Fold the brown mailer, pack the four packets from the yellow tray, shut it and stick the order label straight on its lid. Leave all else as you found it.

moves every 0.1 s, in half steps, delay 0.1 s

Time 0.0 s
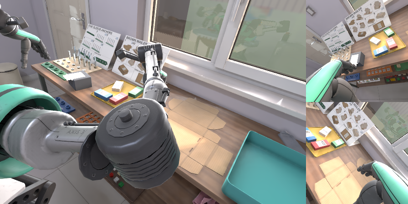C533 R505590400500600500528500596096t515488623i521606624m504606625r487607622l472604602e498545292 L386576421500600499472499404096t515512623i521394624m504394625r487393622l472396602e296549410

hold
R500490498e506508499 L500492498e509514510
R499474496502500500500e516514498 L499476496502500500500e520530522
R500462498e518510500 L500462498e528530522
R501460498e518500506 L500462498e530526515
R500476500498500500500e514502509 L498478500499500502500e532532513
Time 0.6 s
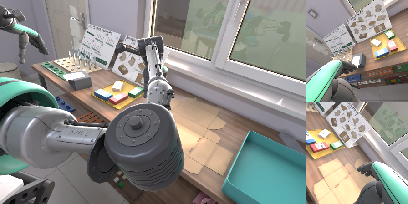C533 R505584400500600501528499596096t515488623i521606624m504606625r487607622l472604602e501547291 L386571421500600500472500404096t515512623i521394624m504394625r487393622l472396602e299553413

R501490504e510504508 L501492504e532540513
Le521532509
R500502502 L501502504
L500498500500500500500
hold
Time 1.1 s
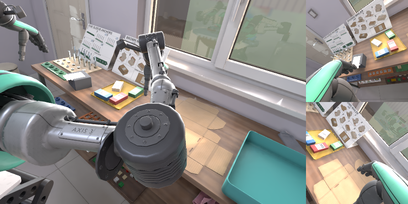C533 R505582400500600500528500596096t515488623i521606624m504606625r487607622l472604602e503548293 L386569422500600499472499404096t515512623i521394624m504394625r487393622l472396602e305560415

hold
B501494494
L500500500 B504484484
B508471472
B511460461
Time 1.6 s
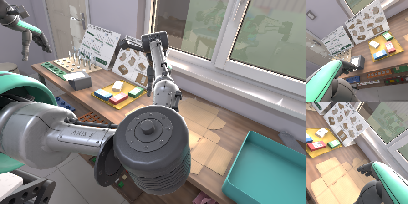C533 R511581396500600500531500595096t515488623i521606624m504606625r487607622l472604602e505548290 L392568421500600499469500405096t515512623i521394624m504394625r487393622l472396602e310560417

B513450452
B514444445
B514440441
B514439440
B513440441
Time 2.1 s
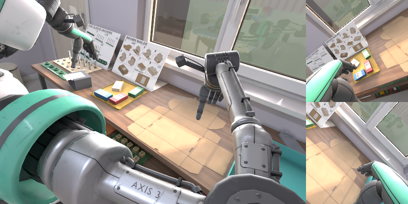C533 R555582365500600500549500587096t515488623i521606624m504606625r487607622l472604602e527548264 L444569413500600499451499413096t515512623i521394624m504394625r487393622l472396602e358560425

B513444445
B512451452
B510461460
B507472471
B504483483
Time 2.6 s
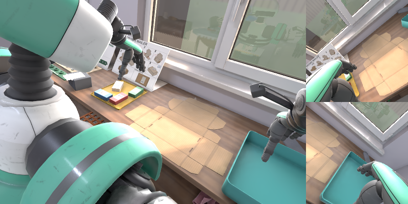C533 R590582329499600500564500577096t515488623i521606624m504606625r487607622l472604602e543548234 L489569396499600500436499424096t515512623i521394624m504394625r487393622l472396602e409560424

hold
hold
hold
hold
hold
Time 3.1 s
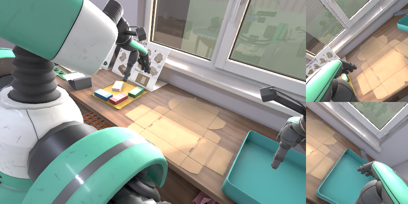C533 R591581325500600500566500575096t515488623i521606624m504606625r487607622l472604602e545548229 L491568395500600500434499425096t515512623i521394624m504394625r487393622l472396602e416560423

hold
hold
hold
hold
R500500500
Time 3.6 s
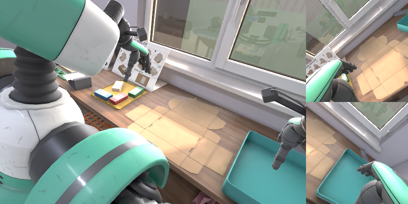C533 R591582325500600500566500575096t515488623i521606624m504606625r487607622l472604602e545548229 L492568395499600500434499425096t515512623i521394624m504394625r487393622l472396602e416560423

R505506503500500502500
R508514508501502504500e517528510
R510520516503502505500e525546517
R510526526504502507500e530556524
R509532537502502508500
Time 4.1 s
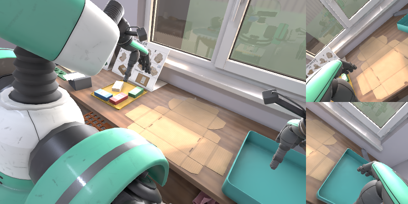C533 R593585328496600502566501575096t515488623i521606624m504606625r487607622l472604602e548553230 L492568395499600500434499425096t515512623i521394624m504394625r487393622l472396602e416560423

R505538548500502508500
R500540560500502508500e539566561
R493538574497500507500e538558573
R483532584497498505500
R474528590497496503500
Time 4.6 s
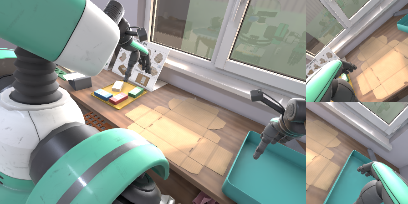C533 R593595344489599501567507574096t515488623i521606624m504606625r487607622l472604602e558570245 L492568395499600500434499425096t515512623i521394624m504394625r487393622l472396602e416560423

R466520592494494499500
R461512589493494497500
R460504581493494496500
R461500569494496493500
R468496555497496495500
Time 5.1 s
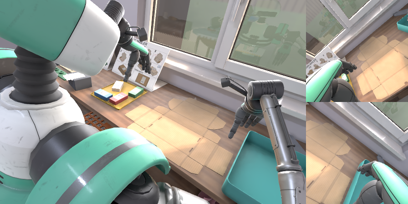C533 R583599368490599494563511577096t515488623i521606624m504606625r487607622l472604602e564581271 L492568395499600500434499425096t515512623i521394624m504394625r487393622l472396602e416560423

R474496539497496497500
R485498522499498496500
R494498508
R498498500500500500500
hold
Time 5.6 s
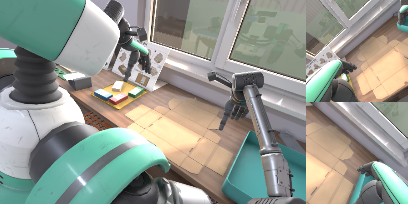C533 R579598375494599492562510578096t515488623i521606624m504606625r487607622l472604602e564582281 L492568395499600500434499425096t515512623i521394624m504394625r487393622l472396602e416560423

hold
R511524504499500502500 L506524523499500502500e474498502
R523550509495500505500 L512550551497498503500e451492501
R532570515491500506500 L515568571493498504500e445508503
R537582516491500506500 L515578583493498504500e459524499
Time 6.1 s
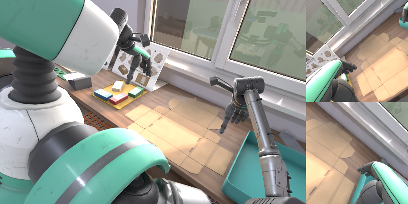C533 R582605376491599489561514578096t515488623i521606624m504606625r487607622l472604602e563583282 L494575401498600498435497424096t515512623i521394624m504394625r487393622l472396602e411560423

R534592515493500506500 L518584586493498506500
R526592512495500503500 L518582586493498506500
R514596507 L518586584493498506500
R507588504 L518586586493498506500
R505574503e493518497 L518586586495496505500
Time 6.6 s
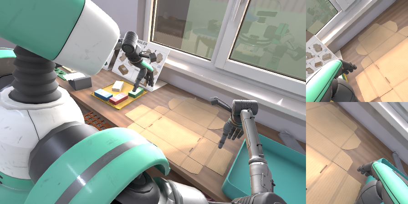C533 R588630379487598483561521577096t515488623i521606624m504606625r487607622l472604602e561589286 L499598424491599490437487424096t515512623i521394624m504394625r487393622l472396602e405568423

R502556501 L518586584495496505500
R500536500 L516588578495498503500
R498524500 L514594567495498503500
R500516500 L511600545
R500516500 L508604527500500500500
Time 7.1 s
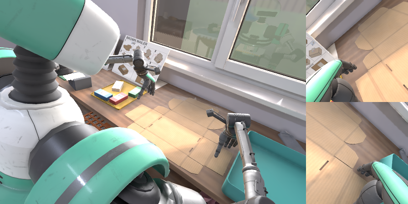C533 R589642380487598484561521577096t515488623i521606624m504606625r487607622l472604602e559593286 L504622444487598483439479423096t515512623i521394624m504394625r487393622l472396602e409576422

R500514498 L505590511
L503570503
L504546501
Rm500502501 L502530501
Rm500503501 L502520500
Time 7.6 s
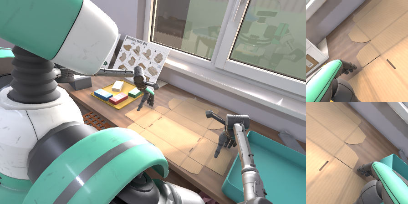C533 R589643380489598485561518577096t515488623i521606624m504605625r487607622l472604602e559594285 L504641446487598483439479424096t515512623i521394624m504394625r487393622l472396602e411584420

L500518500
Rm500504500 L500518498
hold
hold
L500514500m501498501
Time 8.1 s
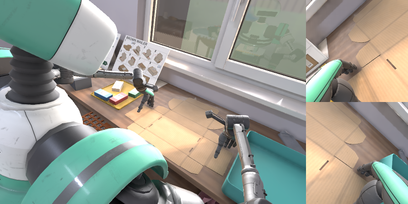C533 R589643380489598485561518577096t515488623i521606624m504606625r487607622l472604602e559594285 L505643447489598486439482423096t515512623i521394624m504395625r487393622l472396602e410585420

R500510498 L498512499
R494504491 L491506490
R488498482m500503501 L485498481
R480498478 L479498474m500500501
R473498473m500497501 L473498472m500503502
R464500468m500496501 L464500468e466490502
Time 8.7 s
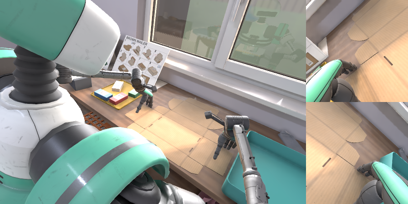C533 R587643377488598485561519577096t515488623i521606624m504612625r487607622l472604602e559594282 L502642444488598485439481423096t515512623i521394624m504390625r487393622l472396602e407585420

R458500461m501495501 L459502465m500504501
R453500456m501496501 L453502460
R448500455m500495500 L448502455m500505500
R446500453m500496500 L448502453
R446500455499502502500e500482455 L448502455m500504500
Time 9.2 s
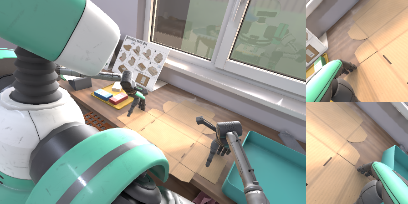C533 R575643366488598484561520577096t515488623i521606624m504607626r487607622l472604602e559594269 L491642434488598484439480423096t515512623i521394624m504392626r487393622l472396602e395583419

R451500458m500499500 L451500458
R456500461m499500500 L456500461499502502500m499502500
R464500468 L466500467
R470494476498498500500 L474494477498502500500
R470464497500492500500 L488466501500508498500m500500501
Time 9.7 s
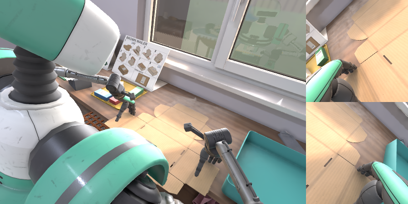C533 R562642356487598484562520576096t515488623i521606624m504606625r487607622l472604602e558590258 L478642423487598484439480424096t515512623i521394624m504395625r487393622l472396602e383581416

R466436514502482500500m501500500 L502442524501518494500m500499500
R440448516506456501500 L509454547501538487500m500498500
R414480508510430500500 L507482564504558483500
R402496503514418497500 L504496571505566478500
R398502502514416497500 L505498575505568476500
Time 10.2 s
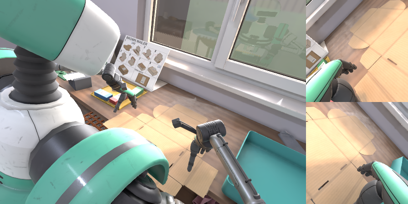C533 R548633357493599486535516592096t515488623i521606624m504606625r487607622l472604602e559587257 L478633431492599488419487444096t515512623i521394624m504394626r487393622l472396602e377576415

R398506502514418497500 L503498575505566476500
R400510505516420496500 L505500575505564476500
R397518508519422492500 L505500575507564478500
R391526507522424487500e496530528 L505500573507566478500e562526520
R397526508522430487500 L506498568505562478500e579524522
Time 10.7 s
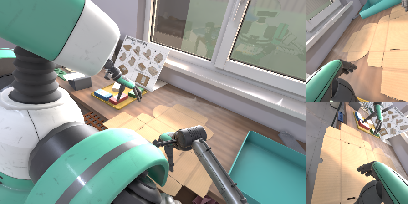C533 R521635358505600499461503592096t515488623i521606624m504606625r487607622l472604602e558591258 L481633451508599492400508501096t515512623i521394624m504394626r487393622l472396602e380579416

R405526508520438489500 L507498564506558480500
R428522507515452492500 L505498546505544485500
R464512502507476496500 L501500522502522491500
hold
R500498498500500500500
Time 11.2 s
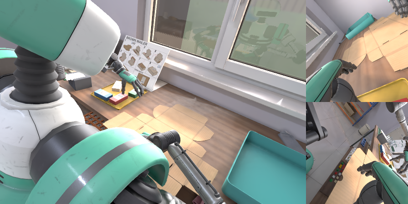C533 R500641361511598518422497562096t515488623i521606624m504606625r487607622l472604602e556598266 L483632465521597489413523544096t515512623i521394624m504394626r487393622l472396602e400584420

hold
hold
hold
R500500500
Lt514491502i501494498m500497499
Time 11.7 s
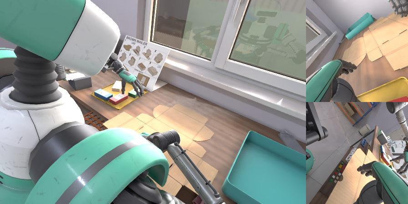C533 R500640361511598518422497562096t515488623i521606624m504606625r487607622l472604602e556598266 L483632465521597490413523544096t515512623i521394624m504394626r487393622l472396602e400583420

Lt545464498i502482491m500488497r499494498l499499499
Lt558435481i504473484m501469489r498484493l497496498
Lt540415461i504471478m501466485r496470483l493489492
Lt501420454i503481483m501470482l490481483
Lt480449469i502490490m500484487r497481485l492487488
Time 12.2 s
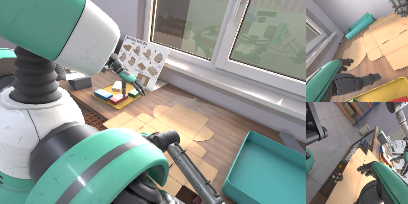C533 R500640361511598518422497562096t515488623i521606624m504606625r487607622l472604602e556598266 L483632465521597490413523544068t579449605i525368609m504364616r485375614l469392600e400584420

Lt480478489m500492492r499491491
Lt488493498i501497496r499495494l498498497
R500502500 L500502500t494497500i500497496l499498497
R504518501 L502514500500502500500
R507534504 L504528501
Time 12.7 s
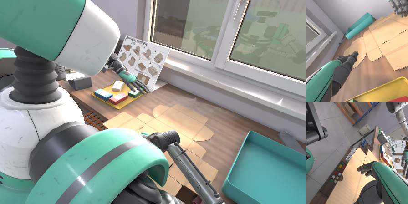C533 R500641361511598518422497562096t515488623i521606624m504606625r487607622l472604602e556598266 L483632465521597490413523544029t557397575i526360601m504347602r482356598l461380589e400584420

R507536504503500497500 L507540503500504500500t499499499
R502528501507500494500 L509548504500506498500t501500499
R500524500509500494500 L509554504500506498500
R500524500509500494500 L513556501500506498500t499500500
R502526500509500494500 L531542484497504497500
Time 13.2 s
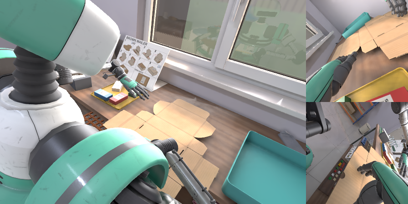C533 R501649362514597522422497562096t515487623i521606624m504606625r487607622l472604602e554601264 L484644466521597488415524547028t557397574i526359601m504347602r482356597l461380589e409588419

R502524500509500494500 L551526463497502495500
R500514500507500496500 L561518453500502492500
L562516450502504489500e501516494
L560516451505504486500e498516492
R500500500 L560516451508504484500e495522489
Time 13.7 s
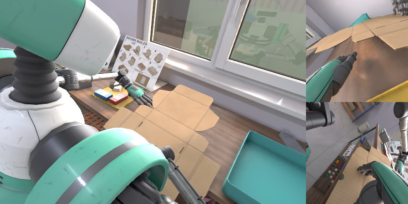C533 R502653362518594528422497562096t515487623i521606624m504606625r487607622l472604602e553602262 L498652456527595486419530550028t555396575i526359600m504347602r482356597l461380589e415593417

L560516451512504481500e495526489
L559514453512506481500
Rt500501500m499501500 L538508470507504488500
L514502489
hold
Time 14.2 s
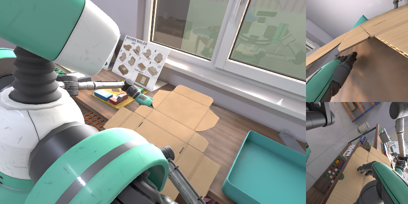C533 R502653362518594528422497562096t515488623i521606624m504606625r487607622l472604602e553602262 L513655445540591493425537556028t555396575i526359600m504347602r482356597l461380589e415599414

L498500500
hold
hold
hold
Rm500499500
hold
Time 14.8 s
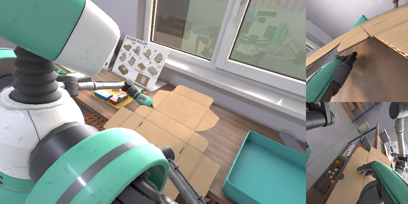C533 R502653362518594528422497562096t515487623i521606624m504607625r487607622l472604602e553602262 L513655444540591493426537556028t555396575i526359600m504347602r482356597l461379588e415599414

Rt500502500m501499500
hold
Rt501502500
Rt501503501
Rt501504501
Rt501505501
Rt501503501
Rt500502501
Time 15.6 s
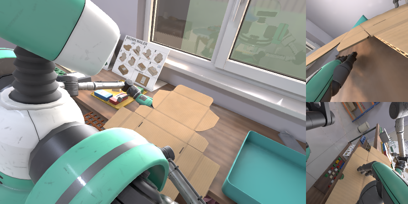C533 R502653362518594528422497562096t516491623i521606624m504606625r487607622l472604602e553602262 L513655444540591493426537556028t555396575i526359600m504347602r482356597l461379588e415599414

hold
Rt500501500
hold
Ll499498497
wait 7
Rt499500500
hold
hold
Rt499501500
hold
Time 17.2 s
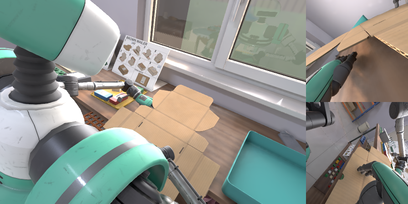C533 R502653362518594528422497562096t515492623i521606624m504606625r487607622l472604602e553602262 L513655444540591493426537556028t555396575i526359600m504347602r482356597l460379588e415599414

hold
hold
hold
hold
hold
hold
Rt500501500
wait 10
R503472503497500503500 L500500502503500497500
R509444512 L502502501507500494500
R523444529509498494500t500498501 L500502502507500494500
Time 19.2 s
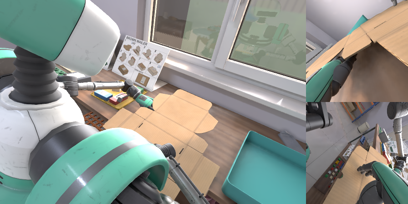C533 R502649363517595526422497562096t516492623i521606624m504606625r487607622l472604602e554601262 L513656445541591494426537556029t555396575i526359600m504347602r482356597l460379587e415599414

R538460547523498484500t500497500 L500500502507502494500
R549482560533498476500t500496500 L502500501509502494500
R554502565538500470500 L502500501507500494500
R549510558537500473500 L500500500503500495500
R537510545532498478500 L500500500r500501501
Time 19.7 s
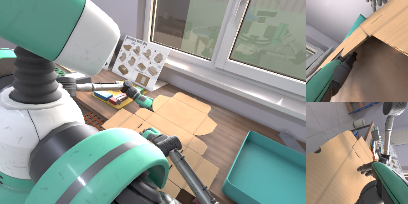C533 R514643378533581549421496561096t515488623i521606624m504606625r487607622l472604602e554601265 L514656446546589500428537559029t555396575i526359600m504347602r482356597l460379587e413600413

R522514526520498487500 Li501497497
R508522508507500494500 L502496500504500499500
R502528501 L507492504516504490500i501497497m500501501r500499499l500497496
R502530500 L513484511530508479500i500499498
R504524499t504503501 L517468510535516473500i500499499l500498498
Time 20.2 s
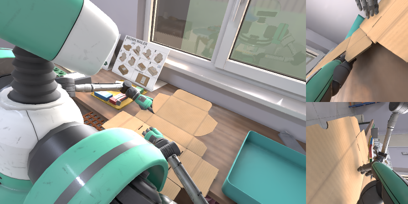C533 R518645383540571558420496560096t512485622i520606624m504606625r487607622l472604602e552604265 L514655446549587504431537562030t555396575i527356596m504347602r482356598l460378587e412601413

Rt506504502 L518456506535526475500
Rt508505502 L519450504534530480500m500499500l499498498
Rt509505502i504500500 L519448502535532482500
Rt510506502 L518446498535532483500m500497497e511478512
Rt511506503i505500500 L515448492534534488500r500500501e510474514
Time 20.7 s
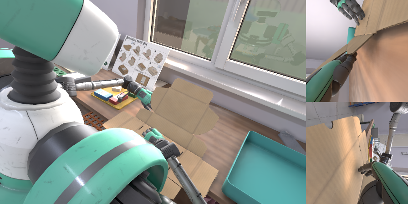C533 R518646383540571558420496560096t510485621i518606624m504606625r487607622l472604602e552605264 L520643448571568516458524587030t555396575i527355595m504348603r482356598l460377585e413601413

Rt511507503 L515450486533534490500l500499498
Rt512507503i505499501 L515454478533536490500r500500501
Rt512507502i505498501 L511456467531536491500r500500499
Rt512507502i505498501 L504460456532536495500m500498498l500499499
Ri505497501 L496464449535530502500r500498497
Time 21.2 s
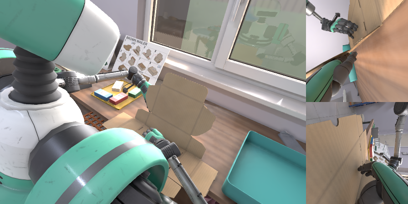C533 R519646383540571558420496560096t513486622i520607624m504606625r487607622l472604602e552605265 L523629442582556510490497599031t555396575i527355595m504347602r482356599l460378586e415595416

Rt512508502 L488468449539522507500i500500499m500498497r500498497
L479476456542508511500i500500499l500498498
Rt512509502i504496501 L474486461542496515500m501498497
Rt512508502 L471496464536486522500e457466510
Rt512507502 L472504468531478526500i502499498e471466509
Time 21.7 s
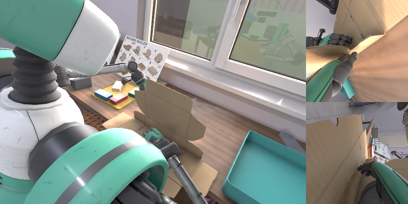C533 R519646383540570558420496560096t514486622i521608623m504606625r487607622l472604602e552605265 L518622430578558524502460592029t555396575i525358599m502347603r483358601l460376584e405590418

Rt512506501i504493502 L472518470526476523500i503498497m504498497e481478507
Rt512505501i504492503 L477520471521480518500i503497497m502497495
Rt513505501i504490503 L483514481511488512500m501500498
Ri504488504 L494508499501498504500i504496496m500499498
R500518498i503486504 L510508543486504495500i506494494m501498496
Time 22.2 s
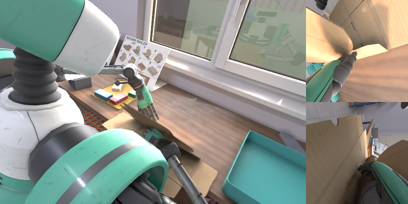C533 R519646383540570559420496559096t514487622i521607623m504606625r487607622l473604602e552605265 L512625424563562546495444583026t555396575i523361601m504349605r483358601l460376584e400584420

Ri503485504l498500500 L523508587473504488500i507493493m501500499
Rt512504501i503485504l499500500 L519512606467494489500i505496495
R501518498495502503500 L502522602467482498500m500501500
R501518498488502509500t511505501 L472534589466468514500i500500499m500495494
R502516500481502515500t510504501 L447544578466454529500i498501501
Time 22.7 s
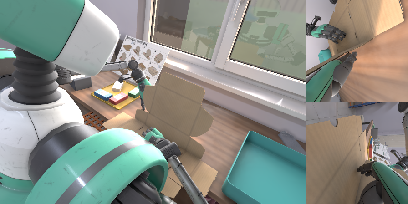C533 R518646383539571559419496559096t514487622i521604625m504606625r487607622l472604602e552605265 L515628444565568533489465593028t555396575i530355595m505352609r483358601l460376584e407587420

R504516499477502516500 L434544561469448536500i497501500e505486503
R504516499475502516500t510504501 L433540538472448537500i498500500e499484504
R504516499475502516500t509504501 L432532516472448539500i499501500
R502516500476502518500t508504500 L432526498473448541500m499500500
R501516498476502518500 L432516483475452541500i500501500
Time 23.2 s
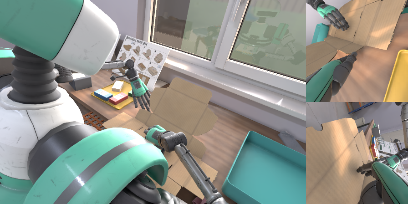C533 R519645384529585544420496560096t514487622i521602625m504606625r487607622l472604602e555601271 L494640457519594529451484585027t555396575i526360602m505349606r483358601l460376584e408585420

R501516498477502516500t507504501 L433502471478456536500i500495494
R501514498477500516500t502505501i503490502 L432482446482462527500m500500499
R501514498475500516500t505504501 L438464420487470515500
R501514496475502516500t501505501 L467460403493478506500i501496495e422476490
R501514496478502513500 L501466401497482503500i502497495
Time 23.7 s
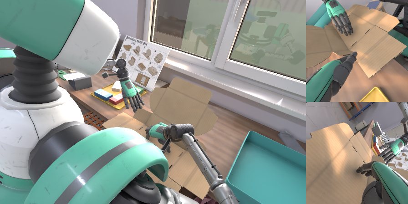C533 R519646384515595526421496562096t513488621i521600626m504606625r487607622l472604602e557599278 L476637442487598514428481567025t555396575i525359600m504353610r483358601l460376584e394582419

R501514496485500508500t505503501 L532478418498486500500i502497495m500493492
Rt507503501 L541488445498488500500i502496494
Ri502492502 L499492478i502496494
R501510494494500499500t505503501i501492502 L448492504497500497500i500500499m500495493
R499496494490500502500 L423496522494504493500m501495494
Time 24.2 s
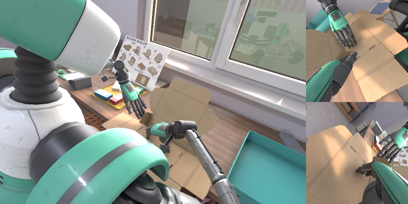C533 R519646384510598520422496562096t514489622i523600626m504606625r487607622l472604602e557599281 L477632427485598511422481559028t555396575i527358599m504350606r483358601l460376584e388579419

R499480496489500505500e508486515 L421500533491506490500i499501500m501496494
R501466498487500507500t501500501i500496500 L425504540489508488500i500496495m500500499
R502462500487500507500t496497501i498509498 L433504540489510486500m500500499
R500476500493500506500i498513497 L459504526m500500499
R498492500t500497500i499511497 L486502510498502499500i500497496m500496495
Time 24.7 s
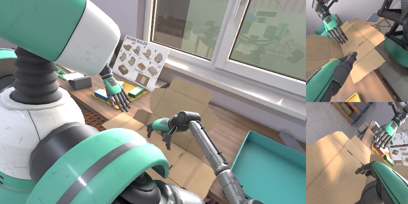C533 R519639383505599510422498563096t515490623i522598627m504606625r487607622l472604602e558596284 L459632436496600504424495565026t555396575i526359600m504351608r483358601l460376584e372575413

Rt501499500 Li500501500
hold
Ri500503499 Li500497496m500496495
hold
Li501495494 B496500501
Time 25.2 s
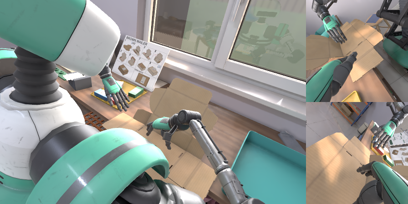C533 R519638383505599510422497563096t516488623i521603625m504606625r487607622l472604602e558596285 L458632437496600503425495566026t555396575i526361602m504350606r483358601l460376584e372575412

B484499506
L497498497 B468497512
B455496517
Li500497496 B449496520
B450496519
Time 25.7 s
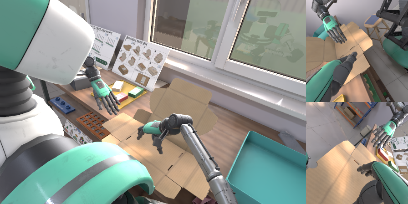C533 R507639374504599510420497560096t516488623i521605624m504606625r487607622l472604602e552596279 L444632425496600503422495562027t555396575i527360601m504350606r483358601l460376584e361575400

B458497516
B472498511
B489499505
hold
hold
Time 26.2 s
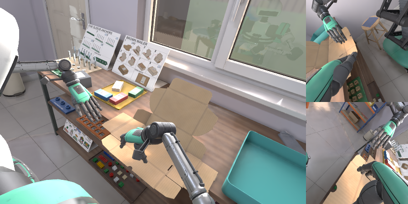C533 R494638363504599510417498556096t516488623i521605624m504606625r487607622l472604602e541596269 L429632411496600504419495559027t555396575i526359601m504350606r483358601l460376584e345575381

hold
hold
hold
hold
Li500501500
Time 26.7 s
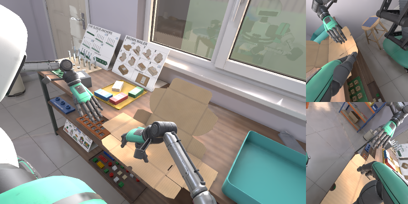C533 R494638364504599510417497556096t516488623i521605624m504606625r487607622l472604602e542596269 L429632412496600503419495559027t555396575i526359601m504350606r483358601l460376584e345575381

Li500497496
hold
R504500501 L501500494
R527504520497502503500 L512512464497494495500
R555508541495506503500 L523524431495488487500
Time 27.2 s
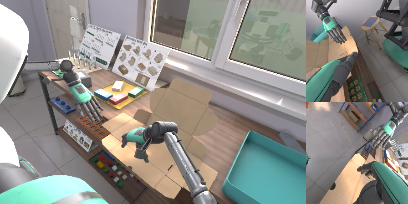C533 R495639365504599510418498557096t516488623i521605624m504606625r487607622l472604602e542596269 L430633411496600503419495559027t555396575i526359601m504350606r483358601l460376584e345575381

R576510554493508504500 L530532409494486483500i501497496
R586512558491508506500 L535534397492484481500i500501500
R577512556491506506500 L538536392492482481500i501497496
R562512545495506503500 L538538392492482481500
R535514525498504500500 L540538392491484480500
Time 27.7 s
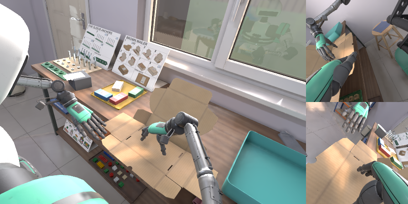C533 R515642379498600502421498562096t516488623i521605624m504606625r487607622l472604602e539596281 L439642385511599497412511545026t555396575i526360602m504350606r483357601l460376584e338573375

R512520505 L542536391491484480500
R500522500 L542536391492482481500
R500522498 L541536396492482481500i500501500
R500514498 L538534409494486483500i500497496
R500514498t499501500m499501500 L534532424495488487500
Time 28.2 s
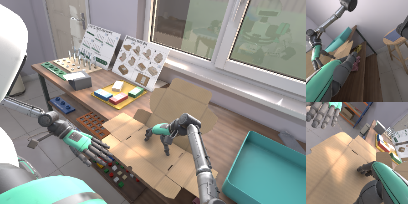C533 R518645381498600502422498563096t516487623i521605624m505606625r487607622l472604602e537597284 L449651359527596492409528530027t555396575i527360601m504350606r483357601l460376584e338578374

L534534434495488489500
L536550444497484488500
Rm499502501 L538568454497480488500i500501500e504618421
Rt500502501 L542568470498476492500i500497497e508616404
Rt500503501 L547554491501474498500
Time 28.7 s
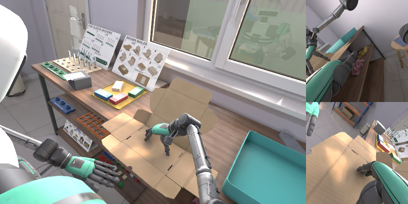C533 R518645381499600502422497563096t515486622i521605624m504605625r487607622l472604602e537597284 L461665340540592493409540513026t555396575i526361602m504350606r483357601l460376584e341601365

L551528517503472503500
L551500541502470510500i500500499
L540460546500476516500i500500499
Rt500503501m499503501 L516414531500486525500i500500499
Rm499503500 L502386526498500535500i501497496r500500499
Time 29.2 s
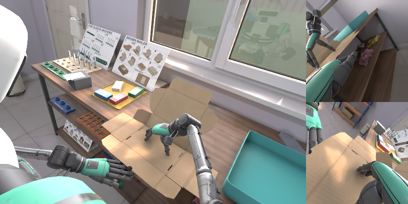C533 R518645381499600502422497563096t515487623i521605624m504606625r487607622l472604602e537597284 L472664347532595502406532491027t555396575i526360601m504350606r483357600l461376585e348620349

Rt500503501 L505378538498512546500l499500499
Rt500503501 L520384557499520549500r500500499
Rt500504501 L541398577501522547500r499496495l498498497
L552422582501522541500i500497496
Rm502499501 L552448574502518533500
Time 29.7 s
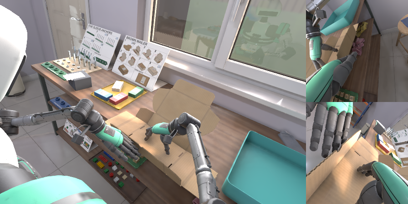C533 R518645382499600502422498563096t511488623i521605624m502610625r487607622l472604602e537597284 L475637360491600500401491504027t555396575i527360601m504350606r483359603l463383592e373618370

Rt505503501m502498501 L518476549502516516500l496494492
Rm503497501 L459498518501514494500r499496494l496495492
Rt506503501m502496501 L418516509498516484500r497495493l498496495
Rt507503501m502495501 L407528522498520484500r497495493l499497495
L411532540497524486500r496496493e375472476
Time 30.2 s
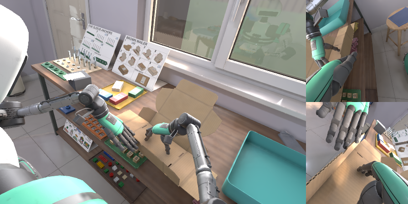C533 R518645382499600502422498563096t512488623i521605624m503610625r487607622l472604602e537597285 L468635369487599502403487520027t555396575i526359601m504350606r484358601l459377586e376612376

Rt508503501m502495501 L413534549495526489500r497496493l500498497e390462477
Rm501494501 L416534555496528491500r498497494l501499498e409456480
R499514494t508503501 L419536556496526493500r500499498e429456486
Rm501494501 L423536557499524496500r501500500l500499499e448462490
Rm500494501 L429536556500524502500r501500500l500499499
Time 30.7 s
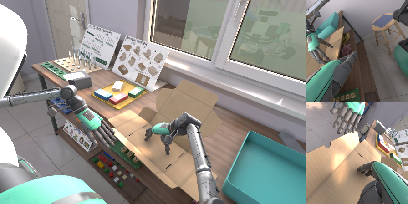C533 R518645382499600502422498562096t514488623i521605624m505608625r487607622l472604602e537596285 L446644383498600501410498543027t555396575i526359601m504350606r482357600l460377586e348602370

Rt507503501m500493501 L455520562501522504500r501500500
L496494569501516504500l500499499
Rm500493501 L531472571500512502500
L553462568500508502500r500499499l499499498
L568462552500506502500r499496495
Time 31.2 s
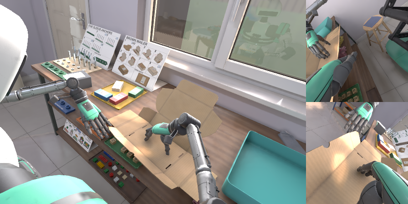C533 R518645382499600502422498562096t515488623i521605624m505607625r487607622l472604602e537597285 L442644400498600501418497558027t555396575i526359601m504350606r483359603l460376584e352602374

L580466526i500501500r499495494
L583476497502504500500i500497496r498495494l500499498
L577486468502506500500r495493491l502501501
L534502469497504495500m498495494r495492489l504503504
Rm499502501 L464526496491500488500m498493491r498499498l502501501
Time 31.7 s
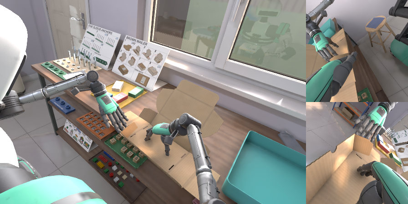C533 R518645381499600503422497562096t518487622i521605624m505600625r487607622l472604602e537597284 L461637402498600502422497562025t555396575i526360602m505353609r482356600l460379587e373605381

Rm499503501 L419540513482494477500m499493491l500498497
Rt502504501m499504501 L408540511475490465500m500496494r501500500
Rm498505501 L420532500471490457500m500500499r501500500
Rm498506501 L436524490469490456500i500501500r500497495l499497496
Rt501504500m498507500 L456516490475492465500i501497496m501500500
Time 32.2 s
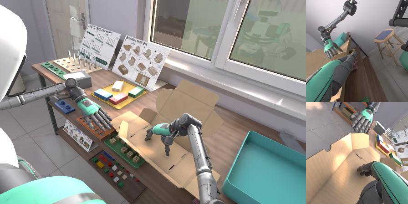C533 R518645381498600503422497562096t518488623i521605624m504601626r487607622l472604602e537597284 L443645402527595482422532554027t555396575i526359601m504350607r483359603l461380589e355607371

Rm499508500 Lm501496495
L498504500
Rm499506499 L502502501498500500500
Rt501504501m499505499
Rt502504501 Li500501500
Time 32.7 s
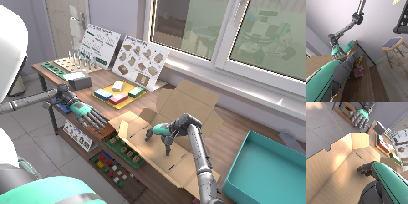C533 R518645381499600502422498563096t518488622i521605624m503608625r487607622l472604602e537597284 L439646401539589476425546548027t555396575i527359600m505350607r483358601l461379588e350610365

Li500497497m500496495r500496495
Rt501505501m500501500 Lt508505502i500500499m500498497
Lt522527516i498509508m499505504r500501501
Rt500505501 Lt518556534i496524518m499519513r502509509l502502502
Rm501500500 Lt488580544i496525517m499532516r503524517l506509509
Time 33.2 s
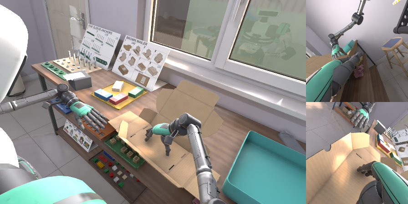C533 R518645381499600502422498563096t518488622i521605624m503609625r487607622l472604602e537597284 L439647401538589475425546548036t571412585i525368609m504355611r483359603l461379588e350610365

Rm501499500 Lt443588532i497519510m500532511r504527516l509511510
Lt444562515i498510505r503521510l508511509
Rt499505501m501498501 Lt463532500m500510501r501509503l505508506
Rm501497501 Lt488511497m500505500r500506501l502504503
Lt495504499
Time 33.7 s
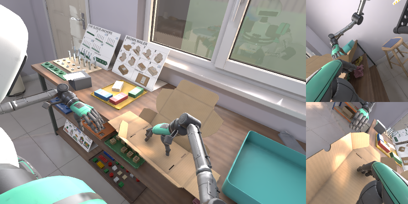C533 R518645381499600502422498563096t518488622i521605624m504609625r487607622l472604602e537596284 L439647401538589475425546548096t518510624i521395624m504392625r487390621l471395602e350610365

Rt498505501m501497501
Rm501496501
hold
Rm501495501
Rt497505501
hold
Rm501494501
hold
Rt497506501
Rm502494502
Rt496506501
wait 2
Rm502494501
Rt496505501
hold
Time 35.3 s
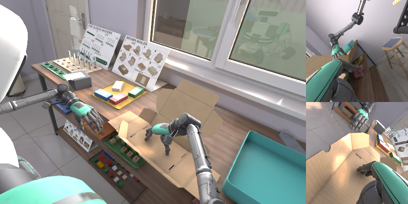C533 R518645381499600502423498563096t517488622i521605624m504606625r487607622l472604602e537597284 L439647401538589475425546548096t515512623i521396625m504393625r487393622l472395602e350610365

Rt495506501m501494501
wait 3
Rm500497502
hold
Rm500498501
hold
Rm500499500
L500500502
Rm500500501
Rm500500501
Rm499501501
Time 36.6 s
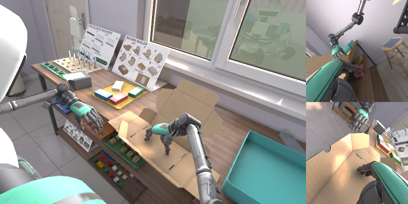C533 R518645381499600502422498563096t515489622i521605624m505604626r487607622l472604602e537597284 L439646401539589475425546548096t515512623i521396625m504393625r487393622l472395602e350610365

Rm499501500
hold
Rm499502500
hold
Rm499503500
Rt498504501
hold
Rm499503500
Rm500504500
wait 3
Rm499503500
Rm499503500
Rt498504501m499502499
hold
hold
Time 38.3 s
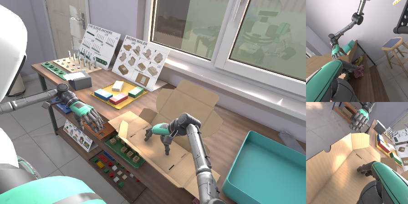C533 R518645381499600502422498563096t515489623i521605624m504608625r487607622l472604602e537597284 L439646401539589475425546548096t515512623i521396625m504393625r487393622l472395602e350610365

Rm500501500
Rt499504500
Rt499503500m500500501
Rt499504501
Rm500499501
hold
Rm500499500
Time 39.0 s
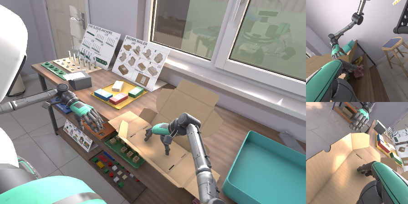C533 R518645381499600502422498563096t515489623i521605624m504608625r487607622l472604602e537597284 L439646401539589475425546548096t515512623i521396625m504393625r487393622l472395602e350610365

Rm500499500
hold
Rm500498501
hold
hold
Rt498504501
Rm500497501
Rt498503500
hold
hold
hold
Rm501496501
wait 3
Rm500495501 L502504500500498498500t500497501i500501500m500501500r500501500
L503520497498484482500t500490501i500506500m500506500r500506500l500504502
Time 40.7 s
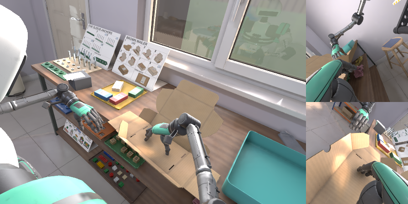C533 R518645381499600502422498563096t515489622i521605624m504608625r487607622l472604602e537597284 L439646401539589475425546548096t515512623i521396625m504393625r487393622l472395602e350610365

L507536494496470464500t500484501i500511500m500512500r500512500l500509505
Rt498504501 L510546491494460456500t500487500i500510499m500512500r500512500
Rm500495501 L514548489493458454500t500489500i500511500m500512500r500512500l501506503
Rm500494501 L520548487493458454500t500488500i500512500m500512500r500512500l501508503
L525548486493458454500t500486500i501513500m500512500r500512500l501511502
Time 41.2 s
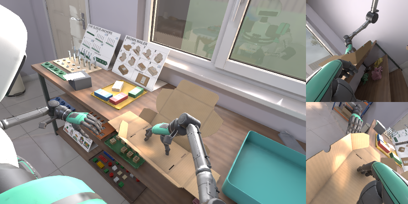C533 R518645381499600502422498563096t515488622i521605624m504607625r487607622l472604602e537597284 L442655399569571487433570525071t515495624i520410625m504408625r487408622l472404607e349620348

L531548482493456454500i501511500m500512500r500512500l500510501
L535544483493458454500t500497500i500505500m500506500r500505500l500511500e573544417
L544534486494460458500t500498500i500503500m500505500r500505500l500505500
L553526490496464464500i500502500m500501500l500505500
L563514495498476474500t501488498i500507499m500503499r500503500
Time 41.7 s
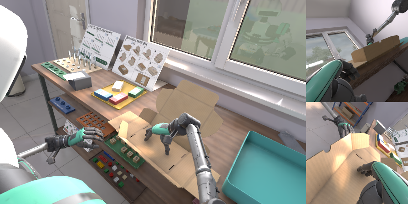C533 R518645381499600502422498563096t515488622i521605624m504607625r487607622l472604602e537597284 L451664396592536516464593498044t515482624i521425625m504423625r487422622l473421609e367634325

L572504501499488486500t500499500i500501500m500501500
Rm501494501 L578498506i500498500m500502500
L572492508
L539468509498504509500e496498507
L505446511497510515500e452494505
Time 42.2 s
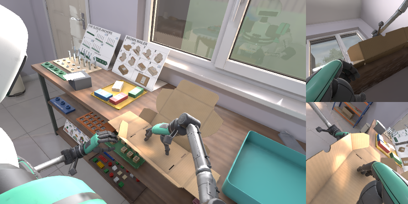C533 R518645381499600502422498563096t515488622i521605624m504606625r487607622l472604602e537597284 L470665397593524527477597493039t515480624i521426625m504426625r487425622l473423609e384637323

L491440512496520519500
L495446514497530521500
L502450516497536521500m500497501
L506454517497538523500
Rm501496501 L512456518499540523500m499495501
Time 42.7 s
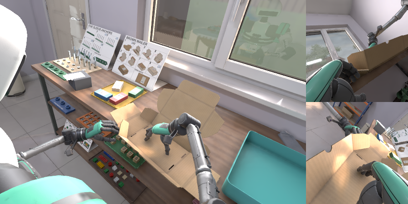C533 R518645381499600502422498563096t515489622i521605624m504605625r487607622l472604602e537597284 L470651399591541506459591498038t515480624i521425625m504429625r487425622l473423609e371634334

Rt500503501m501497501 L519458518501540522500m499495501
L524460515504538524500
Rm502499501 L527462510506536527500m499495501
Rt501504501 L528466506509536529500
Rt502503501m502500501 L530468505509534529500m500496500
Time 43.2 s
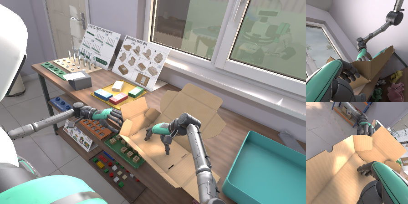C533 R518645382499600502422498563096t514489623i521605624m503604625r487607622l472604602e537597284 L475641401576560477443580518040t515480624i521426625m504426626r487425622l473423609e371625359

Rm502500501 L532472505510532524500
Rm502501500 L528482504508526519500e543462553
Rt502503500 L504502499500500500500
Rm502502500 L474520496492474481500
Rt502502500 L462534495487462470500m500499500
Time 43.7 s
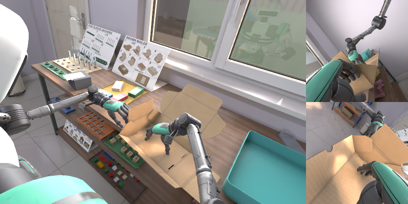C533 R518645382499600502422498563096t514490623i521605624m504605625r487607622l472604602e537596284 L480636402559573466436568537041t515480624i521426625m504424625r487425622l473423609e378616372

L467536498488462468500
Rt503502501 L480526501493474479500m501501500
Rm501502500
hold
Rm500502500
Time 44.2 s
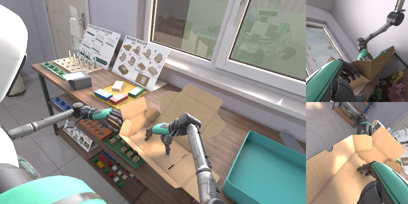C533 R518645381499600502422498563096t514489622i521605624m505605625r487607622l472604602e537596284 L474642402579557479445582515041t515480624i521426625m504424625r487425622l473423609e369625357

Rt504502501 Lm500501500
hold
Rt502512503i500495501m499496500r500496500l501497502 L495504505499498496500m500501501
Rt501517502i500490501m499490500r500490500l501493504 L483516516496494482500
R499500494t501518502i500489500m499488500r500488500l501492504 L472520527494492473500
R497462495499504502500i500492499m500487500r500488500l500491504e514484490 L469510534494498475500
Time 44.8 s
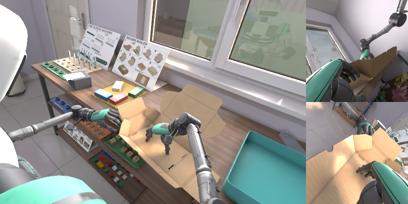C533 R518645381500600502422499563096t514491623i521599626m504604625r488602622l472601604e537596285 L472643404583552479449585513040t515480624i521426625m504426626r487425622l473423609e371627356

R492428494503514503500t501514500i500491499m500488500r500488500l500491504e522474478 L472492537496506482500m500500499
R489422488505534503500t500511500i500488500m500488500r500488500l500492502 L472480539497512488500
R487436480507552504500t500511500i500488500m500488500r500488500l500490501 L475476533499512494500
R484448477508564506500t500511500i500488500m500488500r500488500l500487500 L486488518498506499500
R482452477510568506500t500501500i500499500m500499500r500495500l500493500 L497496505498502500500
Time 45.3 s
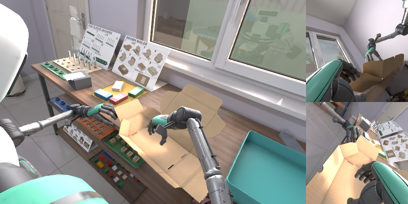C533 R516631379499600505439495579052t515514625i521581625m504582625r488582622l473586609e542592276 L464641413589537473464593511040t515480624i521426625m504426625r487425622l473423609e377624362

R478456478510570506500t501514497i500492499m500496499r500496500l500494500
R473468472511570504500t500501500i500496500m500496500r500497500
R460490462516570500500t500501500i500496500m500496500l500497500
R450508452519568495500m500496501
R442518446520568491500t501511498i500495499m500498500
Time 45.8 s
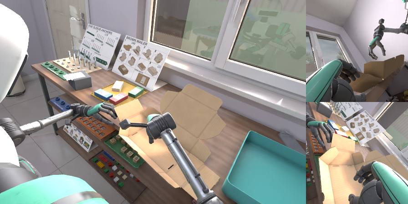C533 R508622370504598519505481598036t515522624i521572625m504574625r488573622l473575609e544592263 L464641414589537472464593511040t515480624i521426625m504426625r487425622l473423609e378624362

R440524444522568491500t500499500i500499500m500499500
R438528445522570491500t500497501m500499500e445580546
R448524453519560492500i500502501
R469512472509532494500
R490506492500510498500i500501500
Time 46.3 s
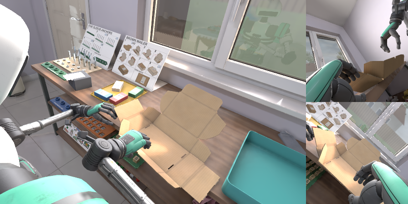C533 R494626357526592530554461574035t515522625i521571626m504572625r488573622l473575609e533609269 L464641414589537472464593511040t515480624i521426625m504426625r487425622l473423609e378624362

hold
hold
hold
R508516508501502498500t500503500i500498500m500498500r500498500l500499500
R515534519505504495500t500506500i500495500m500495500r500495500l500495500
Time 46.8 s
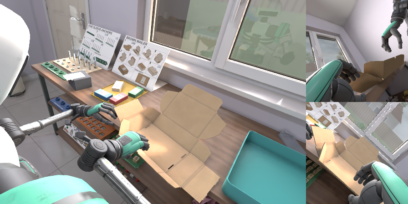C533 R494627357527592529555461573035t515521625i521572625m504571625r488572622l473575609e531611271 L464641414589537472464593511040t515480624i521426625m504426625r487425622l473423609e378624362

R518540524505504495500t500506500m500495500r500495500
R518540524505504495500t500506500i500495500m500495500r500495500l500495500
R518540524505504495500t500505500i500495500m500495500r500495500l500495500
R515536521505504495500t500505500i500495500m500495500r500495500l500495500e495504505
R509522512t500505500i500495500m500495500r500495500l500495500e499500504
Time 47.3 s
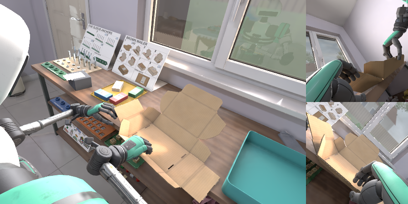C533 R499638364533589532556455569019t515530625i521564625m504563625r488565622l473567609e530613270 L464641414589537472464593511040t515480624i521426625m504426625r487425622l473423609e378624362

Rt500505500i500495500m500495500r500495500l500495500
Rt500505500i500495500m500495500r500495500l500495500
Rt500505500i500495500m500495500r500495500l500495500
Rt500505500i500494500m500495500r500495500l500495500
Rt500506500i500494500m500495500r500494500l500495500
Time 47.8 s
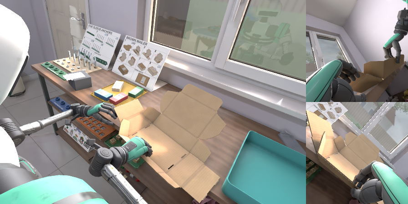C533 R500640365534588532556454569004t515538625i521557626m504556626r488557622l473559609e530613270 L464641414589537472464593511040t515480624i521426625m504426625r487425622l473423609e378624362

Rt500507497i500496498m500499499r500494500l500494500
Rt502519491i499490495m500496497
Rt503530484i498484492m501493495l500497500
Rt504531484i498482492m501492496r501495497
Rr501494497 L502494501500502502500
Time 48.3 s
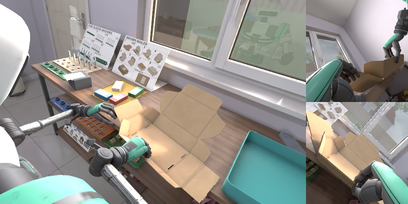C533 R500640365534588532556454569000t515541623i519555625m504554625r487551622l473552609e530613270 L464641414589537472464593511040t515480624i521426625m504426625r487425622l473423609e378624362

Rt504529485 L512474507504510509500
Rr501496498 L523454511508518519500
R500500500500502500500r501496498 L530446503510522524500
L531446493510522524500
L532450480512522524500e502466536
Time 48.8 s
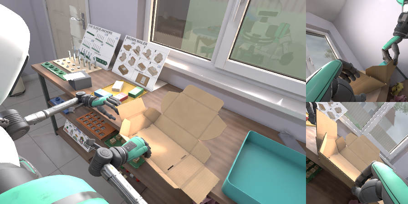C533 R500639365534588532556453568000t515541623i516554625m504553625r488551621l473552609e530613270 L469632414578551463454586522040t515480624i521426625m504426625r487425622l473423609e379619369

R502500501499500504500 L535454473514520525500
R508496506487500515500 L536458469514520525500
R512490509475500524500 L538464468514522523500
R516488515469500532500t503529485i503482492 L538472470515520519500
R516490517468500536500 L535480473512516516500m499498500
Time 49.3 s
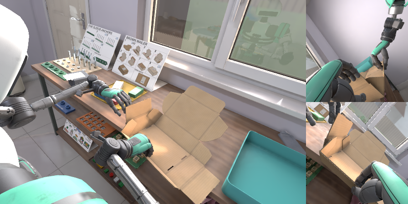C533 R501638366523595521561469573000t516541623i517554625m504553625r488550621l473552609e530612272 L478622406555572458442569543039t515480624i521426625m504427625r487425622l473423609e383611378

R518492516466500537500e503482530 L524488482509512510500
R517494519466500537500e502482534 L514494490506508507500m500498501
R516496517467500534500t501529485i500483492r500497499 L509496496505504505500m500498501
R512498516470500532500 L513498495505504505500
R509500512477500526500 L523500494506508507500
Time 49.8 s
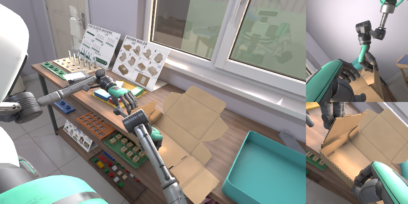C533 R505637369491599491564513575000t516541624i519555625m505553625r488550621l473552609e531608280 L482620403545579460441561553040t515480624i521426625m504425626r487425622l473423609e388607382

R506500507486498518500 L533506492508510508500
R505500503492500508500 L537508493511510510500
L536510496511508510500
L535512500511502512500
L535516502511500512500i500497501
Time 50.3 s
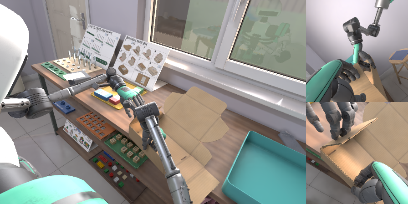C533 R506636371481596481562527573000t516541624i519555625m504553625r487549621l473552609e530607284 L491621402535586463441551562039t515480624i521428625m504425626r487425622l473423609e398602384

L534520504513500513500
L532522507515500513500i499496501m501500500
L529524510515498513500
Rt500529485 L523524509513498513500
L514516505508498508500
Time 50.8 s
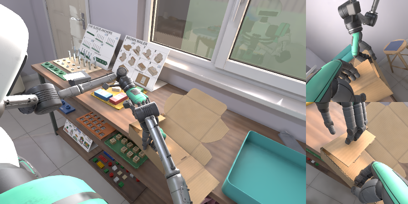C533 R506636370481596481562527573000t516541624i519555625m504554625r487549621l473552609e530607284 L499626403525593474436536568041t515480624i521424626m505425625r487425622l473423609e408597384

Lm499500500
L500508502502498501500i500501500
hold
Li500502500m499501501
Rt499521491i501487495m500495498
Rt499506498i500496499m500498499r500499500 Lm499501501
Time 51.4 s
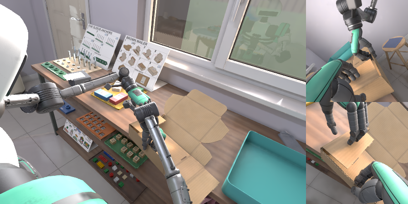C533 R506636371481596481562527573000t516541624i519555625m504554625r487549621l473552609e530607284 L500627404523594476435533568041t515480624i521424626m504425625r487425622l473423609e410595384

R500498500t500499500i499500500m500501500r500501500l500501500 Li500502500
R500494502t500499500i499501500m500502500r500502500l500502500 Li500502500
R505480505t500499500i500502500m500502500r500503500l500503500
R517440512t500499499i500502499m500503500r500503500l500503500 L499508502500500502500
R533408517503502497500t499495499i500506499m500506500r500508500l500508500 Li501502499
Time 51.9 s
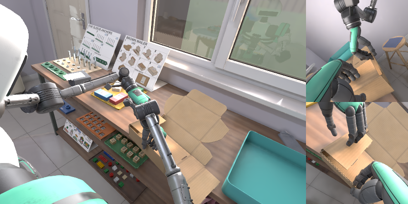C533 R506633371480596481562527573005t516537625i519557625m504556625r487552621l473554609e530606285 L500627404523594476435533568040t515480624i521426626m503425625r487425622l473423609e410595384

R554418512508504492500t499488499i501511500m500512500r500516500l499512500
R577446502513508485500t499483500i501516500m500513500r500519500l498517500
R596466496516512480500t499482501i501517501m500514501r500519500l498518500 Li500499500m501503500
R605478494519514477500t500483501i501518501m500516501r500519500l499519500e534480453
R609484493519516477500t500483500i501517500m500517500r500518500l500518499
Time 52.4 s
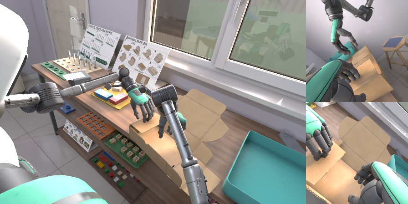C533 R526617373491599492570511571043t515518624i520577625m504573625r487576621l471577610e535599284 L500627404523594476435533569040t515480624i522427625m503424626r487425622l473423609e410595384

R610484495519514477500t500482500i501517500m500518500r500517500l501516497
R609486509516512482500t500485500i500514500m500520499r500516500l502514495 Lm501503500
R608490524511508487500t500486499i500512499m500516500r500514500l501510495
R607492543506504492500i500507499r500508500l500507496 Lm501504500
R606496555t500495499m500504500r500504500
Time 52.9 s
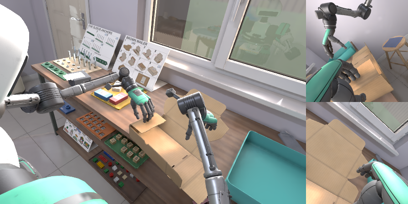C533 R557613376507600506577490563095t515492624i521602625m504602625r487603622l473599605e541595275 L500627404523594476435533568040t515480624i522426625m504425626r487425622l473423609e410595384

R605496563
R603502562
R591516555 Lm500504499
R572536545
R542562531
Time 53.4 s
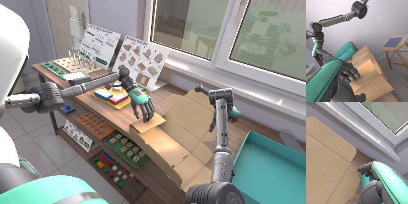C533 R584615391507600506577490563096t515489623i521604625m504604625r487605622l473600605e538588290 L500627404523594476435533569040t515480624i522426625m504425625r487425622l473423609e410595384

R513570513e490512509
R483536490
R463490472501500498500
R457464465503500497500
R458460469503500497500
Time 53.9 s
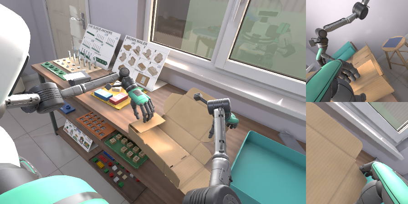C533 R583622389509599508577488563096t515489623i520606624m504604625r487605622l473600605e537590290 L500627404523594476435533569038t515480624i522426625m504428624r487425622l473423609e410595384

R458460471503500495500i501497501
R458462471503498495500i501496502 Lm499499501
R456464469503498495500i502495502 Lm499498502
R453468468503498495500i502494502 Lm499497502
R451474466503498495500i502494502e510500463
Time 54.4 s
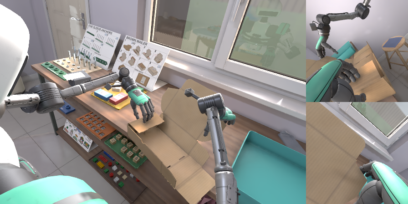C533 R572611381515598513576480561096t515489623i520606624m504604625r487605622l473600605e541593278 L500627404523594476435533569038t515480624i522426625m504429625r487425622l473423609e410595384

R451478464503498495500i502494502e510498463 Lm500496501
R448482463503498495500i502494502 Lm500496501
R448486461501498496500 Lm500496501
R448492461501500496500 Lm500496502
R448496461503500495500i501495502 Lm500496502
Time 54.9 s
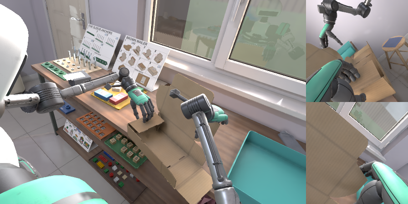C533 R560604371521596517575473560096t515489623i522604625m504604625r487605622l473600605e543593268 L499627404523594476435533569039t515480624i522426625m504427625r487425622l473423609e410595384

R450500462503498495500
R460498468 Lm500496501
R479498482500500498500i499499500
R495500495i499501500 Lm500498500
Ri499503499
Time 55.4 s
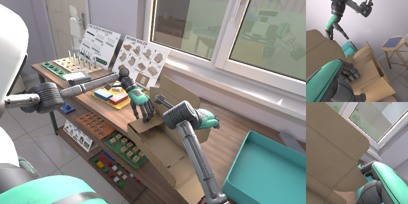C533 R550603363525595520574468560096t515489623i522598627m504604625r487605622l473600605e543595261 L499628404523594476435533569041t515480624i522426625m504423626r487425622l473423609e410595384

Ri500504499 Lm500500501
Ri500503499 Lm500501500
Ri500502499
Lm500501500
Ri500503499 L505508503505506505500t500495500i499504501m500506500r500505500l500505500
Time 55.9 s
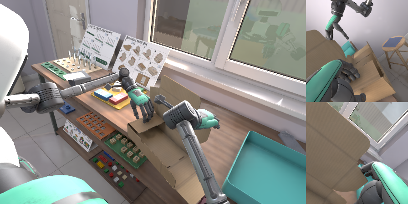C533 R550603363524595520574469560096t515489623i521601626m504604625r487605622l473600604e543595261 L500628404523594476435533569041t515480624i522426625m504424626r487425622l473423609e410595384

L510520508513516511500
R500500500i500505498 L512530509519516518500t500495500i500505500m500506499r500505500l500505500
Ri500502499 L507536504521510520500t500496500i500502499m500501499r500505500l500505500
L504538501523504519500t500496500r500505500l500505500
L502538500523500519500t500496500m500499500r500501500l500505500
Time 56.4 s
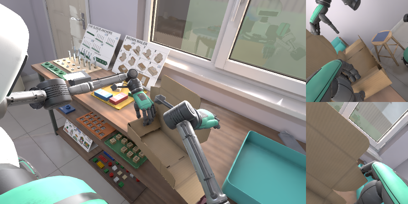C533 R550603363524595520574469560096t515489623i521602625m504604625r487605622l472600604e543594261 L501634405509599488440515578030t515474624i521430625m504428625r487432622l472431609e419589383

L502536500523498517500t500496500i500499500l500505500
Ri500504499 L500536498523498517500t500499499r500501500l500498500
Ri500505498 L498528500518500514500t501489496i500506499m500503499r500503499l500497500
Ri500505498 L495514505510500508500t502477491i500513497m500507498r501504499
Ri500503499 L494504508t503470488i499517496m500508498r501505499
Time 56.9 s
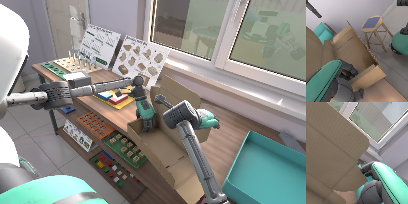C533 R550603363524595520574469560096t515489623i521603625m504604625r487605622l472600604e543595261 L501642406495600507439491579024t516469623i521431625m504429624r487432621l472432609e420590382

L492504508
Ri500502499 L494504508500500502500i499516495m500506498r500505499l500501500
Ri500499500 L497502503t503476489i500516495m500507498r500505499l500502500
Lt503479491i500515495r500505499l500503500
L501496498i500514495m500505499r500505499
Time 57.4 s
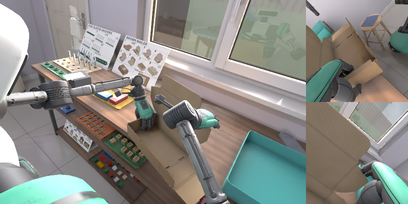C533 R550603363524595520574469560096t515489623i521602625m504604625r487605622l472601604e543595261 L500643408494599508439490579005t516457620i521438624m504436623r488436621l472433609e420590382

Ri501504499 Lr500505499l500502500
Li499515495m500505499r500505499l500502500
Ri501505498 L500496500t503481492r501505498
Ri500501500 L500496500t503480491r501506498
Li500515495m501505499l500501500
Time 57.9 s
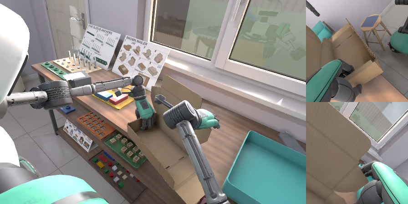C533 R550603363524595520574469560096t515489623i521604625m504604625r487605622l472601604e543595261 L500642407494599508439490579005t516458621i520439624m504437623r488437621l472436609e420590382

Lt503479490m501506498r500505499l500502500
Li500516494
hold
Lm500506498r500506498
R499488506500494500500
R501470520500482500500
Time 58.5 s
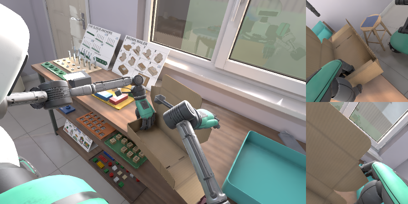C533 R550603363524595520573469561096t515489623i521605625m504604625r487605622l472601604e543595261 L500642407494599508439490579004t516458622i521439624m504438624r487438621l472438609e420590382

R501458531500474500500e509478510 L494498499500496500500
R500454533500472500500 L485498495500492500500e466510512
R500462525502478500500 L476500493502488500500
R498480511 L473500492500488500500
L473498492500488500500
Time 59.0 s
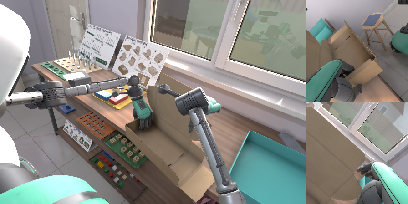C533 R550593371520595524559469574096t515489623i521605625m504604625r487605622l472601604e545590264 L496642407493599508434489575004t516458622i521439624m504438624r487439621l472438609e414592385

L473500490500488500500
L475500491500488500500
R500500500 L478500493500488500500i499517494m500506498l500501500
L484500493500492500500
hold
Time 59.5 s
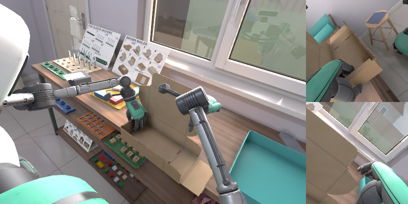C533 R550593370520595525559468574096t515489623i521605625m504604625r487605622l472601604e545590264 L489642404492599507427489567004t516458622i521439625m504439624r487440621l472439609e403596386

L498500499
Lt501478490i499518493
hold
R514498490t500509501i500492501m500495500r500495500l500494503 L500498500t500488496i499509497m500503499r500502499
R539496474t500515501i500486501m500489500r500489500l500490505 Lt500500499i499500500m500499500r500499500
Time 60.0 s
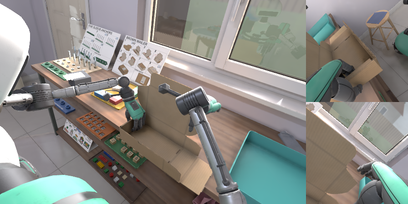C533 R550593370520595525559469574096t515490624i521604625m504604625r487605622l472600604e545590264 L489642404492599507426490567004t516458622i522439625m504439624r487440621l472439609e401597386

R554498467500492500500t500514500i500487500m500488500r500489500l500489504 L500496500t500501500i500499500l500499500
R557504470500480500500t500511500i500490500m500488500r500489500l500489502 Lt500501500i500498500m500498500r500498500l500498500
R554514483502466500500t500512500i500489500m500488500r500489500l500489501 L500496500t500501500i500498500m500498500r500498500l500497500
R548522495506452499500t500514500i500489500m500488500r500489500l500488500 L500494500t500502500i500498500m500497500r500497500l500496500
R544528502506444499500t500512500i500489500m500488500r500488500l500489500 L500478502497494497500t500512500i500494500m500494500r500493500l500491500
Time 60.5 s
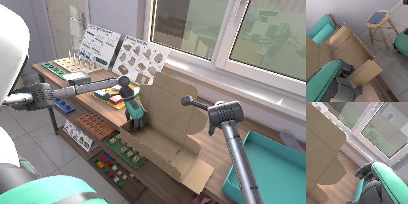C533 R564596364515595528544468584057t515512624i521583626m504585625r487586622l473581609e546587251 L489641404492599507426489567010t516461623i521436625m504436624r487437621l472437609e401597386

R544530504506442499500t500510500i500488500m500488500r500488500l500489500 L499450504493486489500t499512501
R541530507508444498500t500509500i500487500m500488500r500488500l500495500 L499432506490480486500t499510502i500497500m500498501r500496501
R532532513510444498500t500509500i500494500m500489500r500488500l500495500 L499428506488476484500t499505501m500500501
R517538521510444500500t500503500i500495500m500495500r500494500 L496440507488468484500
R499546529511442502500i500498500m500499500r500496500 L488462511492456481500e438506500
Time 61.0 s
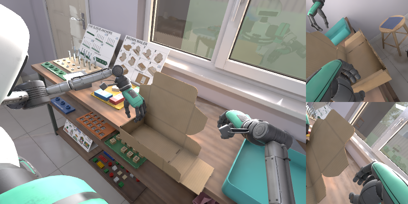C533 R574604367497593538496462593024t515527625i521567626m504566626r487567622l473569609e546589250 L489626405503600499416503554028t515474624i521431625m504431625r487431622l472428609e396595388

R485546532511446502500t500505499i500495499m500498499 L484486512492456483500t500501500m500499500
R481540531510452500500t500502500i500499500m500498500 L486508510495466489500
R485530522508466500500t500504499i500498499 L493526504499480494500
Rt500499500i500501500 L498530500
R500502500 L500528500
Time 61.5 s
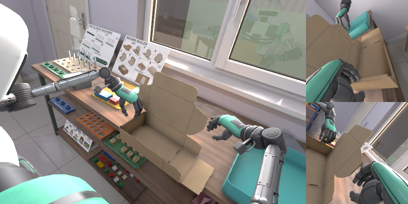C533 R569614374479589541460454579018t515531624i521563625m504564626r487565622l473567609e543594270 L487626407514599497404515526029t515475624i521431625m504431625r487431622l472428609e383599386

R501500498500500498500 L498534499
L496536501
R501502504
Lm500498504
hold
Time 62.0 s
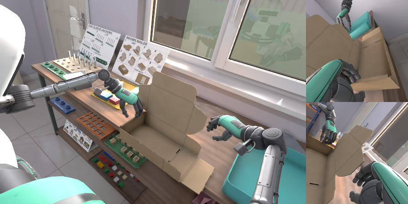C533 R569614374480589541460454579020t515529624i521564625m504564626r487565622l473567609e542594271 L488627407517599497405517526029t515475624i521431625m504433621r487431622l472428609e382600385

Lm500498505
hold
Lm500497506
R503500505 Lm500496507
Lm499495507
R501502506 Lm499493507
Lm499492507
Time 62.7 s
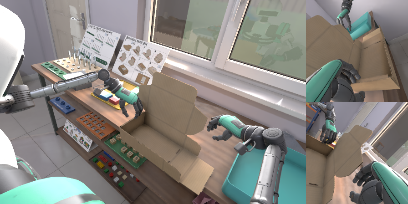C533 R569614374480589541460454579020t515529624i521564625m504564626r487565622l473567609e542593271 L488627407517598497405517526028t515475624i521431625m504433623r487431622l472428609e382600385

hold
hold
R501506506 L496514501t500502500i500498500m500489506r500498500l501498500
R501510506500498500500 L498492500t500508500i500493500m500482505r500492500l501492500
R501512504500496500500 L513474493500508508500t500513500i500487500m500478503r501489500l501490500
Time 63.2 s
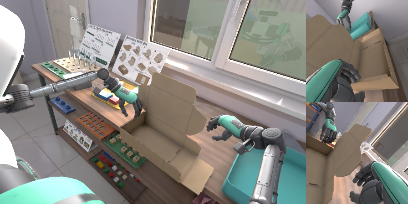C533 R569615374480589541459454579020t515529624i521564625m504564626r487565622l473567609e542594272 L487626407516599497405516526032t515476624i521429625m504430627r487429622l472427609e382600386

R502508501 L532460478504518507500t500516500i500484500m500476499r501484500l500484500
R501506498500498500500 L549466464508528506500t500518500i500483500m500487496r500482500l500485498
R500508498500496500500 L563486454512536507500t500518500i500483500m500490496r500482500l500486496
R498510500 L569498453512538507500t500517499i500486500m500490497r500486499l500491496
R500510502500496500500 L564506456512536505500t500513499i500491500m500491499r500488499l499488494
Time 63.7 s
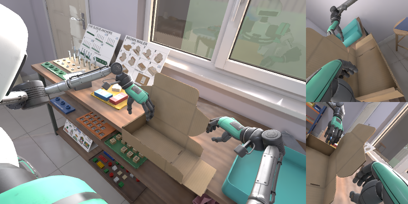C533 R569617375478589540457454578020t515529624i521564625m504564626r487565622l473567609e542594273 L498620399509600501413508548086t515503624i521403626m504401626r488403622l473406607e395596388

R500510500 L546526467509528504500i500494499l499493496
R498508500500498500500 L528548479507518503500l499494497
R498510500498496500500 L512568491r500498500
R498508500 L503578497
R498508500500498500500 L498574499e494522491
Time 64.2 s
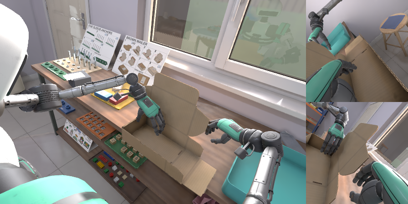C533 R570619375477589539455454577020t515529624i521564625m504564626r487565622l473567609e541593276 L507629393507600506423502563096t515512623i521395624m504394625r487394621l472397603e409596384

R500508500500498500500 L498562500e494516493
R500508500500496500500 L498544500e499514494
R500510502 L500530498
R500510502500496500500 L500522500
R500508500 L500520500500502500500
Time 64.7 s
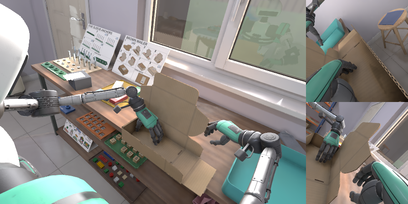C533 R569622375476589538453455576020t515529624i521564625m504564626r487565622l473567609e541593278 L507644393508600505422503563096t515512623i521394624m504394625r487393621l472396602e408600382

L498520500
R500504500500500500500
Lm501499501
Lt501498501
Lm501498501
hold
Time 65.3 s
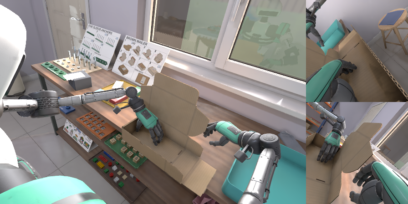C533 R569623375476589538452454575020t515529624i521564625m504564626r487565622l473567609e541593278 L508644393509599505423504564096t515513623i521394624m504395625r487393621l472396602e408601382

R504502501 Lm501498501
hold
Lt500498500
Lm501498501
hold
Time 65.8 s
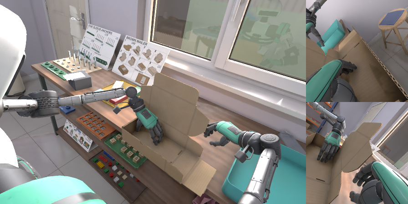C533 R569623375476589538452454575020t515529624i521564625m504564626r487565622l473567609e541593279 L508644393509599505423504564096t515513623i521394624m504394625r487393621l472396602e408601382

Lt500497501
Lm501498501
hold
Lt500496501m501497501
hold
Lt500495501
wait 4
Lm501498500
hold
hold
Lm500498500
hold
hold
hold
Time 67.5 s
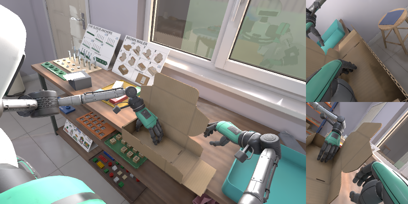C533 R569623375476589538452454575020t515529624i521564625m504564626r487565622l473567609e541593279 L507644393509599506423503563096t515512623i521394624m504393625r487393621l472396602e408601382

Lm501499500
hold
hold
hold
hold
hold
Lm500499501
hold
hold
Lm501500501
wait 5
Lm501500502
hold
hold
hold
hold
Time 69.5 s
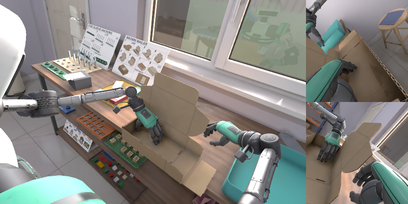C533 R569623375476589538452454575020t515529624i521564625m504564626r487565622l473567609e541593279 L507644393509599505423504563096t515512623i521394624m504393626r487393621l472396602e408601382

hold
Lm501500500
Lm500501500
Lm500501500
hold
Lm500500501
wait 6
R499530502
R497560503 Lm501501501
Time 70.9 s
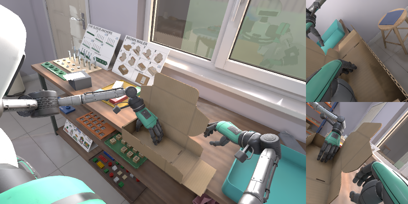C533 R569623375476589538452454575020t515529624i521564625m504564626r487565622l473567609e541593279 L507644393509599505423503564096t515512623i521394624m504393625r487393621l472396602e408601382

R495572505
R492566502 Lt501496501
R485548481500494500500
R479526462502488501500
R467510454505486503500e505524441
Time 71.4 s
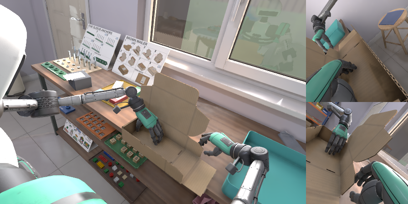C533 R567637374475589538451454575020t515529624i521564625m504564626r487565622l473567609e538599279 L507644393509599505423503564096t515512623i521394624m504393625r487393621l472396602e408601382

R455504459505490503500e502526432
R444502472505498505500
R436502488505506505500
R430504506505514505500
R432504524505522505500
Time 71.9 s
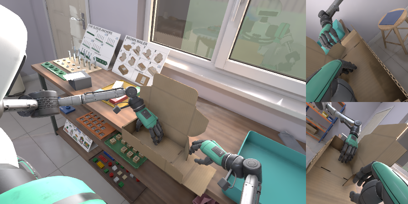C533 R553639365471586541449450570020t515529624i521564625m504564626r487565622l473567609e537606261 L508644393509599505423503564096t515512623i521394624m504394625r487393621l472396602e408601382

R437506539505532505500
R444508548507540504500e482518465
R455508552507544504500e489512478
R467504543505538503500m500501500
R481492496500512500500
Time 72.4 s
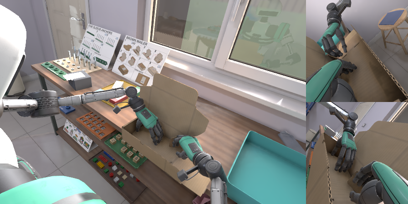C533 R537640375483583553474444579020t515529624i521564625m504564625r487564622l473567609e532612251 L508644393509599505423503564096t515512623i521394624m504394625r487393621l472396602e408601382

R495478446493484497500
R513468423493468497500
R527462422496460499500 Lt500496501
R531460423500456500500
R527460424502454501500
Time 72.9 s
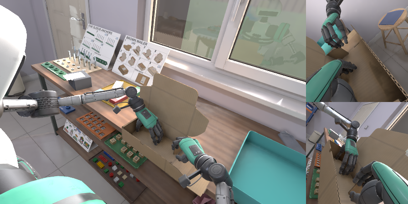C533 R536634363478585548465447577020t515529624i521564625m504564625r487565622l473567609e534607242 L508644393509599505423503564096t515512623i521394624m504394625r487393621l472396602e408601382

R512464421505454505500
R496472421506458507500e508482482
R478490423505466505500e500482465
R467506428503476503500e493484452
R457518432500486502500e486482442
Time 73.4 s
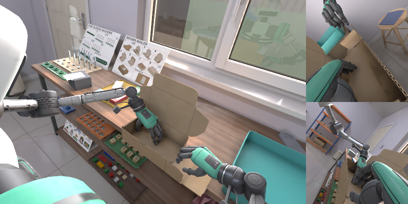C533 R536626341459582541441442557020t515529624i521564625m504564625r487565622l473567609e536602236 L508644393509599505423503564096t515512623i521394624m504394625r487393621l472396602e408601382

R455532441e484482440
R469550466498502499500e485494461
R493564496495508497500e487510489
R526548523498508499500 Lm501500501
R551522543498504499500
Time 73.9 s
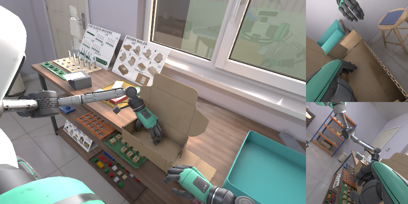C533 R527637329459583539439444556020t515529624i521564625m504564625r487565622l473567609e532600225 L507644393509599505423503563096t515512623i521394624m504394625r487393621l472396602e408601382

R556506563
R545500578497498497500
R520500586495492495500
R496500587494486493500
R471502579497474495500
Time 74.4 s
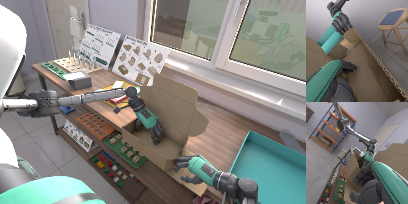C533 R538639346460584536437446556020t515529624i521564625m504564625r487565622l473567609e535607246 L508644393509599505423504564096t515512623i521394624m504394625r487393621l472396602e408601382

R452504567497464495500
R445504546496468493500
R456500521497480495500
R502486491503502505500e506496482
R552472467512524518500i500502500
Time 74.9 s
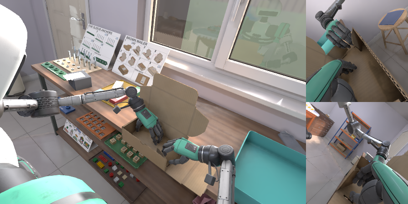C533 R527640360457588522422452540019t515529624i521563625m504564625r487565622l473567609e534608268 L508644393509599505423504564096t515512623i521394624m504394625r487393621l472396602e408601382

R569472443521536528500
R556482425527540535500
R538500415531540536500
R522516412535542535500
R502540413536544531500
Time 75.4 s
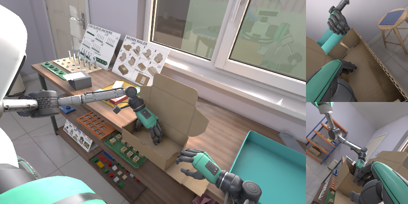C533 R538634346449568552451427547020t515529624i521565625m504564625r487565622l473567609e531612244 L508644393509599505423504563096t515512623i521394624m504394625r487393621l472396602e408601382

R488560416535546525500e371568426
R484566424531544519500e358570455
R484558434526538516500e374552478
R491536461514522509500e424526493
R499516486505508503500
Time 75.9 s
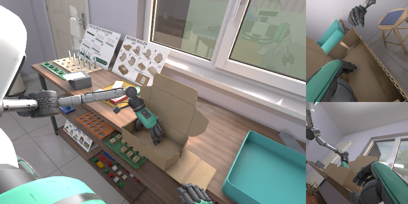C533 R536645326465536586485407533020t515529624i521565625m504564625r487565622l473567609e501626227 L507644393509599505423504563096t515512623i521394624m504394625r487393621l472396602e408601382

R502504500500502502500
R502502501
hold
hold
hold
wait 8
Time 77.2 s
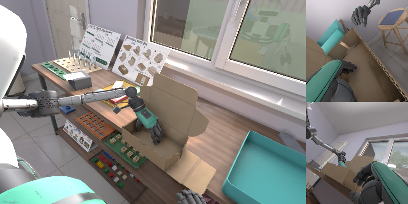C533 R536647324468534588488406532020t515529624i521565625m504564625r487565622l473567609e497627227 L507644393509599505423503564096t515512623i521394624m504394625r487393621l472396602e408601382

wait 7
Lm500499500
hold
Lt501496501
hold
Lm501500501
hold
hold
R502530501504512501500t500495500i500504500m500505500r500505500l500505500
R505562503509524502500t500490500i500509500m500510500r500510500l500510500
R504576509511528504500
R504572518511528504500i500505500
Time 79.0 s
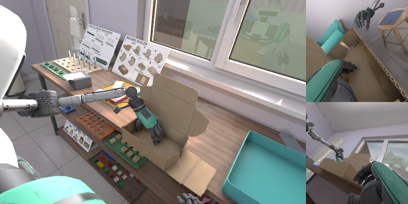C533 R536653325475531592492405530030t515525624i521569625m504569625r487570622l473572609e493630230 L508644393509599506423503564096t515512623i521394624m504393625r487393621l472396602e408601382

R502554536509520502500e487518548
R501532557504512501500e503512547
R501514572
R501500572 Lm501500502
R506468542489496498500
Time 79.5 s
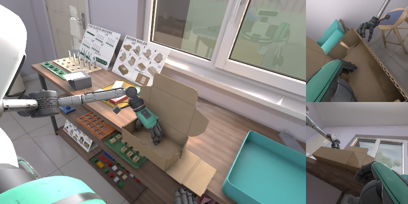C533 R537664339490523597497403523040t515519624i521574625m504574625r487575622l473577609e490634243 L508644393509599506423503564096t515512623i521394624m504393625r487393621l472396602e408601382

R512436507481488496500
R514418499470480495500e543474430
R512418507463472492500e576460437
R506426517461466491500e597450459 Lm502501500
R500436527462464488500m499503500e605446485
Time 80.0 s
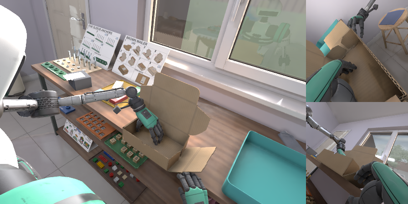C533 R539648342476547585486412545039t515519624i521574625m505572625r487575622l473577609e499630234 L508644393509599506423503563096t515511623i521394624m503392626r487393621l472396602e408601382

R496448534464462486500 Lt501497500m502502500
R497456538467460483500
R501462541472460484500i500503500 Lm503503501
R508462543476462485500 Lt501496501
R518450541485466489500i500502501 Lm503504501
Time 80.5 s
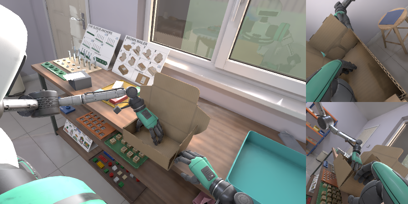C533 R538636350459574554455432558040t515519624i521574625m504574625r487575622l473577609e526616240 L508644393508599506423503563096t515511622i521394624m503391625r487393621l472396602e408601382

R526436539492474492500m500501501
R524434542495480495500 Lm503505501
R516444543494484493500i500499500
R493474547489490488500
R468504549483496479500 Lm503505502
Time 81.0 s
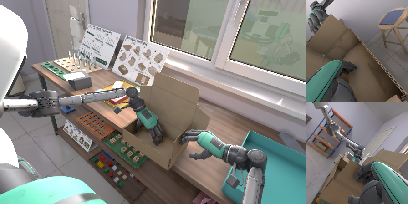C533 R543621360456581538438442552040t515519624i521575626m504574626r487575622l473577609e537606261 L508644393508599506423503563096t516512622i521394624m504392625r487393621l472396602e408601382

R463526542477500473500 Lt500495501m503506502
R469536532474502469500
R484528518483502479500m500500499
R496514507i499502500 Lm502506501
Lm501506501
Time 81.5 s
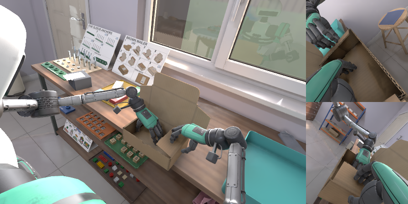C533 R536627367474594522428466560040t515519624i521574626m504575625r487575622l473577609e538603269 L508644393509599506423503563096t515511622i521394624m505393625r487393621l472396602e408601382

hold
Ri500502500 Lm501505502
hold
Lt501496501
Lm500505502
hold
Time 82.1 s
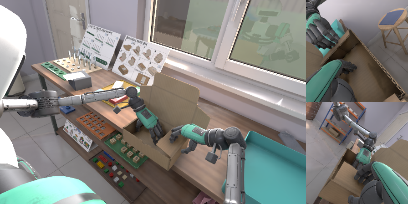C533 R536627367474594522428465560040t515519624i521574625m504575625r487575622l473577609e538603268 L508644393509599506423503564096t515511622i521394624m505394625r487393621l472396602e408601382

Lm500504501
Lm500504501
hold
Lt502496501
Lm500503501
Rm500499500
Ri501500501m500499501
Lm499503501
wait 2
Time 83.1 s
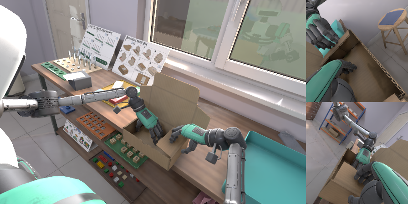C533 R536627367473594523428465560040t515519624i522575626m504574626r487575622l473577609e538603268 L508644393509599506423503564096t515511622i521394624m504394625r487393621l472396602e408601382

Lm499502502
Ri499500499
hold
Rm501500500
Lt503496501
Lm499502501
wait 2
Lm499501500
hold
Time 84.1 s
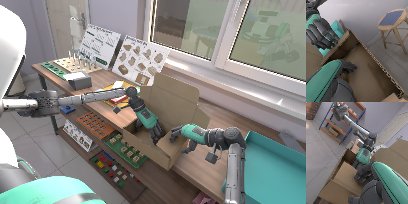C533 R536627367474594523428465560040t515519624i521575625m505574625r487575622l473577609e538603268 L508644393509599505423504564096t515511622i521394624m504394626r487393621l472396602e408601382

R503506503497498497500t500503500i500497500m500496500r500496500l500497500
R506518509491494490500t500504500i500496500m499495500r500494500l500496500
R508530515483492481500t500504500i500496500r500494500l500496500
R506538515480494478500t500504500i500496500m500495500r500494500l500496500
R503538512482498476500t500503500i500496500m500498500r500494500l500496500
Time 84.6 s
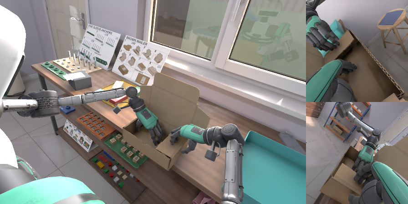C533 R537630368480597516424474559034t515523624i521571625m504571625r487569622l473573609e538602272 L508644393509599506423503564096t515511622i521394624m504394625r487393621l472396602e408601382

R499542506482500476500t500503500i500496500m500501500r500494500l500495500 Lt504497501
R499542504482500477500t500503500i500501500m500501500r500499500l500495500 Lm500501501
R499542504480500478500t500503500l500495500e502490516
R501536504482500477500t500504500l500495500
R506522499489500486500t500504500l500495500
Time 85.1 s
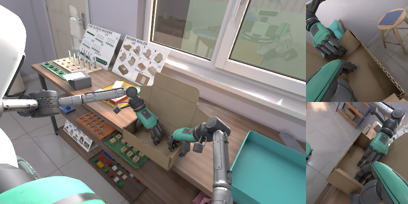C533 R537640369501600500420501560028t515527624i521569625m504571625r487566622l473566609e538599277 L508644393509599506423503564096t515511622i521394624m504394625r487393621l472396602e408601382

R509510496495502495500t500504500l500495500
R511508493t500506498i500497499m500498499r501497499l500504500
R513508493498500499500t501517494i500489498m500494498r501495499 Lt504497501
R513508493t503527489i500483496m500490497r501493498
Rt503527489i500481495m500489497
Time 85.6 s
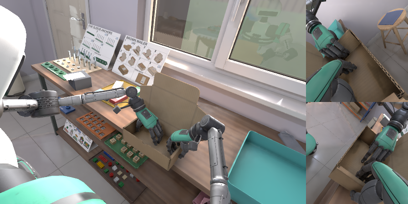C533 R538642368508600495420509560024t515532624i521571625m504571625r487569622l473565610e538598278 L508644393509599506423503564096t515510623i521394624m504394625r487393621l472396602e408601382

R511506495t503526489i499480494m500488497l500499500
Ri499480494l500498499
R504502499t503523490m501491497r500494498
Rm501493498r500495499 Lm499500502
R499498502t503519491i500486495r500498500 Lt504497500
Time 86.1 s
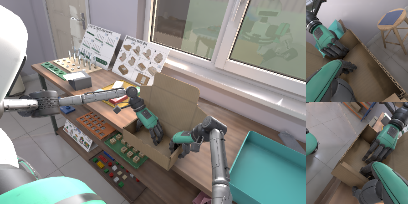C533 R540643367509599494421510560005t516543621i521562624m504563623r488563621l473565609e539598278 L508644393509599506423503564096t515511623i521394624m505394625r487393621l472396602e408601382

hold
Rt503521490i499486495m500494498r500497499 Lm498500501
hold
Ri499485495 Lt502498500m498499500
Rm500493497
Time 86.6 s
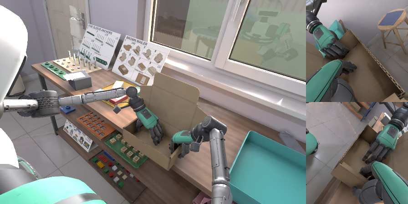C533 R540642367509599494421511560004t515542621i520561624m504562624r487562621l473565608e539598278 L508644393509599505423503564096t517510622i521394624m504395626r487393621l472396602e408601382

hold
hold
L497490503t499486503i500509501m500505500r500506500l500504502
L499460502t499481503i500515501m500510500r500512500l501508504
L502426501500498500500t498483501i500514500m501511499r500512500l500507504
R502498501 L498416500500498500500t499490500i500512500m500511500r500512500l500505503
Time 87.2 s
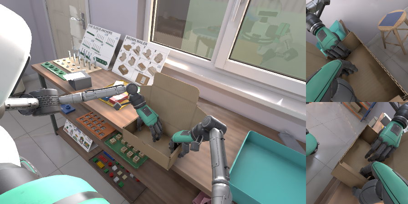C533 R540642368508599494420510560004t515542621i520561624m504562624r487562621l473565608e539598278 L508639393507600505423502564076t516496625i521407625m504402626r487402621l472401605e408600383

R514498517500502500500 L495422512498494500500t499494500i500512500m500512500r500513500l500507503
R525500535 L492436529496490499500t500495500i500513500m500512500r500512500l501510503
R529502546500504500500 L488456552494482499500t500494500i500512500m500512500r500512500l500510502
R529502546 L482470570491476498500t500493500i500510500m500512500r500512500l500511500
R526500539 L477478577491474498500t500492500i500505500m500512500r500511500l500511500
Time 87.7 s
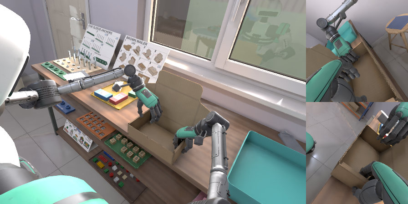C533 R545642375508599493422510561004t515542621i520561624m504562624r487562621l473565608e537596286 L505622401507600503417505555046t515484625i521426625m504421625r487421621l473415610e408593386

R521500530t503521491i500484494m500492497r501497499 L478478581491472498500t500497499i500503499m500501499r500506500l500511500
R512500516500502498500 L479480583491472498500t501483496i500511498m500504499r500503500e492476510
R505500505 L479484577493474497500t500498500i500501500m500503500l500502500e494476510
L486490546495484497500t500499500i500499500m500501500l500501500
L495496515t501490498i500504499m500504499
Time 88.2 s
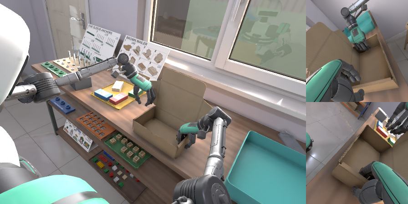C533 R549642380508599493422511562004t515542622i521561624m504561624r488561621l473565608e533591295 L500616422510599497406510533026t515473623i521434625m504430625r487430621l472427609e406588389

Lt500502501i500498501m500501501
Lm500501501
Rm501491496
hold
R498500499
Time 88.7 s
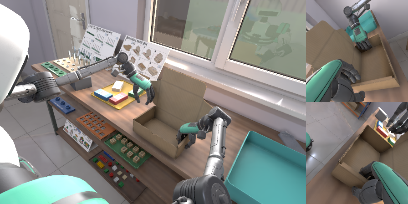C533 R549642380508599493422511562004t516542622i521561624m504561624r488561621l473565608e533591295 L500616423510599496406511532029t515475624i521431626m504431625r488430621l472428609e406587389

R497500497
hold
hold
L500500498500498500500
hold
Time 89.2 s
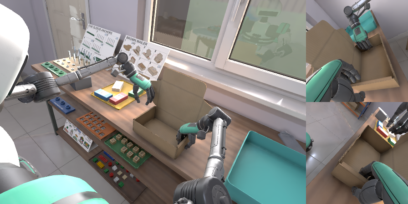C533 R549642380508599493422511562004t516542622i521561624m505561624r488561620l473565608e534591295 L500616423510599496406511532030t515476625i521431626m504431625r488430621l472428609e406587389

Rt501511496i500492498m500495498r500499499
Rt500501500i500499500m500499500r500500501
Rt500499500i500501500m500501500r500501500l500501500
Rt500499500i500502500m500502500r500502500l500502500
Rt500499500i500502500m500502500r500503500l500503500
Rt500498500i500502500m500503500r500503500l500503500
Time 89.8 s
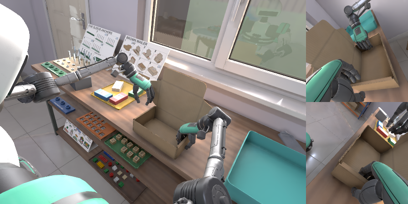C533 R549642380508599493422511562008t516539623i521563625m504563624r488562621l473566608e534591295 L500616423510599496406511531030t515476625i521431626m504431625r488430621l472428609e405587389

Rt500488501i500508500m500507500r500506500l500506500
Rt500487501
Ri500504500m500503501r500503501l499502501
Rt500495501i500499501r499501501
Ri500498500
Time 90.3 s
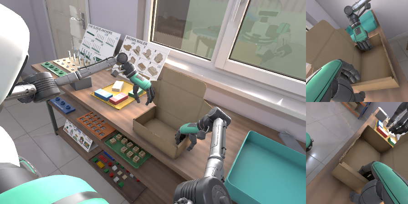C533 R549642380508599493422511562028t515527624i521571625m504570625r488569621l473572609e534591295 L500616423510599496406511531030t515476625i521431626m504431625r488430621l472428609e405587389

R500498500i500499500r500501500
R498496500
R498492500
R500476500505504503500
R502450500508512508500
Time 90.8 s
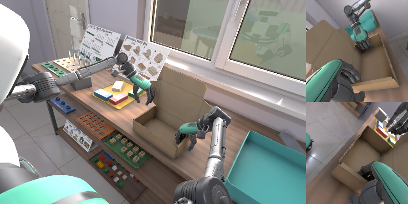C533 R549641380508599493422511562030t515525625i521569625m504569625r488570622l472571609e534591295 L500616423510599496406511531030t515476625i521431626m504431625r488430621l472428609e405587389

R503432497511518514500
R505426497514520515500
R509438494513528513500 L500510498500498500500
R511460487515542513500e523518433 L498530492499494496500
R513486485515544511500 L498542490499492494500
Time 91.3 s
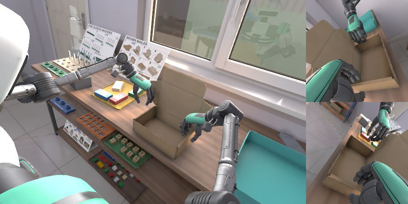C533 R549625380497600504434496575030t515525625i521569625m504569625r488570622l472571609e538592287 L500617422510599496406511531030t515476625i521431626m504431625r488430621l472428609e405588389

R509510488510534508500 L498542492499494496500
R505524495505520503500 L501536498
R504532499 L500534500
R500530500 L500530500
R500530498 L498534500
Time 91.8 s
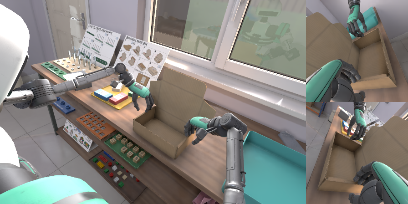C533 R551627378494599513456486589029t515525625i521569625m505569625r488570622l472571609e540597274 L500626421514599496405515527029t515476625i521431626m504432625r488430621l472428609e402594387

R500532500 L498536500
Rm500501502 Lm500496503
L499530502m500494504
Rm499502504 Lm500492504
Li499503499m500491505
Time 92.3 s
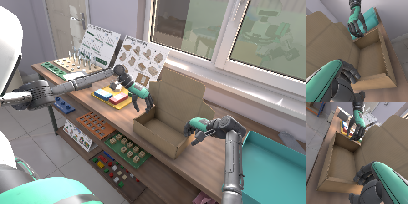C533 R551628378494599516457483589029t515525625i521569625m504568623r488570622l472571609e539598274 L500627421516599497405517527029t515476625i521428626m504435622r488430621l472428609e402595387

R504520499m499503505 L499522502i499504499m500491505
R504506499 L500506502m500490506
R504490499m500504504 L500490502i500506499m500490505
R502478501m500504503 L502476501m500489504
R499478502 L503478497
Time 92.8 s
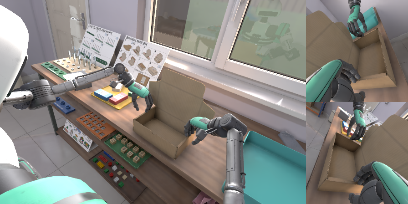C533 R551626378494599513456486589030t515525625i521569625m503570627r488570622l472571609e540598274 L500626421514599496405515527031t515476625i521431625m504429627r488430621l472428609e402594387

R494496501m500499498 L503498495i500499500m500501499
R494518501m501498498 L501518496i500498501m500506498
R499530502 L501530498i500498501m500506498
R500532502m500499499 L502532500
R502530500 L498538500m500502500
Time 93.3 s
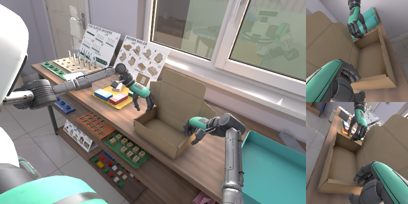C533 R551628379494599513456486589030t515525625i521569625m504570626r488570622l472571609e540598275 L501626420514599496405515527031t515476625i521431625m504429626r488430621l472428609e402594387

R502528500 L494542501m500502501
R502528500
Rm500498500
Rr500500502 Lm501502503
Lm501503504
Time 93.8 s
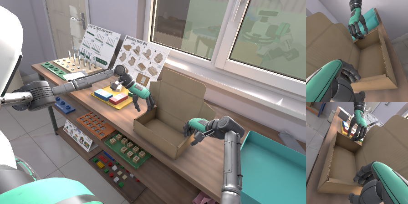C533 R550629379495599516456484588030t515525625i521569625m504570625r488570620l472571609e539599274 L501627420517598497405517527031t515476625i521431626m504430623r488430621l472428609e402595387

R504524499m500498500 L495536503
R504510499r500500502 L495522503
R504494499m500497500 L495506503i500500499m501502504
R502478501 L497492503
R502466500 L496480501m500503502e498482509
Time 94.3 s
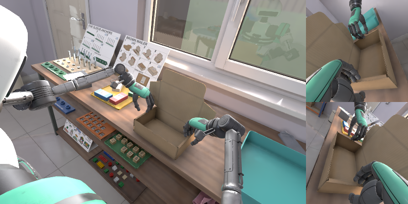C533 R551628379494599513456485589030t515525625i521569625m504571626r487570622l472571609e539598274 L501626421515599496405516527031t515476625i521431625m505430627r488430621l472428609e402595387

R503480495 L492488502i500500501e495486505
R506506492m500501500r500500499 L491506504m499500499
R505526495 L493524504m500499498
R502532500 L499532502m500498498
R500530502m500501500 L500532500
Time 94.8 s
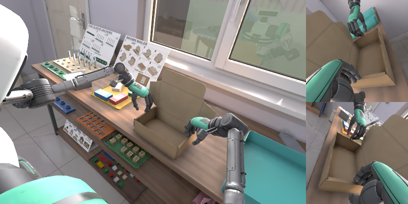C533 R552627378494599513456486589029t515525625i521569625m504568625r487570622l472571609e540597274 L500626421514599496405515527029t515476625i521432625m504432626r488430621l472428609e401593388

R502534500 L498542500i500498500
R502534500m500502502 L499544502
Rm500502503
hold
Rm500502504
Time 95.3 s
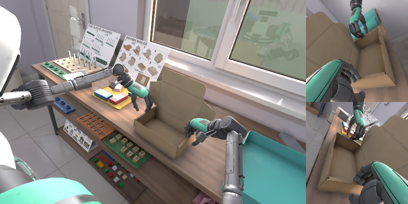C533 R551628378495599516456483588029t515525625i521569625m504568623r487570622l472571609e539598274 L500627421517598496405518527030t515476625i521431624m504430626r488430621l472428609e402594387

Li500499502
R502534501m500503505
R502536501 Li501499502
R504538499m500504506 Li501499502
R504540499m501505506
R504542499m501506506
Rm500507506
hold
Rm500507507
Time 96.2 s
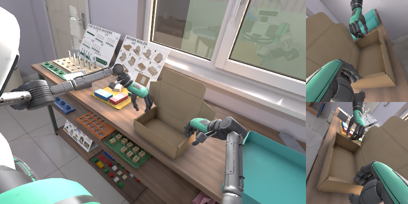C533 R551628378495598517456482588029t515525625i521569625m505567624r487570622l472571609e539599274 L499627421517598496405518526030t515476625i521431626m504430626r488430621l472428609e401595387

R504540499m500508507
R504518499
R504496499
R504490499492506502500m500507503e509486496
R504492499496514501500
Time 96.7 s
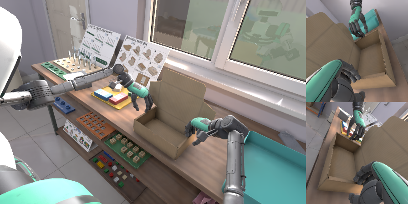C533 R552627377494599515456484589030t515525625i521569625m504571629r487570622l472571609e540598274 L500627421517598495405518527030t515476625i521432625m504430626r488430621l472428609e401595387

R505492497498518500500m500498498 Li500496502
R505496497498518500500m500495496 Li500496501
R504506501498512500500m500495496
R505518503m500497497
R503526505
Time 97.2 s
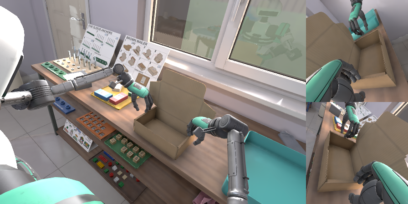C533 R552625375496599514469486594030t515525625i521569625m504571626r487570622l472571609e541597269 L500627421517598495405518527030t515476625i521431625m504430626r488430621l472428609e401595387

R503530505
R503532503 Li500496502
R502536501
R504538501
Li500497501
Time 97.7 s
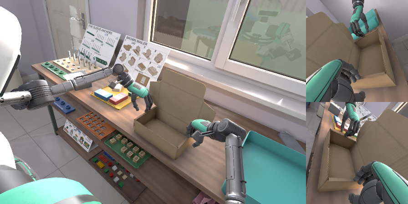C533 R552628376496599516469484594029t515525625i521569625m504569625r487570622l472571609e540599269 L499627421517598496405518527031t515476625i521430626m504430626r488430621l472428609e401595387

Ri500501501
hold
Ri500501502
R506524499t500495500i500506502m500505500r500505500l500505500 L497528505t500504500i501493501m500496500r500496500l500496500
R512496489t500489500i501514502m500510501r500510500l500510500 L484500510t500510500i501486501m500490500r500490500l500491500
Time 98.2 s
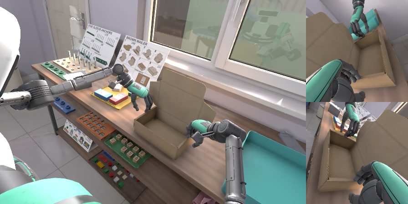C533 R552628376495599516469483594029t515525625i521569625m504569625r487570622l472571609e540599269 L499627421517598496405518527031t515476625i521430625m504430626r488430621l472428609e401595387

R520468473496502499500t500485499i501521500m500515500r500513500l500515500 L464476523502498508500t500514500i501479500m500486500r500487500l500486500
R526446445504508499500t500484500i500521499m500515500r500514500l501512500 L436464542505496505500t500517500i500476498m500484500r500485500l500485499
R529442413508514500500i500508499r500510500 L410466552507494504500t500514500i500489499m500487500r500486500l500488498
R533454396513518501500i499500500r500506500l500503499e509470383 L397480559507492504500i500499500r500491500
R538466392513520503500l499503499e500458370 L396490566509492504500i500504500
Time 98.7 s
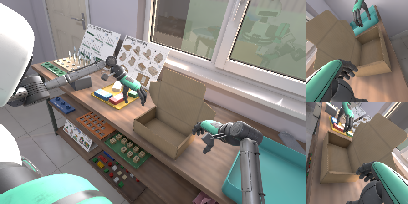C533 R558619364496598518475482595070t515506625i521593626m504588625r487588622l473589609e543596256 L486621430513599499404513524073t515495625i521403625m504411626r487411622l472408608e392592390

R541472394513520503500i500498500e492440368 L397494569507492504500
R535474405513516503500 L408494563505494505500
R523480431509512502500 L432496545505494503500
R516486453504508501500e491406445 L454498529505496503500e478486501
R510490465504504501500e496368464 L463500525503498503500e488490501
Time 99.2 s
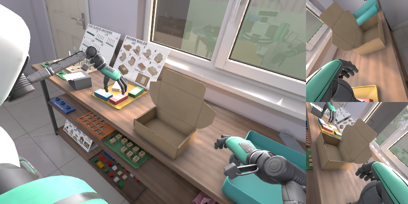C533 R567611339499595531491469595071t515504625i521589626m504589625r487590622l472591608e541579224 L461619446510599506402509518076t515499625i521408625m504408626r487407622l472406608e379589391

R510490465505504503500e489350480 L463498525502496501500e486490501
R514492462505508503500 L461502526502496501500
R523484447506512501500 L448502541507494504500
R522482437507512503500 L439508554510490506500
R516488455505508503500e475484471 L466524549514484507500
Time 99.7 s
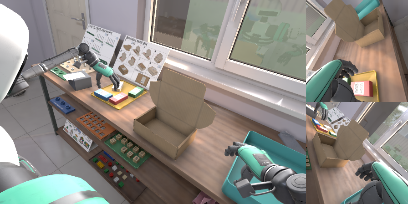C533 R572607328500594535498465593071t515504625i521589626m504589625r487590622l472592608e537549217 L450619455507599510401506515076t515499625i521407625m504408626r487407622l472406608e375586391

R506498482e491502488 L503540538518482508500
L516536523512488505500
hold
hold
L500500498502500500500
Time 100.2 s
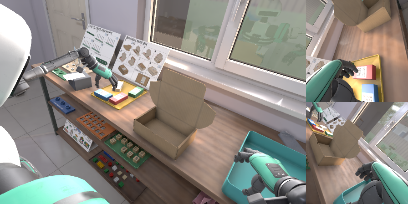C533 R574605322501593538502462593071t515504625i521589626m504589625r487590622l472592608e533547213 L447625464501598520400500504076t515499625i521407625m504408626r487407622l472406608e375587391

L500500498
hold
hold
hold
B502501500
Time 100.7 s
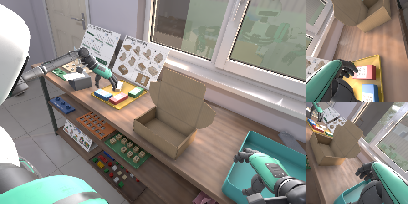C533 R574605322500593537502463593071t515504625i521589626m504589625r487590622l472592608e533547213 L447625464501598521400500504076t515499625i521407625m504408626r487407622l472406608e375587390

B507506498
B514514496
B522521493
B529527492
B533530491
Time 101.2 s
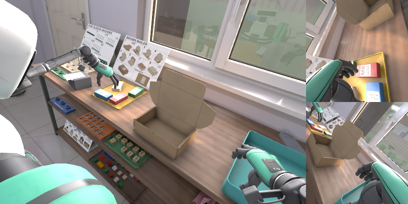C533 R573605327501593538503462593071t515504625i521589626m504589625r487590622l472592608e532547220 L448624471501598521400500505076t515499625i521407625m504408626r487407622l472406608e375587399

B535532490
B535531490
B532529490
B527525492
B521520494
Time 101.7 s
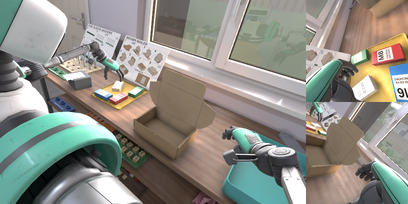C533 R573606348502593537506463593071t515504625i521589626m504589625r487590622l472592608e527547240 L453625495502598521400500509076t515499625i521407625m504408626r487407622l472406608e377587425

B513513496
B505505498
hold
hold
hold
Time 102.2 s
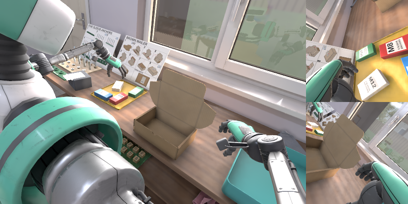C533 R572605354503593537507463592071t515504625i521589626m504589625r487590622l472592608e526547247 L454625503502598521401500510076t515499625i521407625m504408626r487407622l472406608e378587434

hold
hold
hold
hold
L506522499496500501500t500499500i500505501m500502500r500503500l500502501
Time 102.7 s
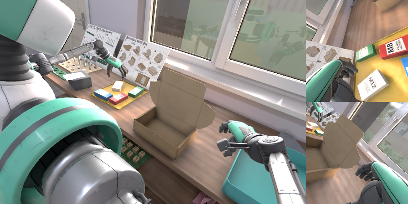C533 R572606354503593537507463592071t515504625i521589626m504589625r487590622l472592608e526547247 L454625503502598521401500510076t515499625i521407625m504408626r487407622l472406608e378587434

L512546499492500502500t500497500i500507501m500505500r500505500l500504501
L512558499492502502500t500496500i500506500r500505500l500505501
L508556500m500504500r500504500
L502552500498500500500t500497500
L500542498t500497500
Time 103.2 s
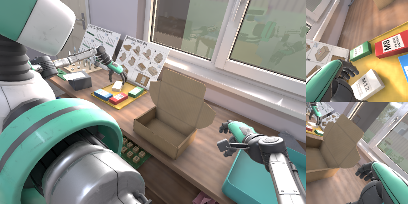C533 R572606354503593537507463592071t515504625i521589626m504589625r487590622l472592608e526547247 L457636503502599516401500511067t515495625i521415625m504413626r487413622l472412609e384590433

L500524500t500499500i500501500
Lt500493500i500505500m500503499
Lt500500499i500501500m500501500
Lt500494500i500502500m500502500
Lt500502500i500497500m500499500
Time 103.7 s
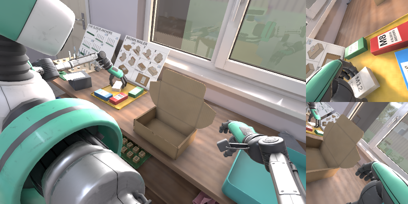C533 R572606354503593537507463592071t515504625i521589626m504589625r487590622l472592608e526547247 L457642503501599516401500511060t515491624i521417625m504415625r487414622l472412609e385592433

Lt500501500
Lt500496500i500505500m500505500r500505500l500506500
Lt500495500i500505500m500505500
Li500505500m500505500r500505500l500506500
Lt500496500i500505500m500505500r500505500l500506500
Lt500496500m500505500r500505500l500506500
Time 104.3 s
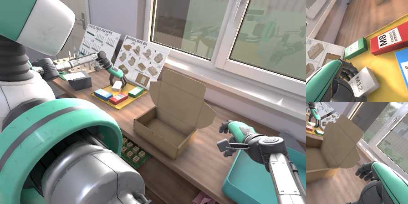C533 R572606354503593537507463592071t515504625i521589626m504589625r487590622l472592608e526547247 L457642503501599516401500511051t515486625i521421625m504420625r488419622l472419609e385592433

Lt500499500i500501500m499500500r500506500
Lt500493499i500502499m500500499
Lt501488498i500504499m500501499r500501500
L499472496t500486498i499505499m500503499r500501500
L502424491500502500500t500486498i499507499m500504499
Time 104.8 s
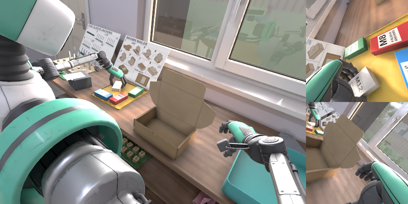C533 R572606354503593537507463592071t515504625i521589626m504589625r487590622l472592608e526547247 L457642503501599515401500511048t516485624i521422625m504422625r487422622l472424609e385592433

L507404470500508498500i500508499m500505499l500502500
L513422431500514498500r500503499
L518450401500522500500e447500492
L522464384500526500500m500504500e451502491
L522472378498528500500e459504491
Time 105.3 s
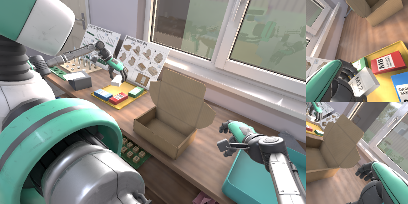C533 R572606354503593537507463592071t515504625i521589626m504589625r487590622l472592608e526547247 L459624490504599516402500521047t516485624i521422625m504422625r487423622l472426609e375590433

L524474377498528500500e470504493
L524472377498528500500
L524472377498528500500
L536476381498526499500
L552482389498524499500t498487498r501502500
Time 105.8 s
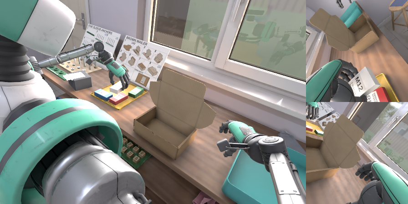C533 R572605354503593537507463592071t515504625i521589626m504589625r487590622l472592608e526547247 L466617453507599515412499547047t516485624i521422625m504422625r487423622l472426609e368590431

L569490400498524500500
L583494408498522500500
L593498414500516500500
L598500419500512498500
L601500423500508498500e595502492
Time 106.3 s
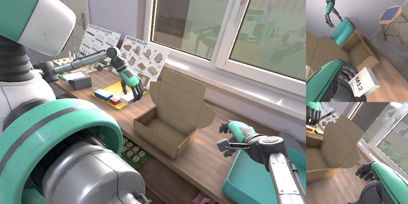C533 R572606354503593537507463592071t515504625i521589626m504589625r487590622l472592608e526547247 L487615428509599513422499563047t515485624i521422625m504422626r488422622l472426609e384595432

L604502426
L604502428
L604504426
L604502428
L603504431
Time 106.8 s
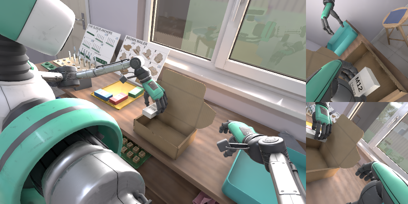C533 R572606354503593537507463592071t515504625i521589626m504589625r487590622l472592608e526547247 L515616407509599512424499565047t515485624i521422625m504422626r488422622l472426609e412595427

L592504437
L576500447
L551500465
Lt500487499
L504498499
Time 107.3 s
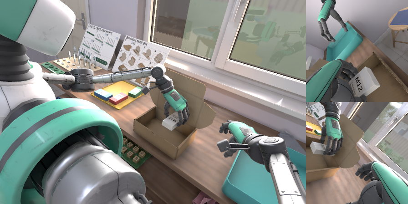C533 R573606354503593537507463592071t515504625i521589626m504589625r487590622l472592608e526547247 L534618393509599512424499565047t515485624i521422625m504422626r488422622l472426609e432591416

hold
hold
hold
L500522500
L500548502
L499562502
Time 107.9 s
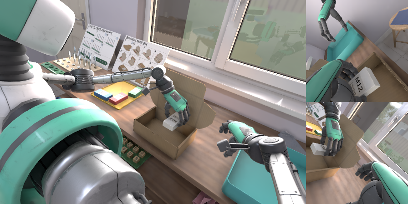C533 R572606354503593537507463592071t515504625i521589626m504589625r487590622l472592608e526547247 L535619393510599512424500565048t515485625i521423625m504422626r488422622l472426609e433592415

L498560500e489520496
L498562499
L498558500
L498550500
L500536500
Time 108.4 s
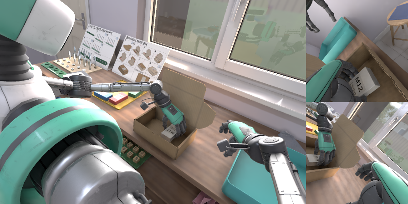C533 R572606354503593537507463592071t515504625i521589626m504589625r487590622l472592608e526547247 L535637393510599512424500565048t515485625i521423625m504422626r488422622l472426609e430598413

L500518498
hold
Lt501486498i499507500m500505499r500502499
hold
L500500500t501490499i500505500m500503499
L500502500t500497500i500502500m500501500r500501500
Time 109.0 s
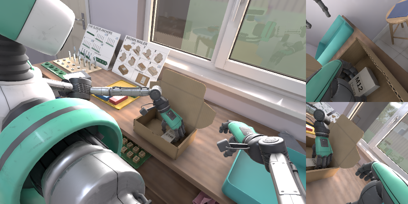C533 R572606354503593537507463592071t515504625i521589626m504589625r487590622l472592608e526547247 L535642393510599512424500565048t515485625i521423626m504422625r488422621l472426609e430600412

Lt500501500i500500499m500499500r500499501l500499500
L498500500t500501500i500498499m500498500r500498501l500498500
L498490500t500501500i500498500m500498500r500498500l500497500
L500442498t500502500i500497500m500497500r500497500l500497500
L498394499t500505500i500495500m500495500r500494500l500493500
L485384506t500510500i500490500m500490500r500490500l500485499
L467404518t500510500i500490501m500490500r500489499l500486499
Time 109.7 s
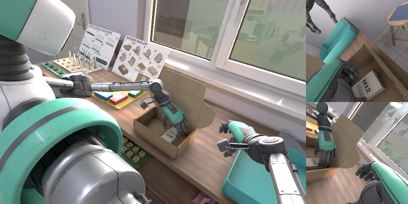C533 R572606354503593537507463592071t515504625i521589626m504589625r487590622l472592608e526547247 L534630393510599512424500565056t515489625i521418625m504418626r488418622l472421609e430596414

L439440539i500493500l501491499e455486544
L413472559l501498500
L397490569l500499500
L394496572
L392498575
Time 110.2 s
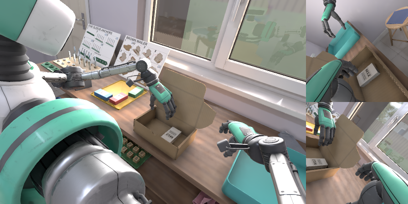C533 R572606354503593537507463592071t515504625i521589626m504589625r487590622l472592608e526547247 L516616405511599512424500565076t515499625i521408625m504408626r488407621l472407608e416594425

L392498575
L395500578499500502500
L398502582497498505500
L406506590493498506500
L416510598492496508500e438482506
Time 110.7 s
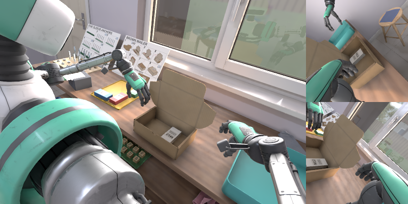C533 R572606354503593537507463592071t515504625i521589626m504589625r487590622l472592608e526547247 L488615426510599512424500564076t515499625i521408625m504408626r488407621l472407608e389595431

L424516604492494508500
L433518608492494508500
L448528611492494508500
L462536610492494508500
L473536595494496508500
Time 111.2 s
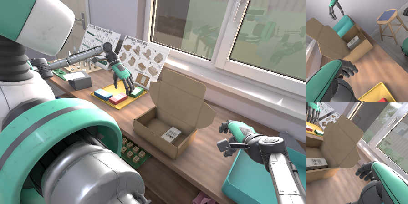C533 R572605354503593537507463592071t515504625i521589626m504589625r487590622l472592608e526547247 L469620454504600504421501561076t515499625i521408625m504408626r488407621l472407608e379592432

L480530573497498505500
L491518539
L497506513
hold
hold
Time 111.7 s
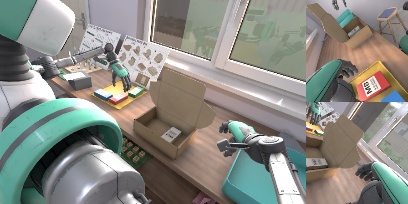C533 R572606354503593537507463592071t515504625i521589626m504589625r487590622l472592608e526547247 L465626470500600500419500559076t515499625i521408625m504408626r488407621l472407608e385590434

L501520494i500504500m500503500r500504500l500503501
L499544488t500497500i500506500m500505500r500506500l500505501
L497554488498502500500i500506500r500506500
L499552494m500504500
L499548496t500497500
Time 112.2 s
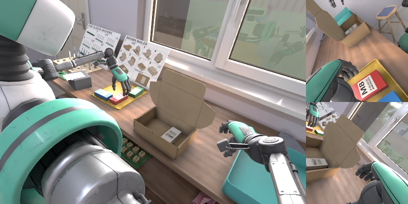C533 R572606354503593537507463592071t515504625i521589626m504589625r487590622l472592608e526547247 L465634469500600500420500560069t515497625i521413625m504412626r488412621l473415610e384593432

L500540498
L500522500t500497500
Lt500497500
Li500502500m500501500
Lt500500499i500501500m501500500l499496499
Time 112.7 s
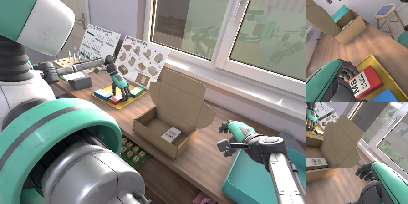C533 R572606354503593537507463592071t515504625i521589626m504589625r487590622l472592608e526547247 L465642468500600500420500560064t515494625i521414625m504415626r488414621l473416611e385596431

Lt500499500m500501500
Li500499500m500499500
Lt500495500i500505500m500505500r500505500l500501499
Ll500501499
Lt500496500i500505500m500505500r500505500l500500499
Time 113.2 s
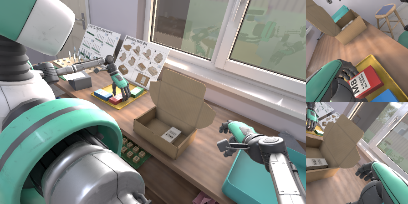C533 R572606354503593537507463592071t515504625i521589626m504589625r487590622l472592608e526547247 L465642468500600500420500560057t515489625i521418625m504417626r488416621l473415610e385596431

Lt500496500i500505500m500505500r500505500
Lt500496500i500505500m500506500r500505500l499497498
Lt500501500i500500501m500506500r500505500l499496498
Lt500497500i500501500m500500499r500506500l499492498
Lt500490499i500504499m500500499
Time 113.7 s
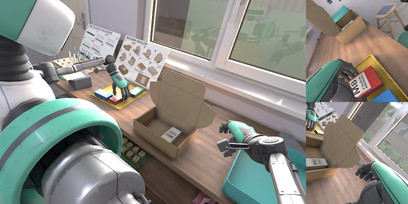C533 R572606354503593537507463592071t515504625i521589626m504589625r487590622l472592608e526547247 L465642468500600500420500560050t515488625i521422626m504424626r488424621l473417611e385596431

Lt501484498i500506499m500501499r500501500l499495498
Lm500503499
L500472498i500507499m500505499l500501500e491486506
L501422494t500487498l500502501
L503396470502502500500t499487498
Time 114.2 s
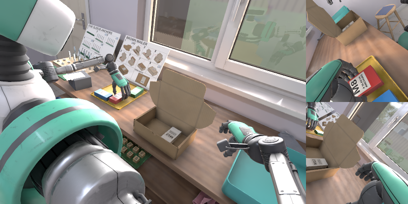C533 R572606354503593537507463592071t515504625i521589626m504589625r487590622l472592608e526547247 L465638468500600500420500560047t516485624i521423625m504423625r487424622l472411609e384595431

L507404435500504500500
L513426408500506500500l500499500
L523442398500506500500
L539460396498506500500
L563476403
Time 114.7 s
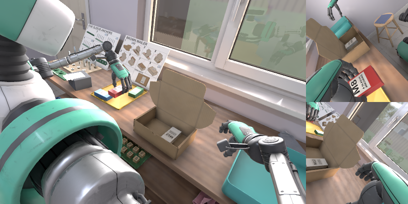C533 R572606354503593537507463592071t515504625i521589626m504589625r487590622l472592608e526547247 L467618450500600501422499563047t515486624i521423625m504423625r487424622l472411609e379591433

L583490408498502500500e558508501
L593498414e571506498
L601500423500502498500e585506492
L607504432e593502486
L610506437
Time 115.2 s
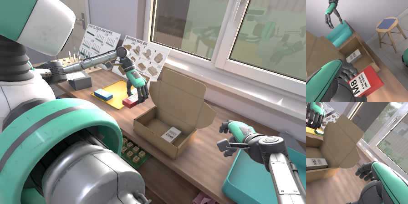C533 R572606354503593537507463592071t515504625i521589626m504589625r487590622l472592608e526547247 L492615424500600500424500565047t515486624i521423625m504423625r487424622l472411609e395593432

L609506441
L601506447
L584506457
L557504472
L524500488
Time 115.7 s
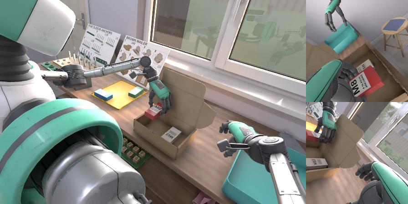C533 R573606354503593537507463592071t515504625i521589626m504589625r487590622l472592608e526547247 L518617409499600500424499565047t515486624i521423625m504423625r487424622l472411609e420592424

hold
hold
L499498502
hold
L500502502
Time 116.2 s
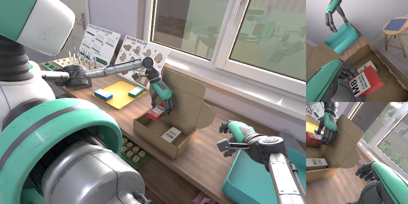C533 R572606354503593537507463592071t515504625i521589626m504589625r487590622l472592608e526547247 L520618409500600500424500565047t515486624i521423625m504423625r487424622l472411609e422591423

L503522503
L505546503500502500500
L503558503
L500562502
L498562500
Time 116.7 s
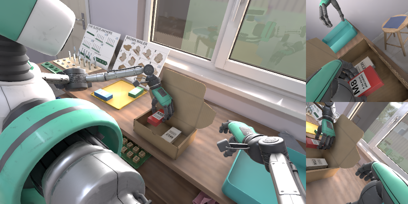C533 R572606354503593537507463592071t515504625i521589626m504589625r487590622l472592608e526547247 L521628410500600500424500565047t515486624i521423625m504423625r487424622l472411609e422594421

L498560499
L500550498
L500538498
L500518500
hold
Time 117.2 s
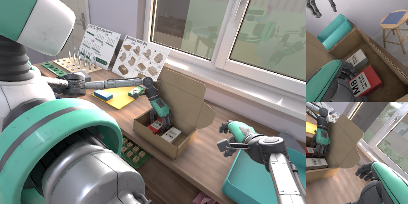C533 R572606354503593537507463592071t515504625i521589626m504589625r487590622l472592608e526547247 L520642410500600500424500565047t515486624i521423625m504423625r487424622l472411609e421600419

hold
hold
L498498500
hold
L500500500t499493500i500503500m500502500r500501500e499494504
L500502500t500499500i500501500m500501500r500501500
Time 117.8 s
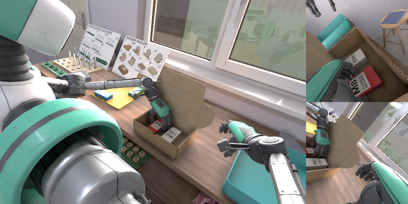C533 R572606354503593537507463592071t515504625i521589626m504589625r487590622l472592608e526547247 L520642410500600500424500565047t515486624i521423625m504423625r487424622l472411609e421600419

L500500500t500501500i500499500m500499500r500499500l500499500
L498498499t500501500i500498500m500498500r500498500l500498499
L498466499t500502500i500497500m500497500r500497500l500497499
L497414497t500502500i500497500m500497500r500497500l500496499
L490384500t500507500i500492500m500491500r500490500l499491496
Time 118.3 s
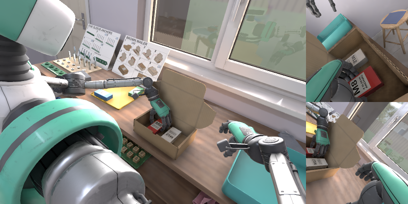C533 R572606354503593537507463592071t515504625i521589626m504589625r487590622l472592608e526547247 L520640410500600500424500565052t515488625i521421625m504421625r487422622l473411609e421599420

L475390508t500511500i500488500m500488500r500486500l500490495
L448422525t500508500r500489500l500493497
L416458543l499495498
L394482556498498500500l499498499e405504535
L387492562e396504531
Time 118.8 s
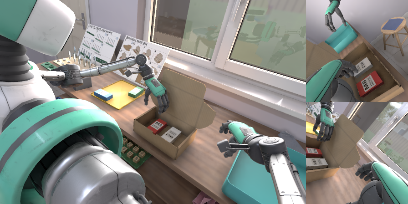C533 R573606354503593537507463592071t515504625i521589626m504589625r487590622l472592608e526547247 L509616415501600501424500565075t515498625i521408625m504408625r487407622l472402606e413593427

L395498560499486502500l500502501
L411502560499466502500l500503501
L428504562500448502500l500504502
L442506561500432502500
L450506559500424500500
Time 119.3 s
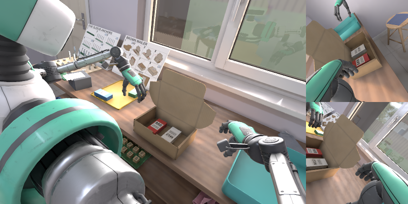C533 R572606354503593537507463592071t515504625i521589626m504589625r487590622l472592608e526547247 L484615431500600500411500546076t515499625i521408625m504408625r487407622l472404607e385594432

L452506559500422500500
L449508561500422500500
L443510565500424500500
L432514569502428500500
L417520575502432500500
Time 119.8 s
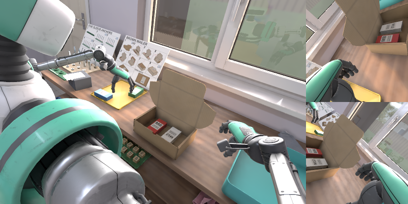C533 R572606354503593537507463592071t515504625i521589626m504589625r487590622l472592608e526547247 L470618448500600500403500475076t515499625i521408625m504408625r487407622l472406607e366591430

L406524580500434500500e429466480
L404526580500436500500e438462480
L413524574500444500500
L426520561500454500500
L450512541502468500500
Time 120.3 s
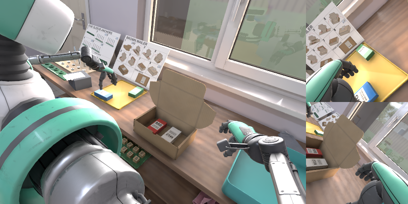C533 R572605354503593537507462592071t515504625i521589626m504589625r487590622l472592608e526547247 L446624469500600500435500424076t515499625i521408625m504408625r487407622l472406607e349583425

L479504517
hold
L500500500
hold
L501510496t500496500i500505500m500505500r500504500l501504502
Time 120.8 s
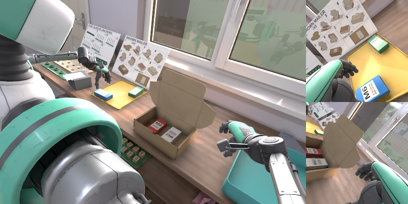C533 R572606354503593537507463592071t515504625i521589626m504589625r487590622l472592608e526547247 L440626475501600501446501416076t515499625i521408625m504408625r487407622l472406607e346581423

L504530489
L505544488t500496500i500505500m500505500r500505500
L504550493t500496500i500503500r500504500l500503501
L501548496
L500542498t500493500i500504500m500502500
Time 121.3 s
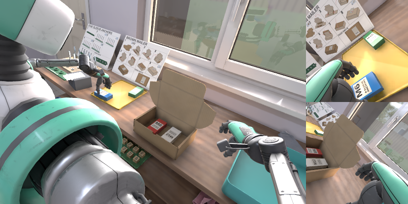C533 R572606354503593537507463592071t515504625i521589626m504589625r487590622l472592608e526547247 L441636473500600500446500416064t515493625i521414625m504414625r487413622l473411609e346584423

L498528500t499500500i500501500m500501500
L500512500t500501500i500499500
Lt500502500
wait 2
Lt500496500i500505500m500505500r500505500l500503500
hold
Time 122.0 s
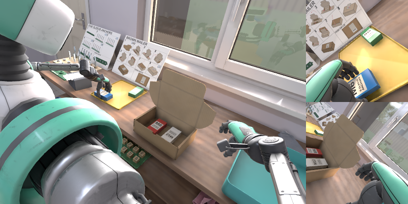C533 R572606354503593537507463592071t515504625i521589626m504589625r487590622l472592608e526547247 L441641473500600500446501416062t515492625i521415625m504415625r487414622l473412609e347586422

Lt500496500i500505500m500505500r500505500l500503500
Lt500496500i500505500m500505500r500505500l500503500
Lt500496500i500505500m500505500r500505500l500503500
Lt500496500i500505500m500505500r500505500l500503499
Lt500497500i500501500m500501500r500505500l500506500
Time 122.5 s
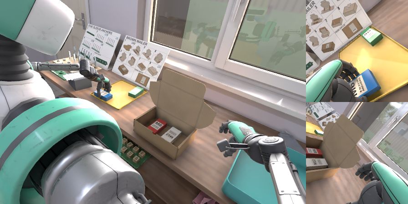C533 R572606354503593537507463592071t515504625i521589626m504589625r487590622l472592608e526547247 L441641473500600500446501416050t515487625i521422626m504422626r487422622l473418610e347586422

Lt500492499i500502499m500501499r500501500l500506500
Lt501486498i500505499m500502499r500501499
Lt500486498r500502499
L501472498t500486498i500508499m500505499l500503500
L503424495500504500500r500502500
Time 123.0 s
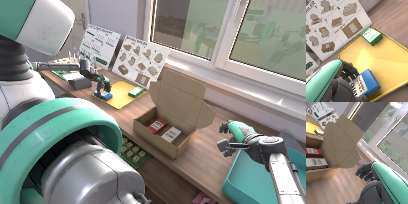C533 R572606354503593537507463592071t515504625i521589626m504589625r487590622l472592608e526547247 L441641473500600500446501416048t516485624i521423625m504423625r487423622l473425609e347586422

L515406486500520500500
L531426468500544502500
L545454455499562502500
L553468446498572500500
L557476444498576500500
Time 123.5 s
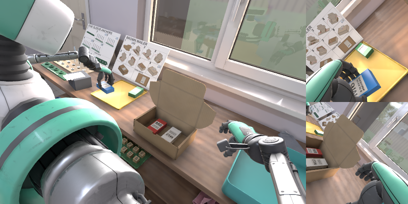C533 R572605354503593537507463592071t515504625i521589626m504589625r487590622l472592608e526547247 L445625468500600501428500430047t516485624i521423625m504423625r487423622l473427609e347582424

L557476444500576500500
L557476444500578500500
L557476444498578500500
L561480438498574500500
L570484432500570500500t499487498e588518522
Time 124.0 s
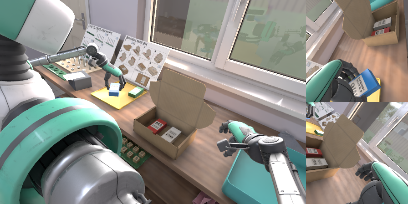C533 R572606354503593537507463592071t515504625i521589626m504589625r487590622l472592608e526547247 L462617451499600500400499502047t516485624i521423625m504423625r487423622l473427609e360589429

L579490426500566500500
L587494418500560500500
L595498416500550498500
L598500417500536498500
L600502421500522500500
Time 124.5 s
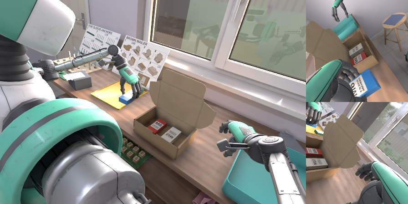C533 R572606354503593537507463592071t515504625i521589626m504589625r487590622l472592608e526547247 L484615430500600500418500558047t515485624i521423625m504423625r487423622l473427609e388593432

L603504424
L604504426e593492476
L604504428e590488471
L604502428e592486462
L602504429e590484454
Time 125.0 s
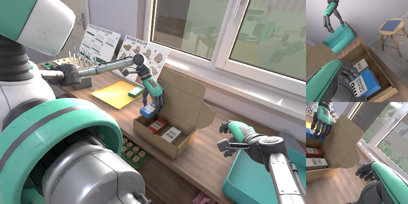C533 R572606354503593537507463592071t515504625i521589626m504589625r487590622l472592608e526547247 L512616409499600500425499566047t515485624i521423625m504423625r487423622l473427609e416592426

L592502437e581480452
L576502447e566482456
L551502465e544486467
L523500486
hold
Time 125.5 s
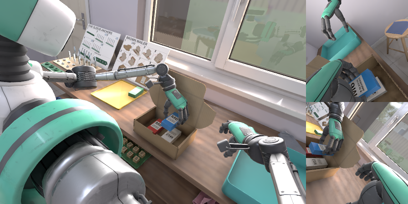C533 R573606354503593537507463592071t515504625i521589626m504589625r487590622l472592608e526547247 L533617393499600500425499566047t515485624i521423625m504423625r487423622l473427609e436587414

hold
L499498502500500498500
hold
hold
L500522502
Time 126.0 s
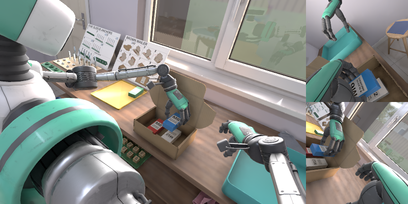C533 R572606354503593537507463592071t515504625i521589626m504589625r487590622l472592608e526547247 L534618393500600500424500566047t515485624i521423625m504423625r487423622l473427609e436587414

L503546503
L503558503
L500556502
L498548499
L498534499
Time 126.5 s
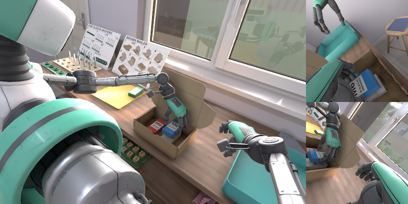C533 R572606354503593537507463592071t515504625i521589626m504589625r487590622l472592608e526547247 L535629394500600500424500565047t515485624i521423625m504423625r487423622l473427609e436592412

L500518500
hold
Lt498487498m501505499r501503499
hold
L498500499t499490499i499505500m500503500r501502500
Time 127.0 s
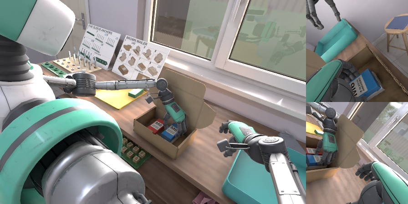C533 R572606354503593537507463592071t515504625i521589626m504589625r487590622l472592608e526547247 L535634393500600500424500565047t515485624i521423625m504423625r487423622l473427609e435594411

Lt500496500i500501500m500501500r500501500
L500502500t501500500i500499500m499499500r499499500l500499500
L500500500t501501500i500498500m500498500r499498500l500498500
L500488500t500501500i500498500m500498500l500497500
L496444501t500502500i500497500m500497500r500497500l500497500
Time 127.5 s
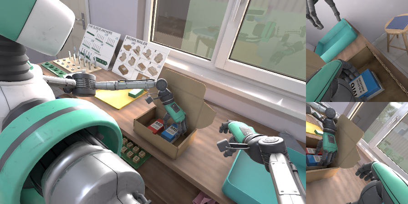C533 R572606354503593537507463592071t515504625i521589626m504589625r487590622l472592608e526547247 L535634393500600500424500565051t515488624i521422625m504422626r487422622l473426609e435594411

L486404503t500505500i500495500m500494500r500493500l500493500
L459412520t500509500i500489500m500489500r500488500l500484499e472474539
L432444543t500509500i500489500m500489500r500489500l500484498
L408474563
L396492572l500497499
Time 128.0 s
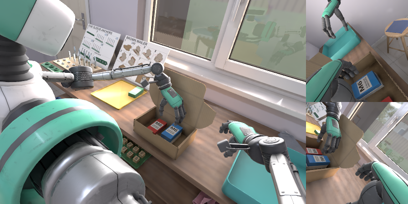C533 R572606353503593537507462592071t515504625i521589626m504589625r487590622l472592608e526547247 L527617398501600501424500565070t515496625i521411625m504411626r487410622l472409609e429589419

L391498577
L391498577
L391498577e399504532
L391500579502498500500e397498524
L397502584509494496500e393498515
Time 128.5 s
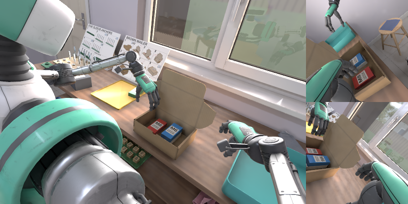C533 R572606354503593537507462592071t515504625i521589626m504589625r487590622l472592608e526547247 L499615418501600501424500565076t515499624i521408625m504408626r487408622l472406608e403594430

L404506590518492490500e391496507
L416512596525490486500e393494499
L429512601527488483500
L461516606523488484500
L495520610520490487500
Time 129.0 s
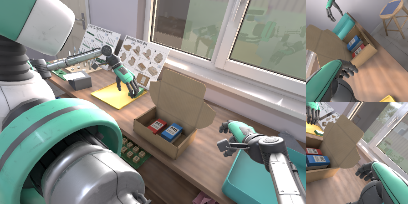C533 R572605354503593537507462592071t515504625i521589626m504589625r487590622l472592608e526547247 L475617444512598518419499558076t515499624i521408625m504408626r487408622l472406608e374592431

L525522615518492490500
L542524617515494492500
L546524617513494493500
L545522613512494491500
L539520596513494493500
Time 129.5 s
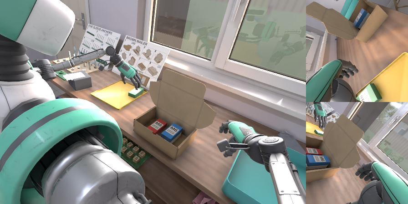C533 R572606354503593537507463592071t515504625i521589626m504589625r487590622l472592608e526547247 L482623476519592533415500552076t515499624i521408625m504408626r487408622l472406608e384593432

L534514574511496493500
L520508541
hold
L502498500
hold
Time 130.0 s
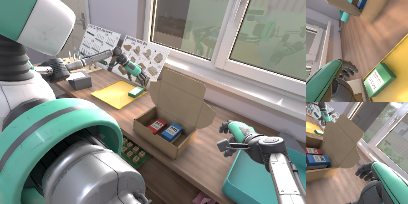C533 R572606354503593537507463592071t515504625i521589626m504589625r487590622l472592608e526547247 L488626493523589539413500549076t515499624i521408625m504408626r487408622l472406608e397590433

L501502498t500497500i500503500m500503500r501503500l500502501
L502520491497500503500t500495500i500505500m500505500r501505500l500504502
L501540485493502506500i500505500r500505500l500504501
L501552485493502504500t500495500i500504500m500504500r500504500l500504501
L500554492t500496500m500501500
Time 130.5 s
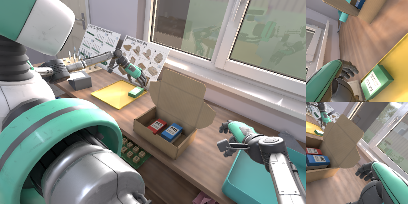C533 R572606354503593537507463592071t515504625i521589626m504589625r487590622l472592608e526547247 L489629492521590538413500550069t515495624i521412625m504411626r488411622l472410609e398592432

L501548496498500500500t500499500m500502500
L500538498t500498500i500502500
L500522500t501500500i500501500
L498508500t501500500i500499500
L498508500t500501500
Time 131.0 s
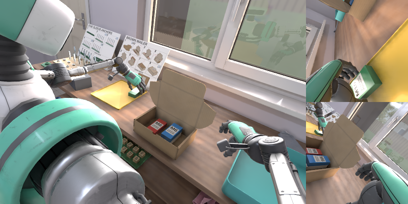C533 R572605354503593537507463592071t515504625i521589626m504589625r487590622l472592608e526547247 L489641490521591535413501550061t515491624i521415625m504415626r488414622l472412609e400595430

hold
Lt499497500i501503501m500503500r500503500l500502500
Lt500495500i501506500m500505500r500505500l500505500
Li501505500m500505500r500505500
Lt500496500m500505500r500505500l500504500
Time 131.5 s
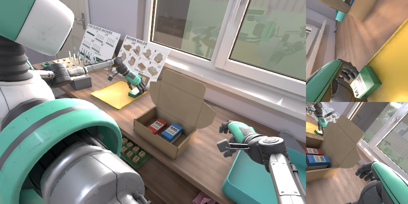C533 R572606353503593537507462592071t515504625i521589626m504589625r487590622l472592608e526547247 L489641490522591535413501550058t515489624i520416625m504417626r488417622l472415609e400595430

Lt500501500i501505500m500505500r500505500l500504500
Lm500506500r500505500l500504500
Lm500501500r500505500l500504500
Li501505500r500505500l500504500
Lr500505500l500504500
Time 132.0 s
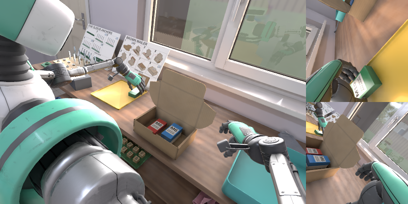C533 R572606353503593537507462592071t515504625i521589626m504589625r487590622l472592608e526547247 L489641490522591535413501550054t515490624i520417625m504423626r488426622l472422609e400595430

Lr500505500l500504500
Lt500497500i501502500m500502499r500498500l500499500
Lt500492499i501504500m500503499l500499500
Lt501487499i501507500m500504499
Lt501487499i501508500m500504499
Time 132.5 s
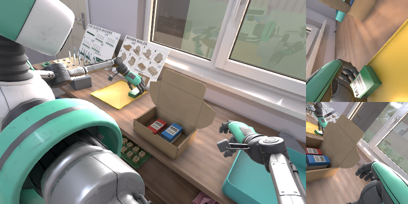C533 R572606354503593537507462592071t515504625i521589626m504589625r487590622l472592608e526547247 L489641490522591535413501550052t515487624i520417625m504423625r488427622l472425609e400595430

L496500501t500488499i501510500m500507499r500501500l500501500
L495458497m501510499r500502500l500502500e484482512
L493412487500502502500t500489498m501511498
L480406459502504500500i499505499r500502500
L464432424500506500500t499487498i499504499m500508498
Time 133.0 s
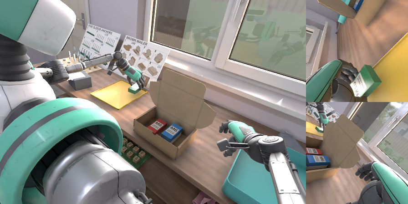C533 R573606354503593537507463592071t515504625i521589626m504589625r487590622l472592608e526547247 L488630488521591535414500551047t516486624i521423626m504424626r488428622l472426609e396592432

L454454400500510500500
L450462393500510500500
L449468389498510500500
L451468388498510500500e417486487
L464472391498510500500e434482489
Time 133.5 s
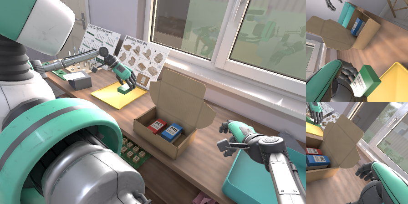C533 R572606354503593537507463592071t515504625i521589626m504589625r487590622l472592608e526547247 L475619460524591534418500558047t516486624i521423625m504424626r488429622l472427609e372594430

L485476395498510500500
L524486402498508500500
L559492410498506500500
L585496414498506500500
L594498420498506499500
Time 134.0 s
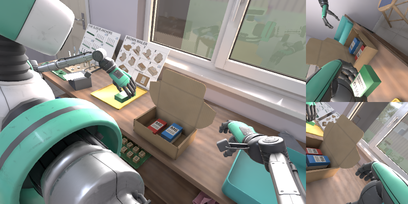C533 R572605354503593537507463592071t515504625i521589626m504589625r487590622l472592608e526547247 L479615434526591532423499563047t516486624i521423625m504424626r488429622l472427609e368593429

L600502427
L603504432
L606506436
L603506441
L588504448
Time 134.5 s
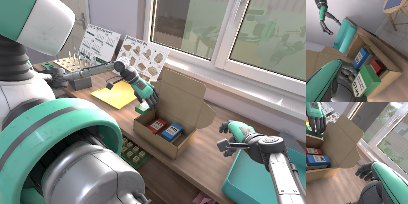C533 R572606354503593537507463592071t515504625i521589626m504589625r487590622l472592608e526547247 L507617415526592530424500565047t516486624i521423625m504424626r488429622l472427609e397599428

L567502462
L536500479
hold
Lt498487499m501508498
L499498502
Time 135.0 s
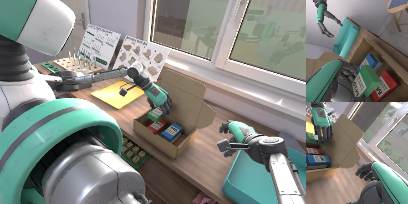C533 R572606354503593537507463592071t515504625i521589626m504589625r487590622l472592608e526547247 L519618407526592531424500565047t516485624i521423625m504424626r488429622l472427609e411599424

L500502500
L500524502
L501546504
L501560504
L500560500e488516495
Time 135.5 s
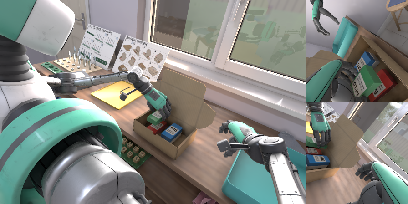C533 R572606354503593537507463592071t515504625i521589626m504589625r487590622l472592608e526547247 L519625408527591530424500565047t515486625i521423625m504424626r488429622l472427609e410601424

L498552500502500500500
L498538500
L498520499
hold
hold
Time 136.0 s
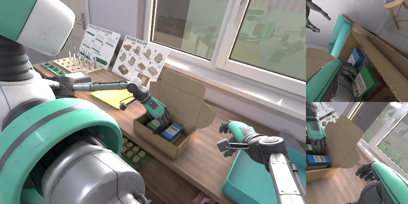C533 R572606354503593537507463592071t515504625i521589626m504589625r487590622l472592608e526547247 L519635408527591531424500565047t515486625i520423625m504424626r488429622l472427609e408605422

hold
L500504500t499493499i500502500m500504499
L500506500t501500500i501500500m500501500
L500504500t500501500i500499500m500499500r500499500l500499500
L498492500t500501500i500498500m500498500r500498500l500498500
L496448499499500502500t500502500i499497500m500498500r500496500l500497500
L492402500495498503500t500502500i500497500m500497500r500496500l500496500
L479396507481488508500t500507500i500492500m500491500r500487500l500487500
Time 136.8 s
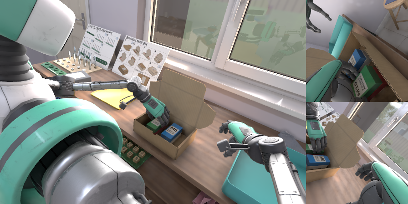C533 R572606354503593537507463592071t515504625i521589626m504589625r487590622l472592608e526547247 L519631408527591531424500565052t515488625i521421625m504421626r488427621l472425609e408604423

L463416517466478514500t500511499i500487500m500487499r500481500l500485499
L450434530453472519500i500491500l501489498
L443446536448468523500t500505500l500494498
L445458536452470522500t500501500l500497499
L455468527459474518500
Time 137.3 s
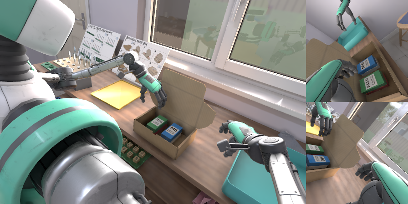C533 R572606354503593537507463592071t515504625i521589626m504589625r487590622l472592608e526547247 L509611412512599508414507550075t515499624i520408625m504408625r487408622l473409609e406597427

L475482514476484510500
hold
L500498500
hold
L500500500 B499500500
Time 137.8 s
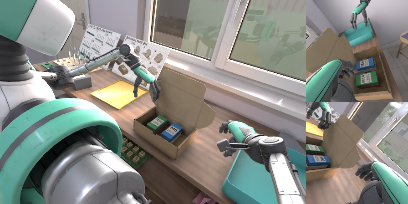C533 R572606354503593537507463592071t515504625i521589626m504589625r487590622l472592608e526547247 L501605416502599485407508535076t515499624i520408625m504408625r487407621l472406607e404596429

B493497499
B481491498
B469484498
B461480497
B458479496
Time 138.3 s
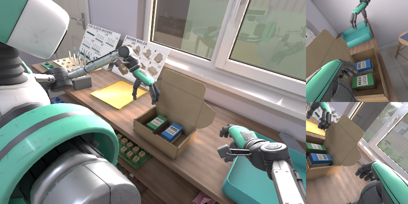C533 R571606346503593537508463593071t515504625i521589626m504589625r487590622l472592608e523547239 L500606409502599484407507535076t515499624i520408625m504408625r487407621l472406607e402596421

B460481496
B468485497
B480490498
hold
hold
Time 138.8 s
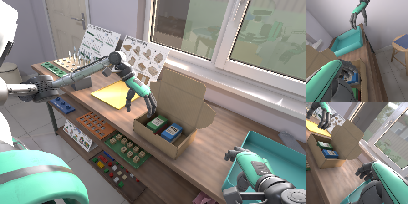C533 R566605323503593538509462592071t515504625i521589626m504589625r487590622l472592608e518547217 L496605386502599485407507537076t515499624i520408625m504408625r487407621l472406607e399596401

hold
hold
hold
hold
hold
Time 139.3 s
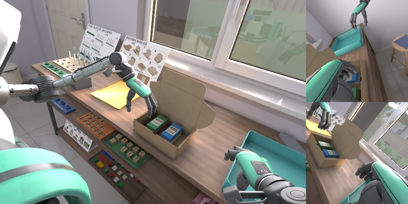C533 R566605323503593537509463592071t515504625i521589626m504589625r487590622l472592608e518547218 L496605387502599485407507537076t515499624i520408625m504408625r487407621l472406607e399596401

hold
hold
hold
hold
Re499512494
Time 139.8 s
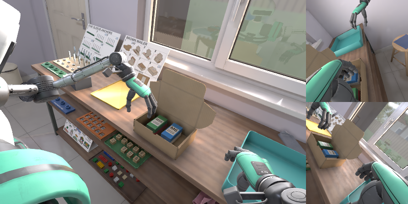C533 R566606323503593537509463592071t515504625i521589626m504589625r487590622l472592608e518547217 L496605386502599485407507537076t515499624i520408625m504408625r487407621l472406607e399596401

Re501522494
Re501524494
R501500498e498524492
Re499520494
Re499520494
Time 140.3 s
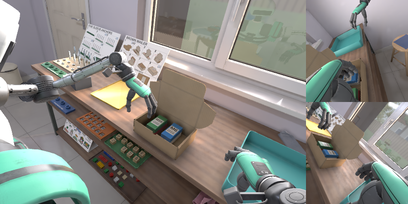C533 R566606323503593537509463592071t515504625i521589626m504589625r487590622l472592608e518552216 L496605386502599485407507537076t515499624i520408625m504408625r487407621l472406607e399597401

Re499520494
Re499522494
hold
R493494512504504499500e500512498 L492496510496494499500t500493500i501506500m500505500r500505500l500505502
R476484538511512495500 L475488535489480498500t500488500i501511500m500511500r500511500l500510502
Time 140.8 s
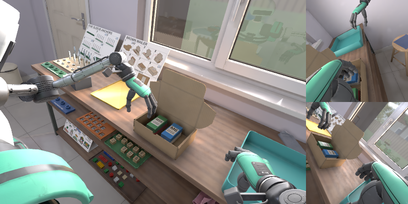C533 R566605323503593537509462592071t515504625i521589626m504589625r487590622l472592608e517557215 L496605386502599485407507537076t515499624i520408625m504408625r487407621l472406607e399596401

R467476553515514492500 L465484545487472497500t500487500i500513500m500512500r500512500l500512501
R469480544513510493500 L471488536489478496500t500498500i500501500m500500501r500507500l500506500
R479484534511508495500 L483492523491486498500t500495500i500502500m500501500r500506500l500504500
R484488528510508498500 L490492517494490499500t500498500i500503500m500505500r500503500
R484490528510508498500 L490494517496490499500t500496500i500505500m500505500l500502500
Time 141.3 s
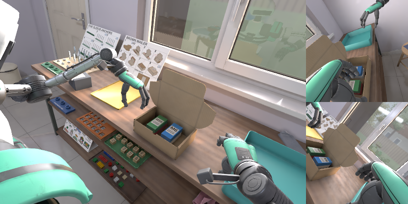C533 R560601334512588546516453587071t515504625i521589626m504589625r487590622l472592608e518557215 L490602395508597476403512519055t515488624i521418625m504416626r488420621l472418609e390598402

R482488529509508496500 L486494518496488499500t500501500i499500500m500501500r500501500
R480486529507506496500 L484492518494488499500t500495500i500502500m500500499
R480488527507506496500 L486492518494490499500t500499500i500501500m500502500
R482488529510508498500 L488494517494490499500t500496500i500502500m500502500
R483486531510508498500 L488494519494488499500t500501500
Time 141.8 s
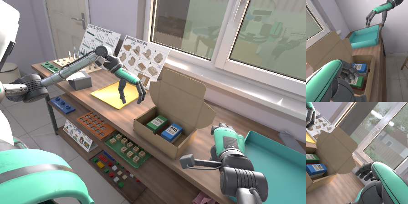C533 R556598342518584551520446582071t515504625i521589626m504589625r487590622l472592608e520557217 L487600399511595472401514508045t515483624i521423625m504421625r488423621l472421609e386598402

R483486531509508496500 L486492520493488497500m500501500
R483486531509510496500 L484492518495488497500
R483486531509510496500 L484494518496488499500i500499500
R478484536511510495500 L483492523494486499500
R465476562519516492500 L472486537487476497500
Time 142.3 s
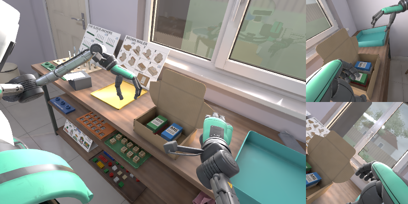C533 R551594351525578557524438575071t515504625i521589626m504589625r487590622l472592608e523563221 L483599404516594468401515496045t515483624i521424625m504423625r488423621l472421609e380598402

R449466588526524488500 L461482554483466496500
R442458602530526487500e552564617 L461480563481464496500
R440458603532526488500e542568636 L472480562481464496500
R444460602532528486500 L489480558480464494500
R454464601528526487500 L507482556482466494500
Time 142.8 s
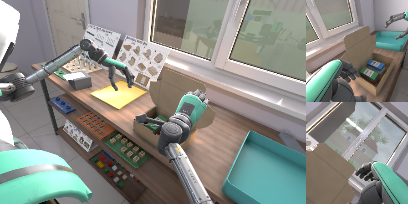C533 R539584374544560566530420553071t515504625i521589626m504589625r487590622l472592608e534577246 L476594418529587460407515465045t515483624i521423625m504423625r488423621l472421609e371598402

R482476605520518491500 L525484556485468495500
R511486608515510492500e484524615 L538484557485468495500
R534496609511504493500e481508595 L546484555486468493500
R542506601509500494500e480506579 L547484551486470493500
R535530572e481512552 L544484547486472495500
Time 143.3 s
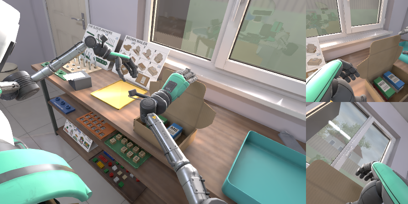C533 R537578403559544568529410533071t515504625i521589626m504589625r487590622l472592608e532588281 L483589433545579458423511437045t515483624i521423625m504423625r488423621l472421609e377596403

R521548538505500495500e483522525 L536488539489476496500
R508544508517500486500e485530506 L521492520495486497500
R498532490529500475500e485534499
R492524485534500469500l501499501e484532504
R491526488532500472500m500499500r500498500l500496501
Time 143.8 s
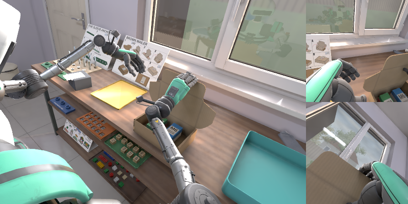C533 R541585413563526573517404520071t515504625i521591625m504589625r487590622l472593608e528594289 L491586442554574460435507424045t515483624i521423625m504423625r488423621l472421609e385594404

R491532488526500478500t500506500i499495500m500498500r500495500l501500500
R488538484517500486500t500511500i499492501m500497500r500499500l500498501
R488548482503500497500t500511500i500490501m500497500r500498500
R488558484492500508500t500504500i500491501m500499500r500498500l500499500
R495566489485500514500t500491500i500494501m500502500l500495502
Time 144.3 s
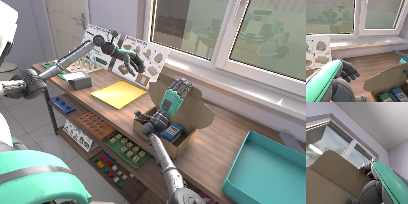C533 R537589408565499576500400500062t515514625i521595625m504587625r487592621l472596607e524599289 L491586441555574461435508424045t515483624i521423625m504423625r488423621l472421609e385594404

R499558496483500514500i500496501l500495502
R502552500484500512500i500497500r501499500
R501536496488500509500i500496500l500497501
R487488480l500499500e512488481
R470440462495500503500l500502499e523478466
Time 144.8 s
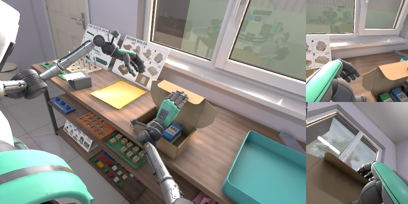C533 R535603406564515576510401511071t515505625i521591625m504591625r488590621l472590609e524603286 L491586441555574461435507424045t515483624i521423625m504423625r488423621l472421609e385594404

R458428442493500506500m499498500e525478451 L500500500
R455444424488500511500m500499500l500501500e525480441
R472458414480496521500e527470422
R498468414474488531500i500502500r499500500l500500501e530450400
R538474417470478540500e530420374
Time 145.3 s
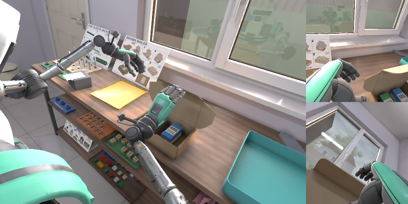C533 R526589390561529574520404521068t515505625i521587626m504589625r488589621l473591608e530597271 L491586442554574460435507424045t515483624i521423625m504423625r488423621l472421609e385594404

R568480422468472547500e517396356
R574482431470472548500
R570482438474474547500
R568488457480480544500
R564492483483486543500
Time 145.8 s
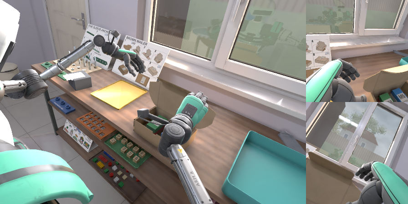C533 R540586369524567570546429553069t515505625i521589626m504589625r487589621l473590609e532573238 L491586441554574460435507424045t515483624i521423625m504423625r488423621l472421609e385594404

R562498500485488541500
R561500504486490538500
R565502507486490538500
R568502511487492540500
R567504515485492542500e518520559
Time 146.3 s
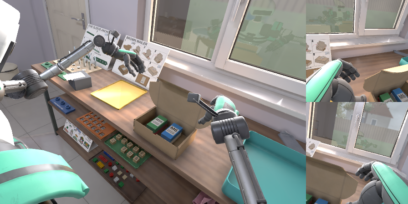C533 R557585368489579561561457567069t515505625i521589626m504589625r487589621l473590609e533568238 L491586441554574460435507424045t515483624i521423625m504423625r488423621l472421609e384594404

R570506516485490542500e520526577
R572510516486490544500e517520589
R554504512490492535500
R524500505494496518500
R506500499
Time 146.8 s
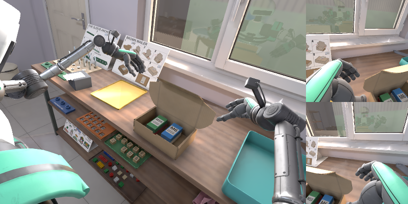C533 R573587371453574548565491576069t515505625i521589626m504589625r487589621l473590609e537572258 L492586442554574461435507424045t515483624i521423625m504423625r488423621l472421609e384594404

hold
hold
hold
R501508514500502502500i500498500m500497500r500497500l500498500 L515506503498498500500t500497500i500503500m500502500r500503500l500502500
R501514529501502504500t500506500i500492500m500492500r500491500l500493500 L528514504496496499500t500492500i500508500m500508500r500508500l500508500
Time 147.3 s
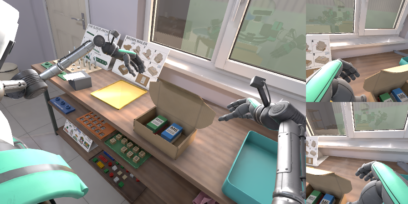C533 R574587371452574547565493576069t515505625i521589626m504589625r487589621l473590609e537572260 L491586442554574460435507424045t515483624i521423625m504423625r488423621l472421609e384594404

R500518535501502504500t500510500i500489500m500488500r500488500l499490500 L534518504494494499500t500488500i500512500m500512500r500512500l500511500
R500518535499504504500t500510500i500489500m500488500r500488500l499492499 L536518504496494499500t500499500i500501500m499500500r500505500l500506500
R498518533499504506500t500509500i500488500m500488500r500488500l499491499 L534516504496494499500t500494499i500503499m500501499r500505500l500505500
R498516533501502506500t500509500i500487500m500488500r500488500l500489500 L531516503496496499500t500498500i500504500m500504500
R495518530501502504500t500510500i500494500m500495500r500495500l500495500 L529520499496496499500t500497500i500504500m500504500
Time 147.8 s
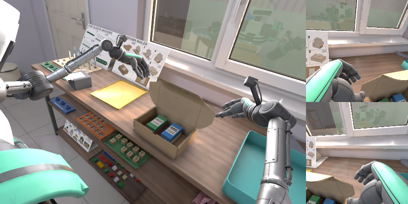C533 R574591380450572548567496574043t515516625i521574626m504573625r487574622l472577609e537574267 L500591443557572459439504421030t515475624i521431625m504430625r488433622l472431609e391594403

R490522527t500511500i500494500m500495500r500495500l500495500 L527522494t500498500i500503500m500504500
R485524522t500508498i500494499m500496499l500497500 L526524488t500496500m500500499
R482524519t500502500i500497500m500498500r500498500l500498500 L523524486t500499500m500501500
R482524519t500505498i500497499m500499499l500498500 L521526485t500499500i500501500
R483524516t501513497i500494498m500497499l500499500 L519524485t500494498i500504499m500502500
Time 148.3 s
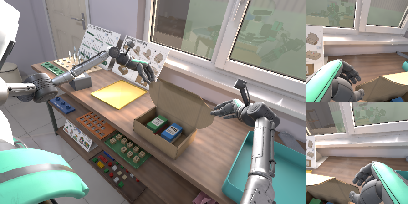C533 R571597387449571549567497574020t515529624i521563625m504564625r487565622l472568609e537576272 L508597441558571459440503420020t515470624i521436625m504435625r488435622l472433609e396596401

R488514509t500501500i500501500m499500500 L510514491t500499500i501500500m500499500
R495504503i500504501m500501501 L503502497t500502501i500499501m500500501
Rt499493502 Li500498501
Lm500501500
hold
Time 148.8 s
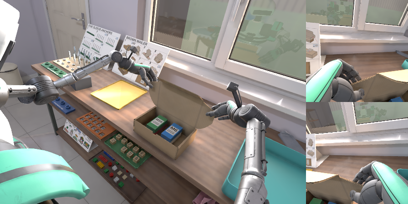C533 R568601389449571549567497574019t515531624i521564625m504564625r487565622l472567609e536578273 L510600439558571459440503420020t515470624i521436626m504435626r488435622l472433609e398597400

hold
hold
R502496500
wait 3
Rt500506500i500495500m500495500r500495500l500495500 Lt500494500i500506500m500505500r500505500l500506500
hold
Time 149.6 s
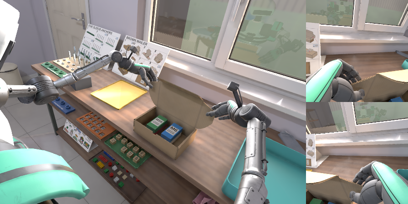C533 R569600389449571549567497574020t515529624i521564625m504564625r487565622l472567609e536578274 L510600439558571459440503420020t515471625i521436626m504436625r488435622l472433609e398597400

Rt500506500i500495500m500495500r500495500l500495500 Lt500494500i500506500m500505500r500505500l501506500
Rt500505500i500495500m500495500r500495500l500495500 Lt500494500i500506500m500505500r500505500l501506500
Rt500505500i500495500m500495500r500495500l500495500 Lt500495500i500506500m500505500r500505500l500506500
Rt500505500i500494500m500494500r500494500l500495500 Lt500495500i500506500m500505500r500505500l500506500
Rt500505500i500494500m500494500r500494500l500495500 Lm500505500r500505500
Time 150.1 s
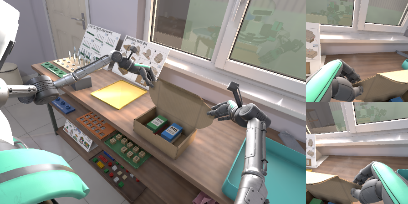C533 R569600389449571549567497574004t515538625i521557626m504557626r487557622l472559609e536578274 L510600439558571459440503420002t515462625i521445626m504444625r487444622l472443610e398597400

Rt500505498i500497499m500499499r501494500l500494500 Lt500493497i500504498m500501499r500507500l500505500
Rt501514494i500494496m500498497r501497499l500496500 Lt501484494i499508496m500502498r500502499
Rt502522490i499491495m500496497r501496498 Lt503475489i499511495m500503497r501504498
R497500497500512502500t503523490i499489495m500495497 L497500497500488500500t503475489i499512495m500504498r501504498
R492498492500530502500t502521491i499488495 L494500491500472498500r501504498
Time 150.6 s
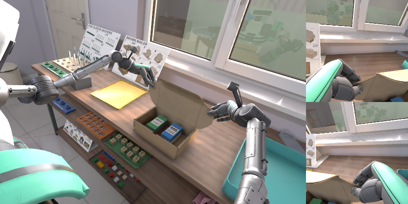C533 R569600390449571549567497574000t515541624i521554625m504554625r487552622l472552609e536578274 L511600439558571459440503420000t515460624i521447626m504447625r487447622l472449610e398597400

R487498489500542502500 L493500487500460498500t502477490i498514494
R485500487500544502500e506476455 L492500485500456498500
R483500490500546502500 L494500483498456499500i499513495e494518491
R482500492500546502500 L495500481498454499500
R480500492501546504500 L497500478498454500500
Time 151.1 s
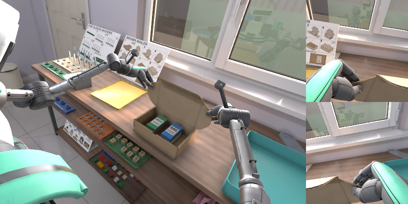C533 R566600388469570564589497546000t515541624i521553625m504554625r487554622l472552609e537573263 L509600436569570481470503404000t515460624i520448626m503446625r487445622l472450610e394603398

R478502493501548504500 L498500476498456499500
R474502496501548504500 L503500470500456498500
R469502499501546504500 L508500465500456498500
R463502507500540502500 L516500461498464499500
R459502516500530502500 L525500459498474499500
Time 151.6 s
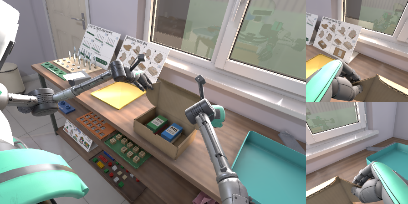C533 R562600386495569572600498509000t515541624i521554625m504554625r487553622l472552609e537576265 L508600432572569508508503400000t515460624i522448626m503446625r487446622l472450610e401608393

R458502524500522502500 L534500461498480500500t503479491i498515493r500503499e554492483
R458502530499520502500e492504562 L540500462498482500500e557486482
R460508522504516499500t500519491m500497499e492504545 L530504462503486497500
R460518503511504493500 L511514458512496489500t498481492m501502499
R459526485516496490500t496518492 L496522456515506486500
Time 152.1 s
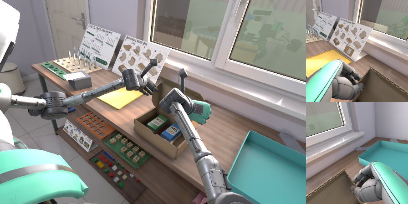C533 R553600390517568572598496480000t519542624i521560627m504554625r488549621l472552609e536578277 L513600424568568528535503406000t520457624i523440628m503447625r488451620l472450610e413607388

R460530481518494488500 L489528455517510486500t498481491i497522492m501505497
R463534482516494488500t499519491m501493497 L490530459515508486500
R465536484514494490500 L491532463514508489500
R468538485511492493500 L490536465512508489500
R472540486509492494500 L489540470510508491500e460520495
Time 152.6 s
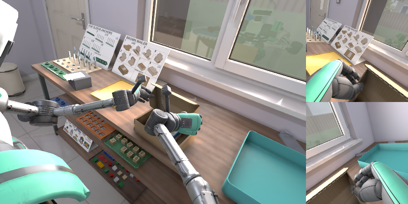C533 R546605383527552581596486477000t519543623i521562627m504555625r488549621l472552609e535584270 L508605416576553538538513408000t520456623i522437628m504445625r488451620l472450610e402615385

R478544487508494492500 L490544474508508492500e460516497
R484546485508494492500 L489546478509508494500
R492546485509494494500 L486546485509508494500
R498544484507496494500 L484546493507506494500
R504536489503496497500e492520481 L487538497503506497500
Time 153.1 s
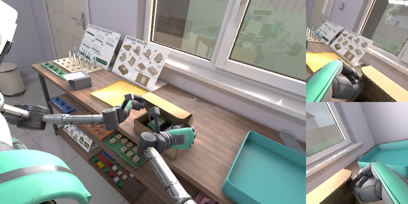C533 R542613377529540587595480477000t519543623i522560627m504554625r488549621l472552609e534589263 L502613411581540543538520410000t520456623i522438628m504445625r488451620l472450610e392620383

R503522497 L496524499500504502500
hold
Rt502520491i498485495 L505508503t500480491i498519493m500505498
hold
Rt501510496i499492498m500497499
Rt499500500i501500500m500499500
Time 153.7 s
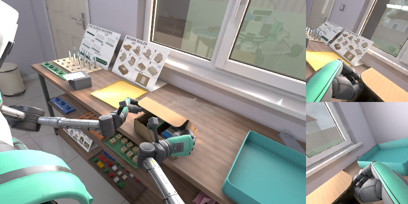C533 R542617375529537588595479478000t518542624i521559627m504554625r488549621l472552609e533591260 L500617411583537543537521410000t519457624i522440627m504446625r488451620l472450610e388621382

R503506505498500500500t500499500i501501500m500501500r500501500l500501500
Rt500499500i501501500m500502500r500502500l500502500
Rt500498500i500502500m500503500r500503500l500503500
Rt499497500i500502499m500503500r500504500l500504500
Rt498491500i499508499m500509500r500511500l500509500
Rt498485500i499513498m500512499r500516501l499516500
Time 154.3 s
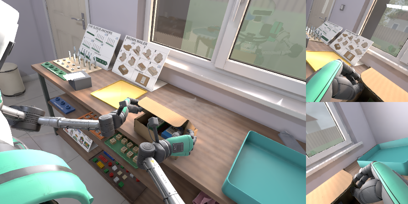C533 R542617375529537588595479478007t518538624i522563626m504558625r488553620l473556609e532592261 L500617411583537543537521410000t519457624i522440627m504446625r488451620l472450610e388621382

Rt498482501i499515499m500513500r500519501l499516500 Lt501479490m500504498
Rt499481500i500514499m500514500r500519501l500517500
Rt499487500i500507500m500513500r500514500l501512500
Rl501508500
Rl500505500
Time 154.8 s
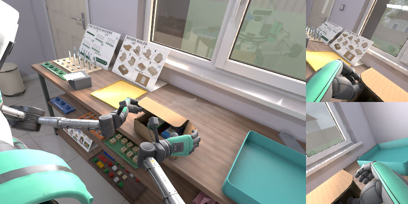C533 R542617375529538588595479478051t515514624i521582625m504579625r488580622l472580610e532592261 L500617411583537543537521410000t519457623i522440627m504446625r488451620l472450610e388621382

hold
Rt500499500r500501500
hold
R500500498
R499500496
R495496481494488499500
R491488453482470500500 Lt502479490m500503499
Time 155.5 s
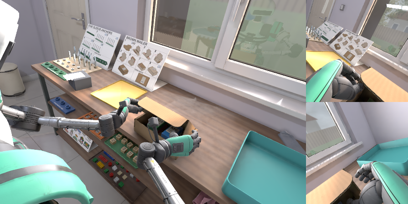C533 R542617375529538588595479478054t515512624i521581625m504581625r488582621l472584610e532592260 L500617411583537543537521410000t519457623i522440627m504446625r488451620l472450610e388621382

R507474435471454501500
R536460436466444504500 L504508501
R544450453466446504500
R531446474469454499500
R515444494468462495500
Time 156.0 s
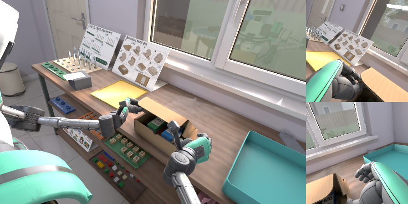C533 R546611360494560580596481522054t515512624i521581625m504581625r488582621l472584610e530572233 L500617411583537543537521410000t519457623i522440627m504446625r488451620l472450610e388621382

R490438519462468488500
R461434542454468480500
R445434554449468475500e538482600
R442436559449470475500e536470619
R445452562451474477500
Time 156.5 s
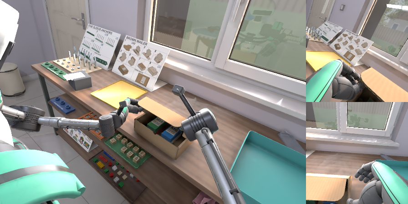C533 R540595366483586548581485557054t515512624i521581625m504581625r488582621l472584610e535566243 L500617411583537543537521410000t519457623i522440627m504446625r488451620l472450610e388621382

R447476570456478480500
R449498580461484484500
R452518583466488485500
R458536574473492488500e476484615
R465550560479494491500
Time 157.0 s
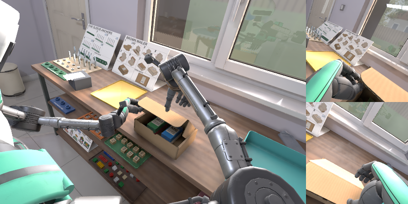C533 R526590384494600507567499574054t515512624i521581625m504581625r488582621l472584610e537559280 L500617411583537543537521410000t519457623i522440627m504446625r488451620l472450610e388621382

R478554538
R489554521
R498536509
R500514502500500500500
R500502500
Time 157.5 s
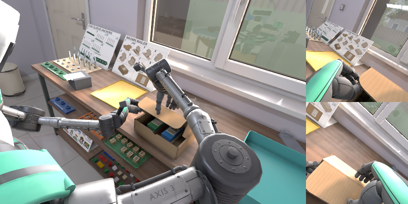C533 R521603393498600498565503576054t515512624i521581625m504581625r488582621l472584610e533561293 L500617411583537543537521410000t519456623i522440627m504446625r488451620l472450610e388621383

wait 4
R502502501
hold
Rt501501500
hold
hold
Lt501488495i499511497m500501500
Lt500499500i500501500m500501500
Rt501502500 Lt500501500i500499500m500499500r500499500l500499500
Rt501502501 Lt500501500i500499500m500498500r500498500l500498500
Lt500502500i500499500m500497500r500497500l500497500
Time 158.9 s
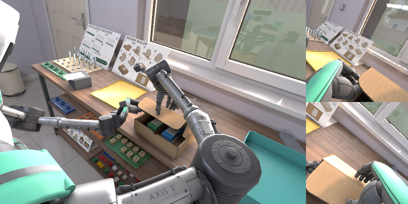C533 R521603393498600497565503576055t515512624i521581625m504581625r488582621l472584610e533561293 L500617411583537542537521410001t520458624i522439628m503446625r488450620l472450610e388621383

L502504501t500503500i500498499m500497500r500497500l500496500
Lt498509500i499492499m500493500r500489501l500491500
Rt500502500 Lt497515500i499488498m500488500r500489500l501486500
Lt496513501i499493498r500486501l500488500
Li499499498l501492500
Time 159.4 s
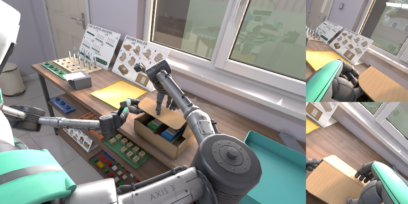C533 R521603393498600497565503576054t515512625i521581625m504581625r488582621l472584610e533561293 L501618411583538542536521409019t518467624i522430627m503437625r488440621l472439610e388621383

Li500503499r500494501l500494500
Rt500502499 Lt499502500
hold
L498500499
R500508500503500497500 L480496494499510506500
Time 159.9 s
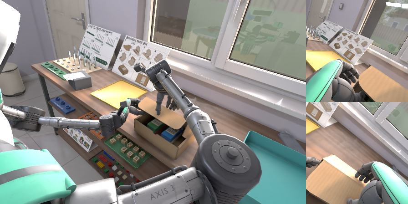C533 R521603393498600497565503576054t515512624i521581625m504581625r488582621l472584610e533561293 L501618411582538542536521409030t515475625i521430625m503431625r488430622l473429610e388621383

R500520500512500491500 L450490489498534519500e411466540
R500528500519500483500 L426486501497554530500e363428563
R499530502522500480500 L417482530495564532500e343386568
R500530502522500480500 L415480551497560531500
R502530500523500482500 L413480559505548530500
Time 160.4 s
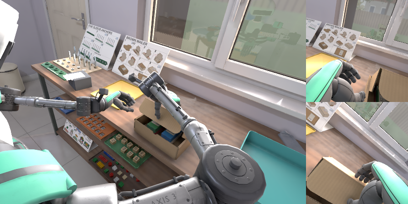C533 R522608393510599511564485575054t515512624i521581625m504581625r488582621l472584610e534564290 L484615413582556507493523403030t515476625i521430625m503431625r488430622l473428610e363607394

R499530496523500482500 L414482561514532525500m501500500
R494530491522502480500e503520487 L412486562523518521500
R491530488522502480500 L411492560527510520500
R491534488522500480500 L413494559529506520500
R493536487522500480500 L415496559531506517500
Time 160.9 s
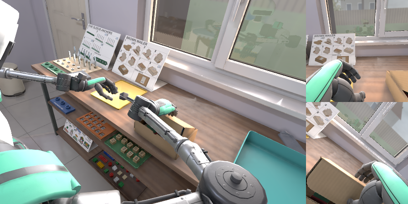C533 R521615392527591530560460569054t515512624i521581625m504581625r488582621l472584610e535569286 L460613429569573503467535412030t515476625i521430625m504431625r488430622l473428610e337577394

R493538489524500480500 L413496559531508517500
R489530488t500502501 L413496559529508520500
R485516481497500503500 L413496559529506520500
R482508477485500514500e503486497 L413496559531506517500
R480512478478500520500t500499500 L413496558531506517500
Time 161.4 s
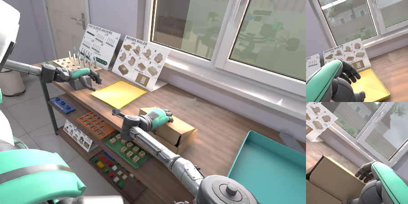C533 R518621388533586539556449566055t515514625i521584625m504584625r488582621l472584610e535576283 L437612446556580521454552428030t515476625i521430625m504431625r488430622l473428610e326558386

R483514481477500518500i500497500m500496500 L416498553526504514500
R487512489483500514500i500496500 L425502540516502508500
R492514492487500513500m501494500 L436506532511500504500
R495514495488500511500 L445506527509500502500
R497510497491500506500m501495500 L463504517
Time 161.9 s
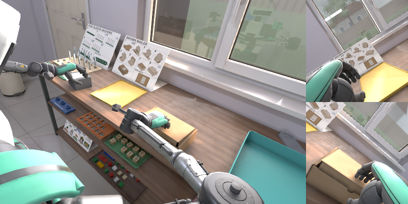C533 R514625384520595524562469572054t515513625i521580625m504583625r488582621l472584610e536574283 L416612458550579534447560440030t515476625i521430625m504431625r488430622l473428610e320557377

R498504499495500503500i500501501m500495500 L478502509502500501500
R500502500i500501500 L483502508
R502504500499500502500e498500500 L476500510502496501500e490526484
R502506500497500503500e500496498 L474500510502496501500e488548476
R500504498497500503500m500497499e500496500 L487504505502500500500e494568477
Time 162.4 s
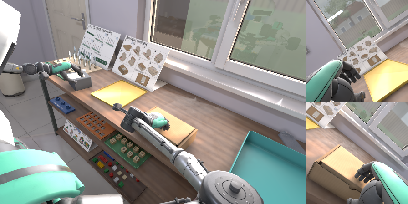C533 R513627384517596520563474573053t515513625i521581625m504580626r488582621l472584610e535574284 L409613462549579537447560440030t515476625i521430625m504431625r488430622l473428610e316565373

R498504499499500502500 L499504502501504498500e500564484
R500506500499500502500 L495502503e501542487
R502506500497500503500 L489500505502500500500e502530489
R500504498497500503500m499499500 L487500505e499524488
R500504498 L485500508502500500500e500520490
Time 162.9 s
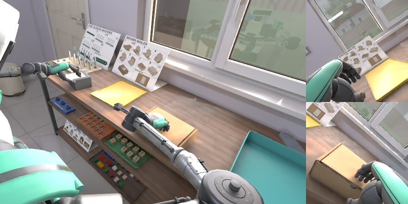C533 R513628383515597518563477574053t515513625i521581625m504579625r488582621l472584610e535573284 L406614463549578538447562442030t515476625i521430625m504431625r488430622l473428610e316579368

R500504500499500502500m499500500 L485500508
R500504500497500503500 L476502512504500501500
L444506525509500502500
L415508539510500500500
Rm500500501 L405510543510500500500
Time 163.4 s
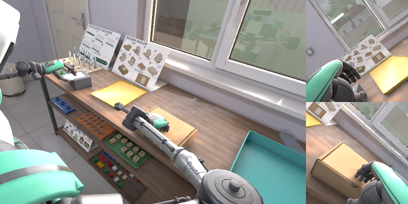C533 R513628383514598516563479575053t515513625i521581625m503580625r488582621l472584610e535573284 L396614468549577542446564445030t515476625i521430625m504431625r488430622l473428610e317587364

R502500500 L406512545513500501500e516534498
Rm501500501 L406512545513500501500e511512510
L407510542513498501500e506498517
Rm500501500 L418508538511498502500e503488520
L437506529509498502500e501486522
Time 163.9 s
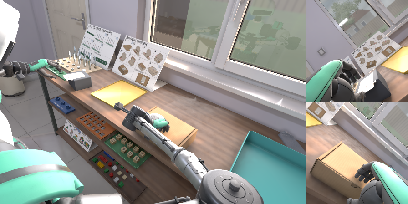C533 R513628383514598516563479575053t515513625i521581625m504580625r488582621l472584610e535573284 L371617481549571550447570452030t515476625i521430625m504431625r488430622l473428610e321596364

L467502516
Rm500502501
hold
hold
hold
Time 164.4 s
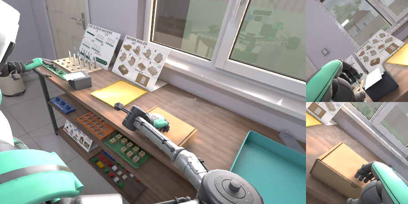C533 R513628383514598516563479574053t515513625i521581625m504581625r488582621l472584610e535573284 L364617484548570553447571454030t515476625i521430625m504431625r488430622l473428610e321595366

Le493482504
L500500500e487466505
L498500500e487464507
Rm500502500 Le489466507
L500498500e490464509
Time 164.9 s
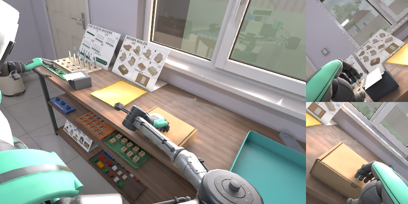C533 R513628383514598516563479574054t515513625i521581625m504581626r488582621l472584610e535573284 L364617484548570552447571454030t515476625i521430625m504431625r488430622l473428610e319589367

L500498500e492464508
Le494466510
Le496468509
Rm500499500 L498498500e496468511
Le498470509
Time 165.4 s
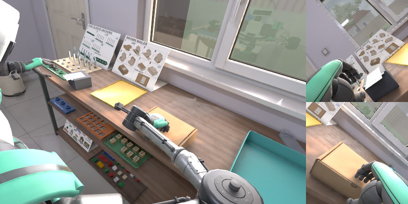C533 R513628383514598516563479574054t515513625i521581625m504583625r488582621l472584610e535573284 L364617484548570552447571454030t515476625i521430625m504431625r488430622l473428610e317580369

Le500474508
L500494500502500501500e499470513
Le500470510
Re500502500 L500500500e502474510
Le501474512
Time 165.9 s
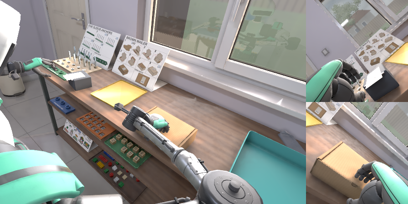C533 R513628383514598516563479575054t515513625i521581625m504582625r488582621l472584610e535574284 L364617484548570553446571454030t515476625i521430625m504431625r488430622l473428610e316572372

Re500502500 Le505476511
L500496500e507474511
Le507476511
hold
L500498500e506480509
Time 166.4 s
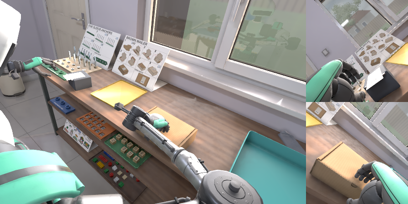C533 R513628383514598516563479575054t515513625i521581625m504582625r488582621l472584610e535574284 L365617484548571552446571454030t515476625i521430625m504431625r488430622l473428610e318565375

L498496500e507478513
Le507482511
Le509480512
L500498500
L502498500e507486511
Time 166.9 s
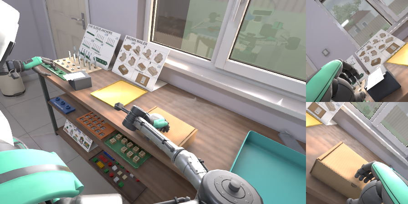C533 R513629383514598516563479575054t515513625i521581625m504582625r488582621l472584610e535573284 L364617484548571552447571454030t515476625i521430625m504431625r488430622l473428610e319559377

Le509480512
Le512480516
L502500500
L502498501502502501500e511484510
R502488500t500504500i500495500m500495500r500496500l500497500 L504504501505502497500t500495500i500503501m500504500r500505500l500504500e512496518
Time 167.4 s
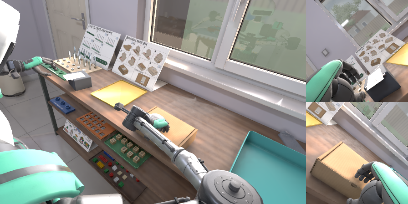C533 R513628383514598516563479575054t515513625i521581625m504582625r488582621l472584610e535573284 L365617484548570552447571454030t515476625i521430625m504431625r488430622l473428610e322555380

R506462499500496500500t500510500i500490500m500490500r500490500l500491500 L510522500513500485500t500494500m500505500e510526518
R518448498498482500500t500511500i500488500m500488500r500488500l500490500 L516532500522500472500i500504500l500504500e514554523
R543460498492460500500t500511500i500488500m500488500r500488500l500490500 L520536499526500469500t500496499m500501500
R565478497490442500500t500503499i500499500m500499500r500494500l500493500 L523536501524500472500t500499500i500502500m500501500r500501500
R575486495490434500500t501513497i500494499m500497499r500495500l500494500e508472438 L524532507521500477500i500502500
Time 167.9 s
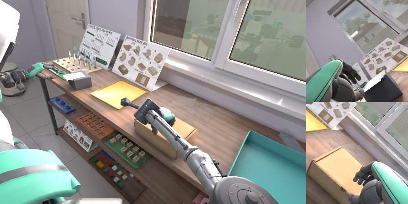C533 R518620383511598515552482584030t515524625i521568625m504569626r488569622l472573610e537569278 L368622484559553561459584465020t515470624i521434625m504436625r488435622l473433610e326563386

R575490495492432500500t500503500i500497500m500497500l500497500e503466462 L525526511515500484500t500501500
R569490498492438502500t500505499i500496499m500497499 L525516517508500492500
R566488499494444501500t499496501i500501500m500500501 L523508521503500495500
R565490497494444499500t500502500i500499500m500499500 L524504523501500498500
R567492497492440500500t501512497i500494499m500496499 L524504523
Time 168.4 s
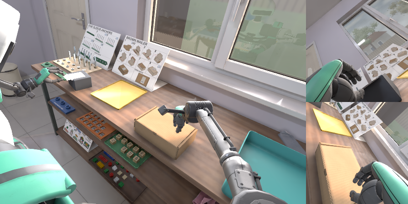C533 R538617382503600509492491599020t515530624i521564625m504566625r488565621l472568610e538563269 L375628489565537566472593476019t515470624i521436625m504436625r488436622l473433610e333577391

R566492499492438500500t499500500i500501500m500499499 L519504520
R564492499492438500500i500502501m500500501
R551494498494450499500t499493502m500501501 L503498503
R526496498496474499500 L500498500
R507500496498492499500
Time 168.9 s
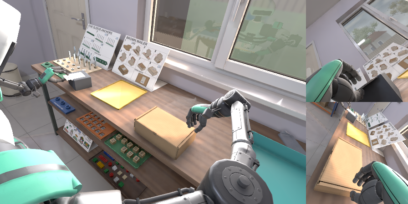C533 R554615381499600502445498583019t515530624i521564626m504564626r488564621l472568610e536567285 L379628492565537567472593476019t515470624i521436625m504436625r488436622l473433610e336580393

hold
hold
Lt500496500i500505500m500504500r500505500l500505500
Lm500505500l500506500
Lt500496500i500505500m500505500r500506500l500506499
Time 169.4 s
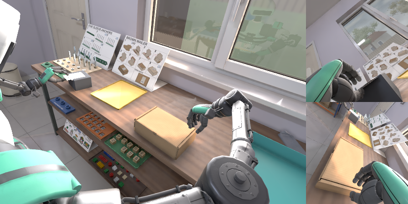C533 R554615381499600501443499582019t515530624i521564626m504564625r488564621l472568610e535567287 L379628492565537567472593476015t515468624i521439626m504439625r488438622l472436610e336580393

R500498500 Lt500496500i500506500m500505500r500506500l500506499
Lt500496500i500506500m500505500r500506500l500506500
Lt500496500i500506500m500505500r500506500
R500500500 Lt500496500i500505500m500505500l500504500
Lt499496500
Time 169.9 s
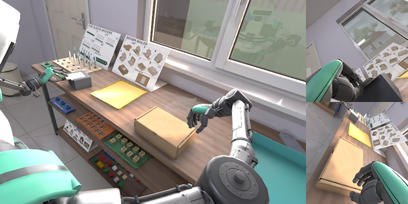C533 R554615381499600501443499582019t515530624i521564626m504564625r488564621l472568610e535567287 L379628492565537567472593476001t516462624i521447626m504446625r488448622l472445609e336580393

L500490500502500500500t499495500
L502470501505500495500t500497499i499504498r500503500l500504500
L503454503506500490500t500493497i499507497m500502498r500504500l500504500
L505446503506500492500t501489496i499508497m500503498r500502499
L505444505507500494500t501488495r500502499
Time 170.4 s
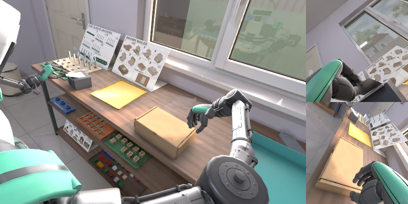C533 R554615381499600501443499582019t515530624i521564626m504564625r488564621l472568610e535567287 L379623492566533567475594478000t515462625i521450625m504448625r488451622l472449609e335579393

L508446506505500495500m500503499r500502499
L510448506503500495500r500501500
L510446508503500495500
L526454496503500495500r500501500
L564472468501500498500
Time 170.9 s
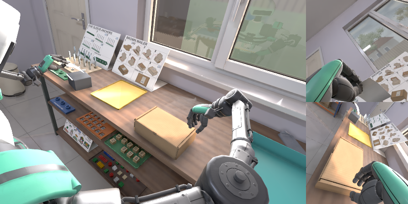C533 R554615381499600501443499582019t515530624i521564626m504564625r488564621l472568610e535567287 L382607494567526569480596483000t515461624i521450625m504448625r488453621l472451609e332573391

L596488445498500500500
L608492435496500501500
L610492433
L610494433498498500500
L610496435496498499500
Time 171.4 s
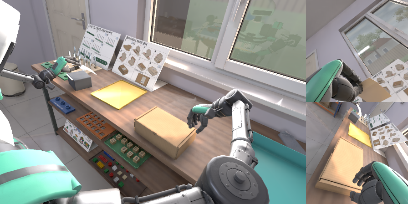C533 R554615381499600501443499582019t515530624i521564626m504564625r488564621l472568610e535567287 L408603479567528569480596481000t515461624i521450625m504448625r488454621l472451609e328566388

L610494435
L608494435498500500500
L606496434498500500500
L605498430
L603500424500498500500e539540526
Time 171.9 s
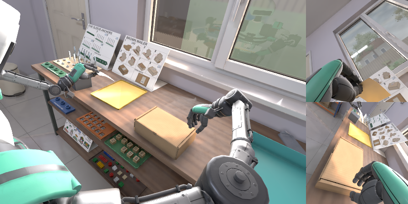C533 R554615381499600501443499582019t515530624i521564626m504564625r488564621l472568610e535567287 L438602461566530569481595477000t515461624i521450625m504448625r488454621l472451609e332571391

L601502423502496500500e550548527
L599504421
L598510419502498500500t502489497m500504498
L598508419504496499500
L598506419
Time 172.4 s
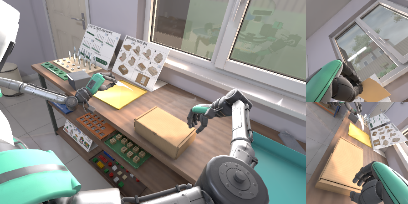C533 R554615381499600501443499582019t515530624i521564626m504564625r488564621l472568610e535567287 L465603439564529571482596478000t515461624i521450625m504449625r488454621l472451609e345586398

L598506419502498500500e593562509
L598508419502496500500e601558501
L599508421504496499500e607558491
L598508419504496499500e610554480
L598510419502496500500e614548469
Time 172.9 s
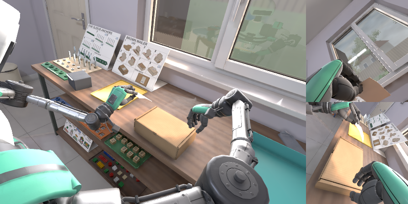C533 R554615381499600501443499582019t515530624i521564626m504564625r488564621l472568610e535567287 L492605417562526574483597480000t515460624i521450626m504449625r488454621l472451609e372603399

L599510421502496500500e614540461
L597512422500494502500e614532451
L590514427500494502500e606522446
L574510439500494502500e585512451
L550508459e559506463
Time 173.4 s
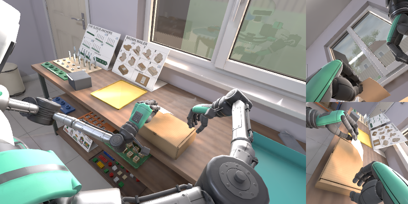C533 R554615381499600501443499582019t515530624i521564626m504564625r488564621l472568610e535567287 L517608397557525578483597481000t515460624i521450626m504449625r488454621l472451609e402613387

L522502480500500500500
hold
L498500500
hold
L500504500
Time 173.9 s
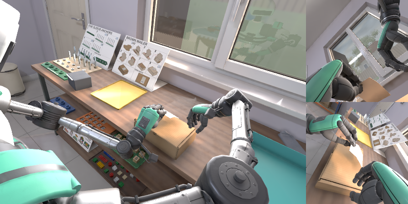C533 R554615381499600501443499582019t515530624i521564626m504564625r488564621l472568610e535567287 L521609393556526579483597481000t515460624i521450626m504449625r488454621l472451609e410614382

L497518503497502497500
L495530505
L497532503498502499500
L498528499495502503500
L497522497490500509500
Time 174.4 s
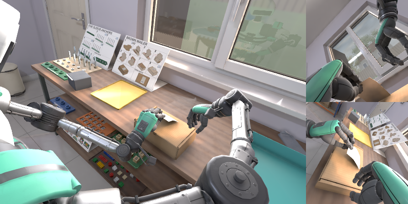C533 R554615381499600501443499582019t515530624i521564626m504564625r488564621l472568610e535567287 L521615394558527577484596479000t515460624i521450626m504449625r488454621l472451609e409616381

R490500511 L495518495483500514500
R468506538 L495516495477500518500e492502502
R449510561 L495514497478500520500
R442512569500500500500 L496510499478498520500
R442512569 L498508499476498520500
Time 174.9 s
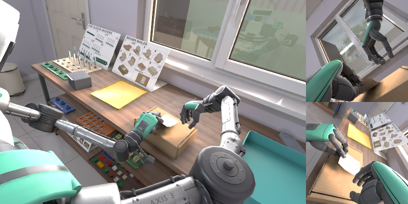C533 R546617390499600501443499582019t515530624i521564626m504564625r488564621l472568610e533568293 L520621392552548571470588463000t515460624i521450626m504449625r488454621l472451609e407617381

R444512569 L501504498478500520500
R451518561e469502552 L501502498483502514500
R461532542 L500500498489502507500
R475540524 L500500498497500503500
R490534509
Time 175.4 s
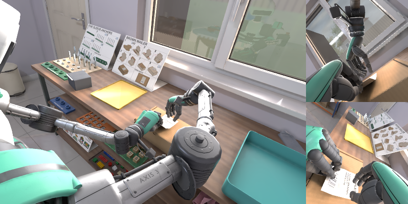C533 R534623405499600501443499582019t515530624i521564626m504564625r488564621l472568610e525570307 L519623392545564562460577450000t515461624i521450626m504449625r487454621l472451609e407617381

R498522500
R500510498
R500510498t500499500
hold
Lt501489496i499506498
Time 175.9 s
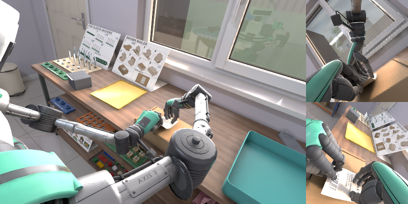C533 R533626406499600502444498583019t515530624i521564626m504564625r488564621l472568610e524572308 L520623392545564562460577450000t515461624i521450626m504449625r487454621l472451609e407617380

Lt500493498i500504499m500502499
Lt500499500i500501500m500501500
Lt500501500i500499500m500499500r500499500l500499500
Rm500501500 Lt500501500i500498500m500498500r500498500l500498500
Lt500501500i500494502m500497500r500497500l500497500
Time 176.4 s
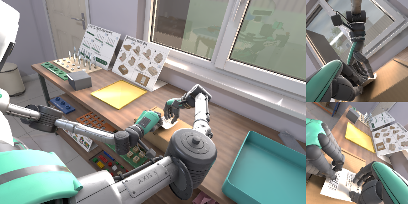C533 R533626406500600502444498583019t515530624i521564626m504564625r488564621l472568610e524572308 L519623392545564562460577450000t515462625i521450626m504449625r488454621l472450609e407617380

Lt500502499i500496500m500497500r500497500l500497500
Rt501499501 Lt500506499i500488499m500492500r500493500l500491500
Ri500501500 Lt500507499i500494499r500488501l500490500
Lt500507499i500492499
Li500496500l500495500
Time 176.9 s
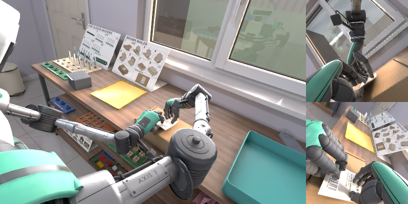C533 R533626406500600501444499583020t515530624i521564626m504565625r488564621l472568610e524572308 L520623392545564562460577450012t516468624i521442625m504440625r487443622l472440609e407617380

L494498493t499503500i500498500r500498500l500498500
Rt500498500 L486498483
L472496470
Ri500499500 L456492461t499498501e474508504
Rt499498501 L441488467503500497500t500496501e462506511
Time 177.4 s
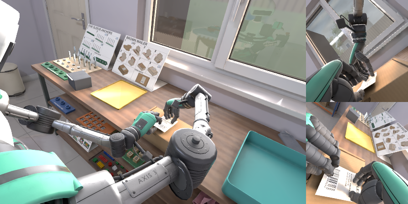C533 R533626406500600501444499583020t516530624i521565626m504565625r488564621l472568610e524572308 L515622388545564562460577450018t515472624i521439625m504439625r487439622l472437609e405619380

R502508500 L428484492507502494500
Rt499498501 L424478518511504493500
L424478534511504493500
Rt498498500 L429478546506508492500
L438480558505512495500e406456545
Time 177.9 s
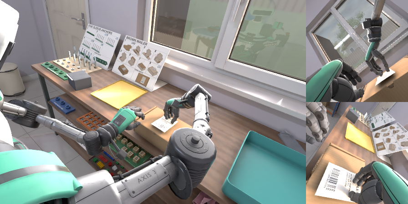C533 R533626406500600501444499583020t516529625i521564626m504565625r488564621l472568610e524572308 L496617389551557565463582457014t515468625i521439625m504439625r488439622l472437609e388618386

L444480569503514495500e405442543
L447480572501514496500e403436535
L449482570499516496500
Rt497498500 L455484562500514498500
L465488545500510498500
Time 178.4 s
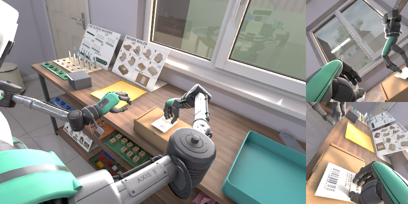C533 R533626406500600501444499583020t516529624i521564626m504565625r488564621l472568610e524572308 L481612407562553558461585464014t515468625i521439625m504439625r488439622l472437609e362603396

L485494522
L497500507
Rt497499501
Rm500499500
hold
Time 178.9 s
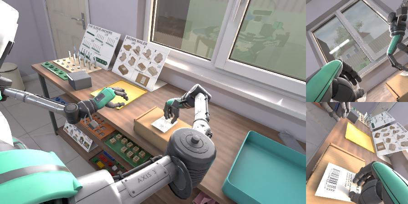C533 R533626406499600501444498583020t515529624i521564626m504565625r488564621l472568610e524572308 L478610411564553556461585465014t515468625i521439625m504439625r487439622l472437609e354597397

hold
Rt497499500 L503500503
hold
hold
hold
R504504499
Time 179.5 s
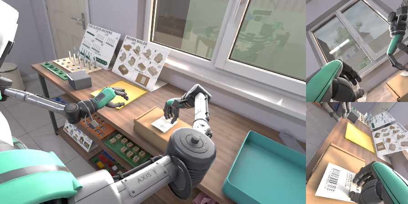C533 R533626406499600501444499583020t515529625i521564626m504564625r488564621l472568610e524572308 L478610412564553556461585465014t515468625i521439625m504439625r487439622l472437609e354597397

R504498499
R502494500
R500488498 L500500500
R499478496t501500500
R494470493t502501500
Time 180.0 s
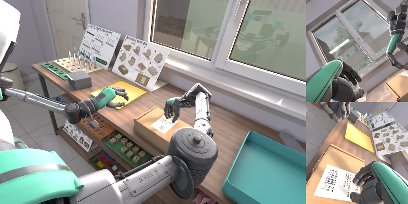C533 R533625406499600501443499582020t513529625i521564626m504564625r488564621l472568610e524572308 L478610412564553556460585465014t515468625i521439625m504439625r487439622l472437609e354597397

R478474476
R466488459
R473512463e526498455
R488528482
R495532497
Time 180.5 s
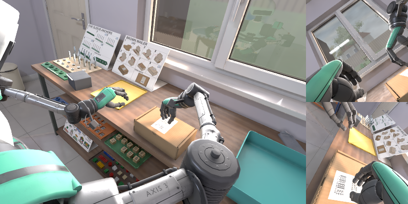C533 R527623399500600502444498583020t514529625i521564626m504564625r488564621l472568610e530569298 L478610412564553556460585465014t515468625i521439625m504439625r487439622l472437609e354597397

R498528500
R500516500
R500502498
R498484499
R495466495t501499500
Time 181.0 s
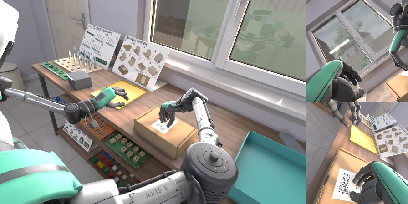C533 R527627399499600501443499582019t514530625i521564626m504564625r488564621l472568610e530572298 L478610412564553556460585465014t515468625i521439625m504439625r487439622l472437609e354597397

R478464474
R462480453
R470506462e517494459
R486524483
R495532497
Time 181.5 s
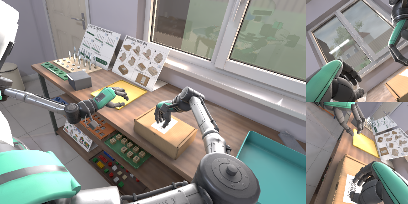C533 R521623392500600502444498583020t515529625i521564626m504564625r488564621l472568610e534569290 L478610411564553556460585465014t515468625i521439625m504439625r487439622l472437609e354597397

R500528500
R502516500
hold
hold
hold
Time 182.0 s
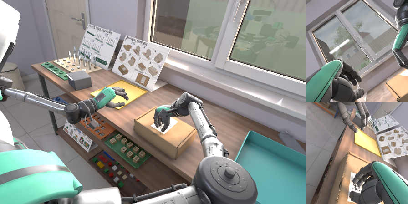C533 R521627392499600502444498583019t515530624i521564626m504564625r488564621l472568610e534571289 L478610412564553556461585465014t515468625i521439625m504439625r488439622l472437609e354597397

R500468500t500497500i500503500m500503500r500503500l500502500 L497496505t500502500i500497500m500497500r500497500l500497500
R501436498t500491500i500508500m500508500r500508500l500507500 L492490508t500508500i500492500m500492500r500491500l500491500
R515426484504506501500t500487500i500513500m500513500r500513500l500512500e510468473 L488486509500500502500t500513500i500487500m500487500r500491500l500488500
R529438466507514503500t500484500i500516500m500515500r500515500l500516499e516474445 L485486508t500517499i500484500m500486500r500488500l500485500
R547454448512520505500t500488500i500512500m500512500r500512500l501510500e518486422 L487488507t500516499i500484500m500485500r500484500l501487500
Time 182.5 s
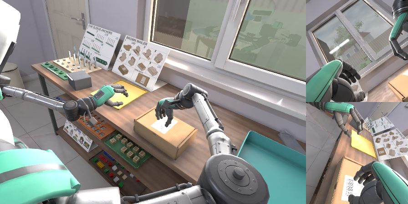C533 R523615389499600503446497584041t515519625i521575626m504575625r488575622l472577610e535567287 L476608414563554556460584465034t515477625i521429625m504429625r487430622l472426609e353595398

R561470434514524507500m500507500l500505500e516496404 L490488509498500500500i500490500r500488500
R565474429514526507500l500502500 L490486511t500505500r500492500
R564476430514528505500 L488488509499500502500l500497500
R564476430514528505500 L488488509
R562476432512526505500 L488488509
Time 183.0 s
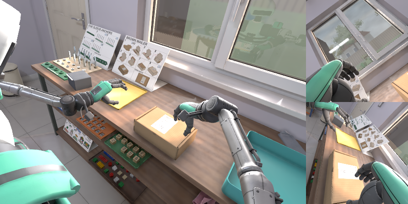C533 R539607372496598517468483593059t515510625i521584626m504584625r488584622l473586609e538565262 L473605416563555555459584464060t515491624i521416625m504416625r487415622l473414609e349591398

R556480440512522505500 L488488511498500500500
R542484453509518504500 L490488509
R525492474505510503500 L493492506
hold
R500500500
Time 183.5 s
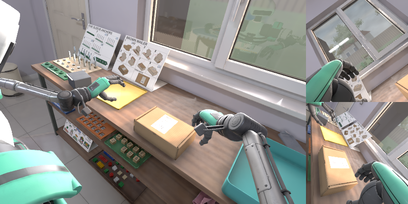C533 R550603360496596526484473595059t515509625i521584626m504584625r488584622l473586609e535565245 L471603418563556555458583463060t515491624i521416625m504416625r487415622l473413609e346587398

hold
hold
hold
L498498499
R498498500
hold
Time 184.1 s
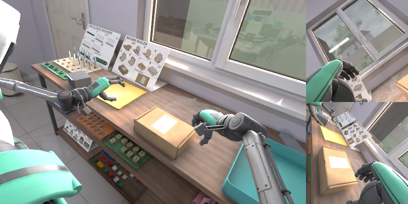C533 R550603360496597526484474595059t515509625i521584626m504584625r488584622l473586609e535565245 L471603418563556555458583463060t515491624i521416625m504416625r487415622l473413609e346587398

hold
hold
hold
hold
hold
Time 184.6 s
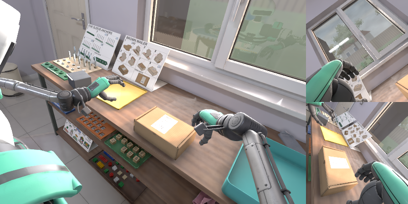C533 R550603360496597526484474595059t515509625i521584626m504584625r488584622l473586609e535565245 L471603418562556555458583463060t515491624i521416625m504416625r487415622l473413609e346587398

hold
hold
hold
hold
hold
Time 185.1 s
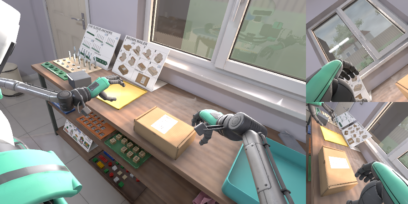C533 R550603360496597526484474595059t515509625i521584626m504584625r488584622l473586609e535565245 L471603418562556555458583463060t515491624i521416625m504416625r487415622l473413609e346587398

done
